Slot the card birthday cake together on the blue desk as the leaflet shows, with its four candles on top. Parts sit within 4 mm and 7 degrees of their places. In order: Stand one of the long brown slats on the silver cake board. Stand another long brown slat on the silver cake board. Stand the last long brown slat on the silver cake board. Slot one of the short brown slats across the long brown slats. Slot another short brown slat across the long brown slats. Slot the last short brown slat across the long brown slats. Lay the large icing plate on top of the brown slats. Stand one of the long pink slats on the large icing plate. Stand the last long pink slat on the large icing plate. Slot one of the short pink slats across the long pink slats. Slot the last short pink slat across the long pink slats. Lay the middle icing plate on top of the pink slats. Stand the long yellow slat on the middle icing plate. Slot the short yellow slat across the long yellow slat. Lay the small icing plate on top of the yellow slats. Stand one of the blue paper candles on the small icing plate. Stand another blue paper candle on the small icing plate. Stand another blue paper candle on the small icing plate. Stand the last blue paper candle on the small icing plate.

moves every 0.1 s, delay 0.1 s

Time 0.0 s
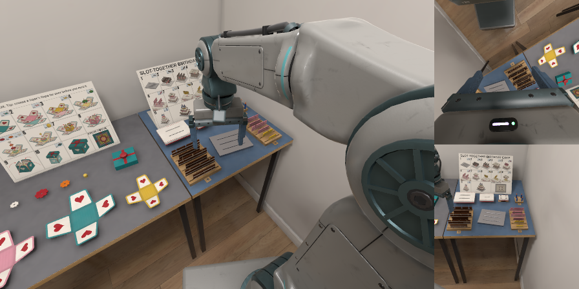C544 R501594346499600500401499489110e536520267

hold
B500500498
B500500492
B500500483
B500500473
R501500500 B501500465
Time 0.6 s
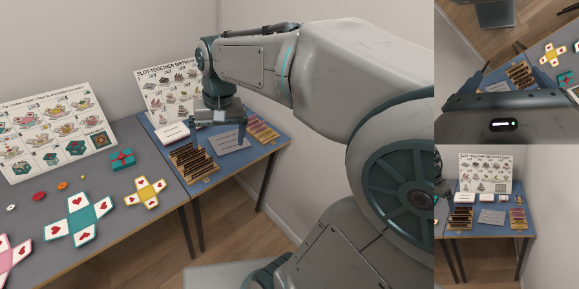C544 R501594346499600500401499489110e536520267

B501500458
B501500451
B500500445
B501500439
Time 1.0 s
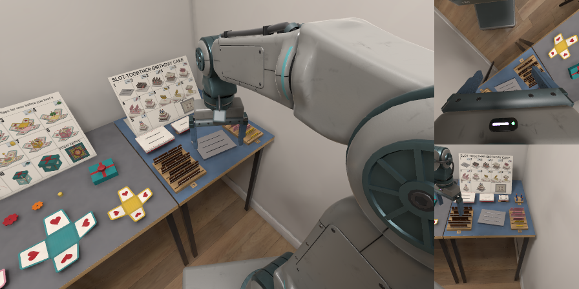C544 R501594346499600500401499489110e536520267

R501500501 B501500433
B501500428
B501500424
B501500421
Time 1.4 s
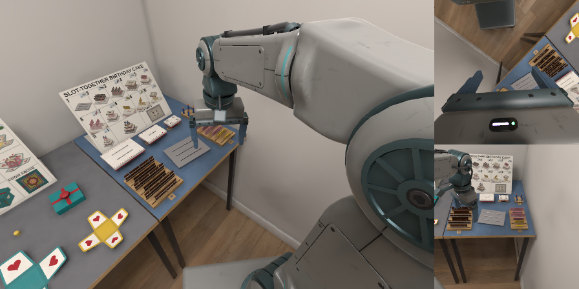C544 R501594346499600500401499489110e536520267

B501500418
B501500416
B501500415
B501500415
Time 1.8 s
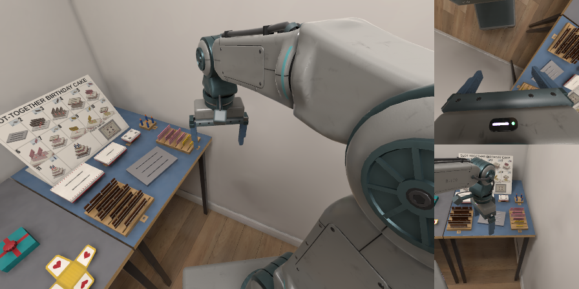C544 R501594346499600500401499489110e536520267

B501500416
B501500418
B501500421
B501500425
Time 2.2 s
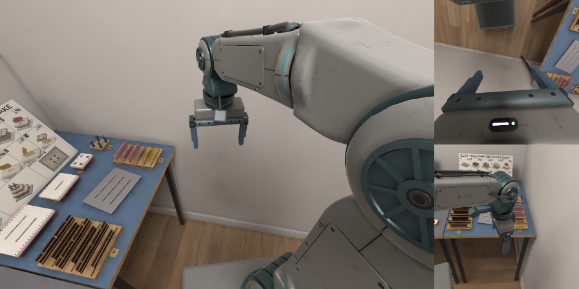C544 R501594346499600500401499489110e536520267

B501500429
B501500434
B501500439
B501500446
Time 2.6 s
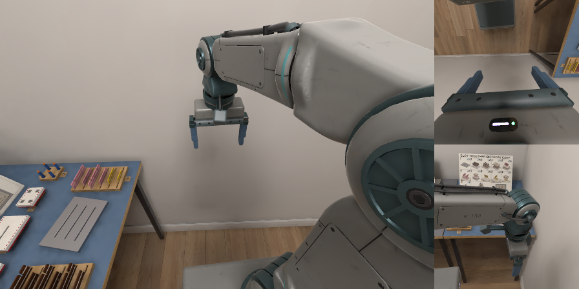C544 R501594346499600500401499489110e536520267

B501500453
B501500461
R499500499 B500500469
B500500477
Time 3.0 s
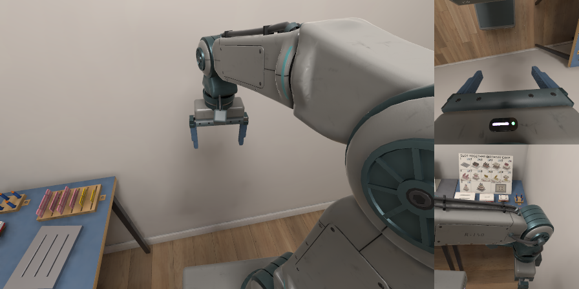C544 R501594346499600500401499489110e536520267

B500500485
hold
B501500501
B502500508
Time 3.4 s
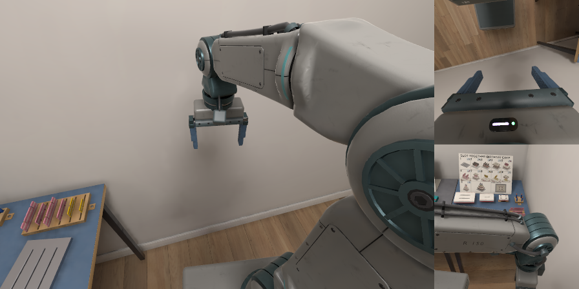C544 R501594346499600500401499489110e536520267

B504500515
B506500523
R499500500 B508500529
B510500534
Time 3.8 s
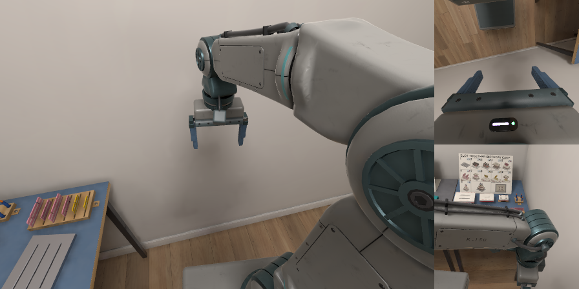C544 R501594346499600500401499489110e536520267

B511500540
B512501545
B514501551
B516501555
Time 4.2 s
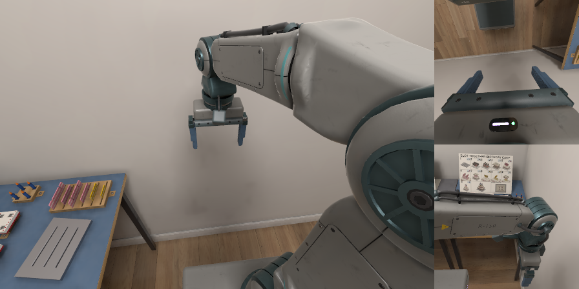C544 R501594346499600500401499489110e536520267

B517501560
R499500500 B518501564
B520501569
B521501572
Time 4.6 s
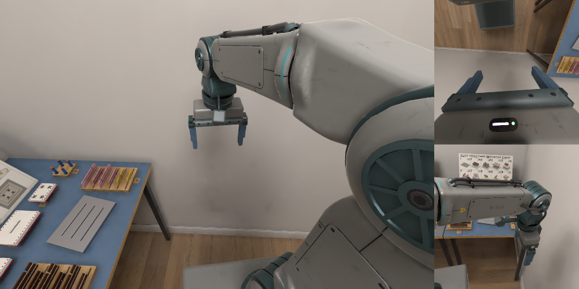C544 R500594346499600500401499489110e536520267

B522502576
B522502579
B523502582
B523502582
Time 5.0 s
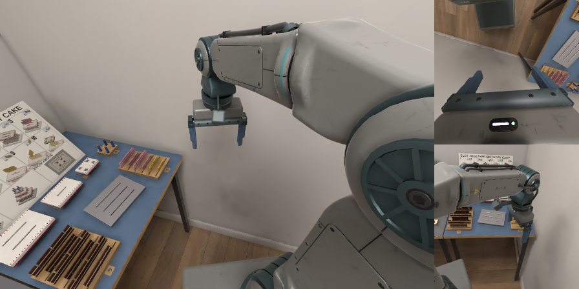C544 R500594346499600500401499489110e536520267

B524502584
B524502585
B524502585
B524502585
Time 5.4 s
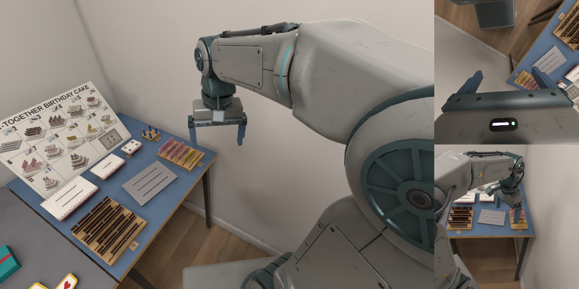C544 R500594346499600500401499489110e536520267

B524502585
B524502584
B524502582
B523502580
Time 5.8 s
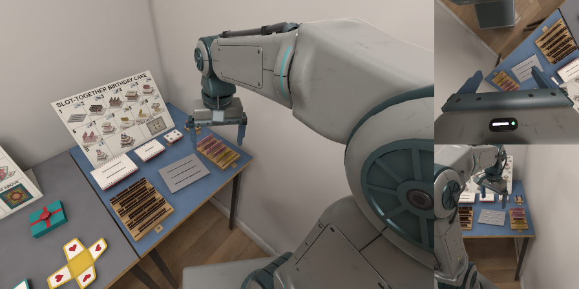C544 R500594346499600500401499489110e536520267

B522502577
B521502574
B520502571
B519502567
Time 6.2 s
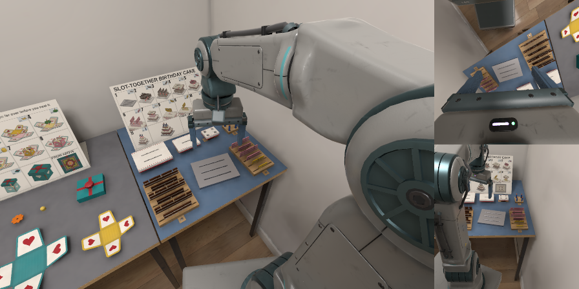C544 R500594346499600500401499489110e536520267

B518502563
B517502558
B515502553
B513502548
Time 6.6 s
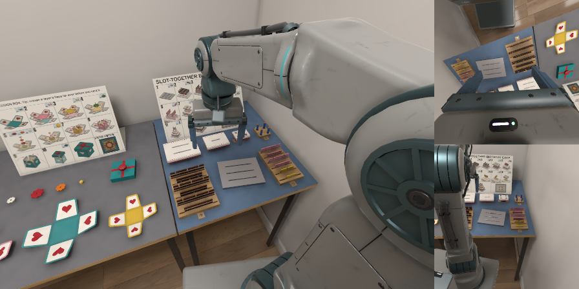C544 R500594346499600500401499489110e536520267

B512502543
B511501537
R501500500 B509501531
B507501525
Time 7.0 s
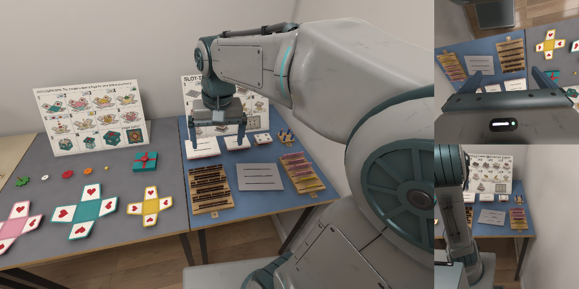C544 R500594346499600500401499489110e536520267

B505501521
B503501514
B502501508
R501500500
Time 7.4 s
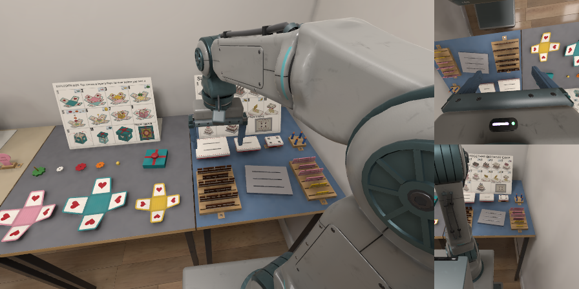C544 R501594346499600500401499489110e536520267

hold
hold
R500501500500501500493 B500500500
R500505500500504500500
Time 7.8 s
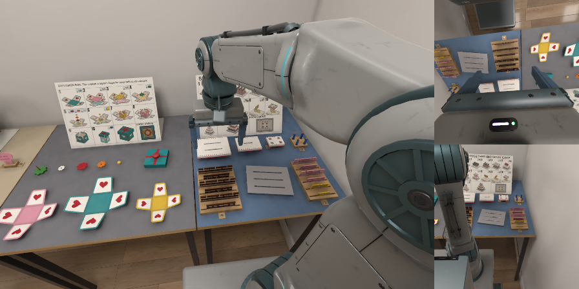C544 R501594346499600500401499489110e536520267

R501512500500509500477
R501522500500518500500
R501531500500527500475
R501535500500534500500
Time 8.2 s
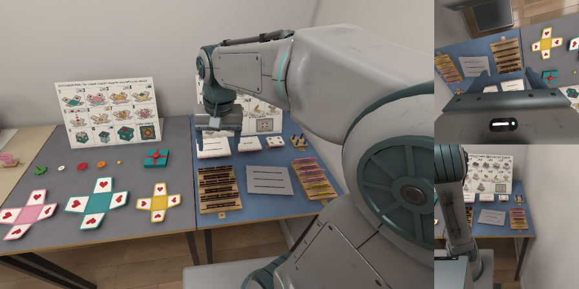C544 R501599346499600500400499504083e535520268

R502535500500537500475
R502535500500539500500
R502536500500539500484
R502536500500539500500
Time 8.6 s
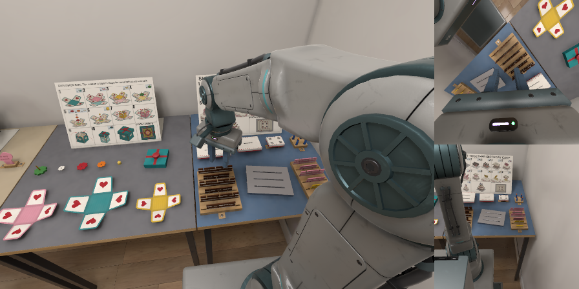C544 R502614346500600500416500554032e533520272

R502535500500539500500
R501535500501537500500
R501536500501533499500
R501536500500525500500
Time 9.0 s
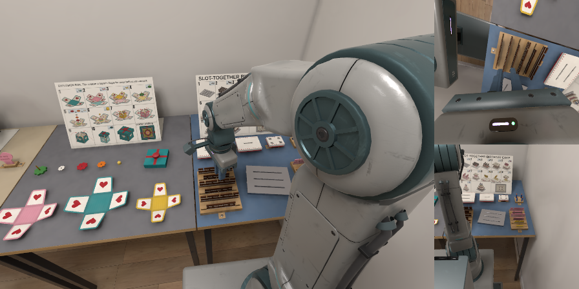C544 R502630346500600500459500591016e529521280

R501535500500517500500
R501534500500509500500
R500533499
R500525500
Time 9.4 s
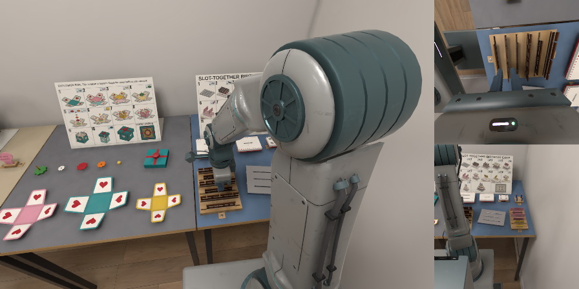C544 R503646346500600500486500599016e524523290

R500516500
R500507500
hold
hold
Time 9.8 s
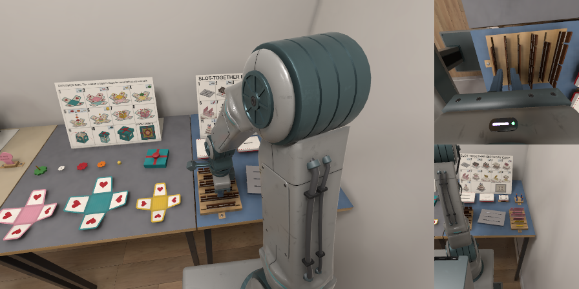C544 R503654346500600500486500599016e522525296

hold
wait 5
R501506500500501500500
R501513501501501500500
R500517501
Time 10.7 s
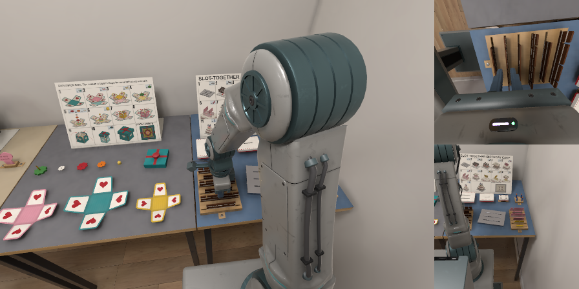C544 R503655346500600500487500599016e521526297

R500517500
R500513500
R500509500
R500505500
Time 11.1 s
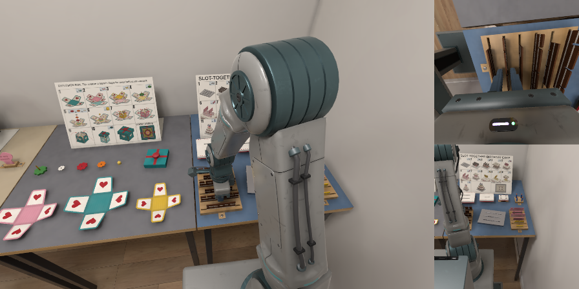C544 R503662347500600500487500599016e519528302

hold
hold
R500499500500500500484
hold
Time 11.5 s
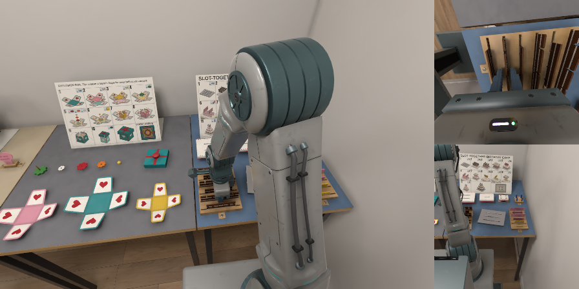C544 R503663347500600501487499599016e518529304

hold
hold
hold
hold
R500493500
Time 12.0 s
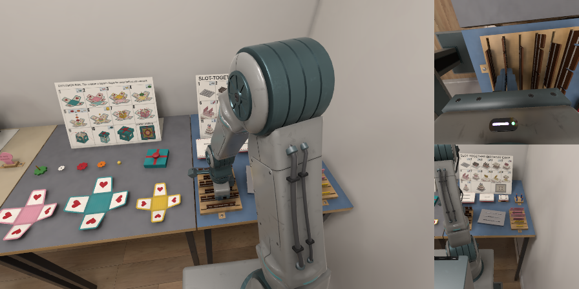C544 R503662347500600501487499599002e518528304

R501484500
R507474502500501500500
R516470505500502500500
R531478509500503500500
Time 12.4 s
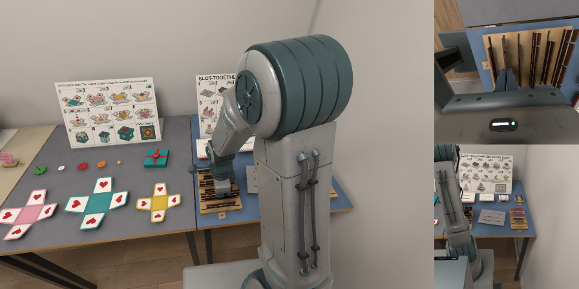C544 R504656347500600501487499599002e521526298

R545490513499505500500
R555497517499506500500
R560500518500506500500
R561501517500506500500
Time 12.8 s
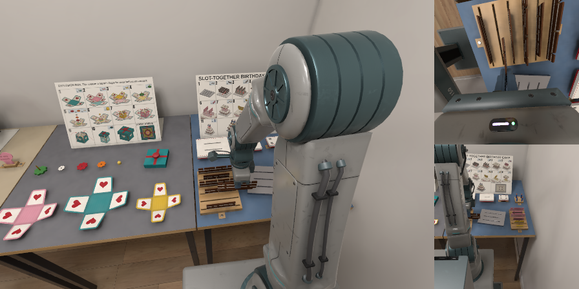C544 R522650352500600500494500600002e528524296

R559503517500506500500
R549511515500506499500
R537519511500504499500
R522519506500502499500
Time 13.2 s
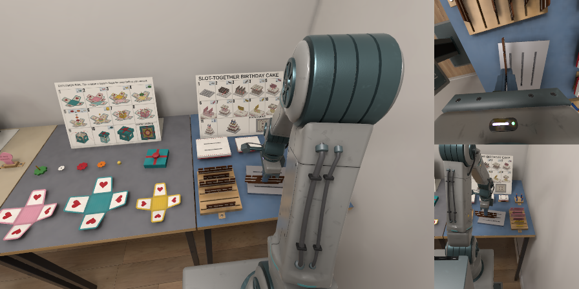C544 R546652360499600500503500600002e534527304

R510514503
R503508501
R500503500
hold
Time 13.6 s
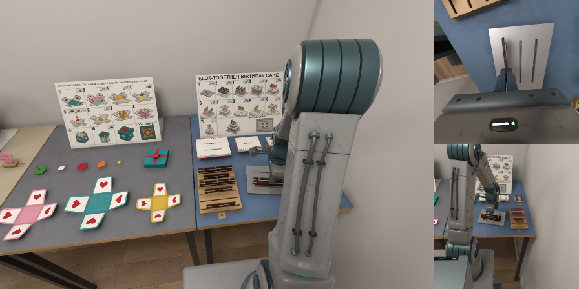C544 R552658362500600500505500600002e536530311

hold
hold
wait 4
R500501500
R500503500501501500500
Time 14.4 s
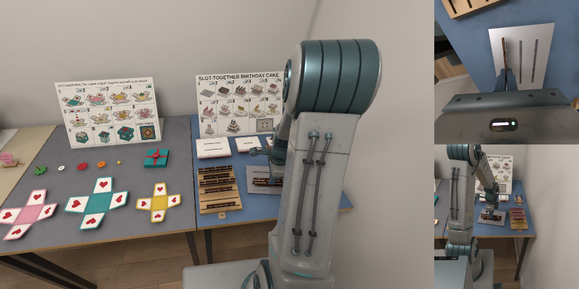C544 R552659361500600500505500600002e536530310

R501505500
R501505500
R500505500
R500505500
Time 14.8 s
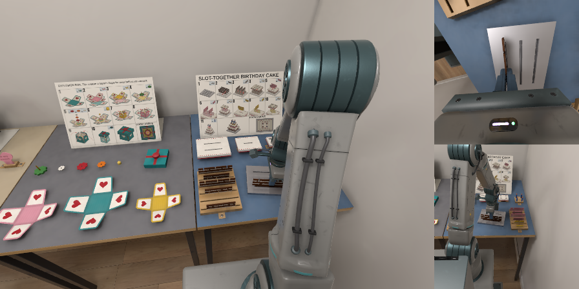C544 R552660361500600501506499600002e536531312

R500504500
R500503500
hold
hold
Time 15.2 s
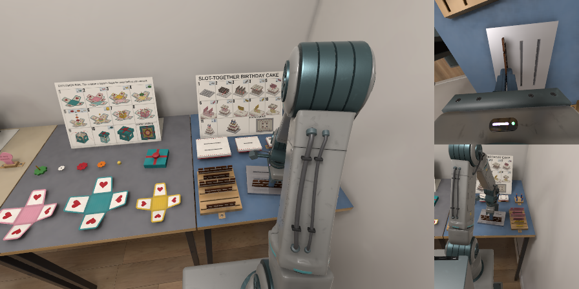C544 R552662361500600501506499600002e537531313

R500500500
hold
hold
R500500500500500500513
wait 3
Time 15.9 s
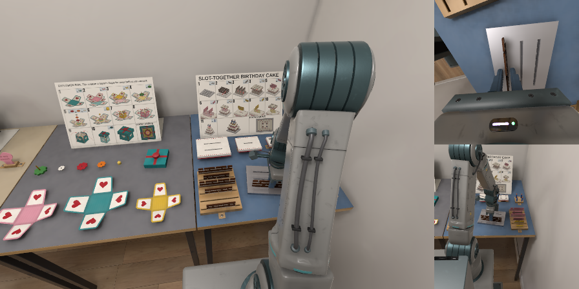C544 R552662362500600501506499600015e537532313

hold
hold
hold
hold
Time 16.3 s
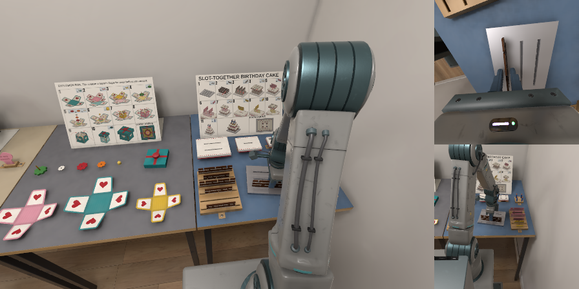C544 R552662362500600501506499600015e537532313

R500492500
R499483500
R495478500
R487478501500499500500
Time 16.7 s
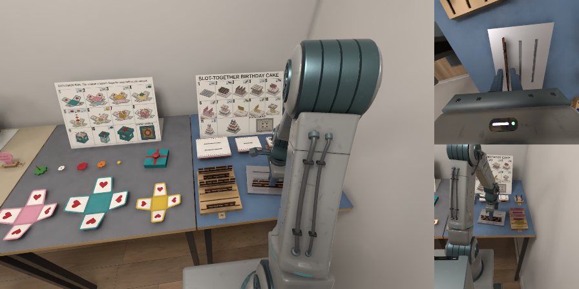C544 R552657362500600501506499600015e536530310

R471485501500497500500
R456494501500495500500
R444500502500494500500
R437501502500493500500
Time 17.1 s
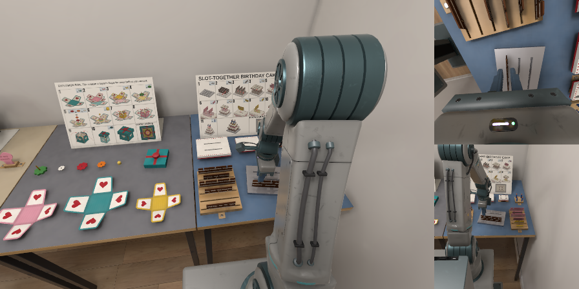C544 R537652362500600501500499600015e532527304

R434500502500493500500
R436500501500494501500
R446500501500495501500
R459500501500496500500
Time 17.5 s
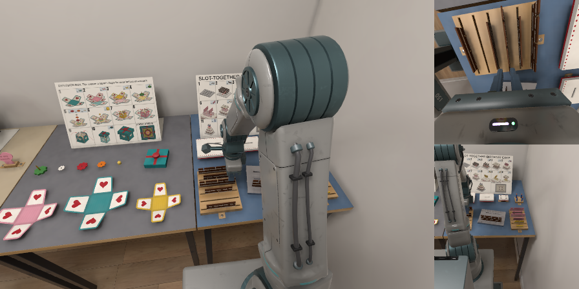C544 R510652362500600501491499600015e522528304

R476502501500497500500
R489503501
R497502500
hold
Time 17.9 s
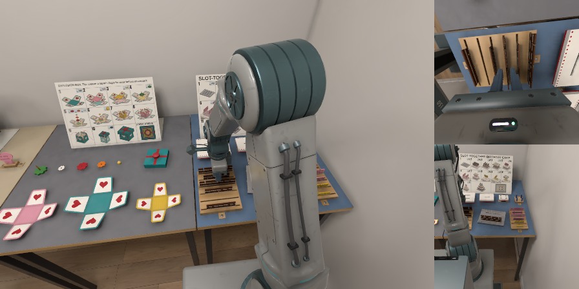C544 R500653363500600501487499599015e517529305

hold
hold
hold
R500506500
R500513501
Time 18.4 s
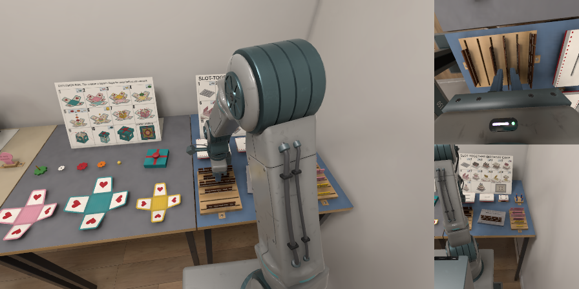C544 R501653363500600501487499599015e517529305

R500517501
R501517500
R501514499
R500510500
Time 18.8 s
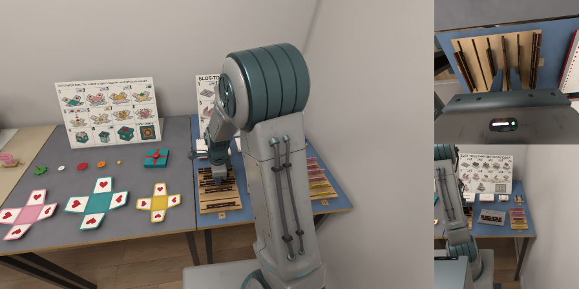C544 R501661363500600501487499599015e515532310

hold
R500501500
R500499500500499500485
hold
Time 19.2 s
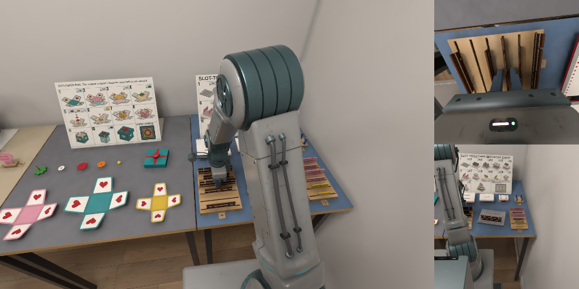C544 R501662363500600501487499599015e515533312

R500500500
hold
hold
hold
R500492500
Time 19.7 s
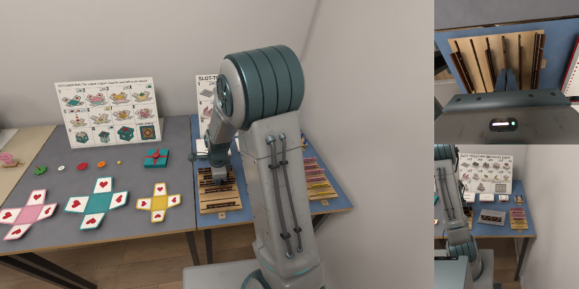C544 R501662363500600501487499599002e515533312

R501485500
R508481501500501500500
R518482503500502500500
R533488505500504500500
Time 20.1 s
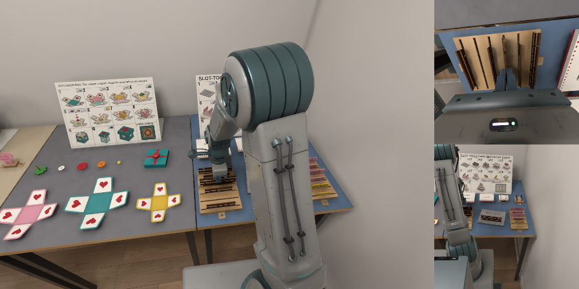C544 R502657363500600501487499599002e517531308

R548496507500505500500
R558500508500506500500
R563500509500506500500
R563500509500506500500
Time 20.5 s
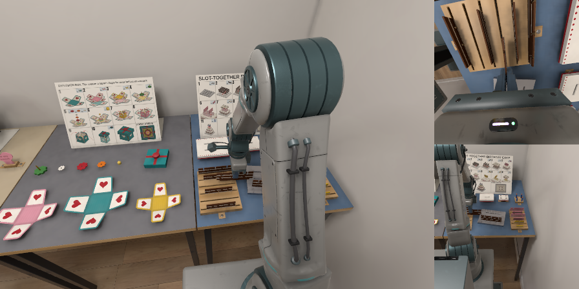C544 R521654366500600501494499600002e524529307

R562501509500507500500
R552503507500506500500
R540505506500504499500
R524509504
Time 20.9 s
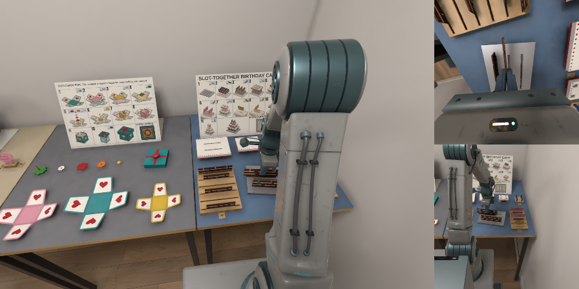C544 R546655370499600501503499600002e533531312

R510511502500501500500
R502507500
hold
hold
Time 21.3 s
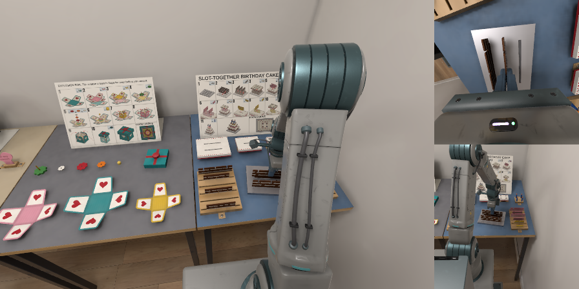C544 R553658371500600501506499600002e536533316

hold
R500501500
R500503500
R500505500
R500505500
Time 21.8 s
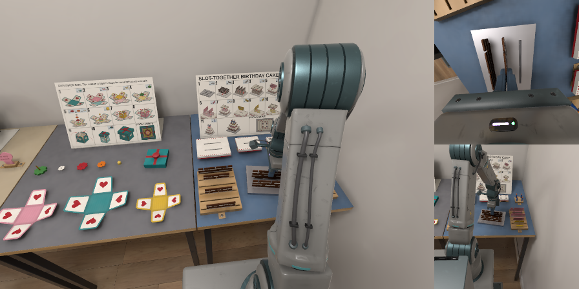C544 R553659371500600501505499600002e536533316

R500505500
R500505500
R500504500
R500503500
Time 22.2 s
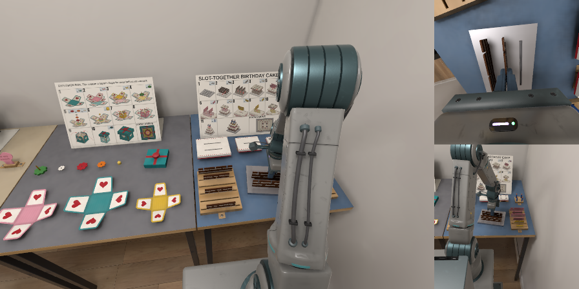C544 R553661371500600501505499600002e536534318

hold
hold
hold
R500500500500500500512
hold
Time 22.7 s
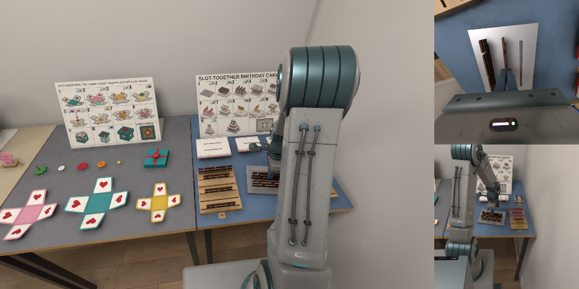C544 R553662371500600501505499600002e536535318

hold
hold
hold
hold
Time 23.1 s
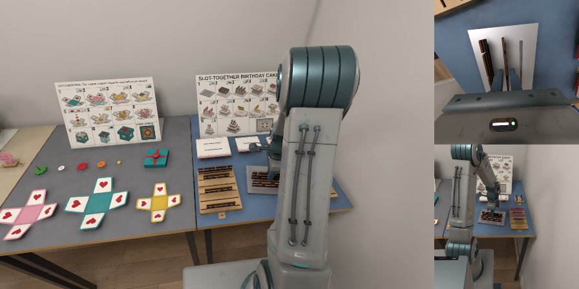C544 R553662371500600501505499600014e536535318

hold
hold
hold
hold
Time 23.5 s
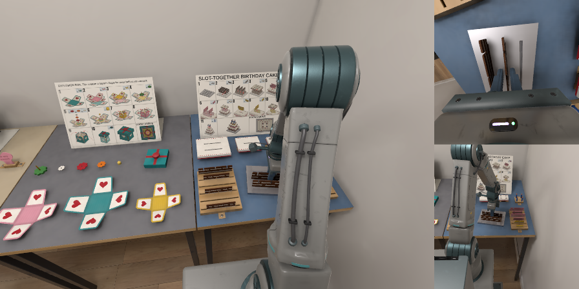C544 R553662371500600501505499600014e536535318

hold
hold
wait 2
R500494500e503497495
R500486500
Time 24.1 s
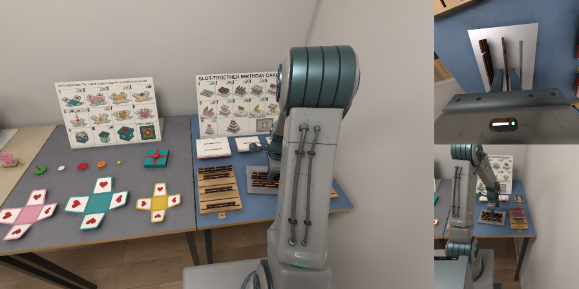C544 R553662371500600501505499600014e536535318

R497479500
R492477501500499500500
R480484503500498500500
R468493505500497500500
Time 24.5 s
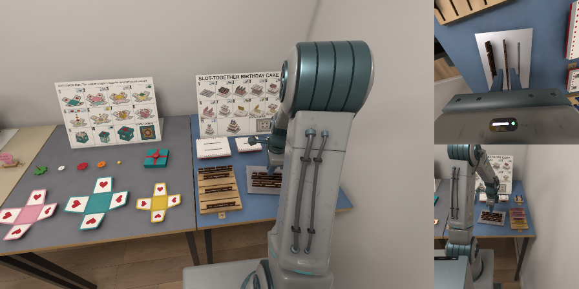C544 R550653371500600501505499600014e536531313

R454498508499495500500
R445499509500494500500
R441500509500494500500
R442501509500495500500
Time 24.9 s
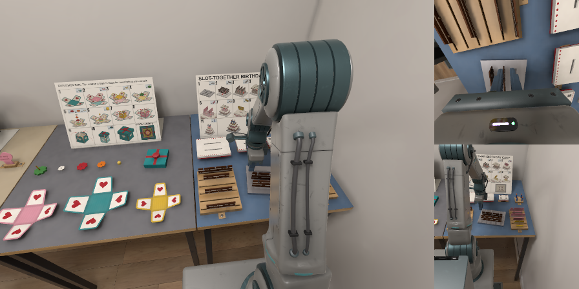C544 R530652374500600501497499600014e529531312

R443501509500495500500
R445500508500494500500
R455500506500495500500
R467500505501497500500
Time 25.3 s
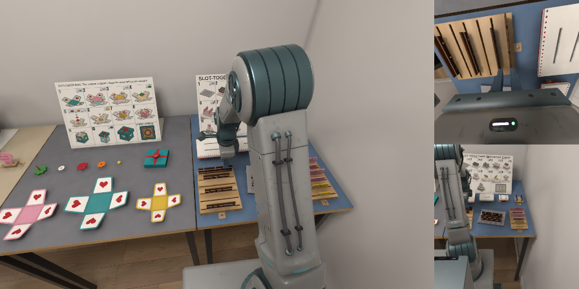C544 R506652377500600500489500599014e519533314

R481502503
R492503502500499501500
hold
R501501500
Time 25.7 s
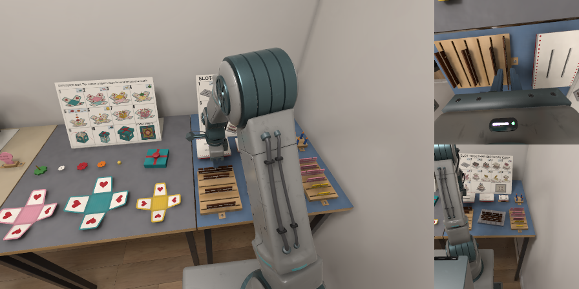C544 R498653379500600501487499599014e515535315

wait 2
R500500500
hold
R500501500
R500506500
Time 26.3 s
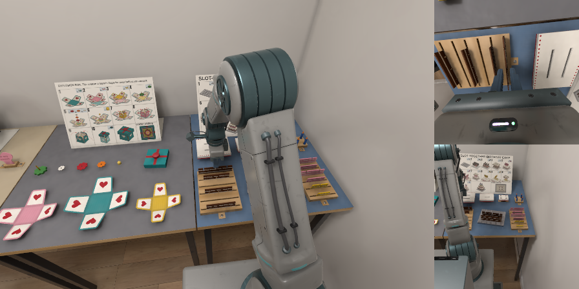C544 R498653379500600501487499599014e515535315

R500512500
R500516500
R500517500
R500514500
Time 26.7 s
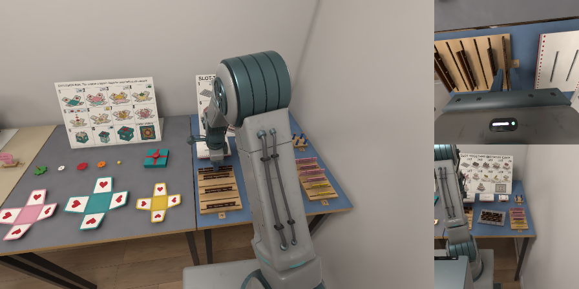C544 R498659379500600500487500599014e514537318

R500509500
R501504500
hold
R500500500
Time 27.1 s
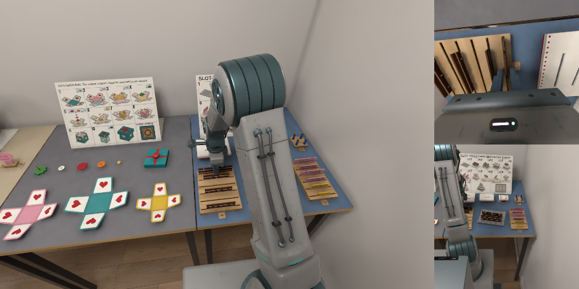C544 R498662379500600500487499599014e513539320

R500500500500500500486
hold
R500500500
hold
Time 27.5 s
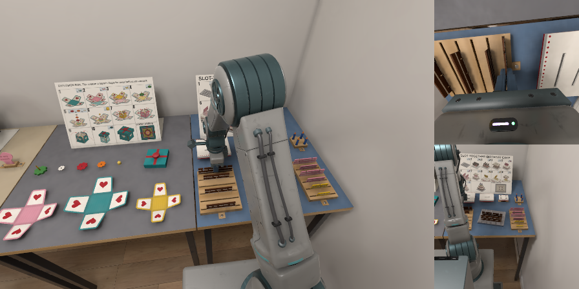C544 R498662379500600500487499599002e513539320

hold
hold
R500492500
R502486500
R509486500500501500500
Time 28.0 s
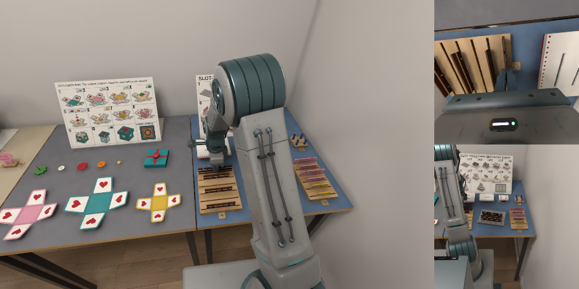C544 R498661378500600500487500599002e513538320

R519490500500502500500
R535495501500503500500
R551498501500505500500
R561500500500506500500
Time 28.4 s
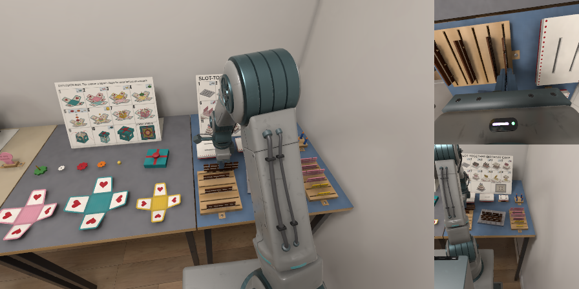C544 R507657379500600501489499599002e517536317

R565500501500506500500
R566500500500507499500
R564500501500507499500e528501504
R554500501500505500500
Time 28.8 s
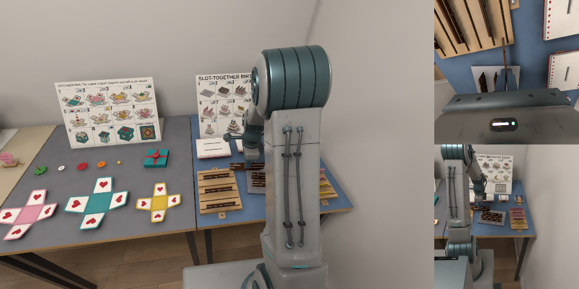C544 R534657379500600501499499600002e528535318

R542500500499504500500
R525503500
R511506500
hold
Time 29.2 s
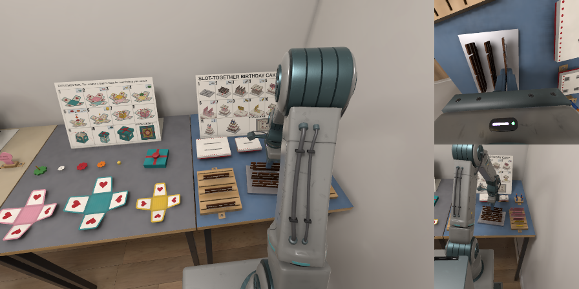C544 R552657380500600500505500600002e537536320

hold
hold
hold
hold
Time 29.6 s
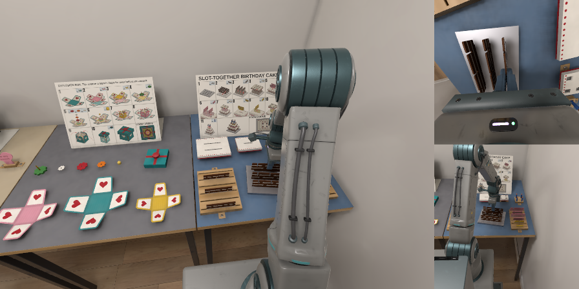C544 R553658379500600500505500600002e537536321

R500502500
R500504500501501500500
R500505500
R500505500500500500500
R500505500
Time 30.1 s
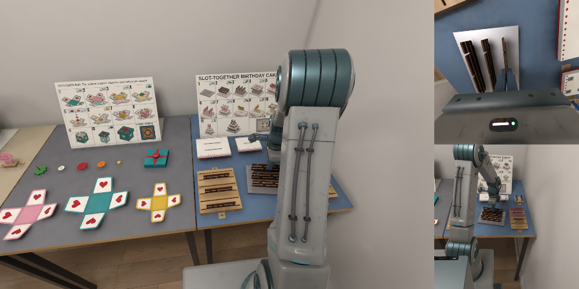C544 R553660380500600501506499600002e537537321

R500505500
R500504500
R500503500
hold
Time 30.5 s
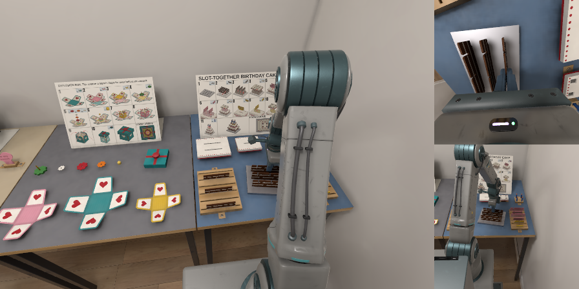C544 R553662380500600500506500600002e537538323

hold
R500500500500500500512
hold
hold
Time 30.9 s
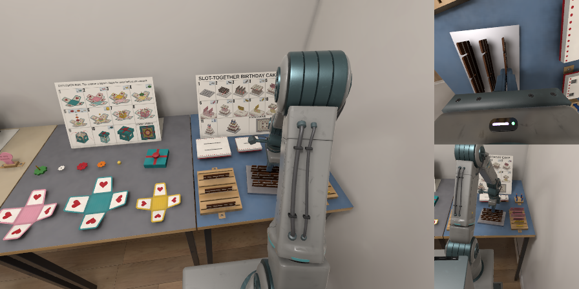C544 R553662380500600500506500600013e537538323

hold
hold
hold
R500492500
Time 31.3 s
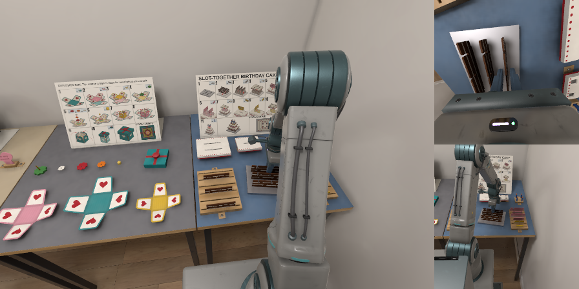C544 R553662380500600500506500600014e537538323

R499484499
R496481496
R490483492500499500500
R476490482500497500500
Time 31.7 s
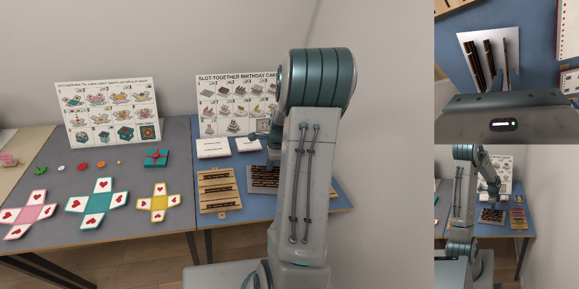C544 R552657379500600501505499600014e537535319

R462496472500496500500
R453499465500496500500
R449500461500495500500
R447500459500494500500
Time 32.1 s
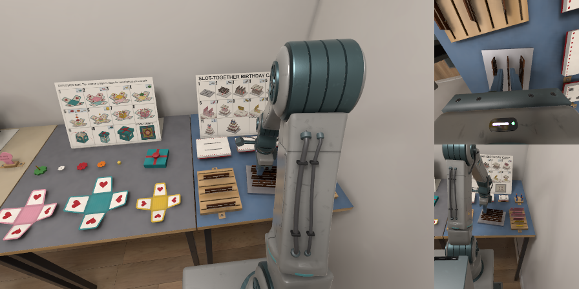C544 R538654368500600501501499600014e531530309

R446500459500495500500
R446500460499495500500
R448500461499495501500
R456500467500495501500
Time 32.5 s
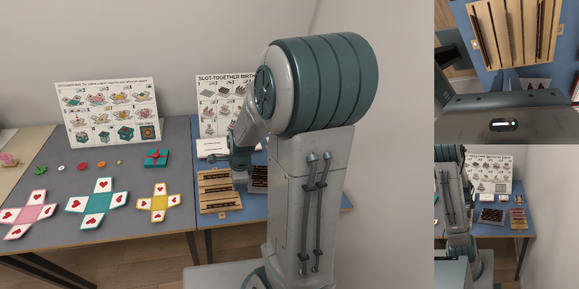C544 R515654350501600501492499600014e524525298

R466500474
R479502485500498500500
R490504493
hold
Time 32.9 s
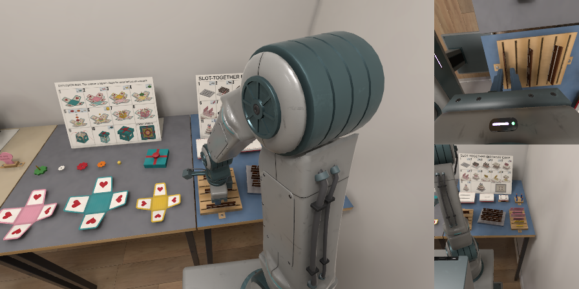C544 R500654339500600501487499599014e521524292

hold
hold
R500500500
R500501500
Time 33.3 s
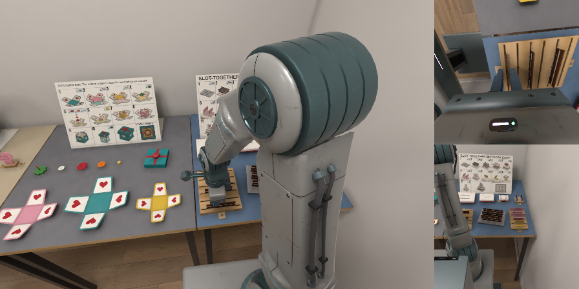C544 R499655338500600501487499599014e520524292

R500506500
R500512500
R500516500
R500517500
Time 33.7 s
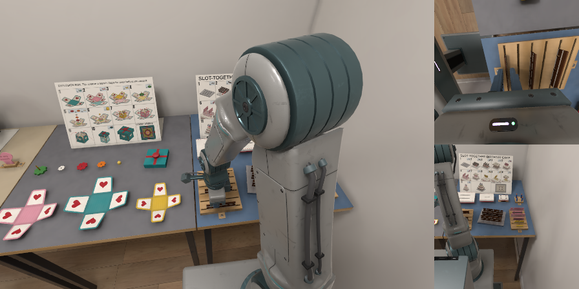C544 R499659338500600501487499599014e519525295

R500514500
R500510500
hold
R500501499
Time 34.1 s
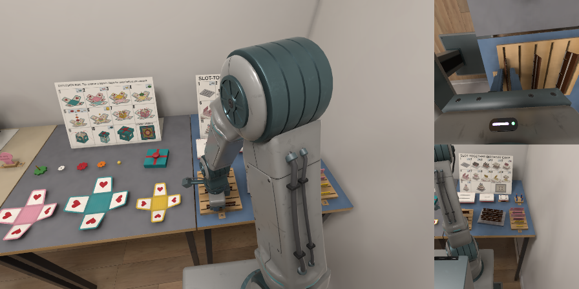C544 R499664338500600501487499599014e516528300

hold
R500500500500500501486
hold
hold
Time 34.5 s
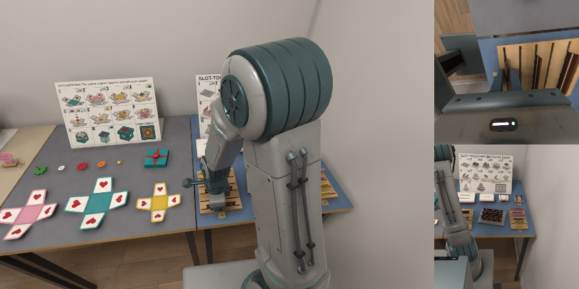C544 R499664338499600501487499599003e516528300

hold
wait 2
R501492500
R501483501500499500500
R505472503500495500500
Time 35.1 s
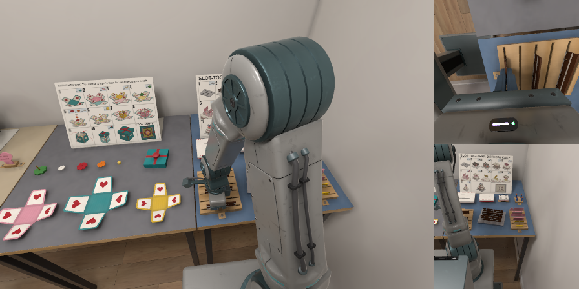C544 R499663338499600501487499599002e517527299

R510466507500490499500
R520472514500481499500
R529484520499473500500
R536495525499466500500
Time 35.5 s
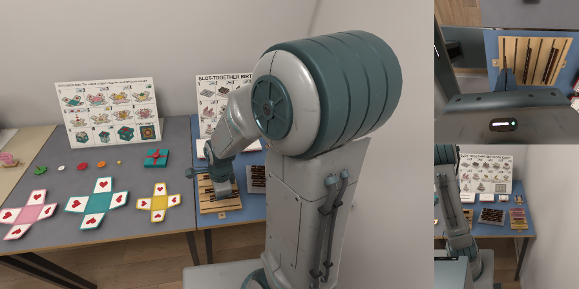C544 R504651342500600501471499596002e524523290

R540499527500462500500
R541500527500460499500
R542500528500460499500
R541500528500460500500
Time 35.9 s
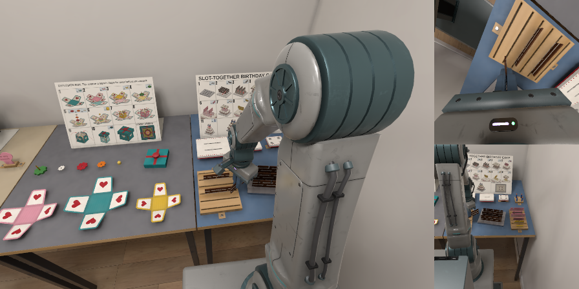C544 R520649353500600500426500567002e529524295

R539500526500462500500
R532500521500468500500
R524501516500476499500
R514502510500486499500
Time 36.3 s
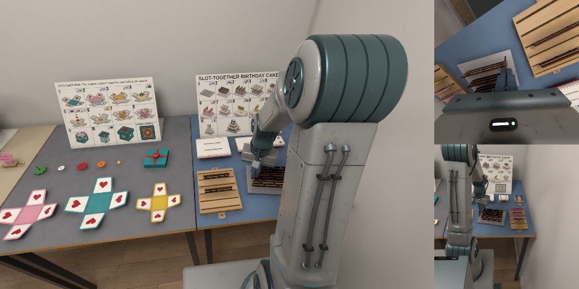C544 R536649364500600500402500519002e535527303

R506503505500493500500
R502502501
hold
hold
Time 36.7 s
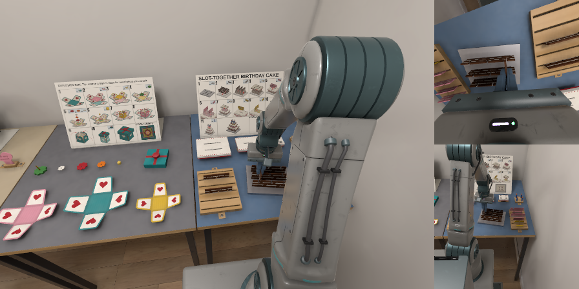C544 R540650367500600500400500505002e537528306

hold
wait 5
R500501500501500500500
R499504500
R499505500
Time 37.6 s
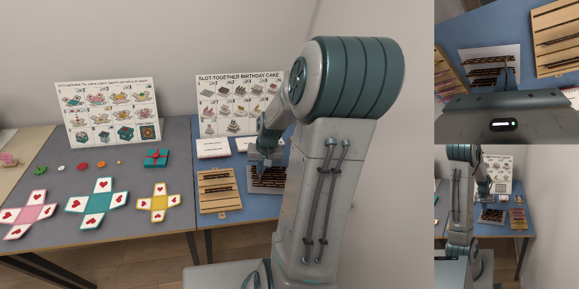C544 R540650366500600501400500506002e537528306

R499505501
R500505500
R500506500
R500506500
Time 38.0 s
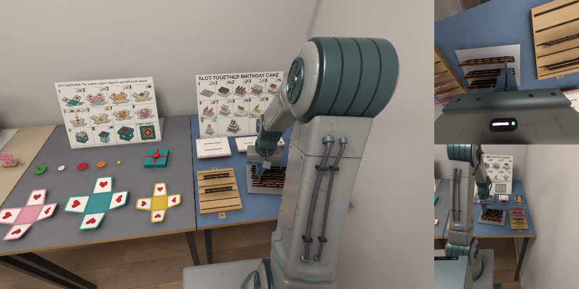C544 R540653366500600501400500506002e537529307

R500505500
R500504500
R500505500
R500506500
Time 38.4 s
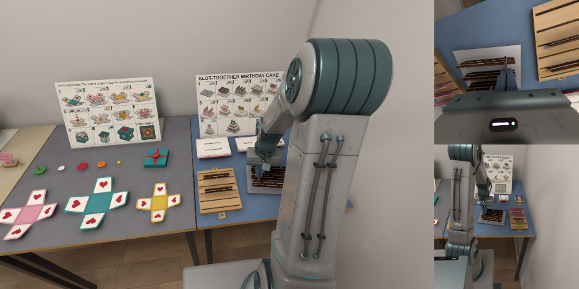C544 R540655367500600501400500506002e537529309

R500505500
R500505500
R500505500
R500505500
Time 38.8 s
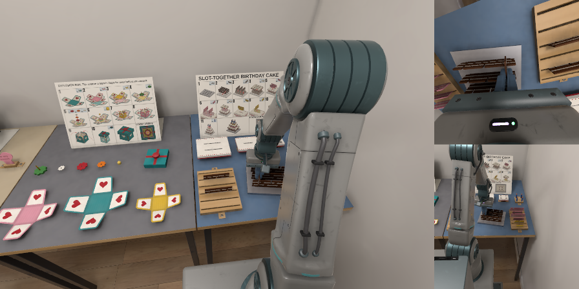C544 R540657367500600501400500506002e537530311

R500505500
R500507500
R500507500
R500505500
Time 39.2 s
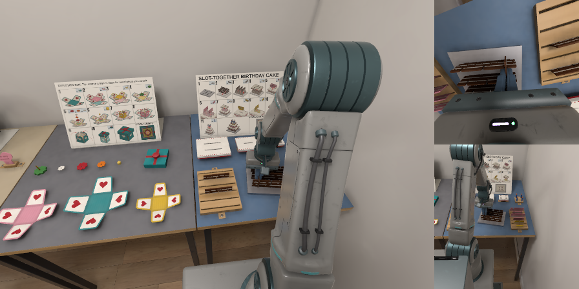C544 R540660367500600501400500506002e537531312

R500505500
R500504500
R500503499
R500502500
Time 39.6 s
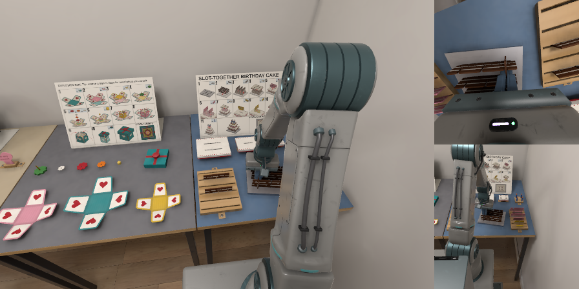C544 R540662367500600501400500506002e538532314

R500501500
hold
hold
R500500500500500500513
hold
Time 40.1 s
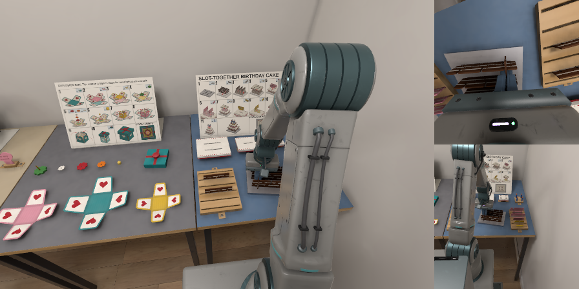C544 R540662367500600501400500506002e538532315

hold
hold
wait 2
R500492500
R500484500500501500500
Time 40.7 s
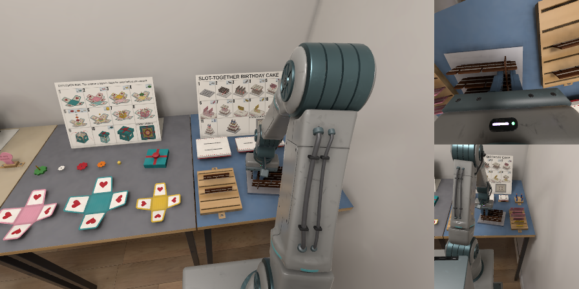C544 R540662366500600500400500506015e538532315

R497480499500503500500
R492483498500507500500
R482490495500517500500
R472496492500526500500
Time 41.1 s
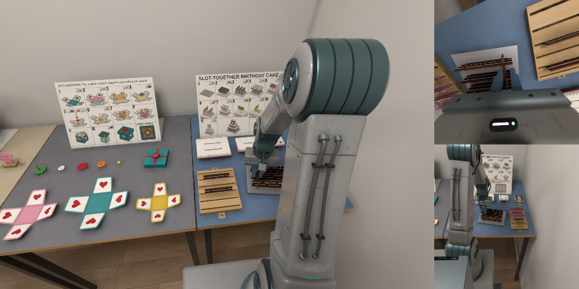C544 R538654366500600501401500514015e536529309

R463499490500534500500
R458500488500539500500
R456500487500541500500
R456500487500541500500
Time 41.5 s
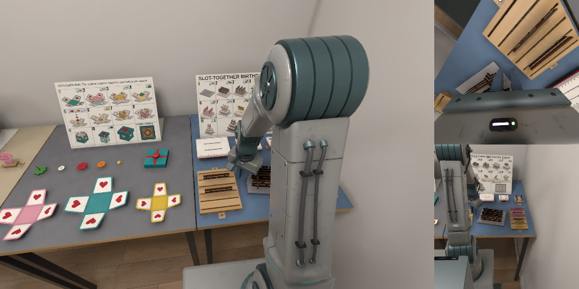C544 R521654361500600500421500561015e528528305

R457500488501541500500
R459500489501539500500
R465500490500533501500
R473500493500525501500
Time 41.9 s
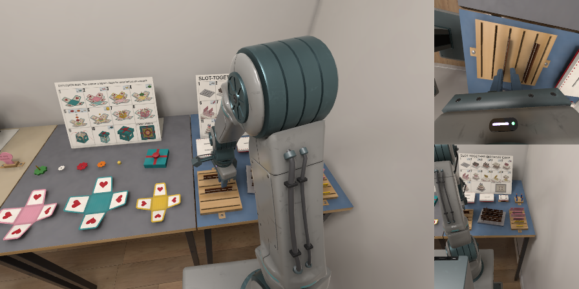C544 R503654356500600501468499595015e518528301

R485502496500515500500
R493504498500507500500
hold
R500501500
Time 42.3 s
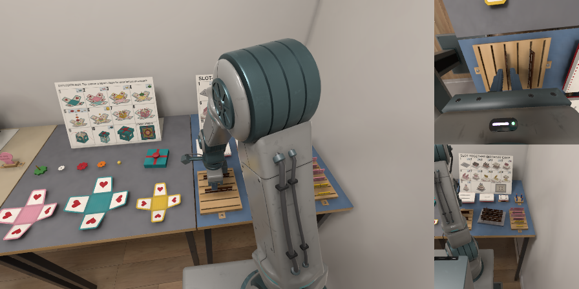C544 R497655354500600501487499599015e514528300

hold
hold
R500506500
R500512500
R500517500
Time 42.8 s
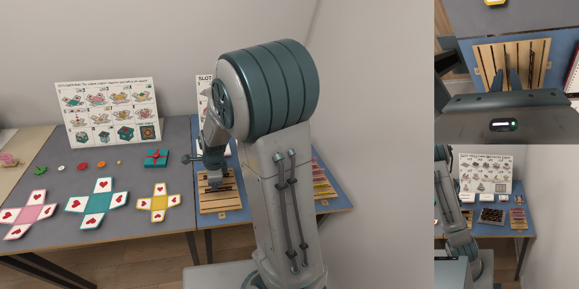C544 R497656354500600501487499599015e513529301

R500517500
R500514499
R500510500
R501505500
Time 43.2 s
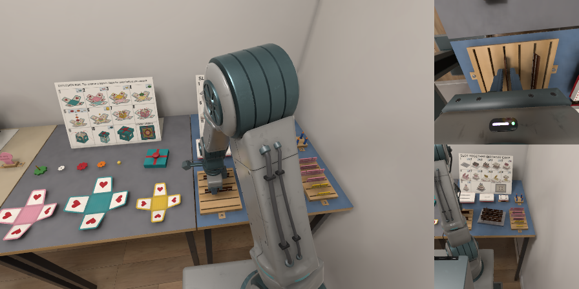C544 R497663354500600501487499599015e511531306

hold
hold
R500500500500500500485
R500500500
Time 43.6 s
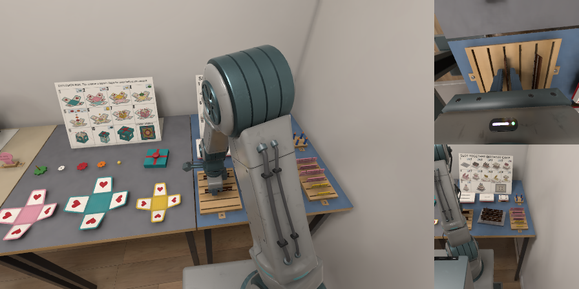C544 R497664354500600501487499599015e510532307

hold
hold
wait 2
R500492500
R502484500500499500500
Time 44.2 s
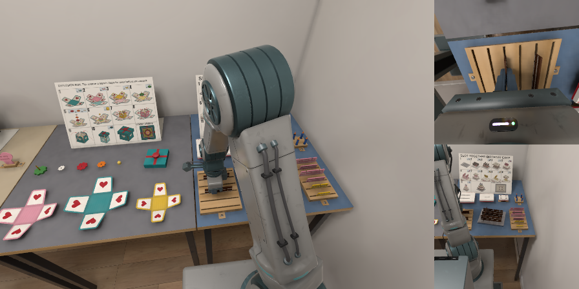C544 R497664354500600501487499599002e510532307

R508473502500494500500
R517467504500488500500
R530472506500479500500
R541484509499470500500
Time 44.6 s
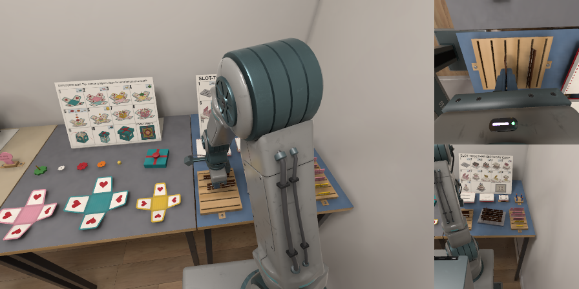C544 R501654355500600501478499598002e516528300

R549494511499465500500
R553498512500463500500
R554499511500461500500
R553500511500460499500
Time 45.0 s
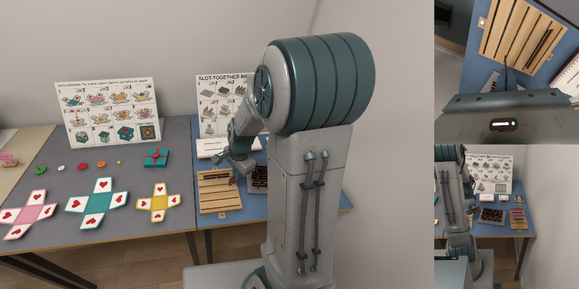C544 R521649359499600501435499576002e526526300

R552501511500461499500
R550500511500464499500
R541500509500470500500
R530501506500477500500
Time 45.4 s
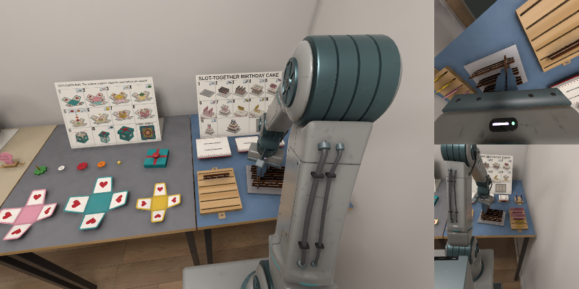C544 R543649364500600501404500529002e535527304

R517502504500486500500
R508503502500494499500
hold
hold
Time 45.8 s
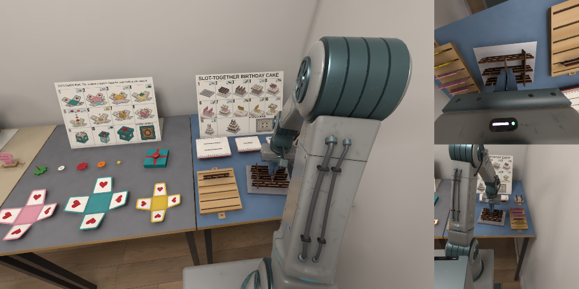C544 R552650366500600501400500506002e539528306

hold
hold
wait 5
R500501500
R500504500
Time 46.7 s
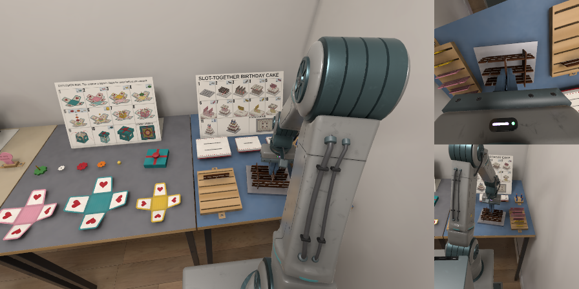C544 R552650366501600501400501506002e539528306

R500505500501499501500
R500505500
R501505500500500500500
R500505500
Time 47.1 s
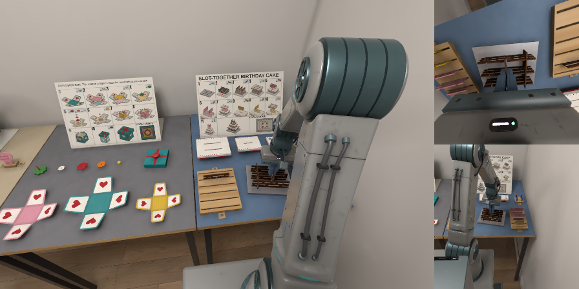C544 R552652366500600501400500505002e540529307

R500505500
R500505499
R500506500
R500506500
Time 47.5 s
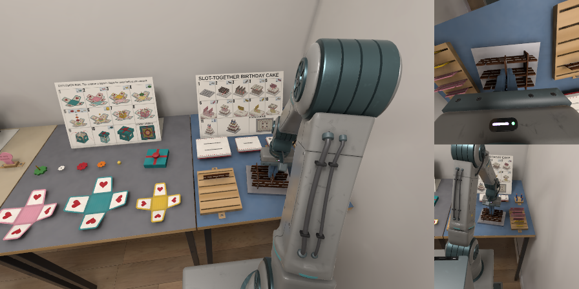C544 R552655366500600501400500505002e540530309

R500505500
R500504500
R500505500
R500505500
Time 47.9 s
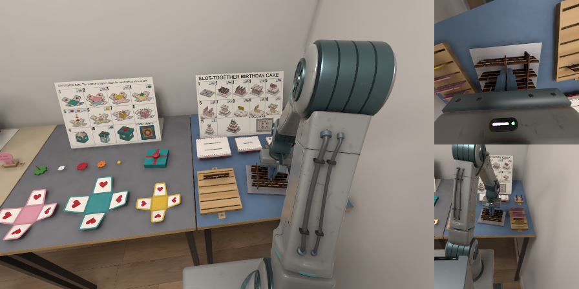C544 R552657366500600501400500505002e540530311

R500505500
R500505500
R500506500
R500505500
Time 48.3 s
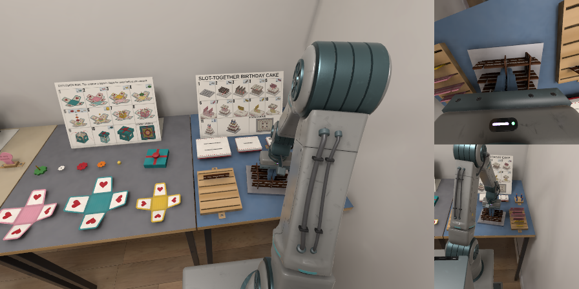C544 R552659366500600501400500505002e541531313

R500505500
R500505500
R500505500
R500503500
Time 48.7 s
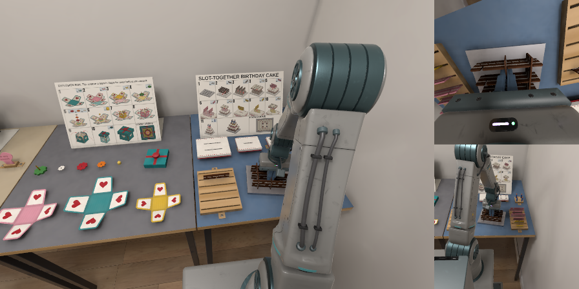C544 R552662366500600501400500505002e541532314

R500502500
hold
hold
R500500500500500500513
hold
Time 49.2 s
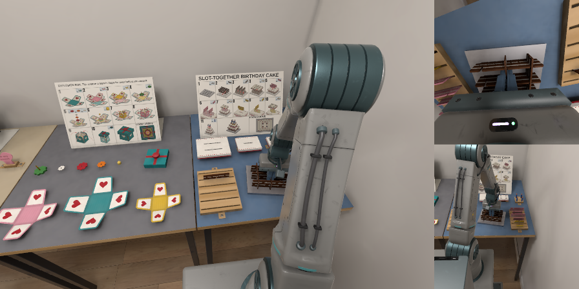C544 R552662366500600501400500505002e541533315

hold
hold
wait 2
R500494500
R500486500
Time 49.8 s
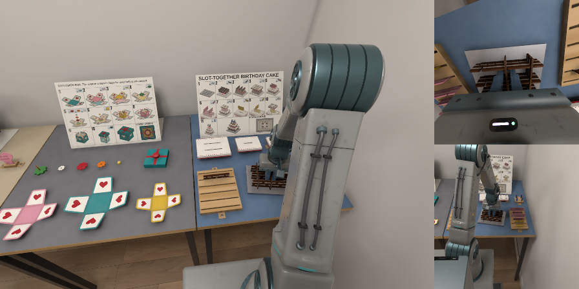C544 R552662366500600501400500505015e541533315

R499481500500501500500
R496480501500503500500
R487487501500509500500
R476495501500516500500
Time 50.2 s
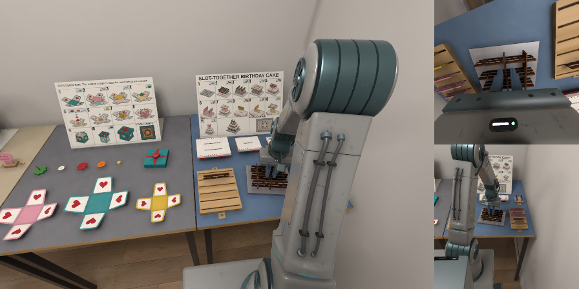C544 R551654367500600501400500509015e540530310

R464500502500525500500
R455500503500532500500
R449500504500535500500
R447500504500537500500
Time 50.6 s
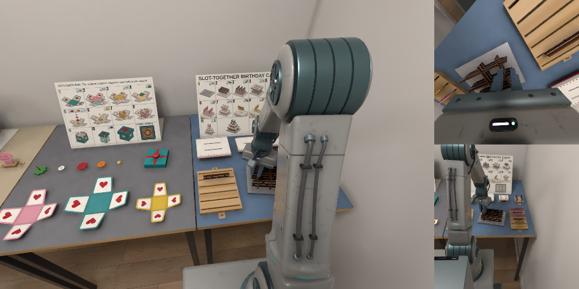C544 R534654367500600501412500547015e532529309

R447500504500538501500
R447500503500537501500
R448500503500536500500
R451500503500534500500e475505500
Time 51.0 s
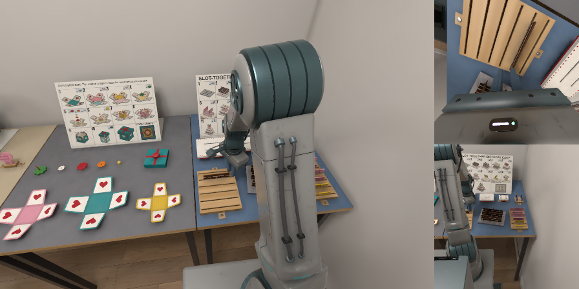C544 R511654369500600501449500586015e519531309

R461500503501528500500
R473500502501521501500
R484502501500512501500
R493503501500505500500
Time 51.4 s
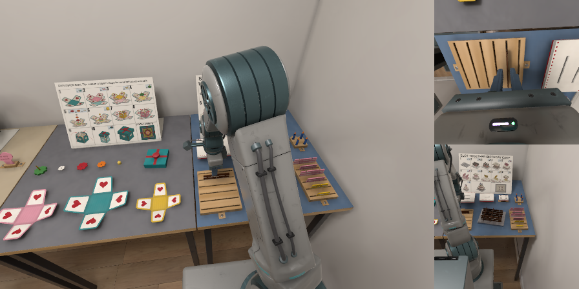C544 R496654370500600501484499599015e510533309

R499503501
R500501500
hold
hold
R500506500
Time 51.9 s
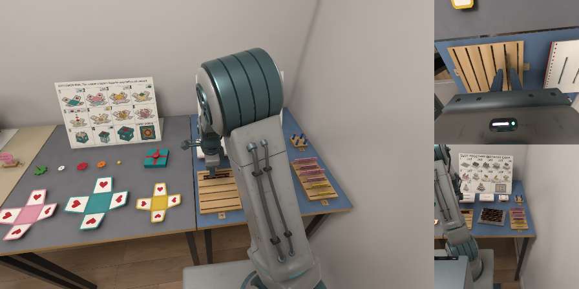C544 R495655370500600501486499599015e508534309

R500513500
R500517500
R500516500500500501500
R501514499
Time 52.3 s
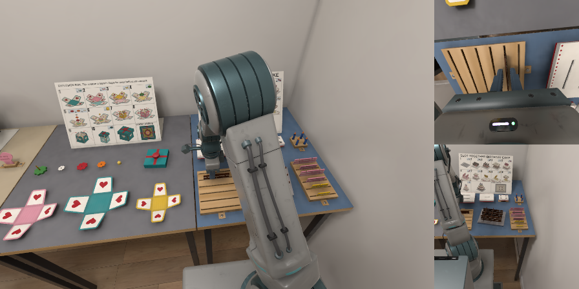C544 R495660370500600501486499599015e507536312

R501510500
hold
hold
R500500500500500500485
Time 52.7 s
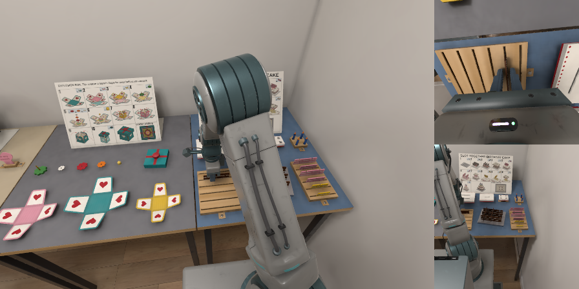C544 R495664370500600501486499599015e506537315

hold
hold
hold
hold
hold
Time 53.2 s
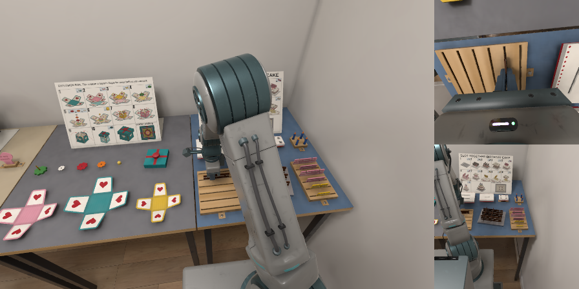C544 R495664370500600501486499599002e506537315

R500492500
R502483500500499500500
R511472499500494500500
R523466499500487500500
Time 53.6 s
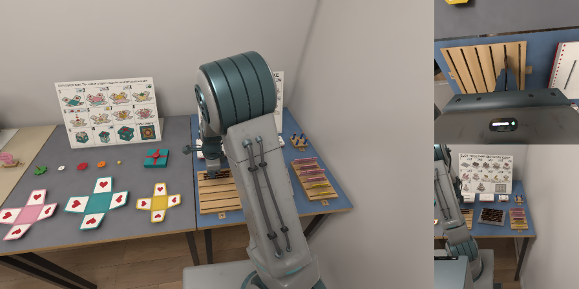C544 R496659370500600501485499599002e507536313

R540472497500478500500
R554484496499470499500
R561494496499465499500
R563499496500463500500
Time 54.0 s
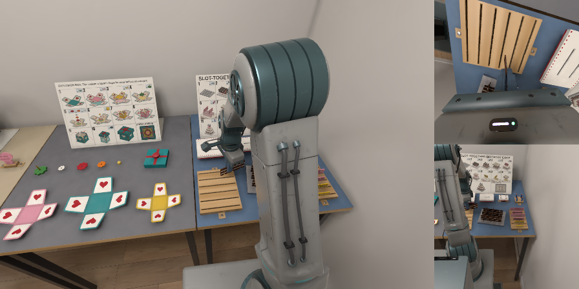C544 R514649369500600501450499587002e519529306

R564500496500463500500
R565500495500463500500
R564500496500462499500
R562500496500464499500
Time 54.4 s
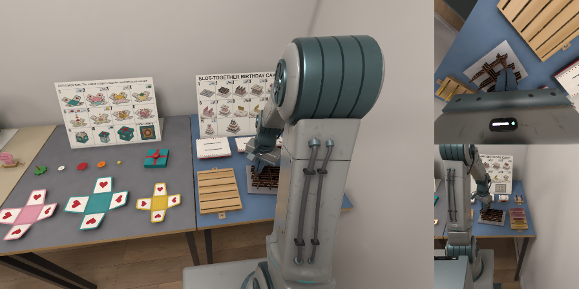C544 R542649367499600501412499548002e532528305

R552500497500469500500
R540500497500476500500
R524502498500486499500
R510504499500494499500
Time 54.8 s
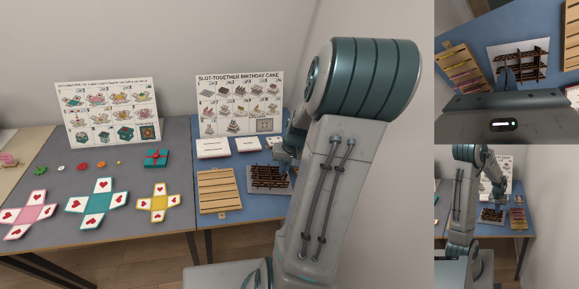C544 R563649366499600501400499509002e542528306

hold
R500501500500499500500
hold
hold
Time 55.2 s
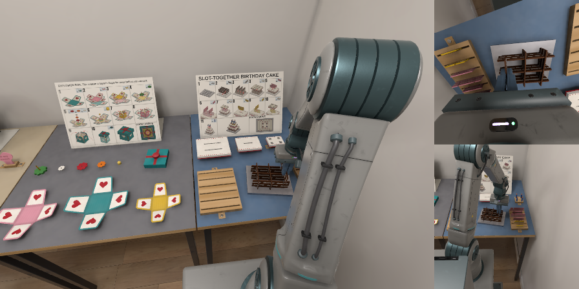C544 R564650366500600501400500505002e544529307

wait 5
R501501500
R501503501
R500505501
R500505500
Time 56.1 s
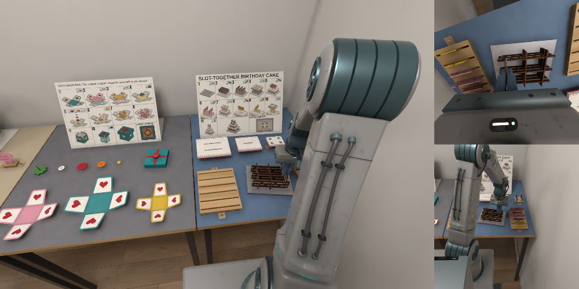C544 R564651366500600501400500505002e544529308

R500505499
R500505500
R500505500
R500505500
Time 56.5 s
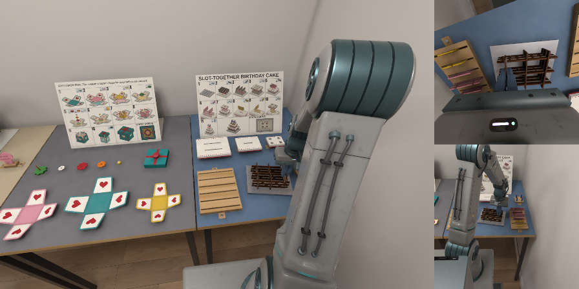C544 R564653366500600501400500505002e544530309

R500505500
R500505500
R500505500
R500506500
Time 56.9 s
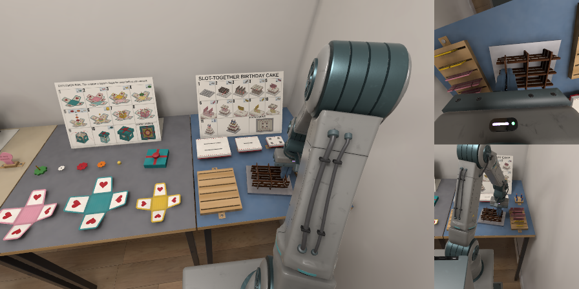C544 R564656366500600501400500505002e545531311

R500506500
R500505500
R500504500
R500505500
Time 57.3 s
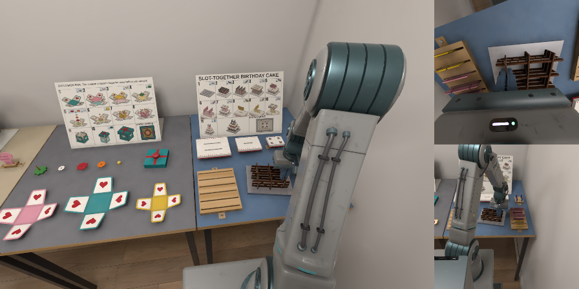C544 R564658366500600501400500505002e545532312

R500506500
R500505500
R500505500
R500505500
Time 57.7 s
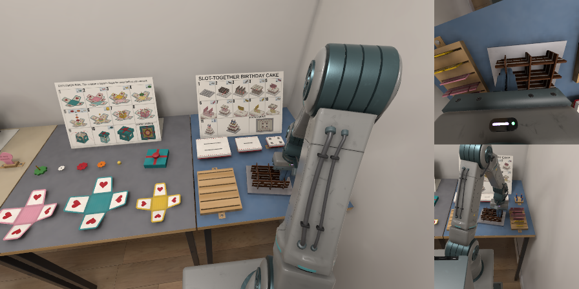C544 R564660366500600501400500505002e545533314

R500505500
R500503500
hold
R500500500
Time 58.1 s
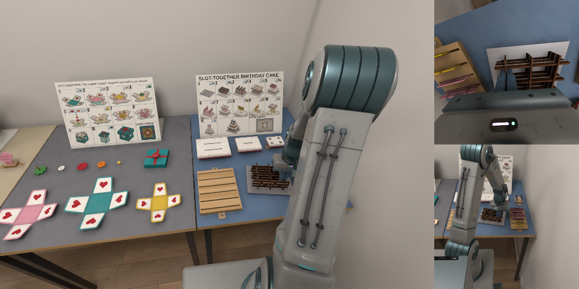C544 R564662366500600501400500505002e546533315

hold
hold
R500500500500500500513
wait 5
R500493500
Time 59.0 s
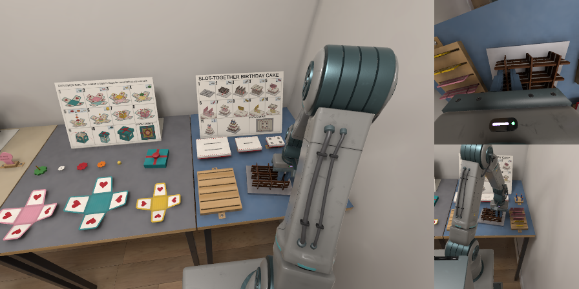C544 R564662366500600501400500505015e546533315

R500485500500501500503
R497477502500502500500
R491474505501505501511
R479481512503512503500
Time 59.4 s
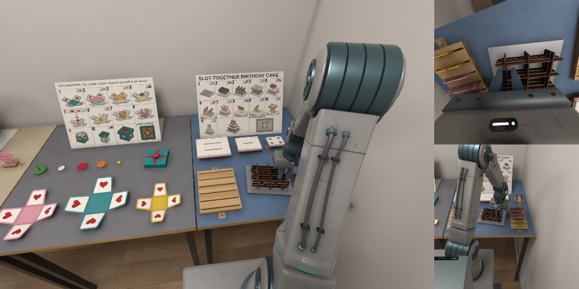C544 R564656366500600501400500507018e544531311

R466492518504520505517
R455499526506527507500
R448500531507531508516
R445499532508533508500
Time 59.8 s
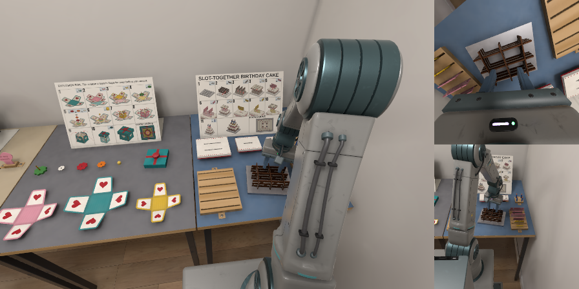C544 R550651374494600508406492534046e539530309

R444499532508533508516
R445499532508534509500
R446499532508534509500
R447500532508533508500
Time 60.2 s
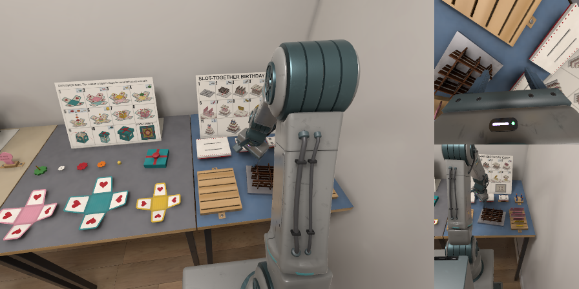C544 R526651388490597523435476572078e529531312

R449500531507531508500
R458500525506526507500
R469502519505520505500
R483505511503512503500
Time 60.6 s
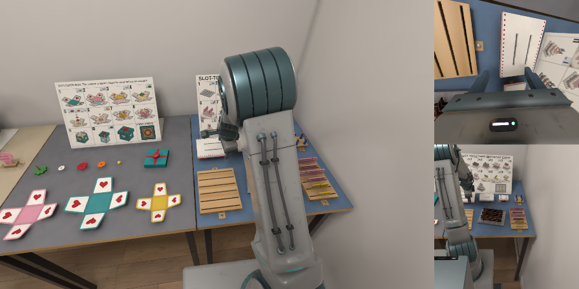C544 R505651400492593537476463590078e513536315

R493508505502505501500
R500506501
hold
R500500500500500500500
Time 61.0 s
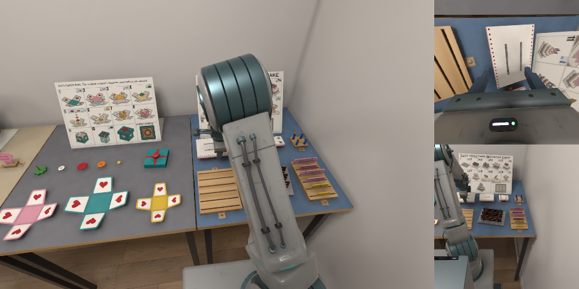C544 R500653403494591540487459590078e507538317

R500500500
hold
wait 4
R500507504
R499514507500501501500
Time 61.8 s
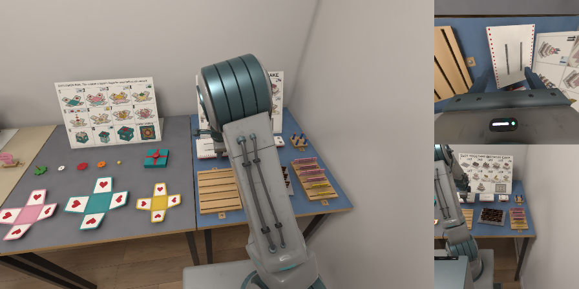C544 R500654403494591540487459590078e507538317

R499519509
R499517508
R500513506
R500508504
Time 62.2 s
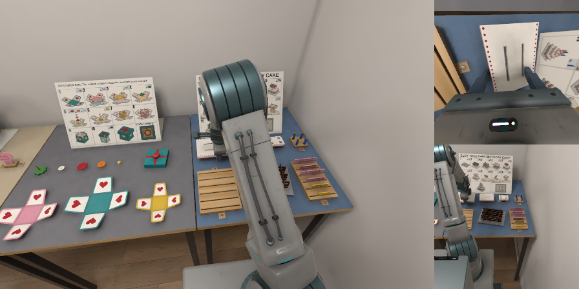C544 R500661407494591540488459591078e507543323

R500505502
hold
R500501500
hold
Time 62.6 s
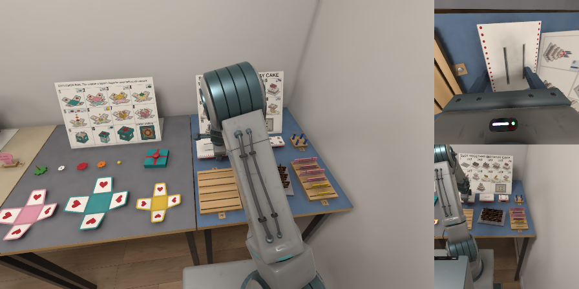C544 R500663407494591540488459591078e507544325

hold
hold
hold
R500501500
R500502501501500499500
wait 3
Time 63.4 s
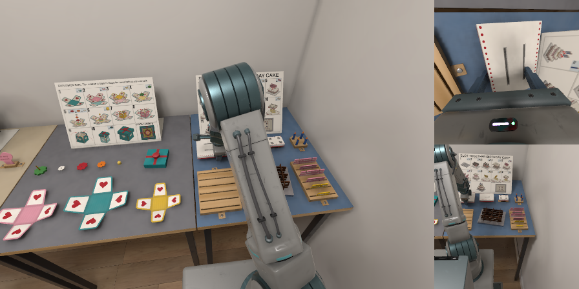C544 R500664408495591541488458590078e507545325

R500500500499500500497
hold
R500500500500500500497
hold
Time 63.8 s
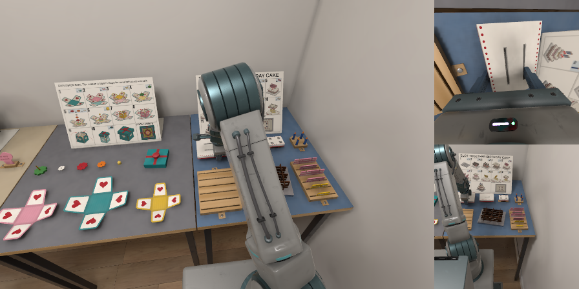C544 R500663408495591540488459591073e506545325

R500500500500500500497
hold
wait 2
R500494499
R503485497
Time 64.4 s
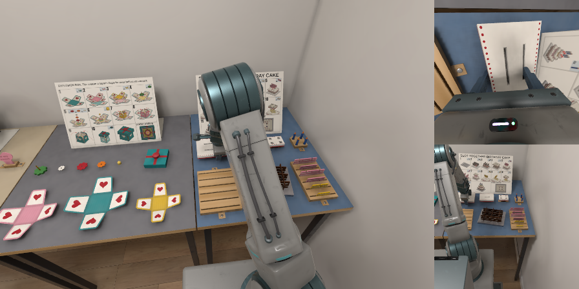C544 R500663408495591541488459590072e506545325

R511473492501501500500
R520466486501502500500
R532471477501503500500
R541482470501504500500
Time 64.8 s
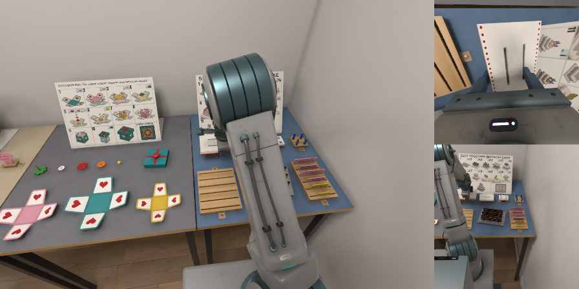C544 R506652403495591542490458590072e509538318

R547492466501504500500
R549497464501504500500
R549500464501505500500
R547500465501505500500
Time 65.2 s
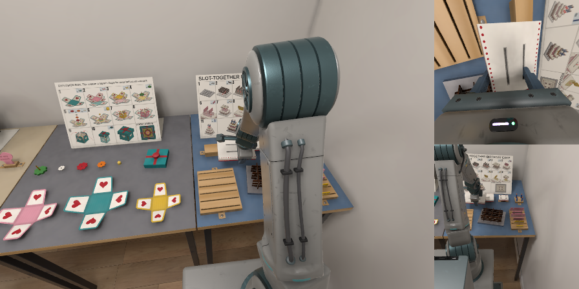C544 R526648388498590544495456590072e522529307

R540500470501504500500
R533500475501503500500
R530501479501503500500
R528500481501503500500
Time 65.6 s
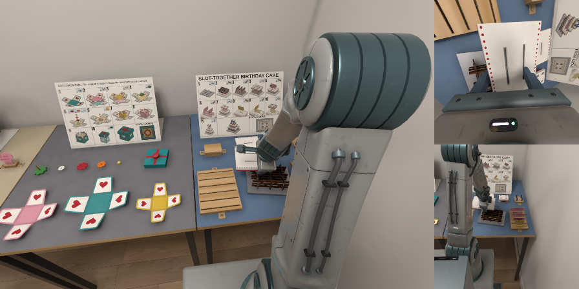C544 R543648376501589546500454589072e536525299

R525500482
R523500483500502500500
R520505485500503500500
R515512489
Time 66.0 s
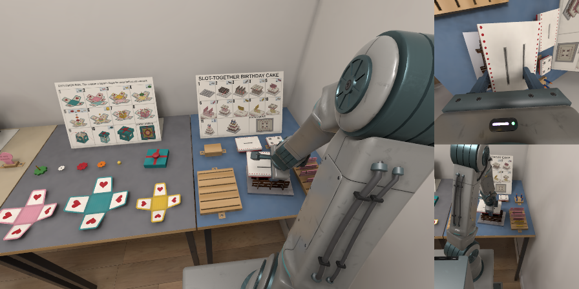C544 R553648369502589546503454589072e546524293

R509515494
R504514498
R500509500501500500500
hold
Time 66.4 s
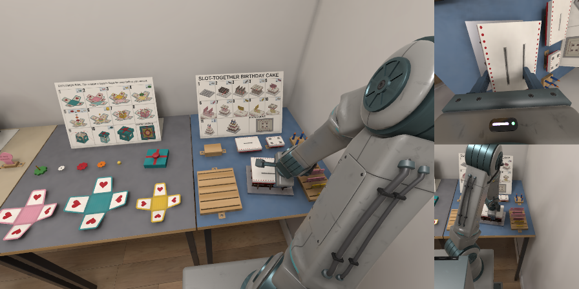C544 R556654366503589546504454589072e556526294

hold
R500500500
hold
hold
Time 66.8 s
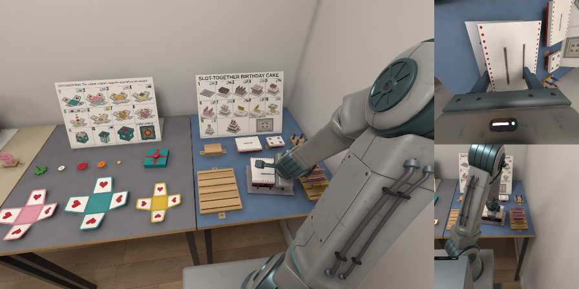C544 R556655366503588547504453588072e558527295

hold
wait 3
R501501500500500500496
R501503499500500501509
R502505499
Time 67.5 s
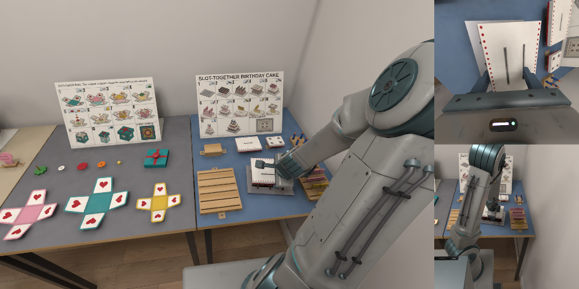C544 R557655366503588547504453588071e558527295

R501506499
R500505500
R500503502
hold
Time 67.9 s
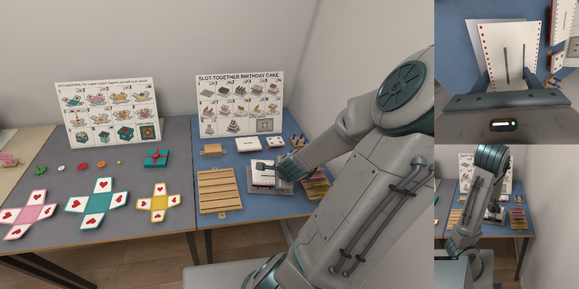C544 R557657366502588547505453588072e562528296

R500500501498500500509
R500501500497500500500
R500501500497501500500
R500501500497501500500
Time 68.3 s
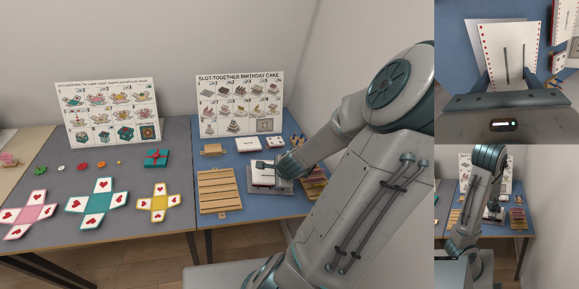C544 R557658367502590544505456590072e559528298

R500501499498500500500
hold
hold
R500500500
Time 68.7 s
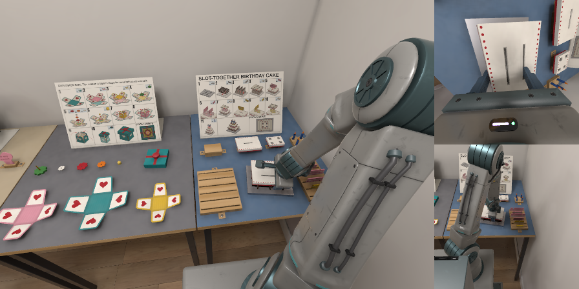C544 R557658366502591542505458590072e556528299

hold
hold
R500500500500500500510
R500500500500500500504
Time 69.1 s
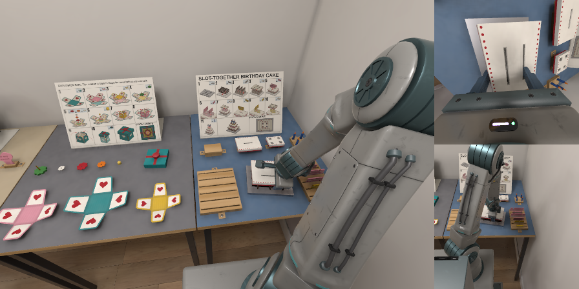C544 R557658367502591542505458590074e556528299

R500500500500500500497
hold
hold
R500500500500500500497
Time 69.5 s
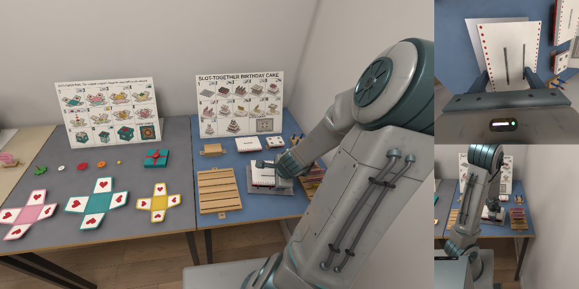C544 R557658367502591542505458590079e556528299

hold
hold
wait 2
R500497499
R500494497500500500508
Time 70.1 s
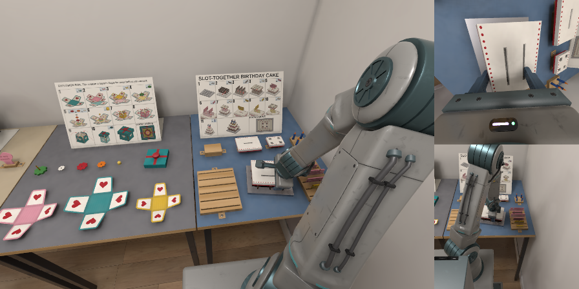C544 R557658366502591542505458590076e556528299

R499489495
R499485494
R500483495
R502482498499500500489
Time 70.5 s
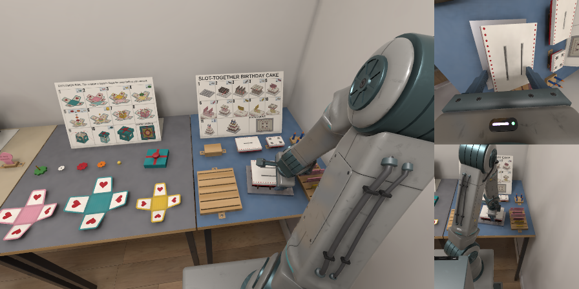C544 R557653364502591542505458590084e551525295

R509484503497499500500
R518488506494497500469
R536495511489495500500
R551500514484493499471e507512536
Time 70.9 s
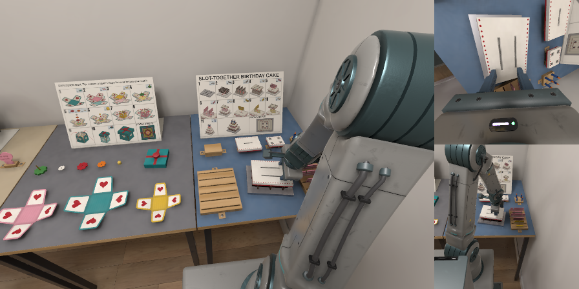C544 R562647366501593537502463593043e543523292

R560502517481492499500
R561503517481492499500
R555510514483493499500
R543516512487494499500
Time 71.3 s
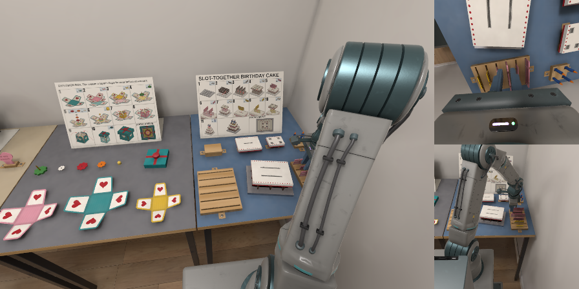C544 R587648373499599510491490599016e549531309

R525517508492497499500
R511515503
R503508500500499500500
R500503500500499500500
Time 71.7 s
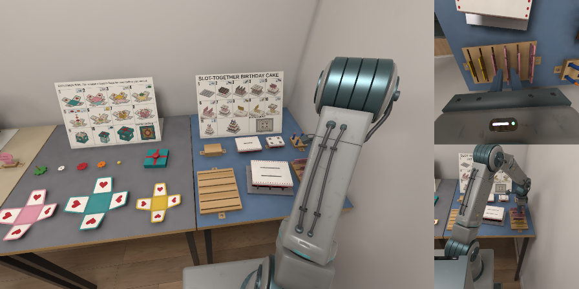C544 R597655376500600500487500599016e555540322

hold
hold
hold
hold
hold
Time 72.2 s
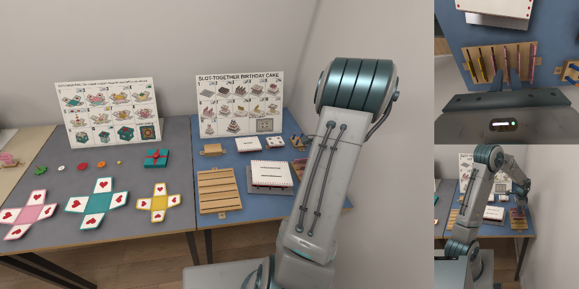C544 R597655376500600500486500599016e556540323

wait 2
R501506500
R501512501501501499500
R501516501
R500517500
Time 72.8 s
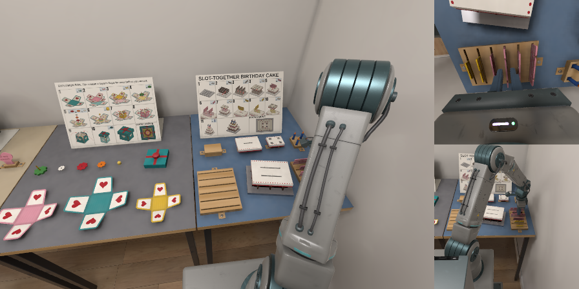C544 R597658376501600501487499599016e556541324

R501514500
R500510500
R500504500
hold
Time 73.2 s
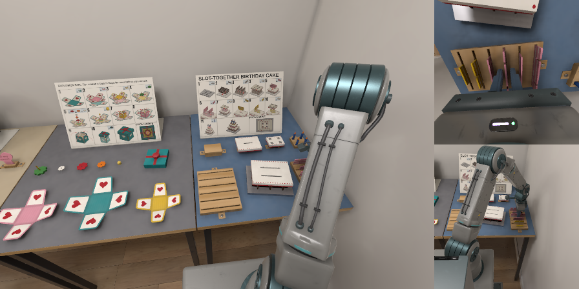C544 R597664376501600501487499599016e557544326

hold
R500500500500500500484
hold
hold
hold
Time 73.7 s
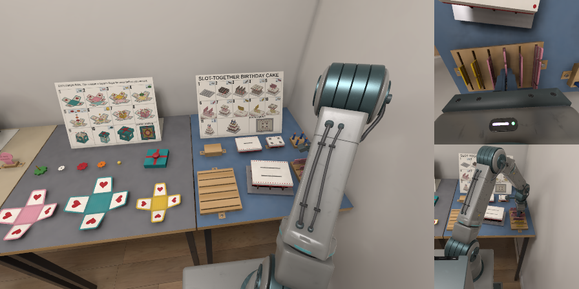C544 R597664376501600501487499599002e557544327

hold
hold
R500493500
R499485500
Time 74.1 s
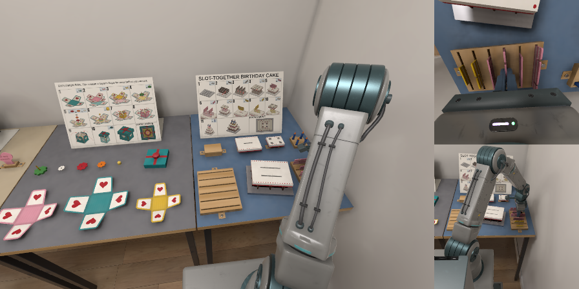C544 R597664376501600501487499599002e557544327

R494473499500501500500
R487465497500502500500
R474466494500503500500
R461474490500505500500
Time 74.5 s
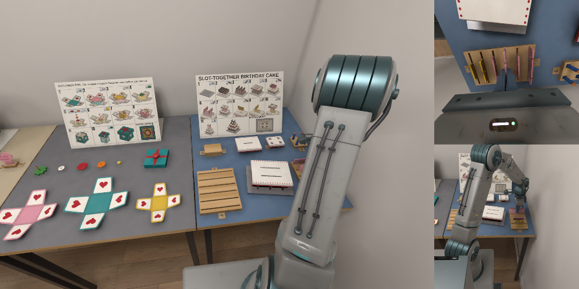C544 R593651375501600501489499599002e553539321

R450486488499506500500
R444495487499507500500
R443499487499507500500
R445499487500507501500
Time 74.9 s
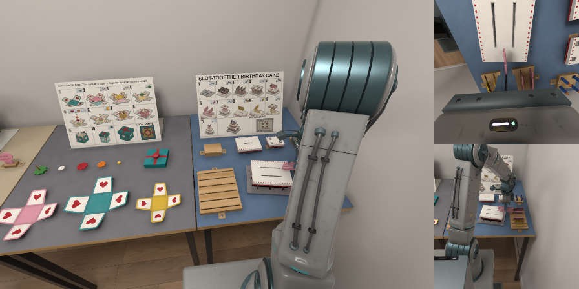C544 R572646370501600500498500600002e542531311

R455500489500506501500
R467501492500504500500
R481502496
R492503498
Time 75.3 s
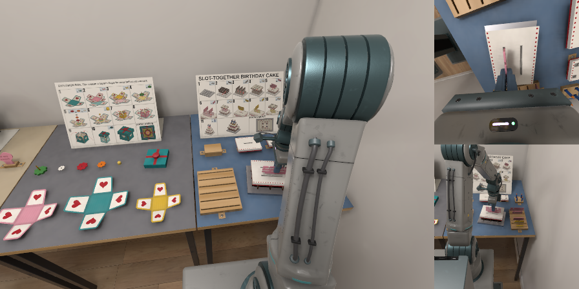C544 R554646366501600500506500600002e534527305

R498502500500501501500
hold
R500500500500500500500
hold
hold
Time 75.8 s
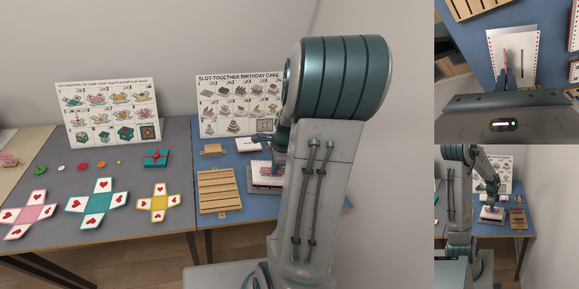C544 R553647365500600500506500600002e534527305

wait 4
R500501500
R499503500
R499505500
R499505500
R500505500
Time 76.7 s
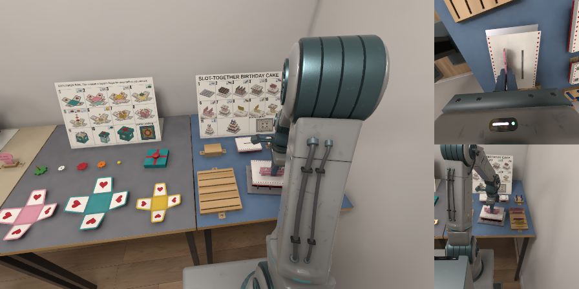C544 R553648365500600500506500600002e534528306

R500505500
R500504500
R500503500
R500502500
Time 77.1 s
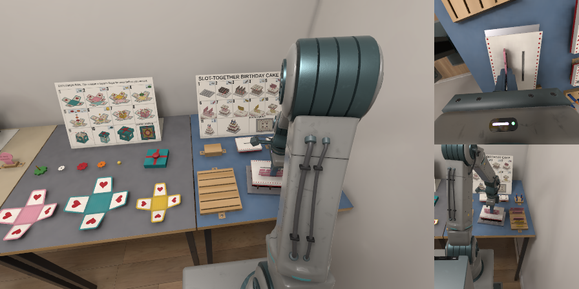C544 R552650365500600500506500600002e534529307

hold
hold
hold
R500500500500499500513
hold
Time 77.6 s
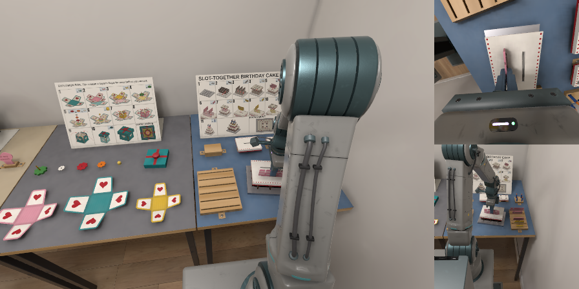C544 R552651366500600500506500600002e534529308

hold
hold
hold
hold
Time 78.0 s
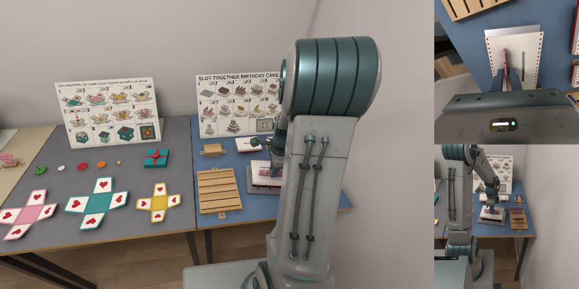C544 R552651366500600500505500600015e534529308

R500491500
R501483500
R503481501
R508484505
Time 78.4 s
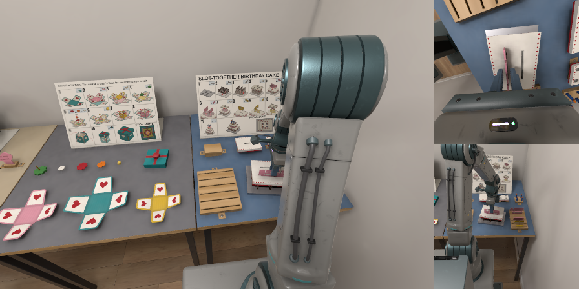C544 R553647366500600500505500600015e534528305

R520490513500498500500
R534497521500495500500
R546501528500494500500
R554501533500493500500
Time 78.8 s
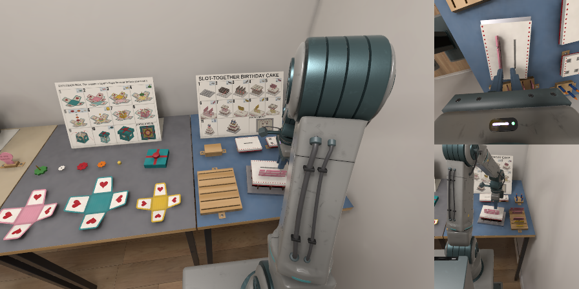C544 R561643371500600500502500600015e536528307

R557503535500493500500
R556508534500493500500
R547519529501494500500e531527531
R537527522501495500500
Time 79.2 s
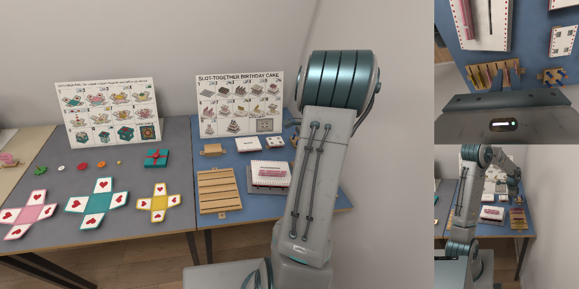C544 R584644385500600500491500600015e547538322

R522525513
R509517506
R502508502
hold
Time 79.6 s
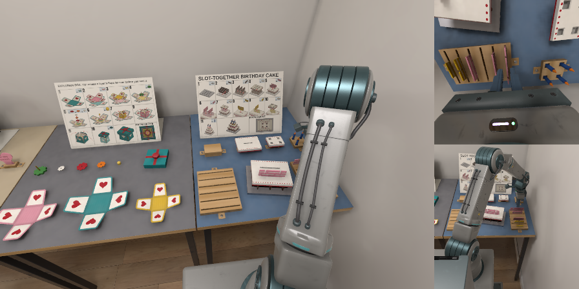C544 R595654392500600500487500599015e555547330

hold
hold
hold
hold
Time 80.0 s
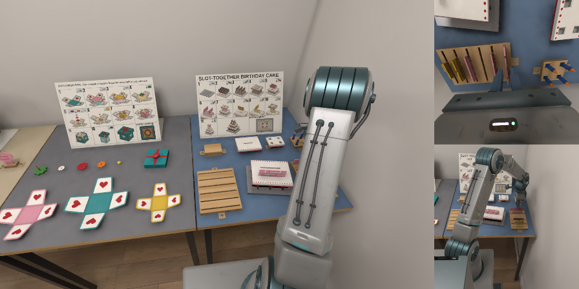C544 R595655392500600501487499599015e555547331

R500506500500499500500
R500512500
R500517500
R500517499
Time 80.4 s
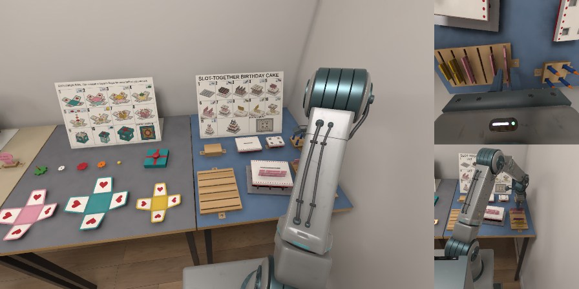C544 R595658392500600501486499599015e556548332

R500514499
R500510500
hold
hold
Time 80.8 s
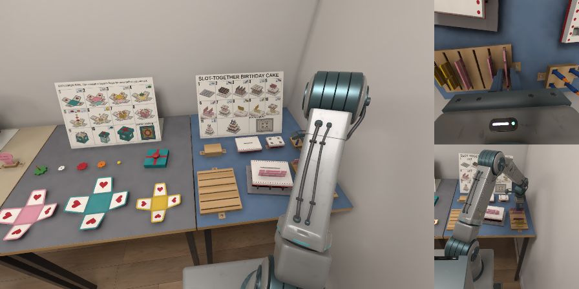C544 R595664392500600501486499599015e557551334

R500500500500500500485
hold
hold
hold
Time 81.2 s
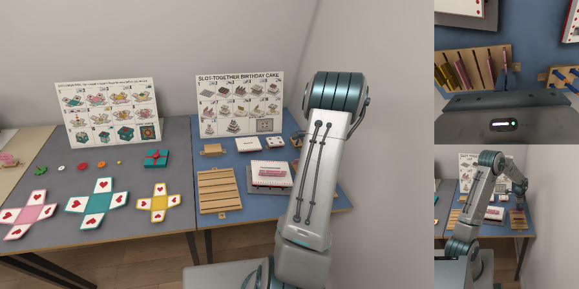C544 R595664392500600501486499599002e557551334

hold
hold
R500494500
R499485500
R495473498500501500500
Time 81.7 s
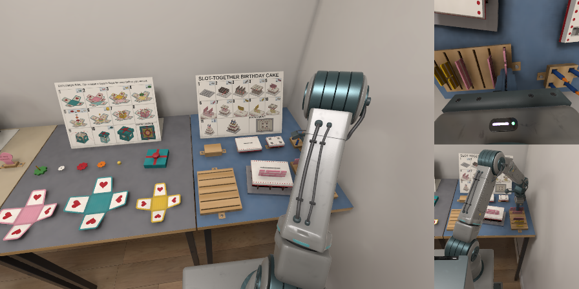C544 R595662392500600501486499599002e557551334

R488465495500502500500
R475466490500503500500
R463473486500505500500
R452485482499506500500
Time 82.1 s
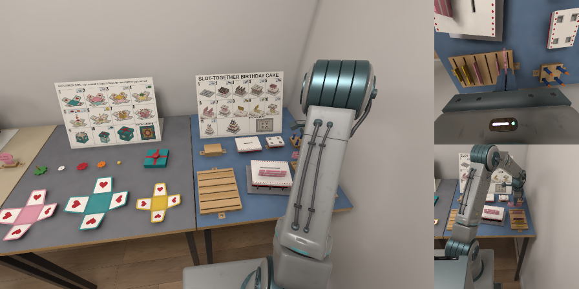C544 R587649389500600501490499599002e551543327

R447495479499507500500
R446499479499507500500
R448499480500506500500
R457500484500505500500
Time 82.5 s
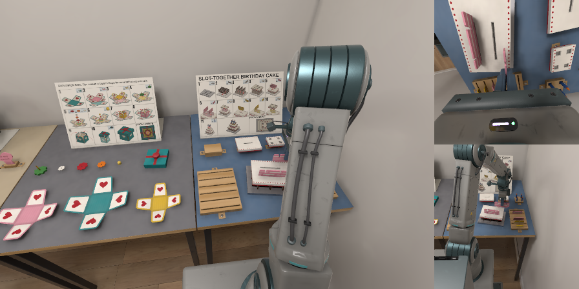C544 R565646380500600500500500600002e539534317

R469500488500504500500
R482502493
R492503497500501501500
R498503499
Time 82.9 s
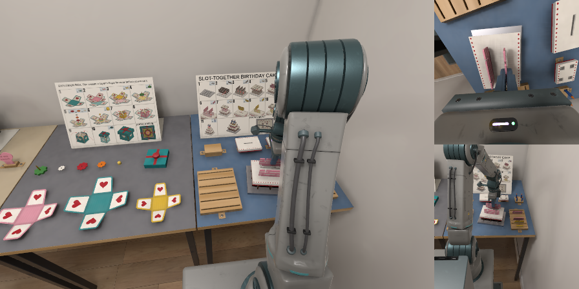C544 R553647376501600501505499600002e533531312

hold
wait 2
R500501501
R500503500
R500505500
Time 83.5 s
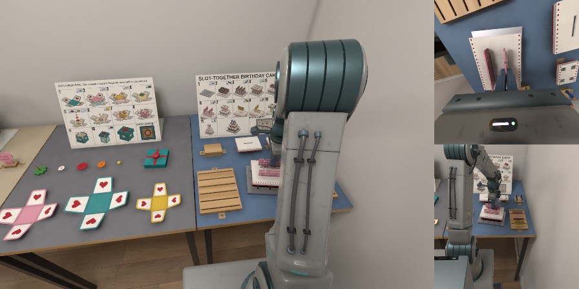C544 R553647375500600500505500600002e533531312

R500505500
R500505500
R500505500
R500504500
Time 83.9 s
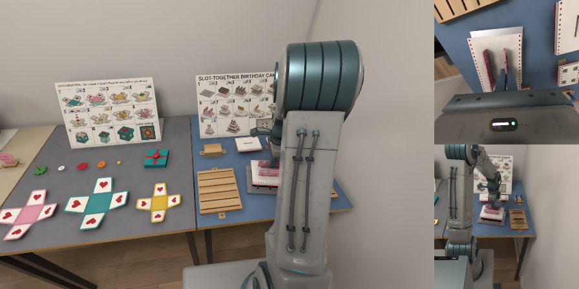C544 R553649375500600500505500600002e533532313

R500503500
R500502500
hold
hold
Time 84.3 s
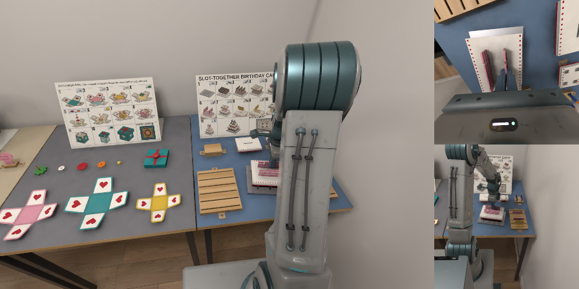C544 R553651376500600500505500600002e533532314

hold
R500500500499500499513
hold
R500500500500500500500
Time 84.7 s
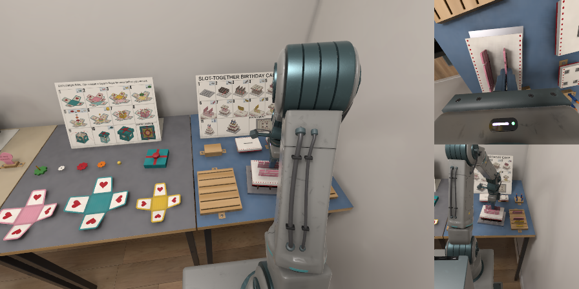C544 R553651376500600500505500600006e533532314

hold
hold
hold
hold
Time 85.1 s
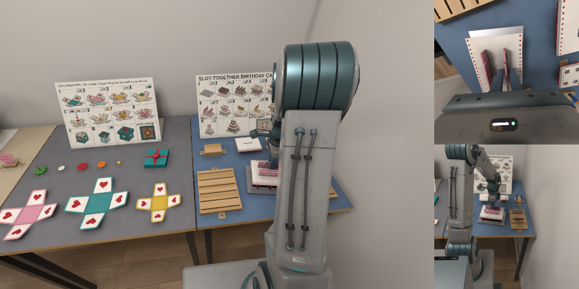C544 R553651376500600500505500600015e533532314

hold
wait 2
R500492500
R501485500
R503481499
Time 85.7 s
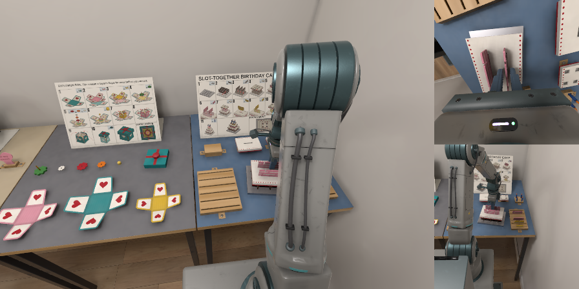C544 R553650375500600500505500600015e533532314

R507483499
R519489497500498500500
R534496494500496500500
R549500492500494500500
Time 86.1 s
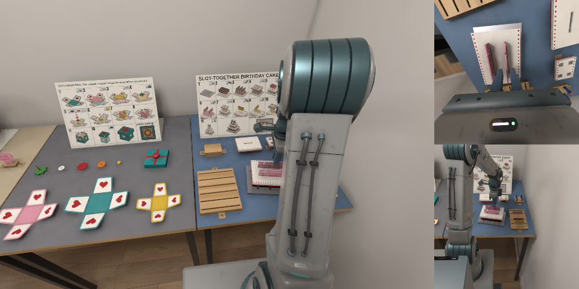C544 R557643375501600500504500600015e535530310

R558502491500493500500
R561507490500492500500
R560514489500493500500
R551523491500494500500
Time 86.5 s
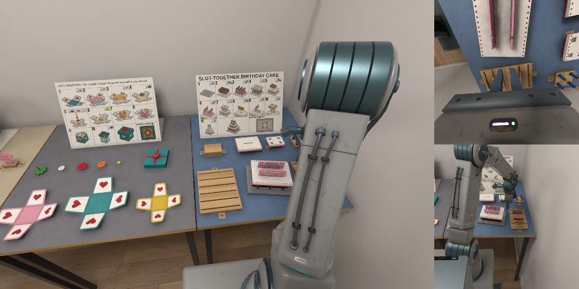C544 R580644371500600500494500600015e544531312

R539529494500495500500
R522525497
R509517498
R502508499
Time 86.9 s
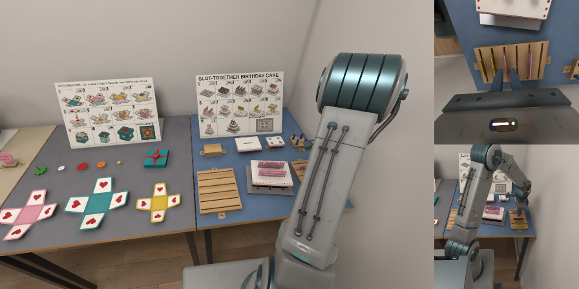C544 R598655368500600500487500599015e554538319

hold
hold
hold
R500505499500499500500
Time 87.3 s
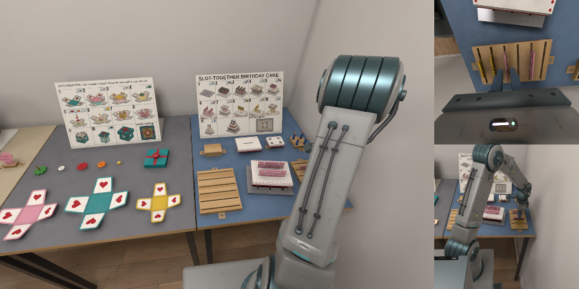C544 R598657368500600500487500599015e555538320

R500511499
R500515500
R499515501
R499512500
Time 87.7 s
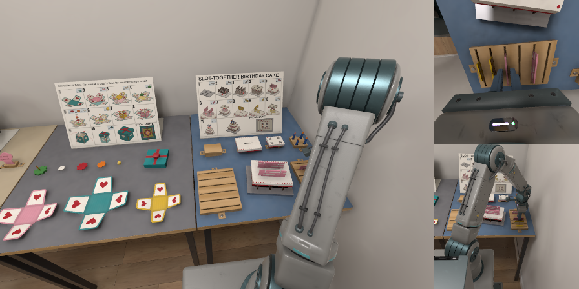C544 R598662368500600500486500599015e556540322

R500508500
R500504500
hold
hold
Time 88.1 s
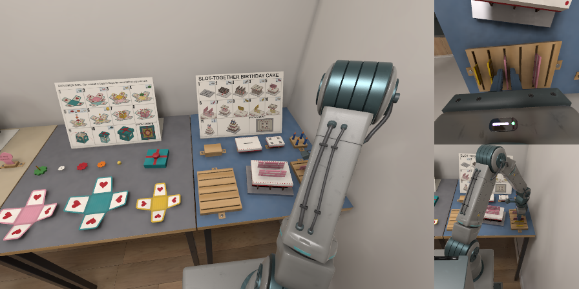C544 R598665368500600500486500599015e557542324

R500500500501500500485
hold
hold
hold
hold
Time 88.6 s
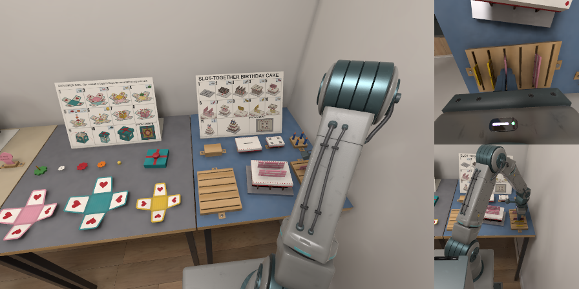C544 R598665368500600501486499599002e558542324

hold
R500492500
R499482500
R495470500500496500500
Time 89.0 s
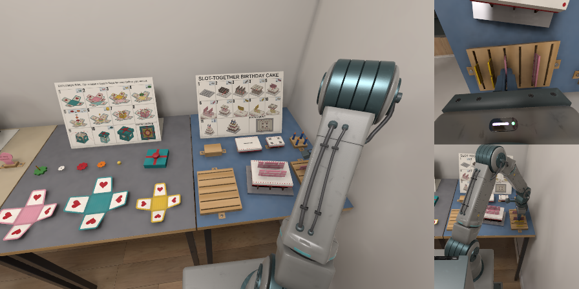C544 R598662368500600501486499599002e557541323

R487461501499490500500
R475456502499481500500
R463458502500472500500
R454469502500466500500
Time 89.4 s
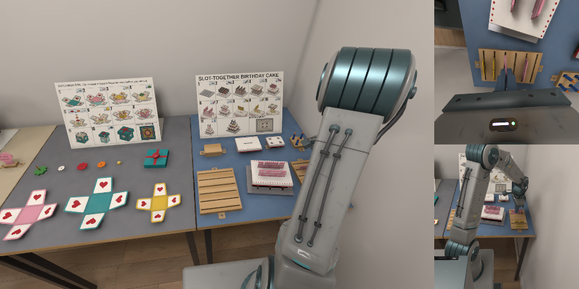C544 R590646369501600501466499594002e551534314

R449481503499462500500
R448492504499460500500
R448498503500460500500
R448500502500461501500
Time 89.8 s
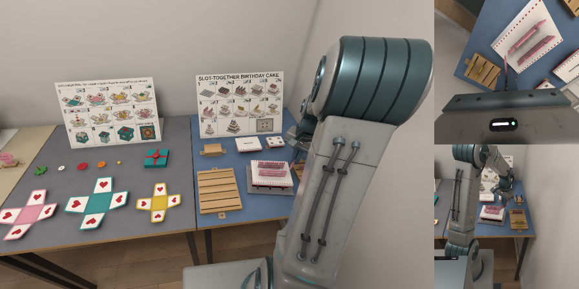C544 R569639370501600501420500560002e544528304

R450500502499463501500
R459500503499470500500
R470500502500477500500
R482502501500486501500
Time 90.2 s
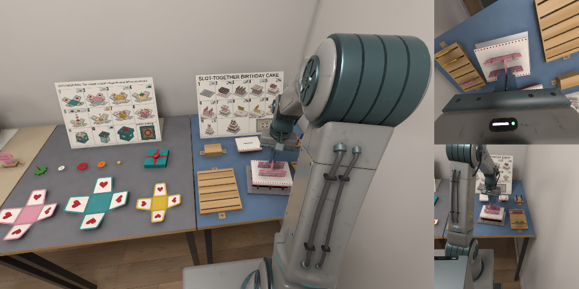C544 R549638371501600500401501514002e539526301

R492503500500494501500
R498503500
hold
hold
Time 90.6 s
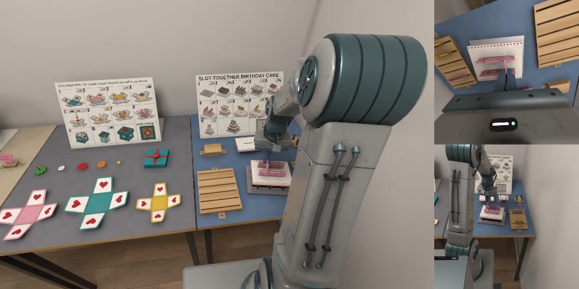C544 R546639371500600500400500505002e539526302

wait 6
R500501501
R499504501
R499506500
R499506499
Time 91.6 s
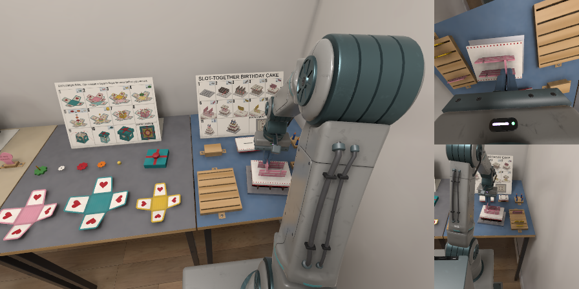C544 R545641371500600500400500506002e539527302

R500505500
R500505500
R500506500
R500506500
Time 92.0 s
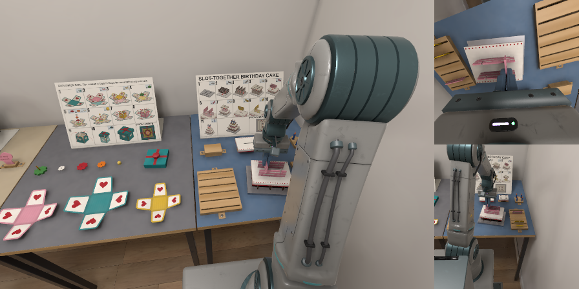C544 R545643371500600500400500506002e539527304

R500506500
R500506500
R500505500
R500505500
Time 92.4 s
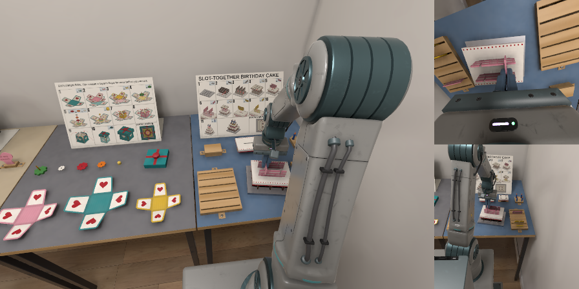C544 R545646371500600500400500506002e539528306

R500506500
R500506500
R500508500
R500507500
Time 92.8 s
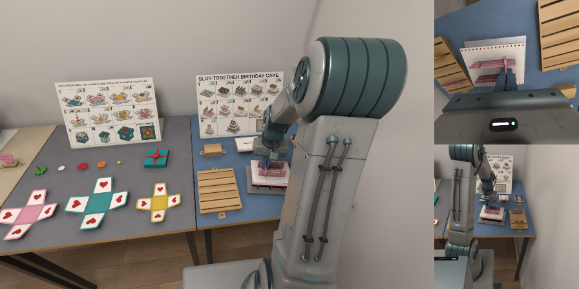C544 R545648371500600500400500506002e539528307

R500504499
R500503500
hold
R500501500
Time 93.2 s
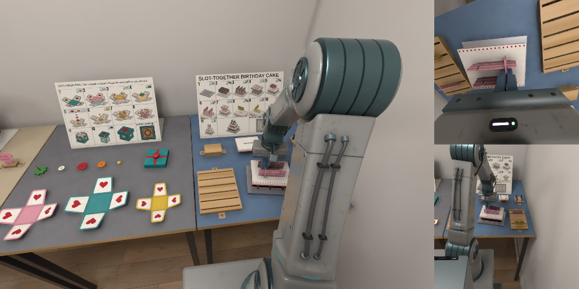C544 R545650371500600500400500506002e539529308

hold
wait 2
R500500500500500500513
hold
hold
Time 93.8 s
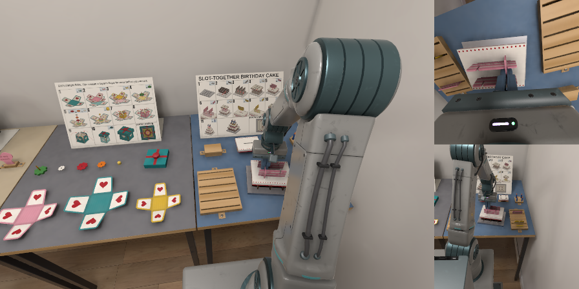C544 R545650371500600500400500506006e539529309

hold
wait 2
R500492500
R501484500
R505482501500503500500
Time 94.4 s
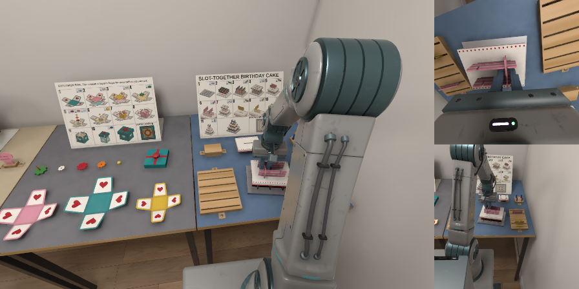C544 R545649371500600500400500506015e539529308

R510486503500508500500
R521492506500517500500
R533497508500525500500
R544500511500533500500
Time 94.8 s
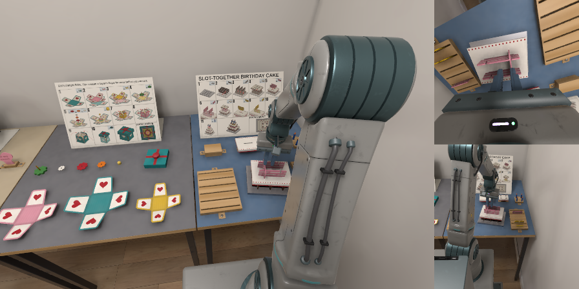C544 R550643372500600500402500519015e540528305

R550501513500539499500
R552500513500541499500
R552501513501541500500
R552506513501540500500
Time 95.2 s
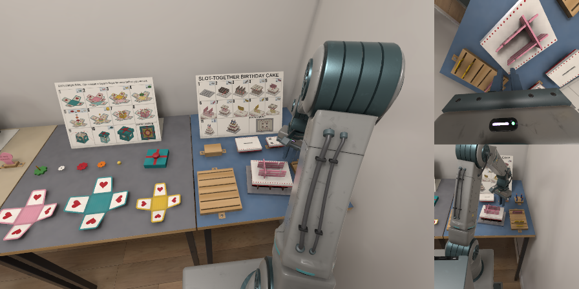C544 R570643377500600500426500567015e544531312

R550513513500538499500e519519525
R542523511500532499500e519521526
R532529508501524500500e515522524
R518526504501514500500e509517518
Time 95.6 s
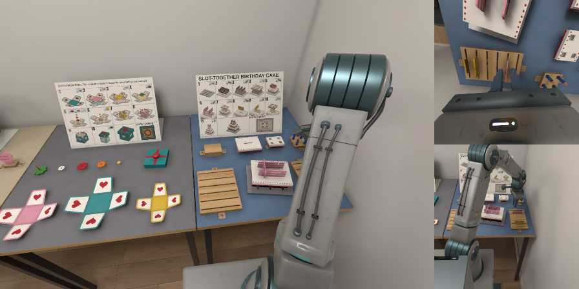C544 R591648383501600500473500596015e552539323

R508517502500507499500e505510510
R502508500e502504504
Re501501501
hold
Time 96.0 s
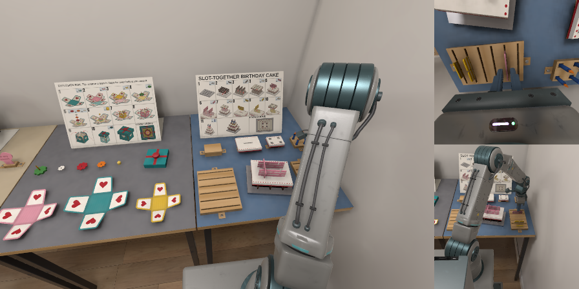C544 R597656384501600500487500599015e554544328

hold
hold
R500505500
R500511500
R500515500500500501500
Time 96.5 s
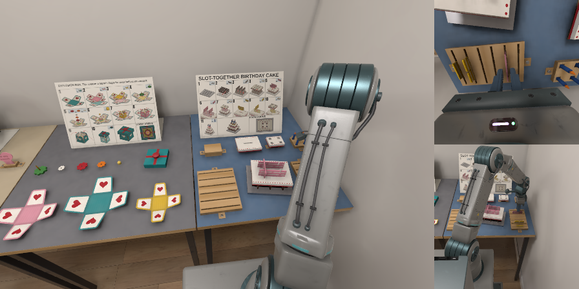C544 R597658384501600500487500599015e555544328

R500516500
R500512500
R499509500
hold
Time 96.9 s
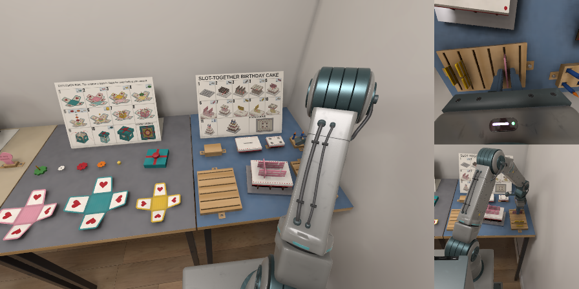C544 R596664384500600500487500599015e556547331

R500501500
R500499500500500500485
hold
R500500500
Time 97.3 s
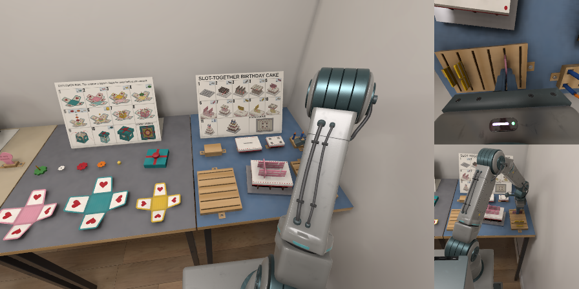C544 R596664384500600500487500599002e557548331

hold
hold
hold
R500492500
R500483500500499500500
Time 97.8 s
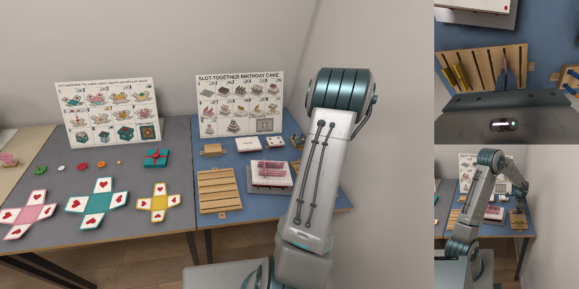C544 R596664384500600500487500599002e557548331

R496470499501495500500
R491461497500490500500
R482456493500481500500
R474458490500472500500
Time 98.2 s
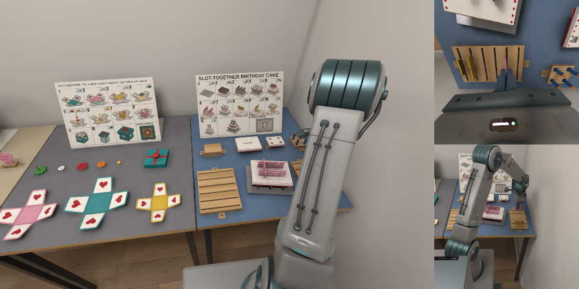C544 R594650383500600501476499597002e554542325

R467468488499466500500
R464481487499462500500
R463492487499461500500
R463497486500461500500
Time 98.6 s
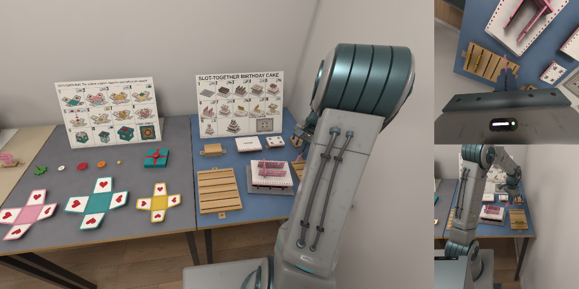C544 R579639378501600501430500572002e548532312

R464500487500461500500
R466500487499463501500
R471500490499469501500
R478500492500477500500
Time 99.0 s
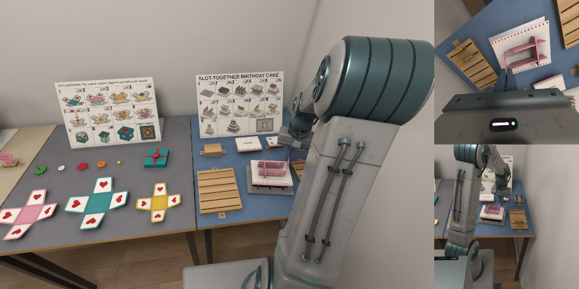C544 R564638372500600500403500524002e545528304

R487502495500486500500
R494504498500494500500
hold
hold
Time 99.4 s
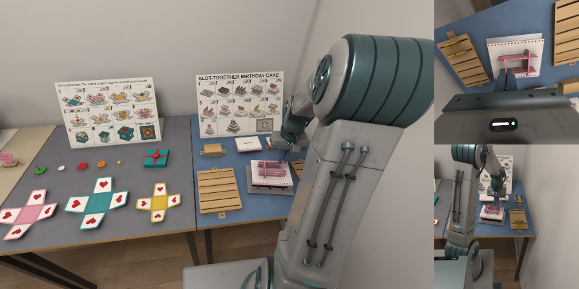C544 R559639370500600501400500506002e543527302

R500500500500500500500
R501500500
hold
hold
hold
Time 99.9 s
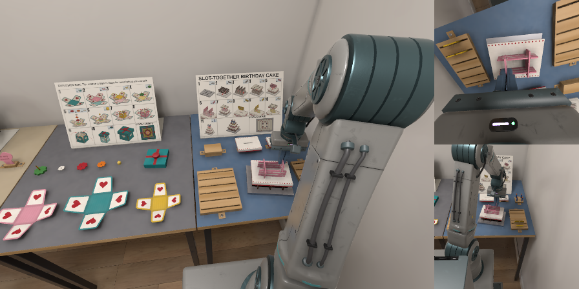C544 R559639370500600501400500506002e543527302

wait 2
R500501500
R500503500
R500505500
R500506500
R500506500
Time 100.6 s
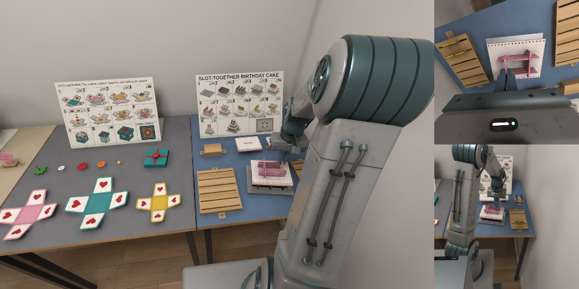C544 R559641370500600501400500506002e543527303

R500506500
R500506500
R500505500
R500505500
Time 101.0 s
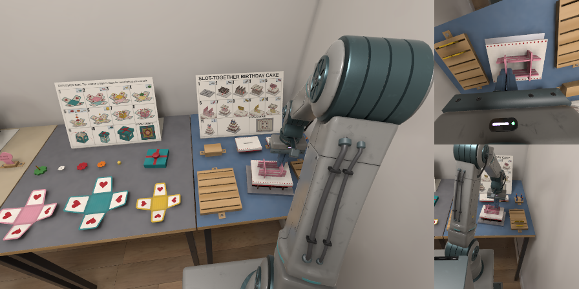C544 R559644370500600501400500506002e544528305

R500506500
R500506500
R500505500
R500505500
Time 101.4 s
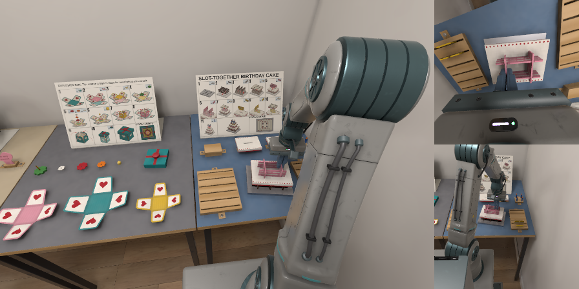C544 R559646370500600501400500506002e544529306

R500506500
R500506500500500501500
R500505500
R500505500
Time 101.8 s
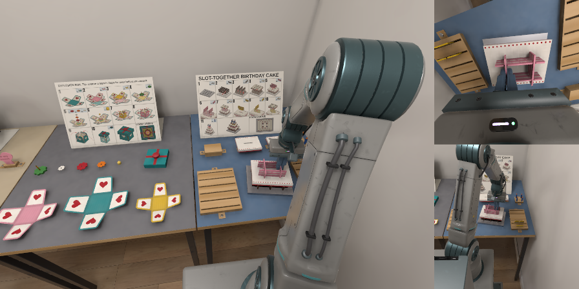C544 R560648370500600501400500506002e545529308

R500504500
hold
hold
hold
R500500500500500500513
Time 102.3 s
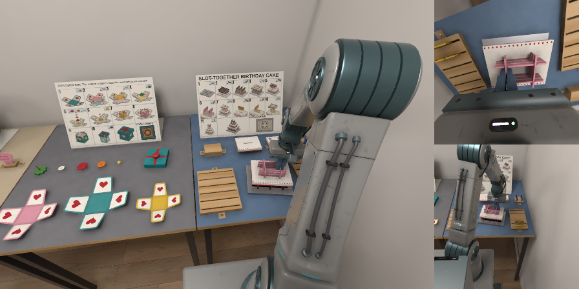C544 R560650370499600501400499506002e545530309

hold
hold
hold
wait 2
R500492500
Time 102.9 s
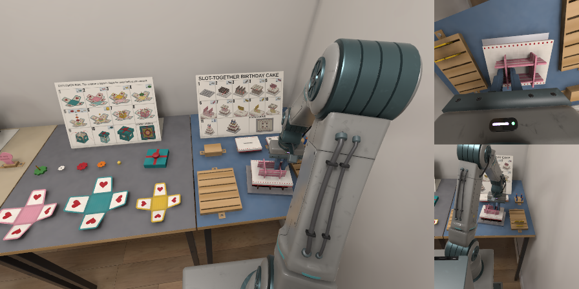C544 R560650370499600501400499506015e545530309

R499484500500501500504
R498483503500503500500
R496486509500507500517
R491493520500516500500
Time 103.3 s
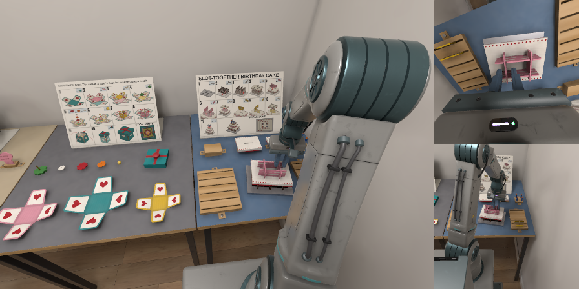C544 R559644371499600501400499509032e544528306

R485498530500526499523
R480500540500534499500
R478500546500538500524
R477500547500540500500
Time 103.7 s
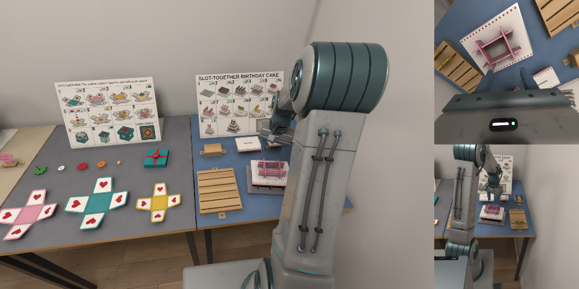C544 R552643385500600501412500548073e540532313

R476502548500541500505
R476507547500541500500
R478514545501539500500
R482524538501532500500
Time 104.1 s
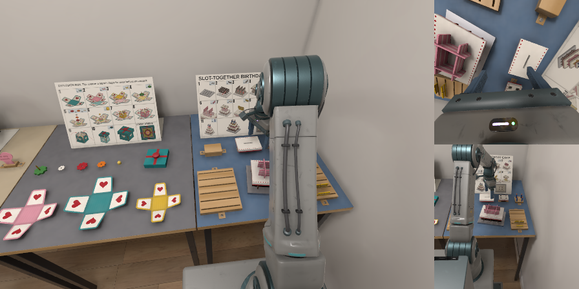C544 R542645406500600499455500589089e532542328

R486530528501524500500
R492526517500515500500
R496517507500507500500
R500508502501502500500
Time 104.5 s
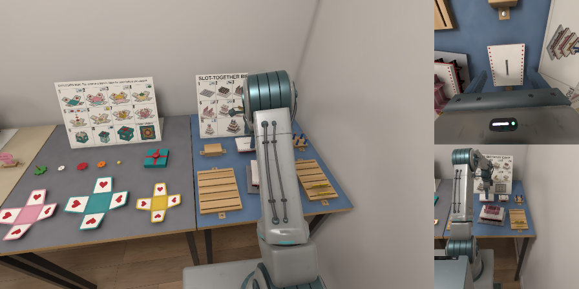C544 R536655416500600499485501599089e527554340

hold
hold
hold
hold
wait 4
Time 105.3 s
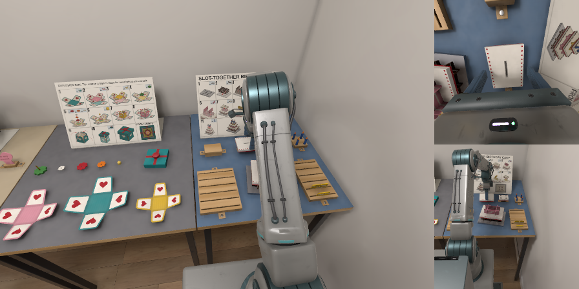C544 R536657417500600500486500599089e526555341

R499505500
R499509499
R499513499500501500500
R500513500
R500511500
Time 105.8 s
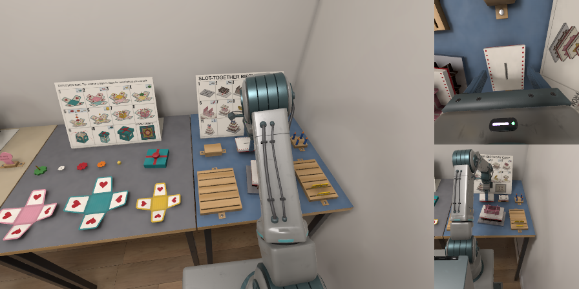C544 R536660416500600500486500599089e526556342

R500507500
hold
hold
R500500500500500500497
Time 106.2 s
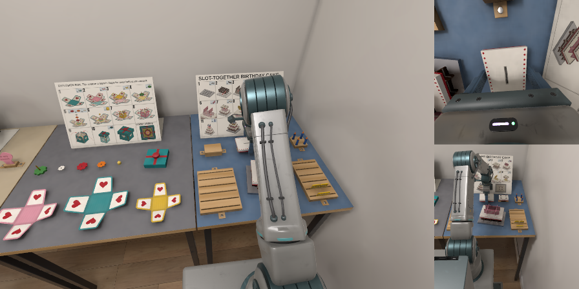C544 R536663417500600500487500599089e526558343

hold
R500500500500500500497
hold
R500500500500500500497
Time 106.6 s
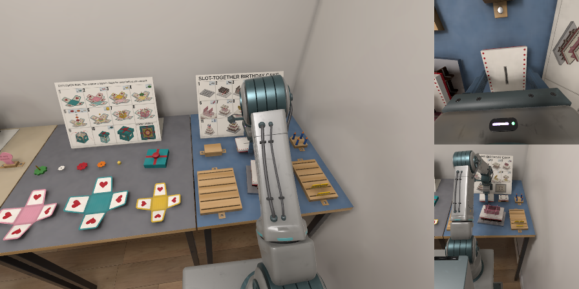C544 R536663417500600500487500599083e526558343

hold
R500500500500500500497
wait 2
R500500500500500500496
R500500500500500500509
hold
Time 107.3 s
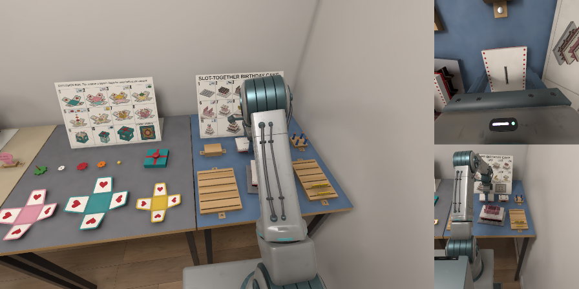C544 R536663417500600500487500599078e526558343

R500500500500500500497
R500500500500500500509
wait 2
R501492498
R502481495
R506467483499502500500
R511459469498504500500
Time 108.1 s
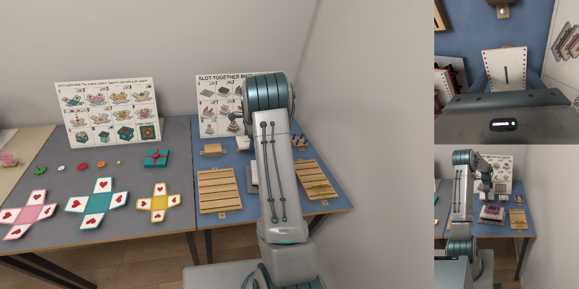C544 R536658415500600500487500599079e526555341

R517460453498506500500
R521469441497507500500
R523482436496508500500
R522493437496507500500
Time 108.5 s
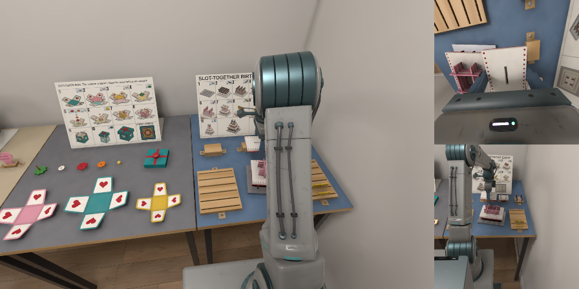C544 R544643394500600498496502600079e528539325

R519499445497506499500
R514501457497505499500
R509503474498504500500
R504504489
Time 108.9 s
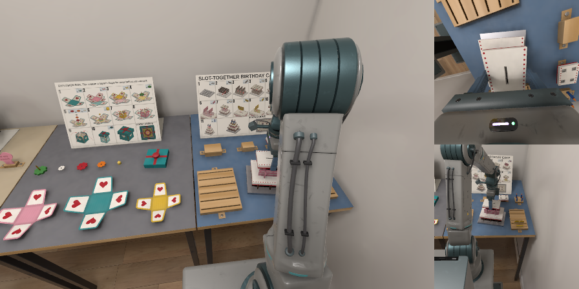C544 R551642373500600494505506600079e531530311

R502503497
hold
hold
hold
hold
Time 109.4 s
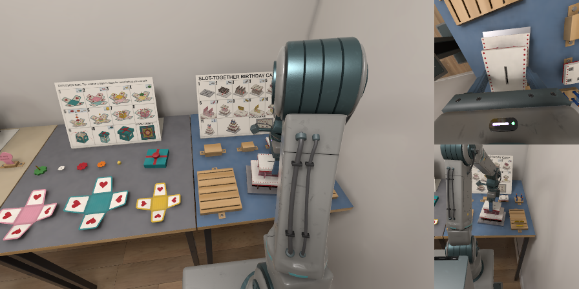C544 R552643371500600493506507600079e532530310

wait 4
R500501499
R500503499
R500505500
R500505500
R500504499
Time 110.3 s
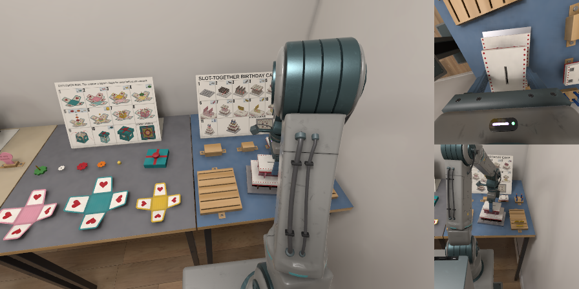C544 R552645371500600493506507600079e532530310

R500502498
R500501498501500499500
R500501499502500499500
R500501500503500500500
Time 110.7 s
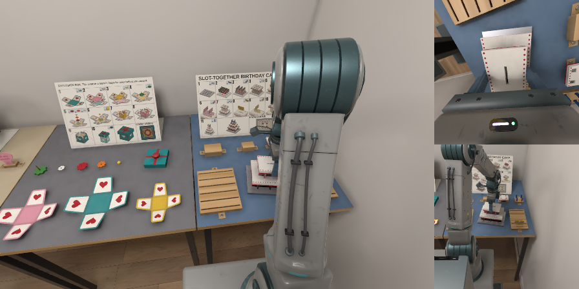C544 R552646370500600494506506600079e532530310

R500501501504500500500
R501501501504500500500
R500501500503500500500
hold
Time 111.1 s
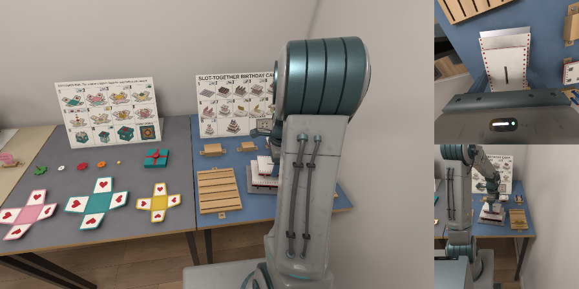C544 R552646371500600499506501600079e532529309

R500500500
hold
hold
R501500500500500500515
hold
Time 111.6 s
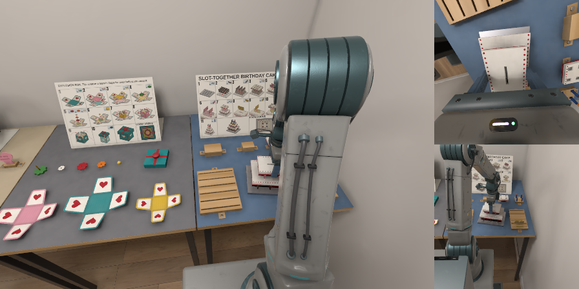C544 R552647370500600500506500600079e532529308

R500500500
hold
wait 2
R500493500
R501486500500500500495
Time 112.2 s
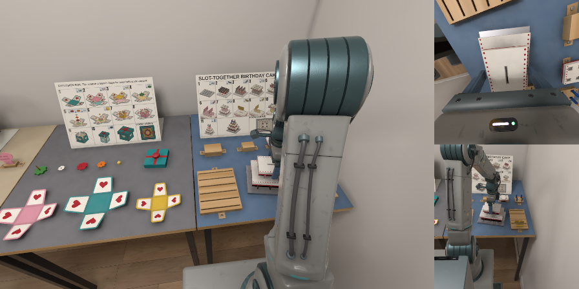C544 R552647370500600500506500600094e532529308

R505484499
R511487497500499500477
R525492494500497500500
R539497491500495500468
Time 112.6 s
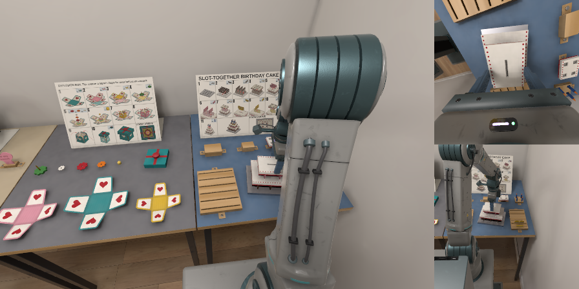C544 R555641370500600500505500600065e533527304

R551501489500494500500
R558504487500493500479
R561512486500493500500
R560521487500493500500
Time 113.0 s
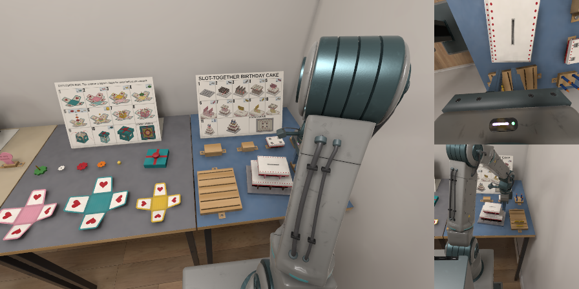C544 R575641365500600501497499600016e540528305

R550529489500494500500
R538531491500495499500
R521525495500497499500
R509517498
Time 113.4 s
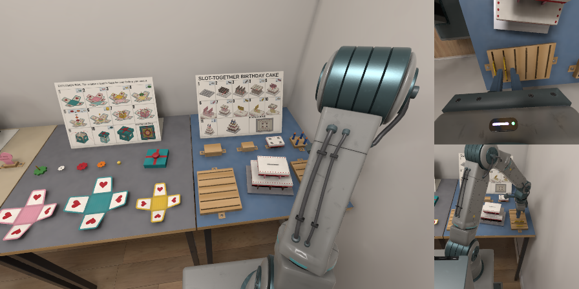C544 R597652361500600500488500599016e551534314

R503508499
hold
hold
hold
hold
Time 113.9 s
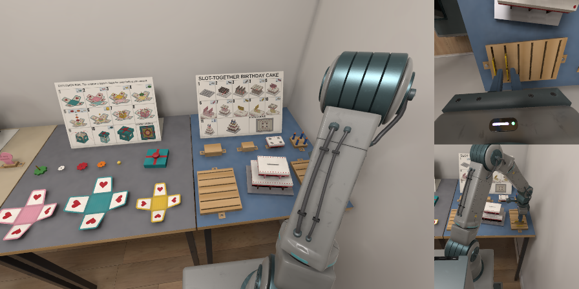C544 R600656360501600501487500599016e554536317

R500505501
R499511501
R500516500
R500516500
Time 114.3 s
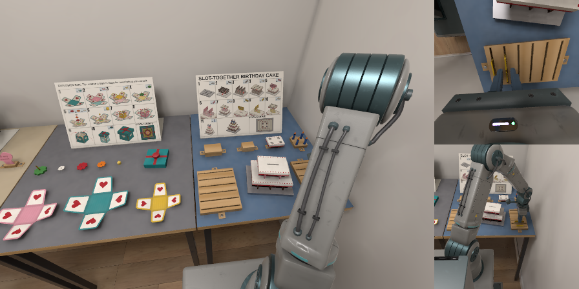C544 R599660360501600501487500599016e555537318

R500513500
R500509500
hold
R500501500
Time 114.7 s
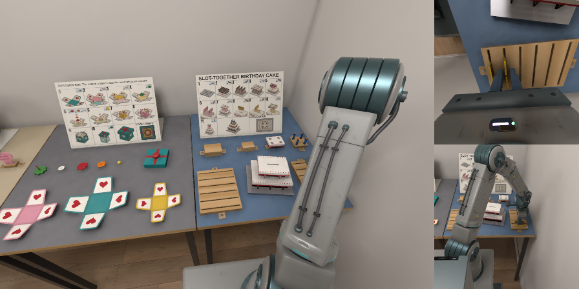C544 R600665360501600500487500599016e557539321

R500500500501499500484
hold
hold
hold
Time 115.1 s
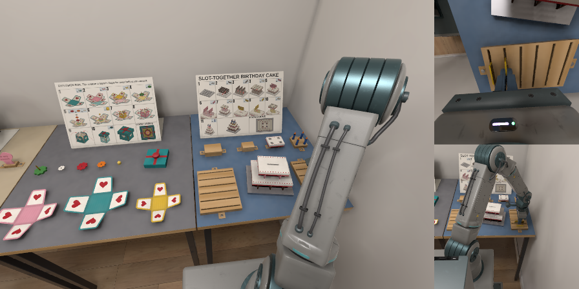C544 R600665360501600501486499599002e557539321

hold
hold
R500492500
R499483500
R495470501500501500500
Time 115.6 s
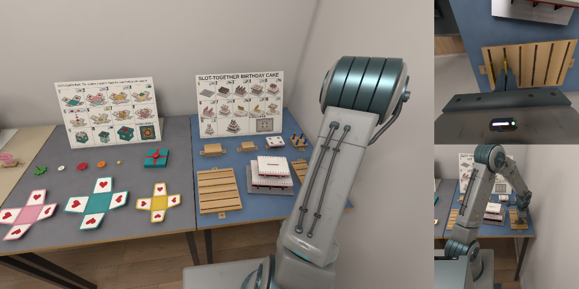C544 R599663360501600501486499599002e557539320

R489461503499502500500
R475456505499503500500
R461456508499505500500
R449463511500506500500
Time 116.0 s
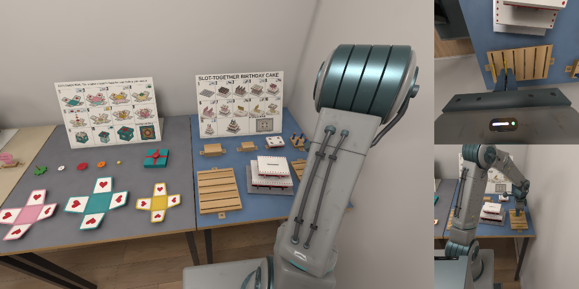C544 R592646362501600501490499599002e549532312

R442473513500507501500
R439486514499507501500
R441495514499507500500
R450500511500506500500
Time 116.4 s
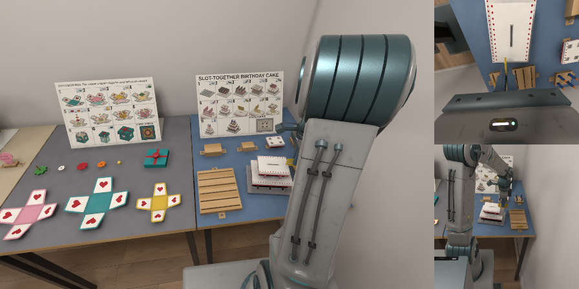C544 R567636367500600500500500600002e538527303

R462501508500505501500
R478502505500503501500
R491504503
hold
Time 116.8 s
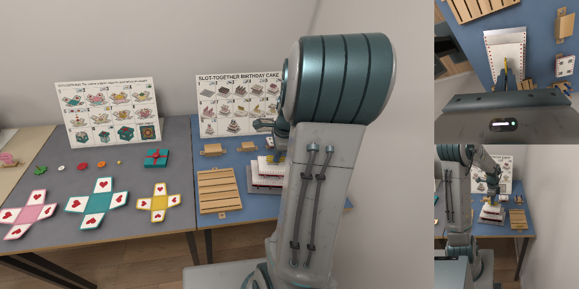C544 R553636370500600500506500600002e532526302

R500501500
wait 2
R500501500
R500503500
R499504500
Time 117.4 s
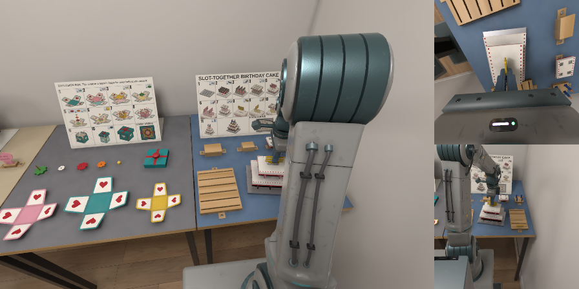C544 R552637370500600500506500600002e532527303

R500505500
R500505500
R500505500
R500504500
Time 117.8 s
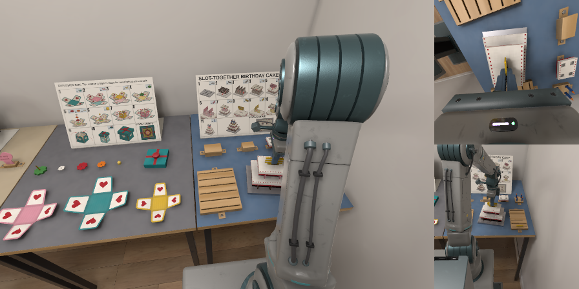C544 R552639370500600500506500600002e532527304

R500503500
R500502500
hold
hold
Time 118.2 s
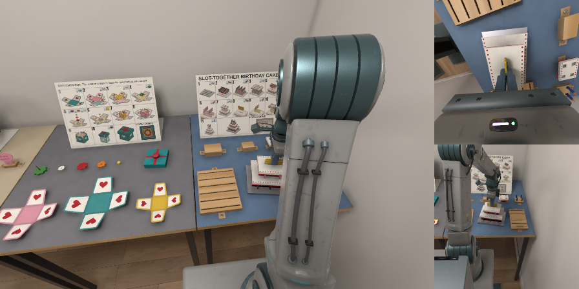C544 R552641370500600500506500600002e532527305

R500500500500500500513
hold
hold
hold
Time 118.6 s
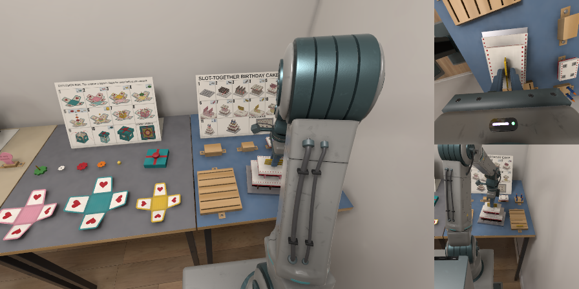C544 R552641370500600500506500600015e532527305

hold
hold
hold
hold
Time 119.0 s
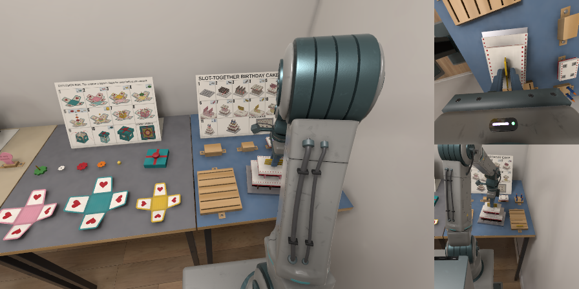C544 R552641370500600500506500600015e532527305

hold
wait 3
R500492500
R501485500
R504480498
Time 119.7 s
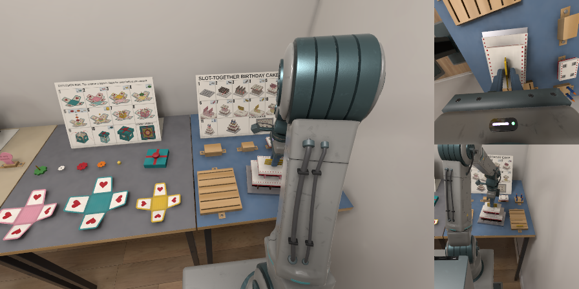C544 R552640370500600500506500600015e532527304

R510480495500499500500
R524489490500497500500
R538501484500495500500
R550515479500494500500
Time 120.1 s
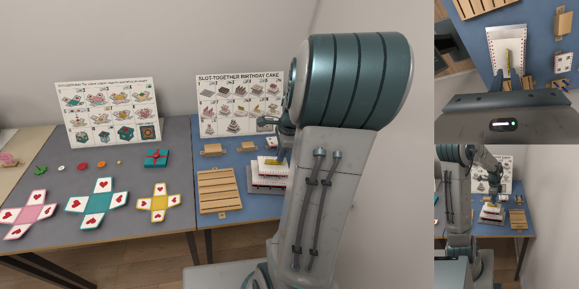C544 R558632368500600500504500600015e534525299

R556526476500493500500
R558533476500493500500
R556535477500493500500
R547535480500494499500
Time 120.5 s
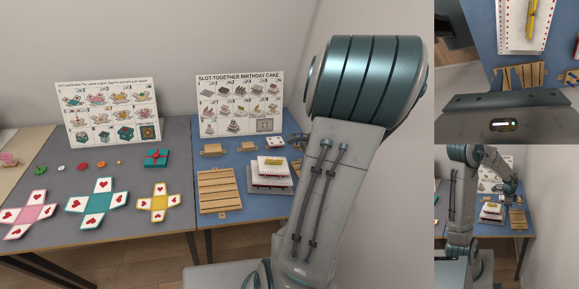C544 R581642359500600501494499600015e542527304

R535534484500495499500
R520526491
R509516496
R503507499
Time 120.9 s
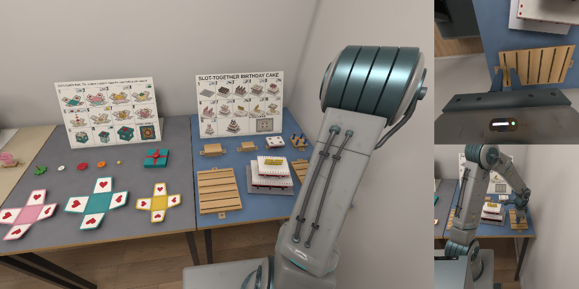C544 R596656352500600500487500599015e552533312

hold
hold
R499500500
hold
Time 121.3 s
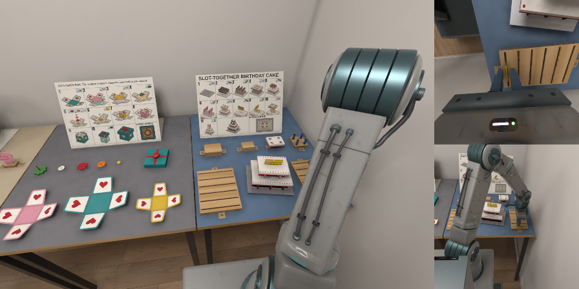C544 R597658352501600500487500599015e553534313

hold
R500504500
R500509500
R500512500
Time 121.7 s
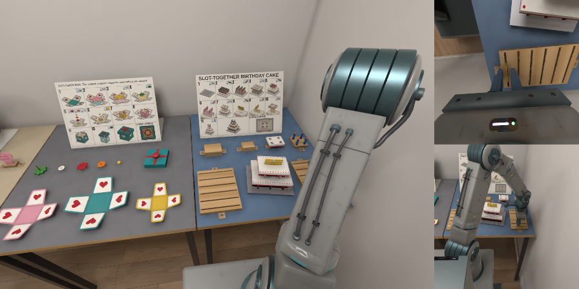C544 R597659352501600501487500599015e553534314

R500512500
R500510500
R500507500
R500503500
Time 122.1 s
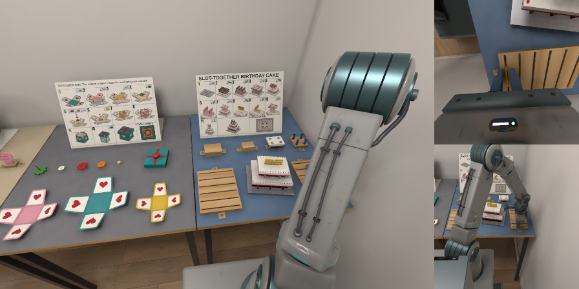C544 R597664352501600500487500599015e555536317

hold
hold
R500500500500499500485
hold
hold
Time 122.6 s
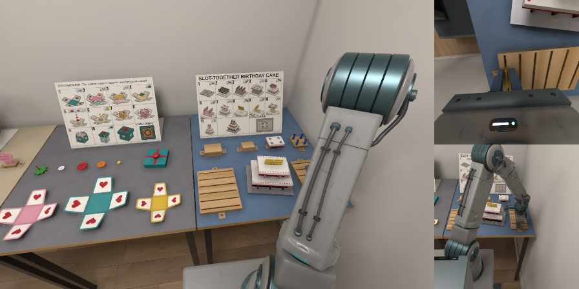C544 R597664352501600500487500599003e555536317

hold
hold
hold
R500492500
R499483501
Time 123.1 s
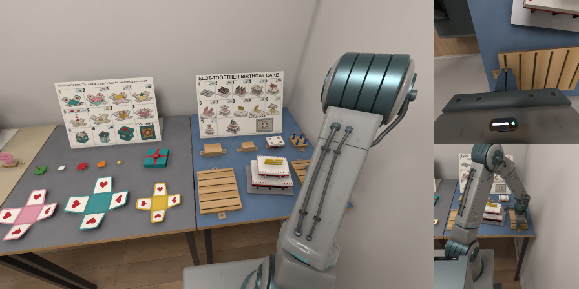C544 R597664352501600500486500599002e555536317

R495470502501496500500
R489460504501490500500
R479455507500481500500
R469455511499472500500
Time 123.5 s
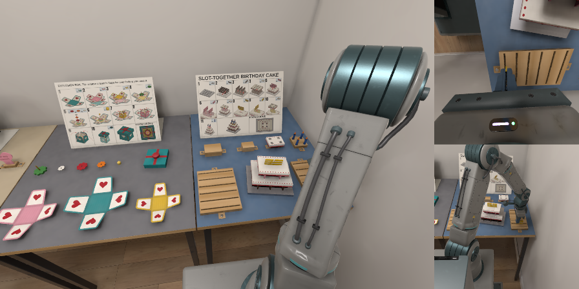C544 R595653353501600501479499598002e550531309

R461456514499466501500
R457458514499462501500
R456469515500461500500
R456482516500461500500
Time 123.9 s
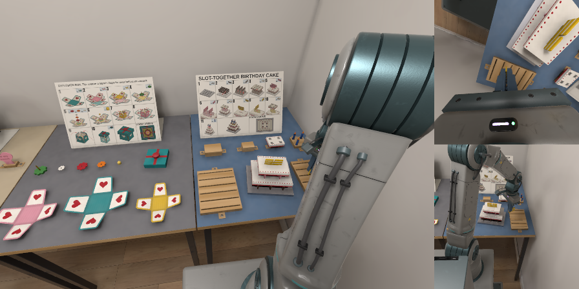C544 R579633358500600501436500577002e542524296

R456493515499461501500
R458498514499463501500
R465500512500469501500
R474501509500477500500
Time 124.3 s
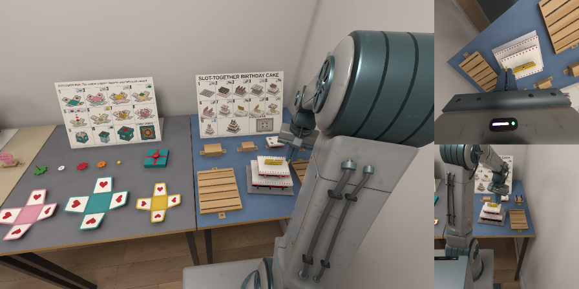C544 R560628364500600500404500529002e539523293

R485502505500486500500
R494503503500494501500
R499503501
R500501500
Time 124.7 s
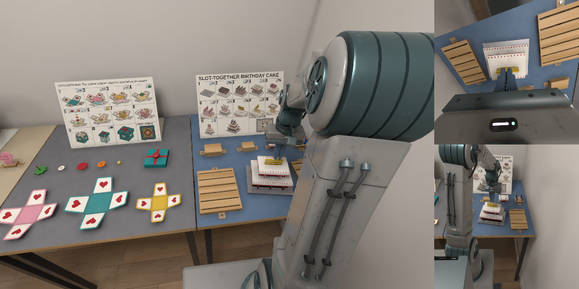C544 R552629367500600500400500506002e538524294

hold
hold
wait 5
R500501500
R500504500500500499500
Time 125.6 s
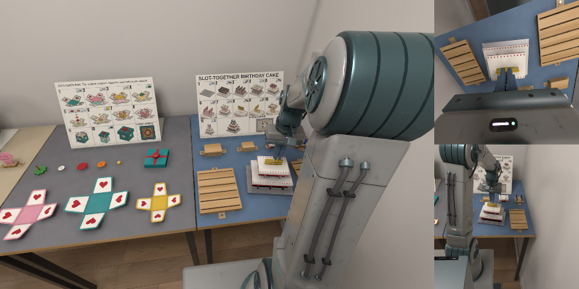C544 R552629367499600500400499506002e538524294

R500506500
R499506500
R500505500
R500505499
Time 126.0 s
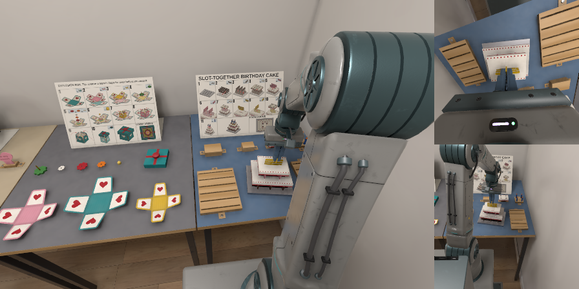C544 R552631367500600500400500506002e538524295

R500506499
R500506500
R500506500
R500505500
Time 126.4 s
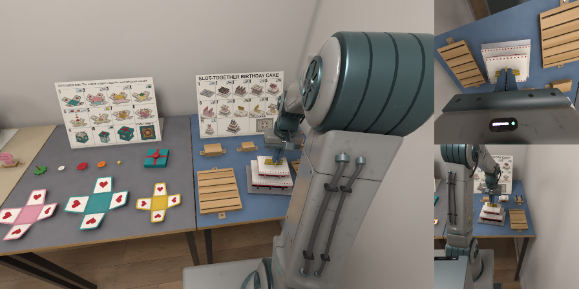C544 R552634367500600500400500506002e538524297

R500505500
R500505500
R500506500
R500506500
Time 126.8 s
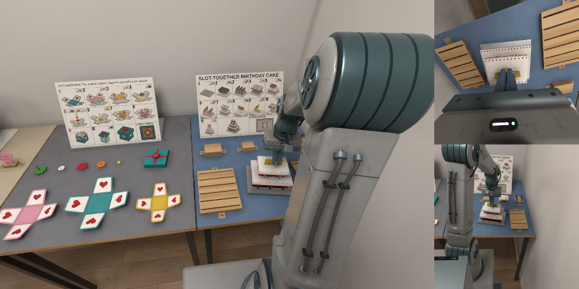C544 R552636367500600500400500506002e538525298

R500505500
R500504500
hold
hold
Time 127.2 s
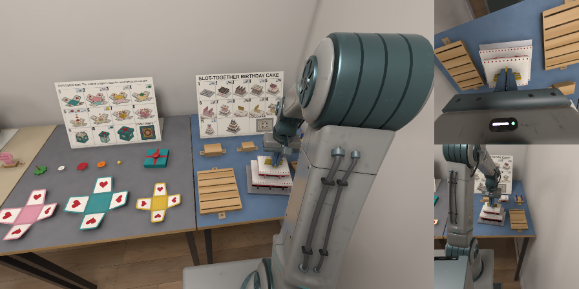C544 R552638367500600500400500506002e538525299

hold
R500500500501500500513
hold
R500500500500500500500
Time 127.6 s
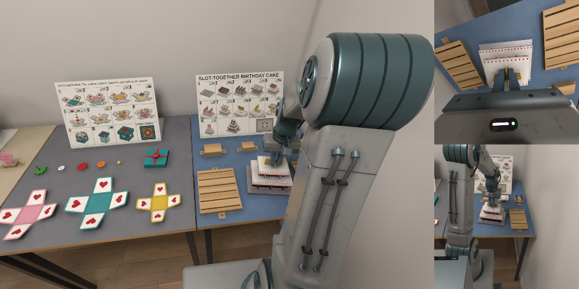C544 R552639367500600501400500506015e538525299

hold
hold
hold
hold
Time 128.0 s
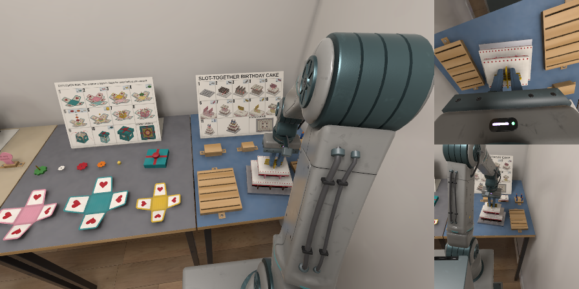C544 R552639367500600500400500506015e538525299

hold
R500492500
R501486501500501500504
R502486505500504500500
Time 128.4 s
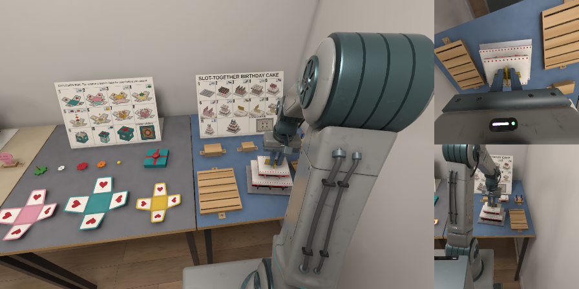C544 R552637367500600501400500506016e538525298

R504491513500509500512
R508495527500519500500
R512499539500528500515
R514501548500534500500
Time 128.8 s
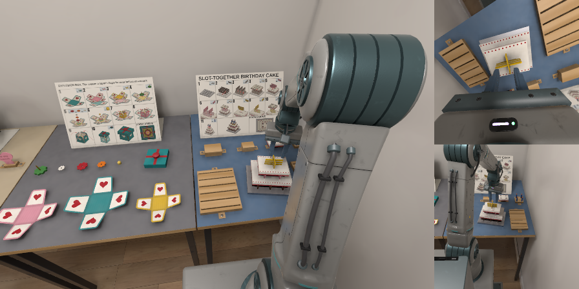C544 R555633375500600500404500527044e538526301

R516503552500538500514
R517510554500539499500
R516520554500539499503
R515529554501539500500
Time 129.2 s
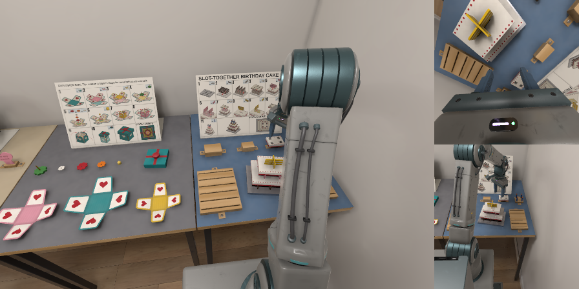C544 R561636398500600499433501574063e538536320

R516534551501538500500
R514536542501531499500
R510535532501523499500
R505527518501514500500
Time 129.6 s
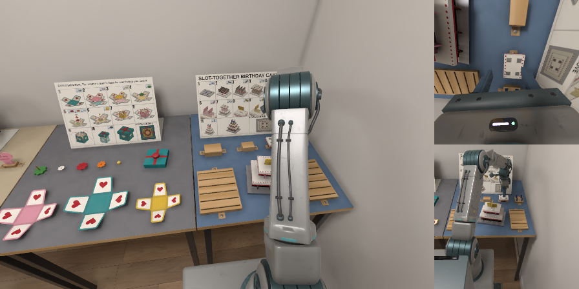C544 R567650417500600499477501597063e539555341

R504518508501506500500
R502508502501502500500
hold
hold
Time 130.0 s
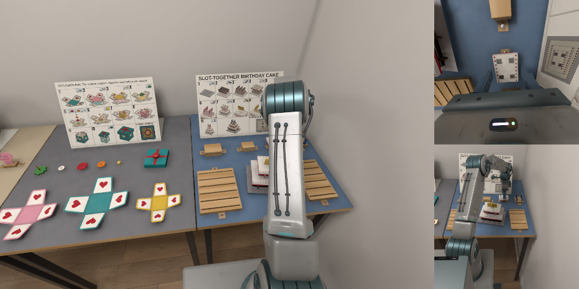C544 R568657421500600500486500599063e540562346

hold
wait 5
R499504500
R499509500
R499512500
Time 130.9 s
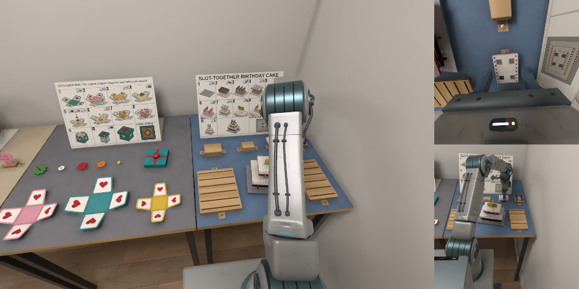C544 R568658421500600500486500599063e539562347

R500512499
R500510499
R500507500
hold
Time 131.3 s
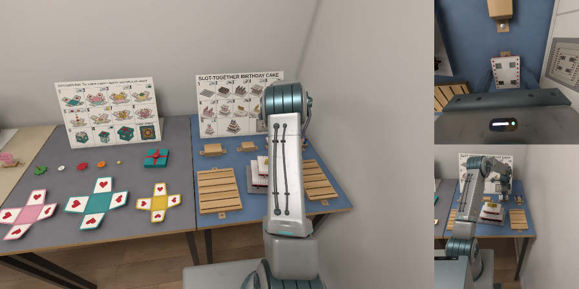C544 R568663421500600500486500599063e540564348

R500501500
R500500500500500500497
hold
R500500500500500500497
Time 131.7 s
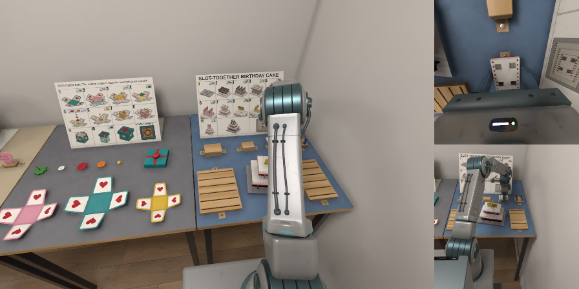C544 R568663421500600500486500599060e540565348

hold
R500500500500500500497
hold
R500500500500500500497
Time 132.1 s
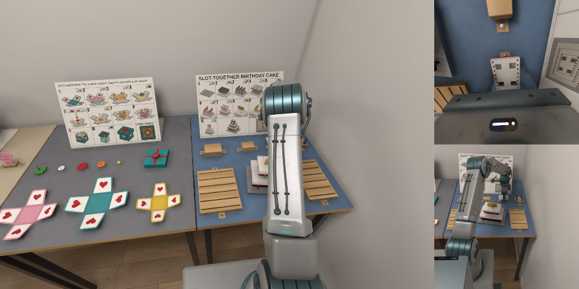C544 R568663421500600500486500599054e540565348

hold
hold
R500500500500500500496
R500500500500500500509
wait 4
R500493499
R499484496
R496472487499501500500
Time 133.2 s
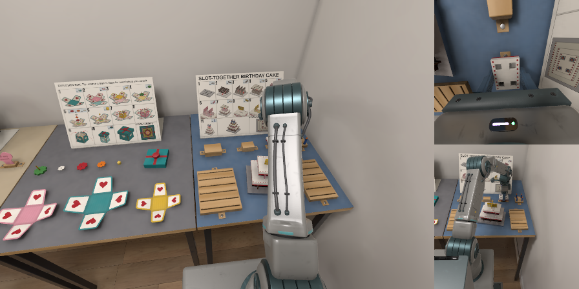C544 R568661421500600500486500599053e540564348

R492463476498503500500
R488457462497505500500
R484457450496505500500
R483460444496506500500
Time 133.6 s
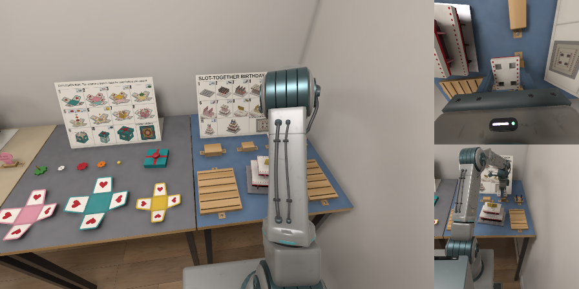C544 R564645408500600497491503600053e536551338

R482466442495507500500
R482478442495507500500
R482489444495506499500
R485496454496505500500
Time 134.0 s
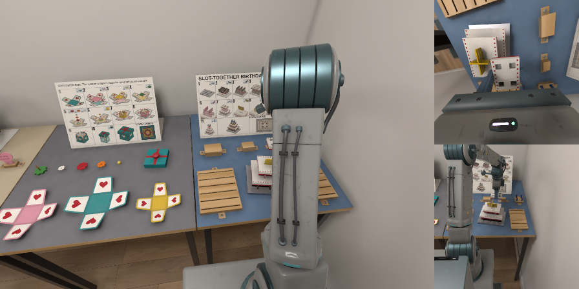C544 R557633384500600492501508600053e531535318

R489499466497504500500
R494502480
R497504491
hold
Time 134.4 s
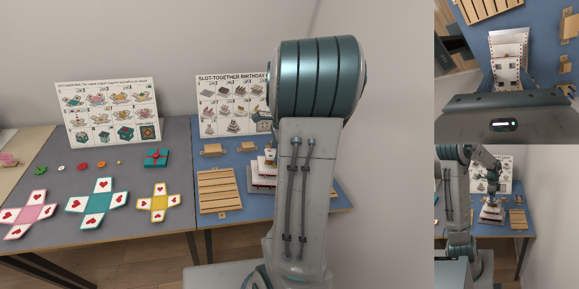C544 R552633371500599489505511599053e529529307

hold
hold
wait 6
R500501500
R500504500
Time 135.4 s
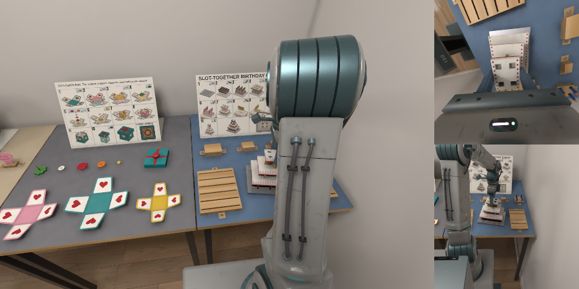C544 R552634371499599488505512599053e529529307

R500506500
R500506500
R500504499
R500502498
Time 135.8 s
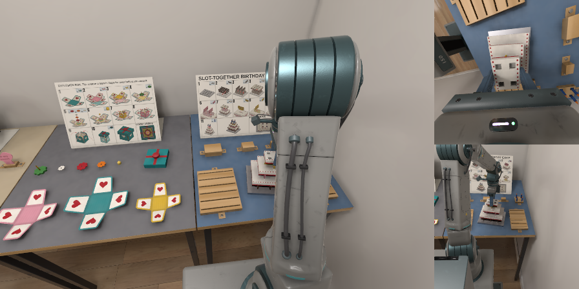C544 R552636371499599488505512599053e529529308

R500501498501500500500
R500501499503500500500
R500501500506500500500
R500501500507500499500
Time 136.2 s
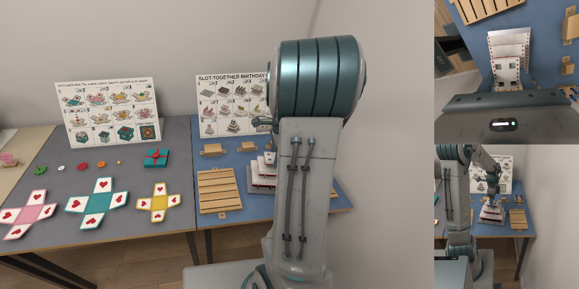C544 R552637370499600491505509599053e529529307

R500501500506500499500
R500501501504500500500
hold
hold
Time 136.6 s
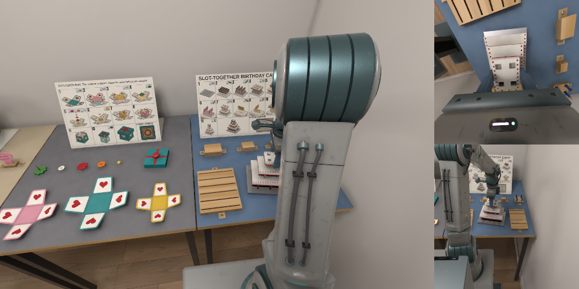C544 R552637370500600499505501600053e530527303

hold
R500501499500500500515
hold
R500500500
hold
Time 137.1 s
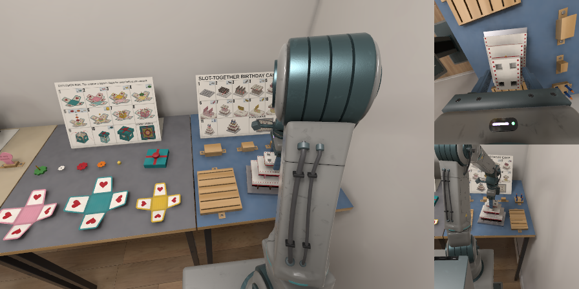C544 R552637370500600499505501600068e530527303

hold
hold
R500494500
R501487500500500500497
R502483502
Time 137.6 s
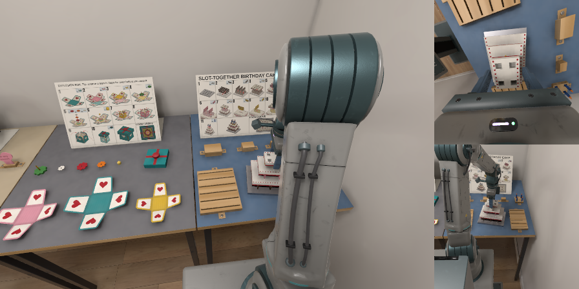C544 R552636370500600499506501600068e530527303

R505484506500500499494
R512490515500499498500
R520497524500497497487
R530501534500496496500
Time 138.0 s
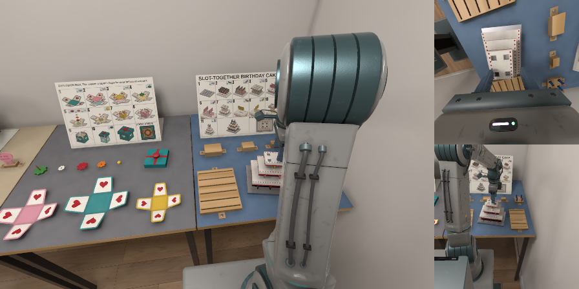C544 R556630375502600500504500600047e531526302

R535501541500495495487
R538503545501495495500
R538507545501495495489
R539515545501495494500
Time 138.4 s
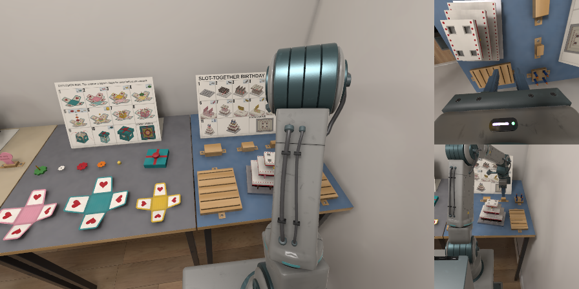C544 R571631393509600500497500600023e533534318

R539523545501495494500
R538530544501495495500
R536533541501495495500
R529533534501496495500
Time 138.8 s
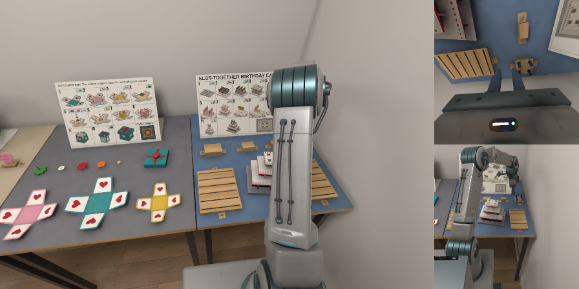C544 R587641411516599501490500599022e539549336

R520530525501497496500
R511522514
R505514506
R502506502
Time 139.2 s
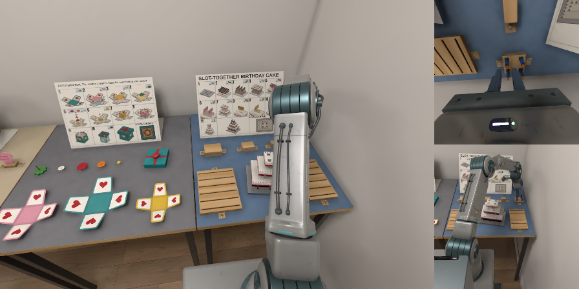C544 R595653421520598502486501599022e544563347

hold
hold
hold
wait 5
R500506500
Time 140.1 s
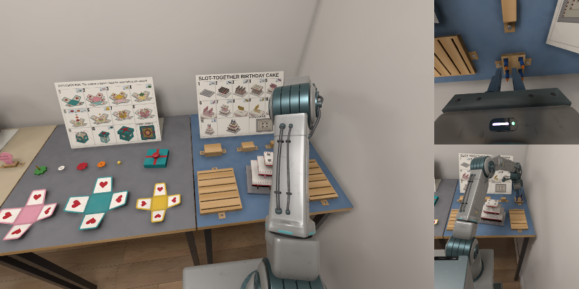C544 R595654421521598503486500599022e545564347

R499512500
R499516500
R500515500
R500512499
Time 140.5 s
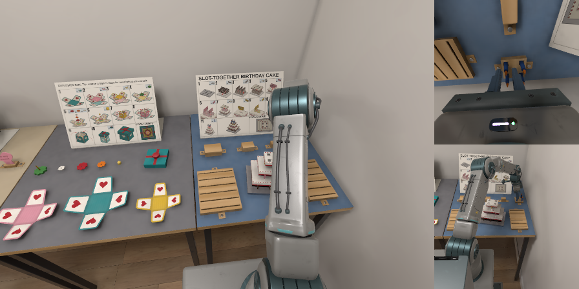C544 R595659421521598503486500599022e545566348

R500509499
hold
hold
R500500500500500500478
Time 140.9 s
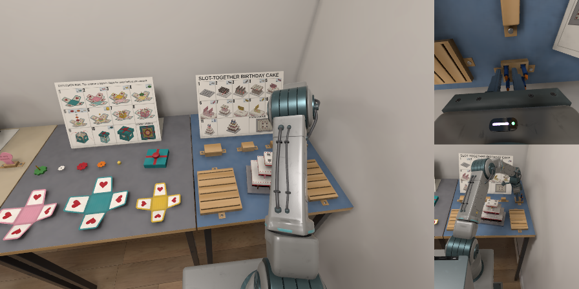C544 R595662421521598503486500599022e545568349

hold
hold
hold
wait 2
R500494500
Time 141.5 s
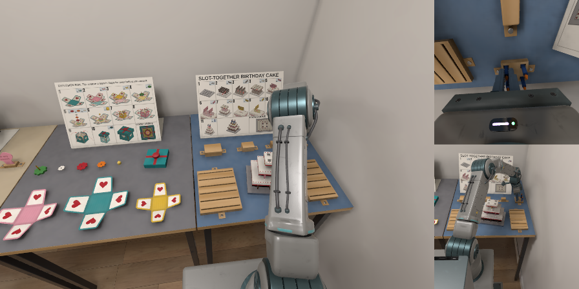C544 R595662421521598503486500599009e545568349

R499486499
R495473494500501500500
R489464487
R479459477500502500500
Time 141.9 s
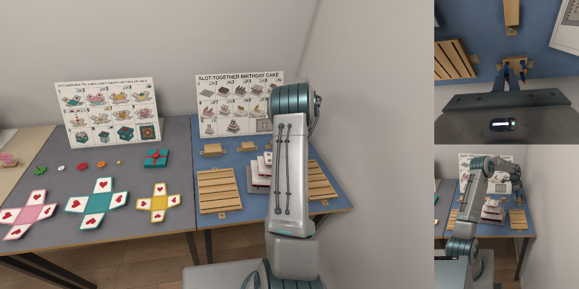C544 R594654419521598503487500599009e544564347

R470458467500503500500
R464457460500504500500
R462458457499505500500
R461462456499505500500
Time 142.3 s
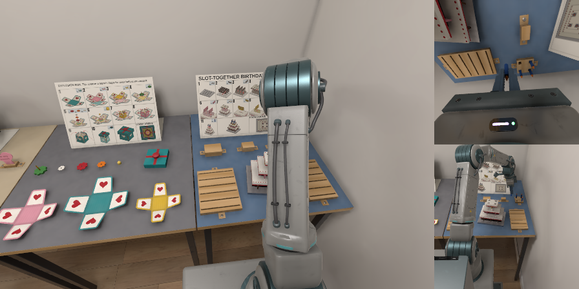C544 R581636405521598503492499600009e534546333

R460468456499505500500
R460479455499505500500
R461491456500505500500
R462498457500505500500
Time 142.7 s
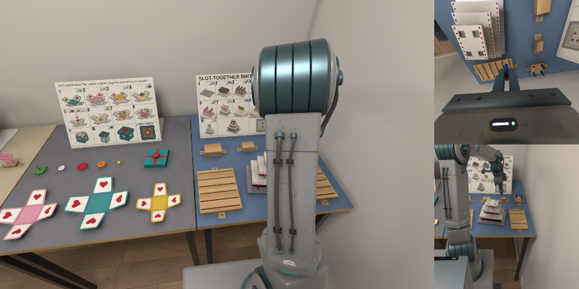C544 R564624386521598501499499600009e526531312

R464499459499504500500
R470499467499503500500
R478500476500503500500
R488503486
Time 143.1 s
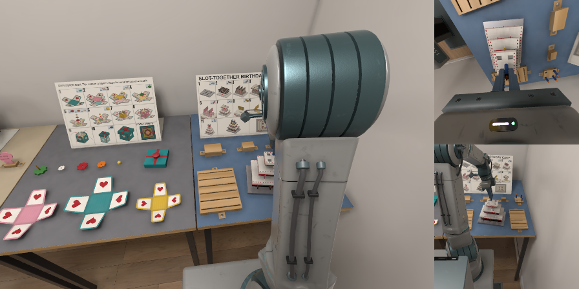C544 R550624370521598500504499600009e525524295

R495504494
hold
hold
R500500500
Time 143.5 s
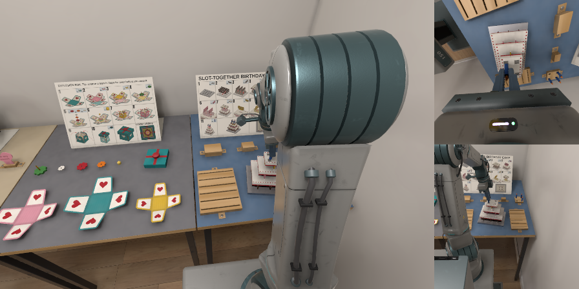C544 R548625367521598500505499600009e526523292

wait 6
R500501500
R499502500
R499504500
R500505500
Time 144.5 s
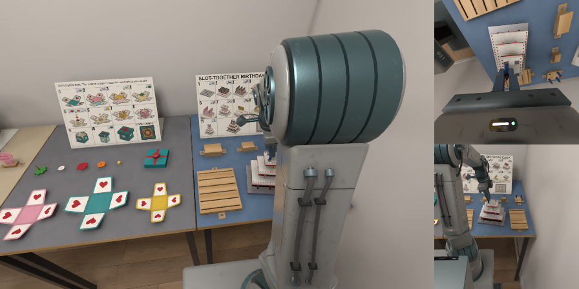C544 R547626367521598500505499600009e526524292

R500505500
R500504500
R500503499
R500503499
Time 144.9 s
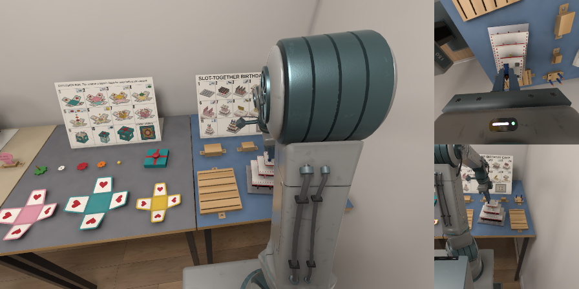C544 R547628367521598500505499600009e525524293

R500502500
hold
hold
hold
R500500500500500501510
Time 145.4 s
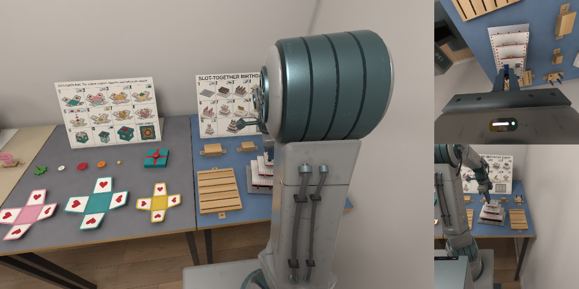C544 R547628367521598500505499600009e525524294

R500500500500500501507
hold
hold
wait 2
R500493500
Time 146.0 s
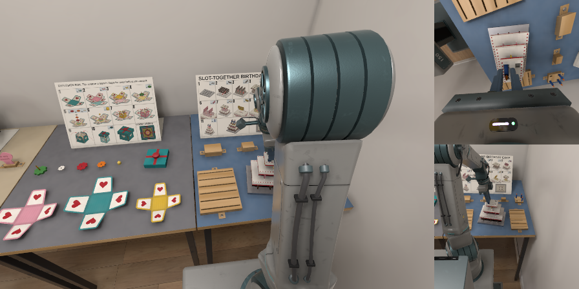C544 R547628367520598500505499600016e525524294

R500485500
R501478500
R502475503
R508483510
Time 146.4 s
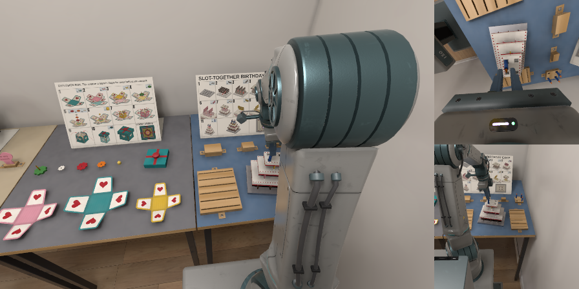C544 R547621367520598500505499600016e527523291

R515493519499499499503
R523499532499497499500
R530501542500496500500
R535506547500496500500
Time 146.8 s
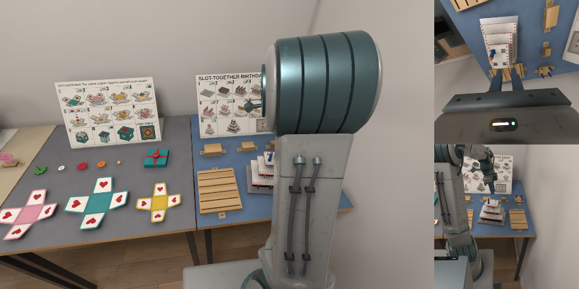C544 R555618378521598500502500600019e525525297

R537513549500496500500
R536522550500495500500
R537530550501495500503
R537535549501496500500
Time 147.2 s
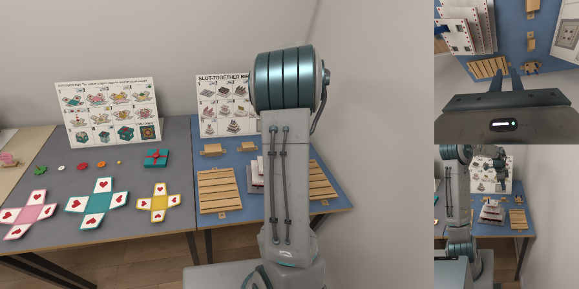C544 R570625399521598500496501600019e527536319

R537536549500496500500
R535536549500495500500
R534536547501496500500
R529535539501497500500
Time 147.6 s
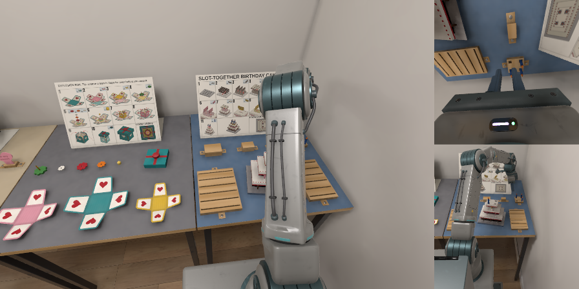C544 R586640420520598501490501599022e536555341

R521533530501497500500
R512524518
R504515508
R500506502
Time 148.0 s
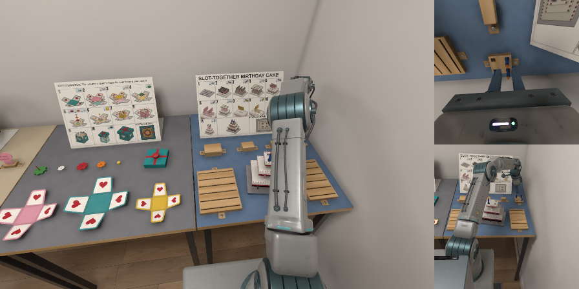C544 R594652431520598502486501599022e546573352

hold
R500500500
hold
hold
R500506500
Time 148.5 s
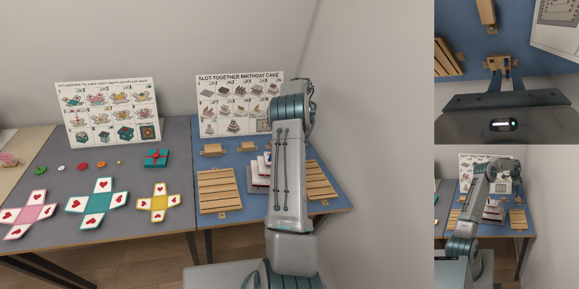C544 R594653431520598502486500599022e546574352

R500511500
R500516500
R500516500
R500513500
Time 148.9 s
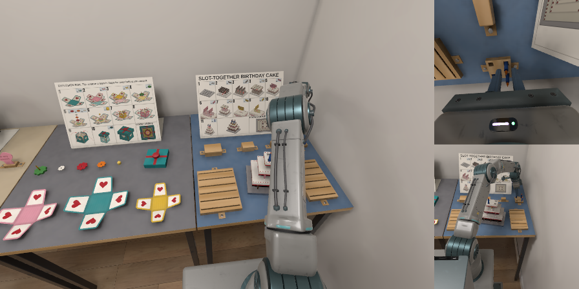C544 R594658431520598502486500599022e546575353

R500509500
R500505500
hold
hold
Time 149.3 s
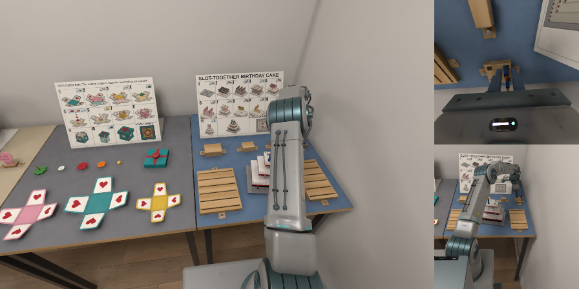C544 R594662431520598502486500599022e546577354

R500499500500500500478
hold
hold
hold
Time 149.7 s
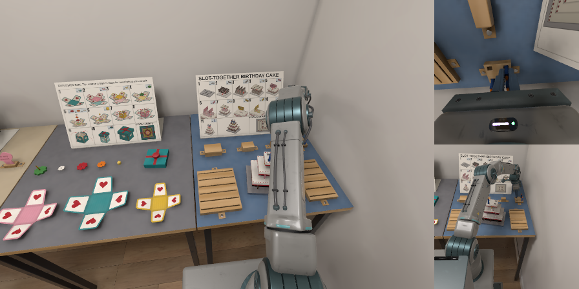C544 R594662431520598502486500599009e546577354

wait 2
R499493500
R499485499
R495473493
R489465486500501500500
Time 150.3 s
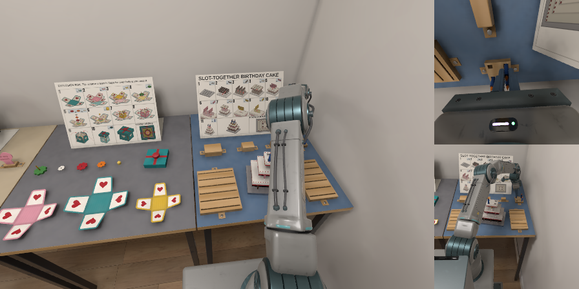C544 R594659431520598503486500599009e546575353

R479458475500503500500
R471457465500504500500
R465457458500504500500
R463458454499504500500
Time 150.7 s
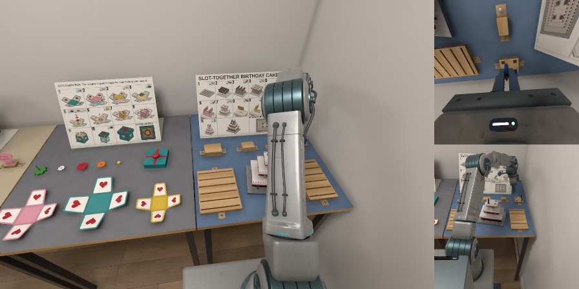C544 R585642421521598503490499599009e538558343

R462462453499505500500
R462469453499505500500
R462481453499505500500
R462492453499505500500
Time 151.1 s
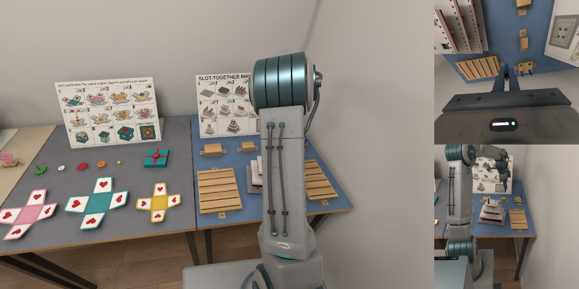C544 R570626401521598502496499600009e527539324

R463498454499505500500
R465499457499504500500
R471500465500503500500
R479500474500503500500
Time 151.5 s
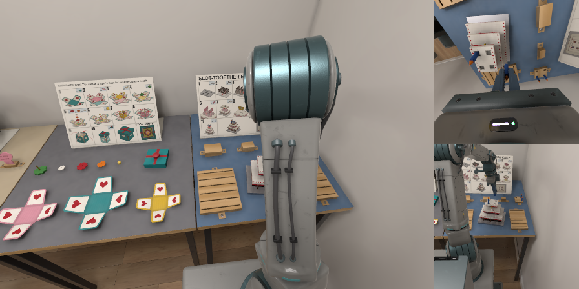C544 R554624382521598500503500600009e522528305

R488502485
R495504494
hold
R499501500
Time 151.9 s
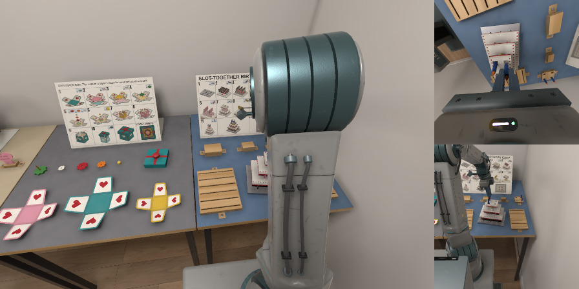C544 R548625374521598499506500600009e523526298

hold
hold
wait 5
R500501500
R500503501500500501500
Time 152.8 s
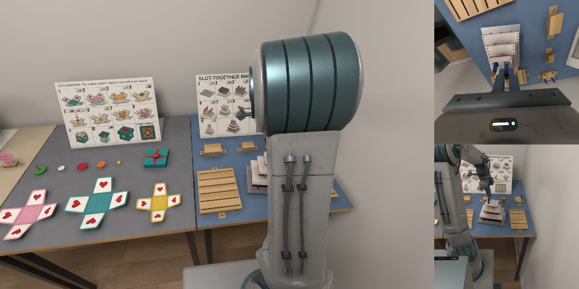C544 R548625374521598499505500600009e523526298

R500504501
R500504500
R500504499
R500504500
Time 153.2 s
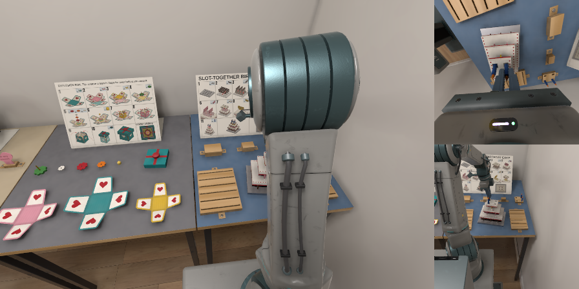C544 R548627374520598499505500600009e522526299

R500504500
R500503500
R501502500
hold
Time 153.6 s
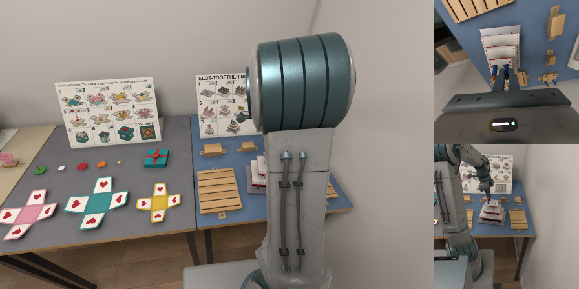C544 R547628374520598499505500600009e522526300

hold
hold
R500500500500500500510
R500500500500500500507
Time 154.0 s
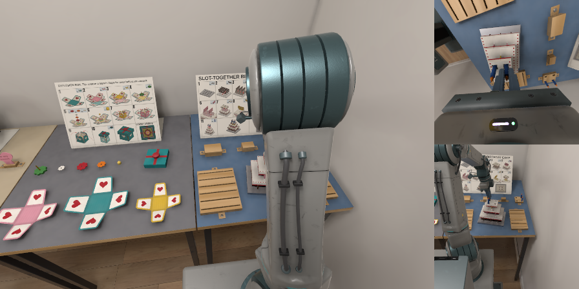C544 R548628374520598499505500600009e522527300

hold
hold
hold
hold
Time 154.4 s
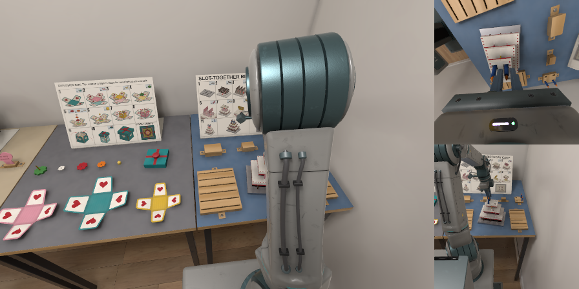C544 R548628374520598499505500600016e522527300

hold
hold
hold
hold
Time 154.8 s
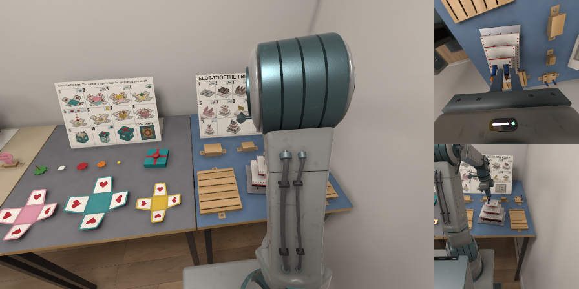C544 R548628374520598499505500600016e522527300

hold
R500493500
R500486500
R500479500
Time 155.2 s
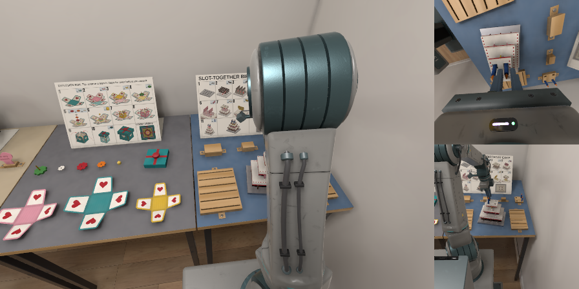C544 R548627374520598499505500600016e522526300

R502476501
R508482506
R516492514500499500503
R527499524499497500500
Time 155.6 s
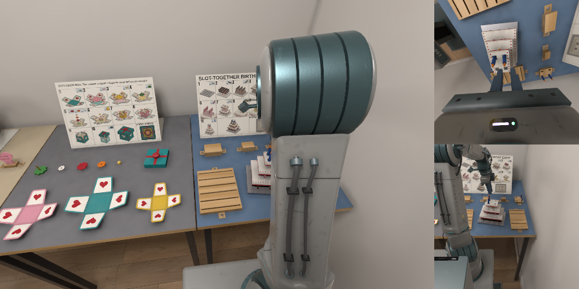C544 R550618376520598500505499600016e524525297

R537502531499496500500
R543508535500496500500
R545515537501496500500
R546523538501496499500
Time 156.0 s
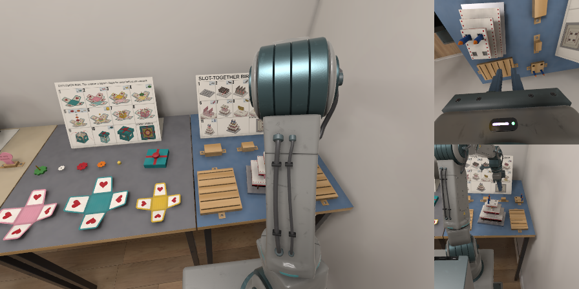C544 R566620390520598500500500600019e525531310

R547530538500495499503
R546534538500495500500
R546535538501496500500
R545535538501496500500
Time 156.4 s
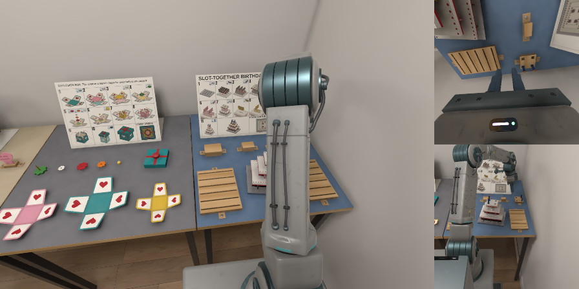C544 R586633406520598501493501600022e533544331

R543535536501495500500
R535534529501496500500
R526531521
R513523513501498499500
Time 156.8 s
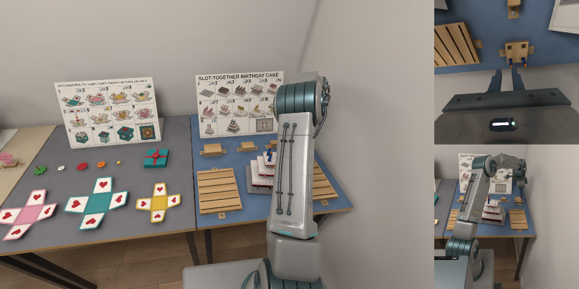C544 R602648420520598502487500599022e547562345

R506514506
R501506501
R500502500
hold
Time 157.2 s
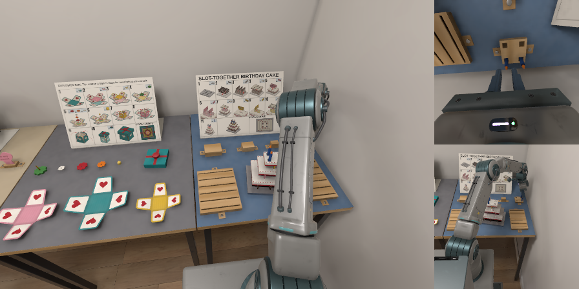C544 R605653422520598503486500599022e550568349

hold
hold
R500505500
R500511500
R500516500
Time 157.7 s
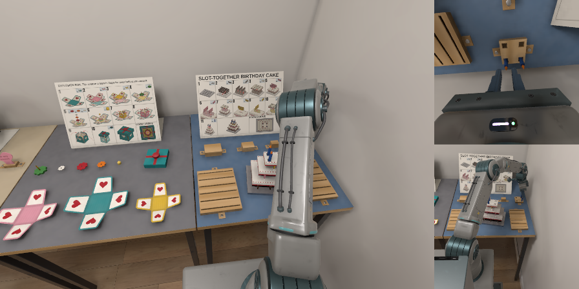C544 R605654422521598503486500599022e550569349

R500516500
R500514500
R500509500
R500504500
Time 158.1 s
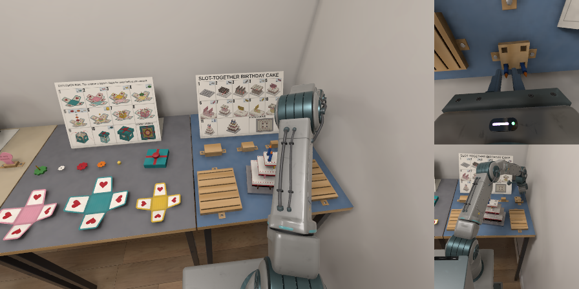C544 R605661422521598503486500599022e550572351

hold
R500500500500500500478
hold
hold
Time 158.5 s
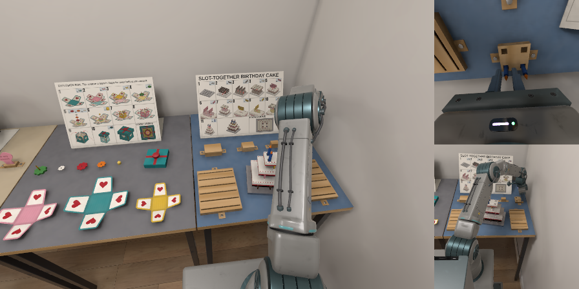C544 R605662422521598503486500599014e551572351

hold
hold
hold
R499494500
R499485499
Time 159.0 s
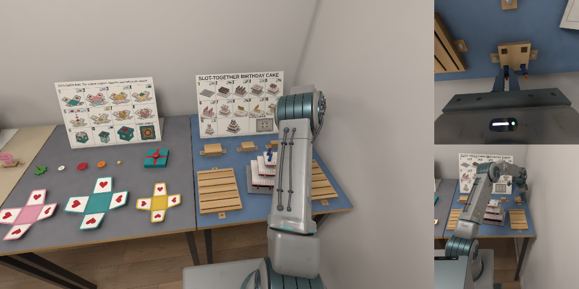C544 R605662422521598503486500599009e551572351

R495473493500501500500
R488464486
R478458476500502500500
R471457466499504500500
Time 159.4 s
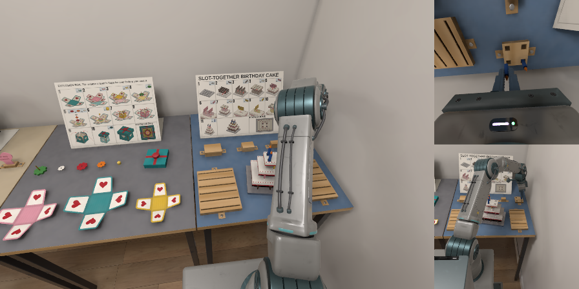C544 R603651419521598503487500599009e548564347

R465457459499504500500
R462458456500504500500
R461462454500505501500
R461469454499505501500
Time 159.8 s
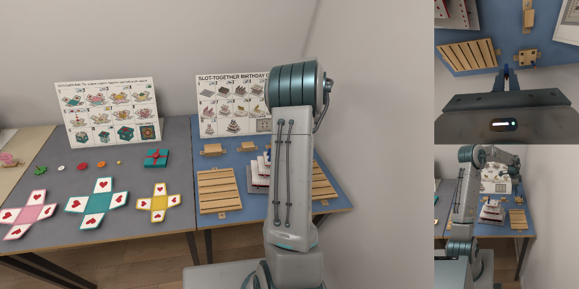C544 R589633403521598503492499600009e536544331

R461481454499504500500
R461491454499504500500
R462497455499504500500
R464500458499504500500
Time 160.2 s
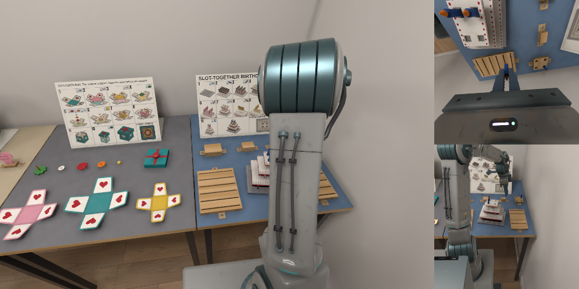C544 R572624383520598501498499600009e528530310

R470500466500504500500
R478500475
R488502486
R494504494499501500500
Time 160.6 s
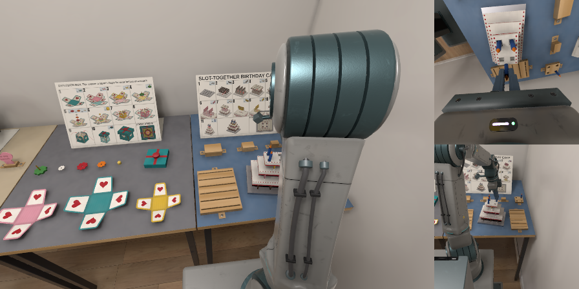C544 R559624368521598501503499600009e527524294

hold
hold
hold
hold
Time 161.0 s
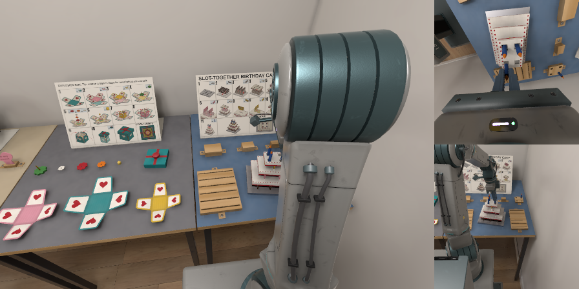C544 R558625367521598500504500600009e527524293

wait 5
R500501500
R500503500
R501504499
R501505499
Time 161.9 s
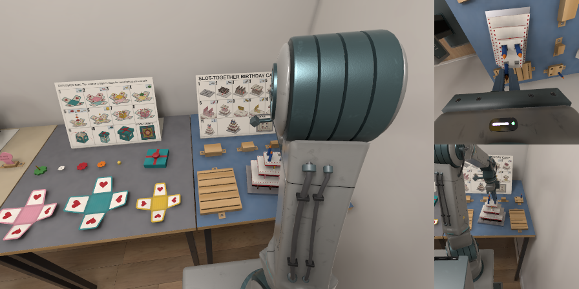C544 R558626367521598499504500600009e527524293

R500505500
R499504501
R500503500
R500503500
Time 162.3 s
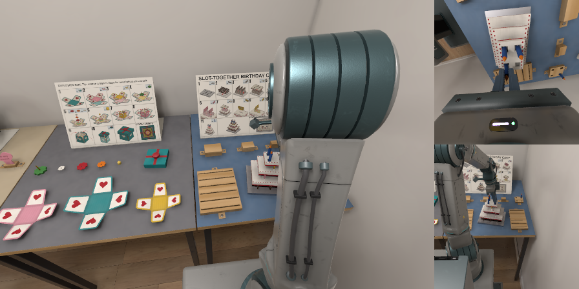C544 R558628367521598499504500600009e527524294

R500502500
hold
hold
R500500500500500501510
R500500500500500501507
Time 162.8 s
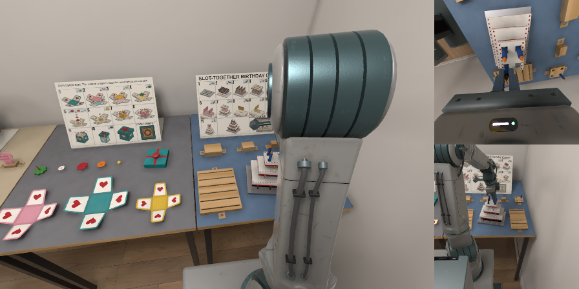C544 R558628367521598500504500600009e527524295

hold
hold
hold
hold
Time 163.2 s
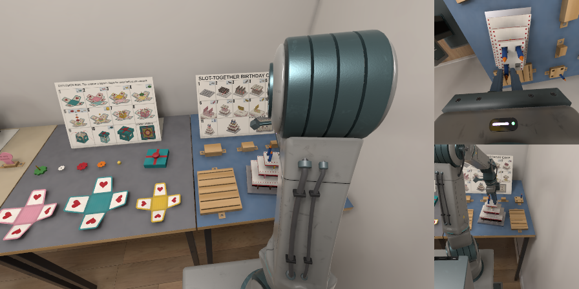C544 R558628367520598500504500600016e527524295

R500493500
R500485500
R501478501
R502476503
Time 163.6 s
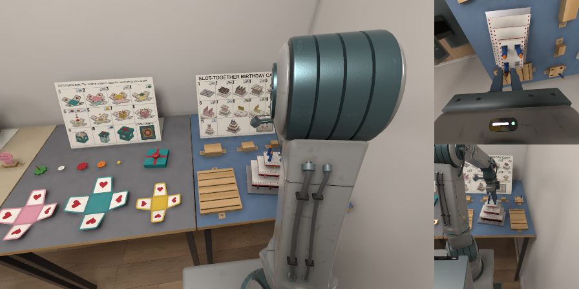C544 R558625367520598500504500600016e528524293

R508483510500499500500
R515492520500498500503
R523499533500497499500
R530501543500497499500
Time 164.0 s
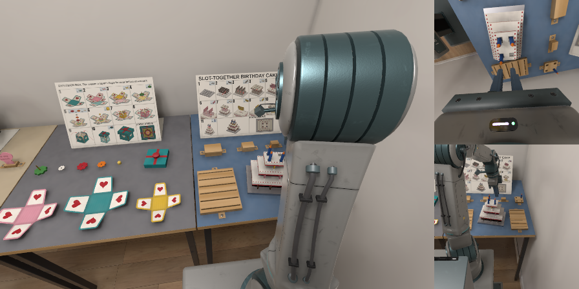C544 R561618371520598500503499600016e528524294

R534506548500496500500
R536512550500496500505
R537522551500496500500
R536530551500496500500
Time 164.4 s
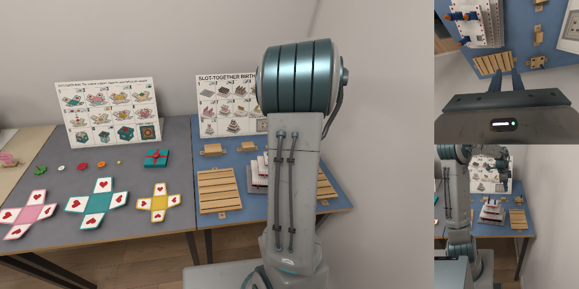C544 R575620391520598501497500600021e528533316

R536535551501496500500
R536536550501496500500
R536536550501496500500
R534536548501496499500
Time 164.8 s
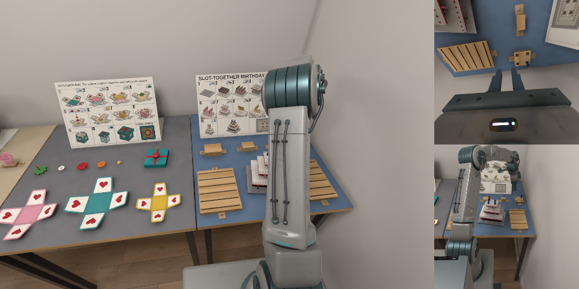C544 R590634413520598501492500600021e538552338

R528535540501497499500
R521533530501498500500
R513525518501498500500
R505516508
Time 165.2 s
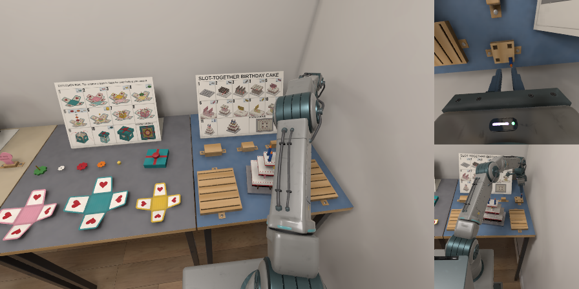C544 R602649430520598502487500599021e551575352

R500506503
hold
hold
hold
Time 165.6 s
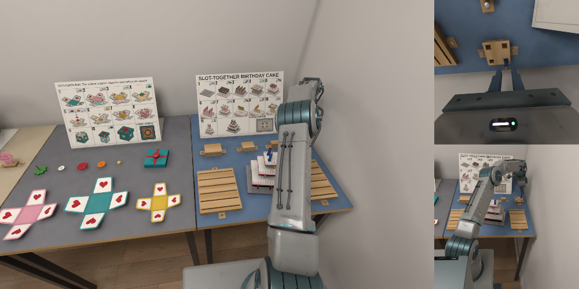C544 R604653432520598503486500599021e553579354

hold
hold
R500505500
R500511500
R500516500
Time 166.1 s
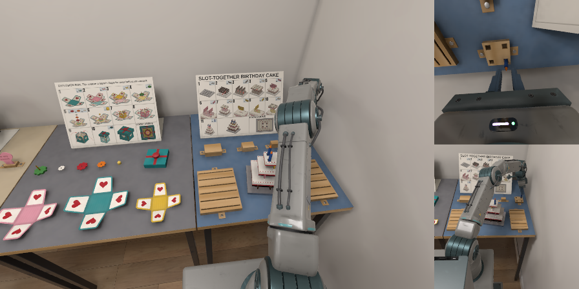C544 R604655432520598503486500599021e553579354

R500516500
R500513500
R500510500
hold
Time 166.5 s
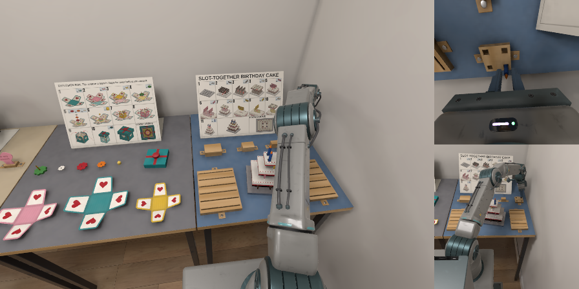C544 R604661432520598503486500599021e553582355

hold
R500500500500500500479
R500500500
hold
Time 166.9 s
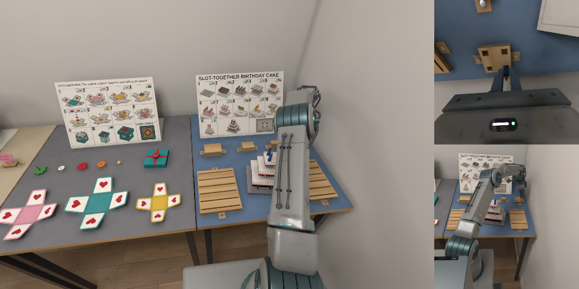C544 R604662432520598503486500599009e553582355

hold
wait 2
R500493500
R499485499
R495473493500501500500
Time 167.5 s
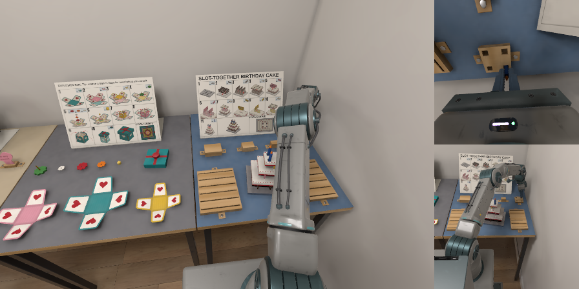C544 R604661432520598503486500599009e553582355

R489464485
R479457474500502500500
R471456464500504500500
R466456457499504500500
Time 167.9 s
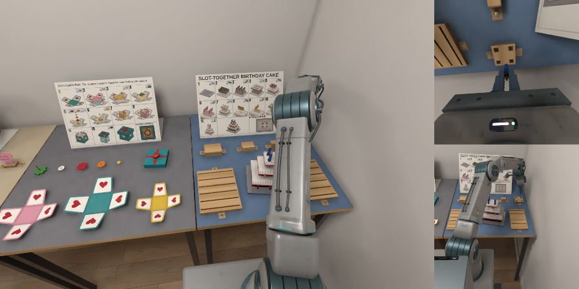C544 R599647426520598503488499599009e547568349

R464458453499504500500
R462463452499505500500
R462469452499505500500
R462481452499504501500
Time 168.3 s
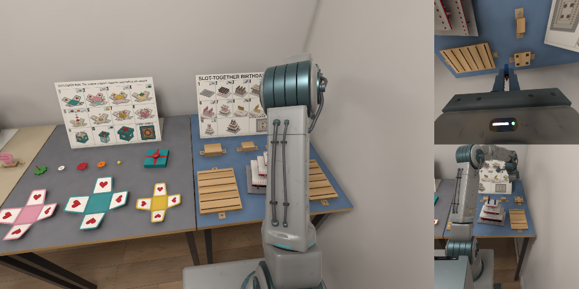C544 R584629407521598502494499600009e533544331

R463492452500504501500
R464498453500505500500
R465500455499505500500
R471500463499504500500
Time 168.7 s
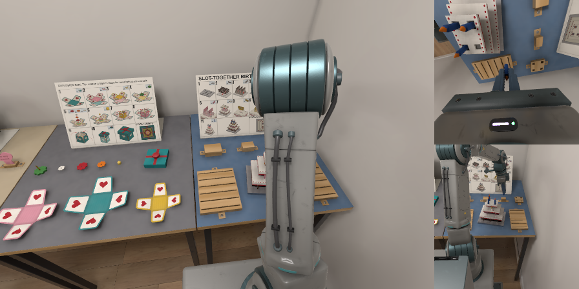C544 R568624386520598501500498600009e526531311

R479500473
R488502485
R494504494
R498503499500501500500
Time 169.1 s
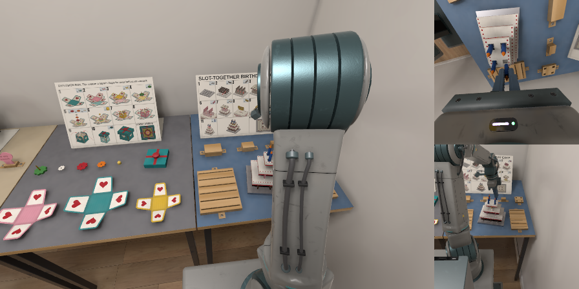C544 R558624374520598500504499600009e525526299

hold
hold
hold
hold
hold
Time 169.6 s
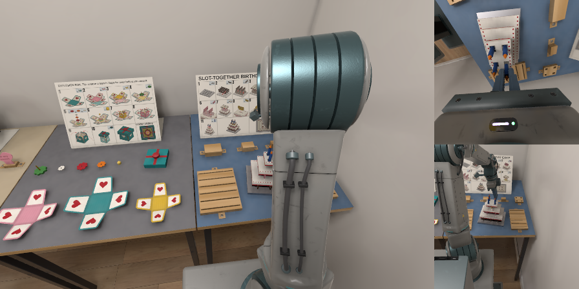C544 R558625374520598500505499600009e525526299

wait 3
R500501500
R501503500
R501504501
R500505501
R500505500
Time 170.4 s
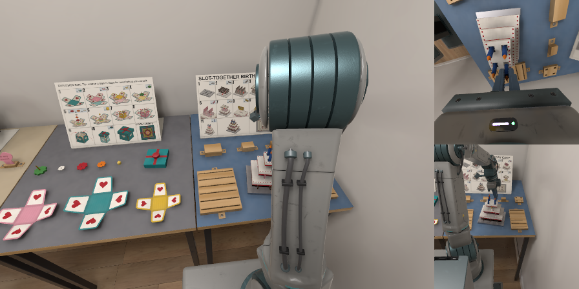C544 R558626374520598500505499600009e525526300

R500505499
R500504499
R500503500
hold
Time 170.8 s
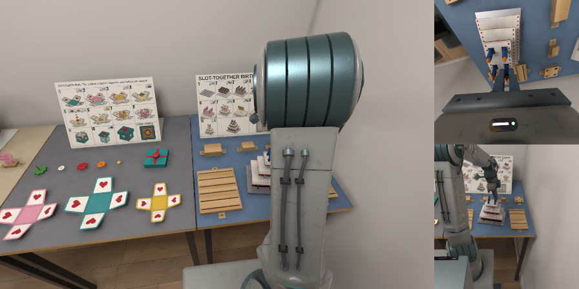C544 R558628374520598500505499600009e524526301

hold
R500500500
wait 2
R500500500500500500510
R500500500500500500507
hold
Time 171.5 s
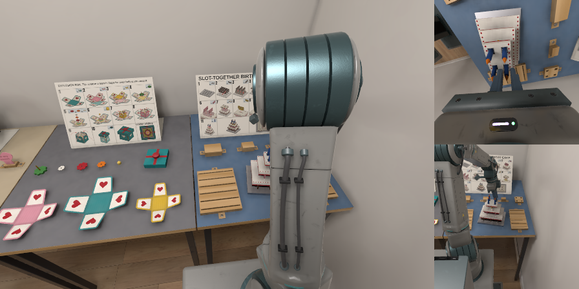C544 R558628374520598500505499600019e524527301

hold
hold
hold
R500492500
R500481500500500500504
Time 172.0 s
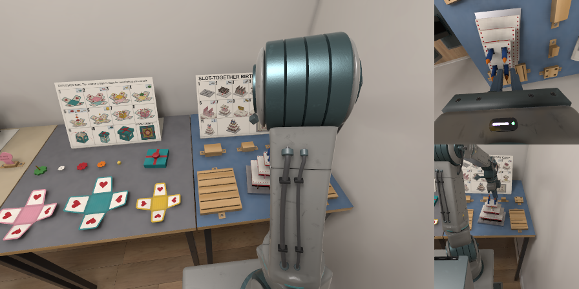C544 R558628374520598500505499600016e524527301

R498468500
R494459501500500500536
R482459503
R468466506500500500540
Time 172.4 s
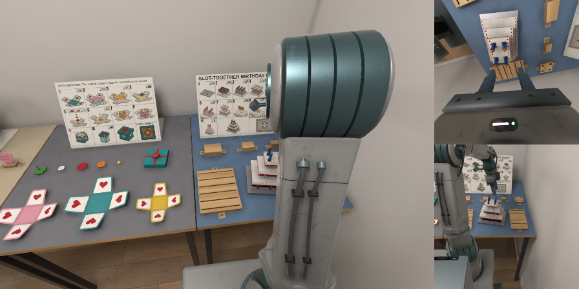C544 R556614374520598500505499600053e526524295

R452480509500500500540
R442492511500500500528
R446499510
R457501508
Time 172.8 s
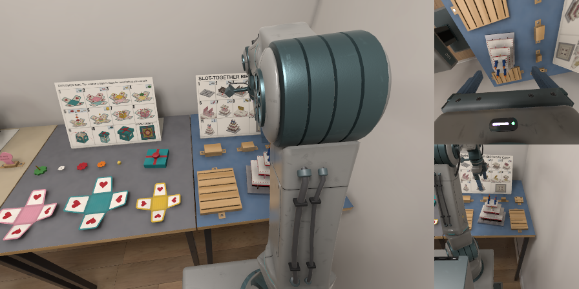C544 R535606378520598500505499600110e523524293

R474502504
R489504502
R497502501
R500501500
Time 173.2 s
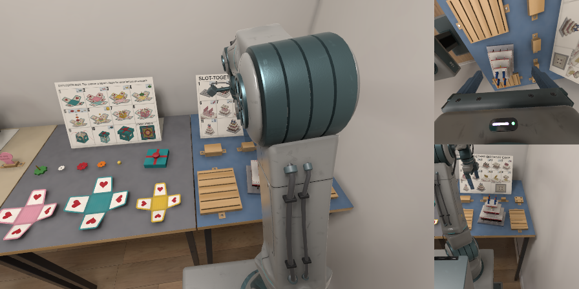C544 R525607379520598500505499600110e519525295

hold
hold
hold
hold
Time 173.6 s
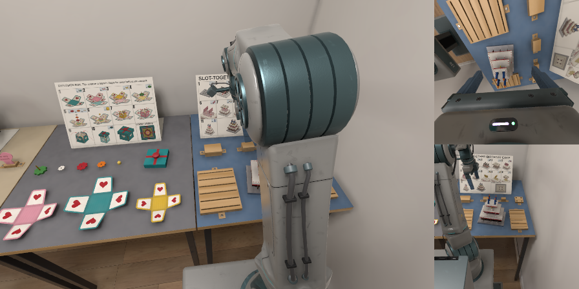C544 R525607379520598500505499600110e519525295

hold
hold
hold
hold
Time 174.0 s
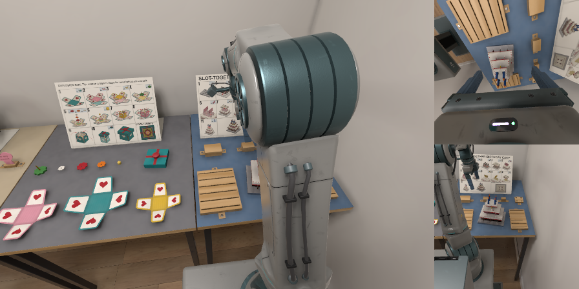C544 R525607379520598500505499600110e519525295

done
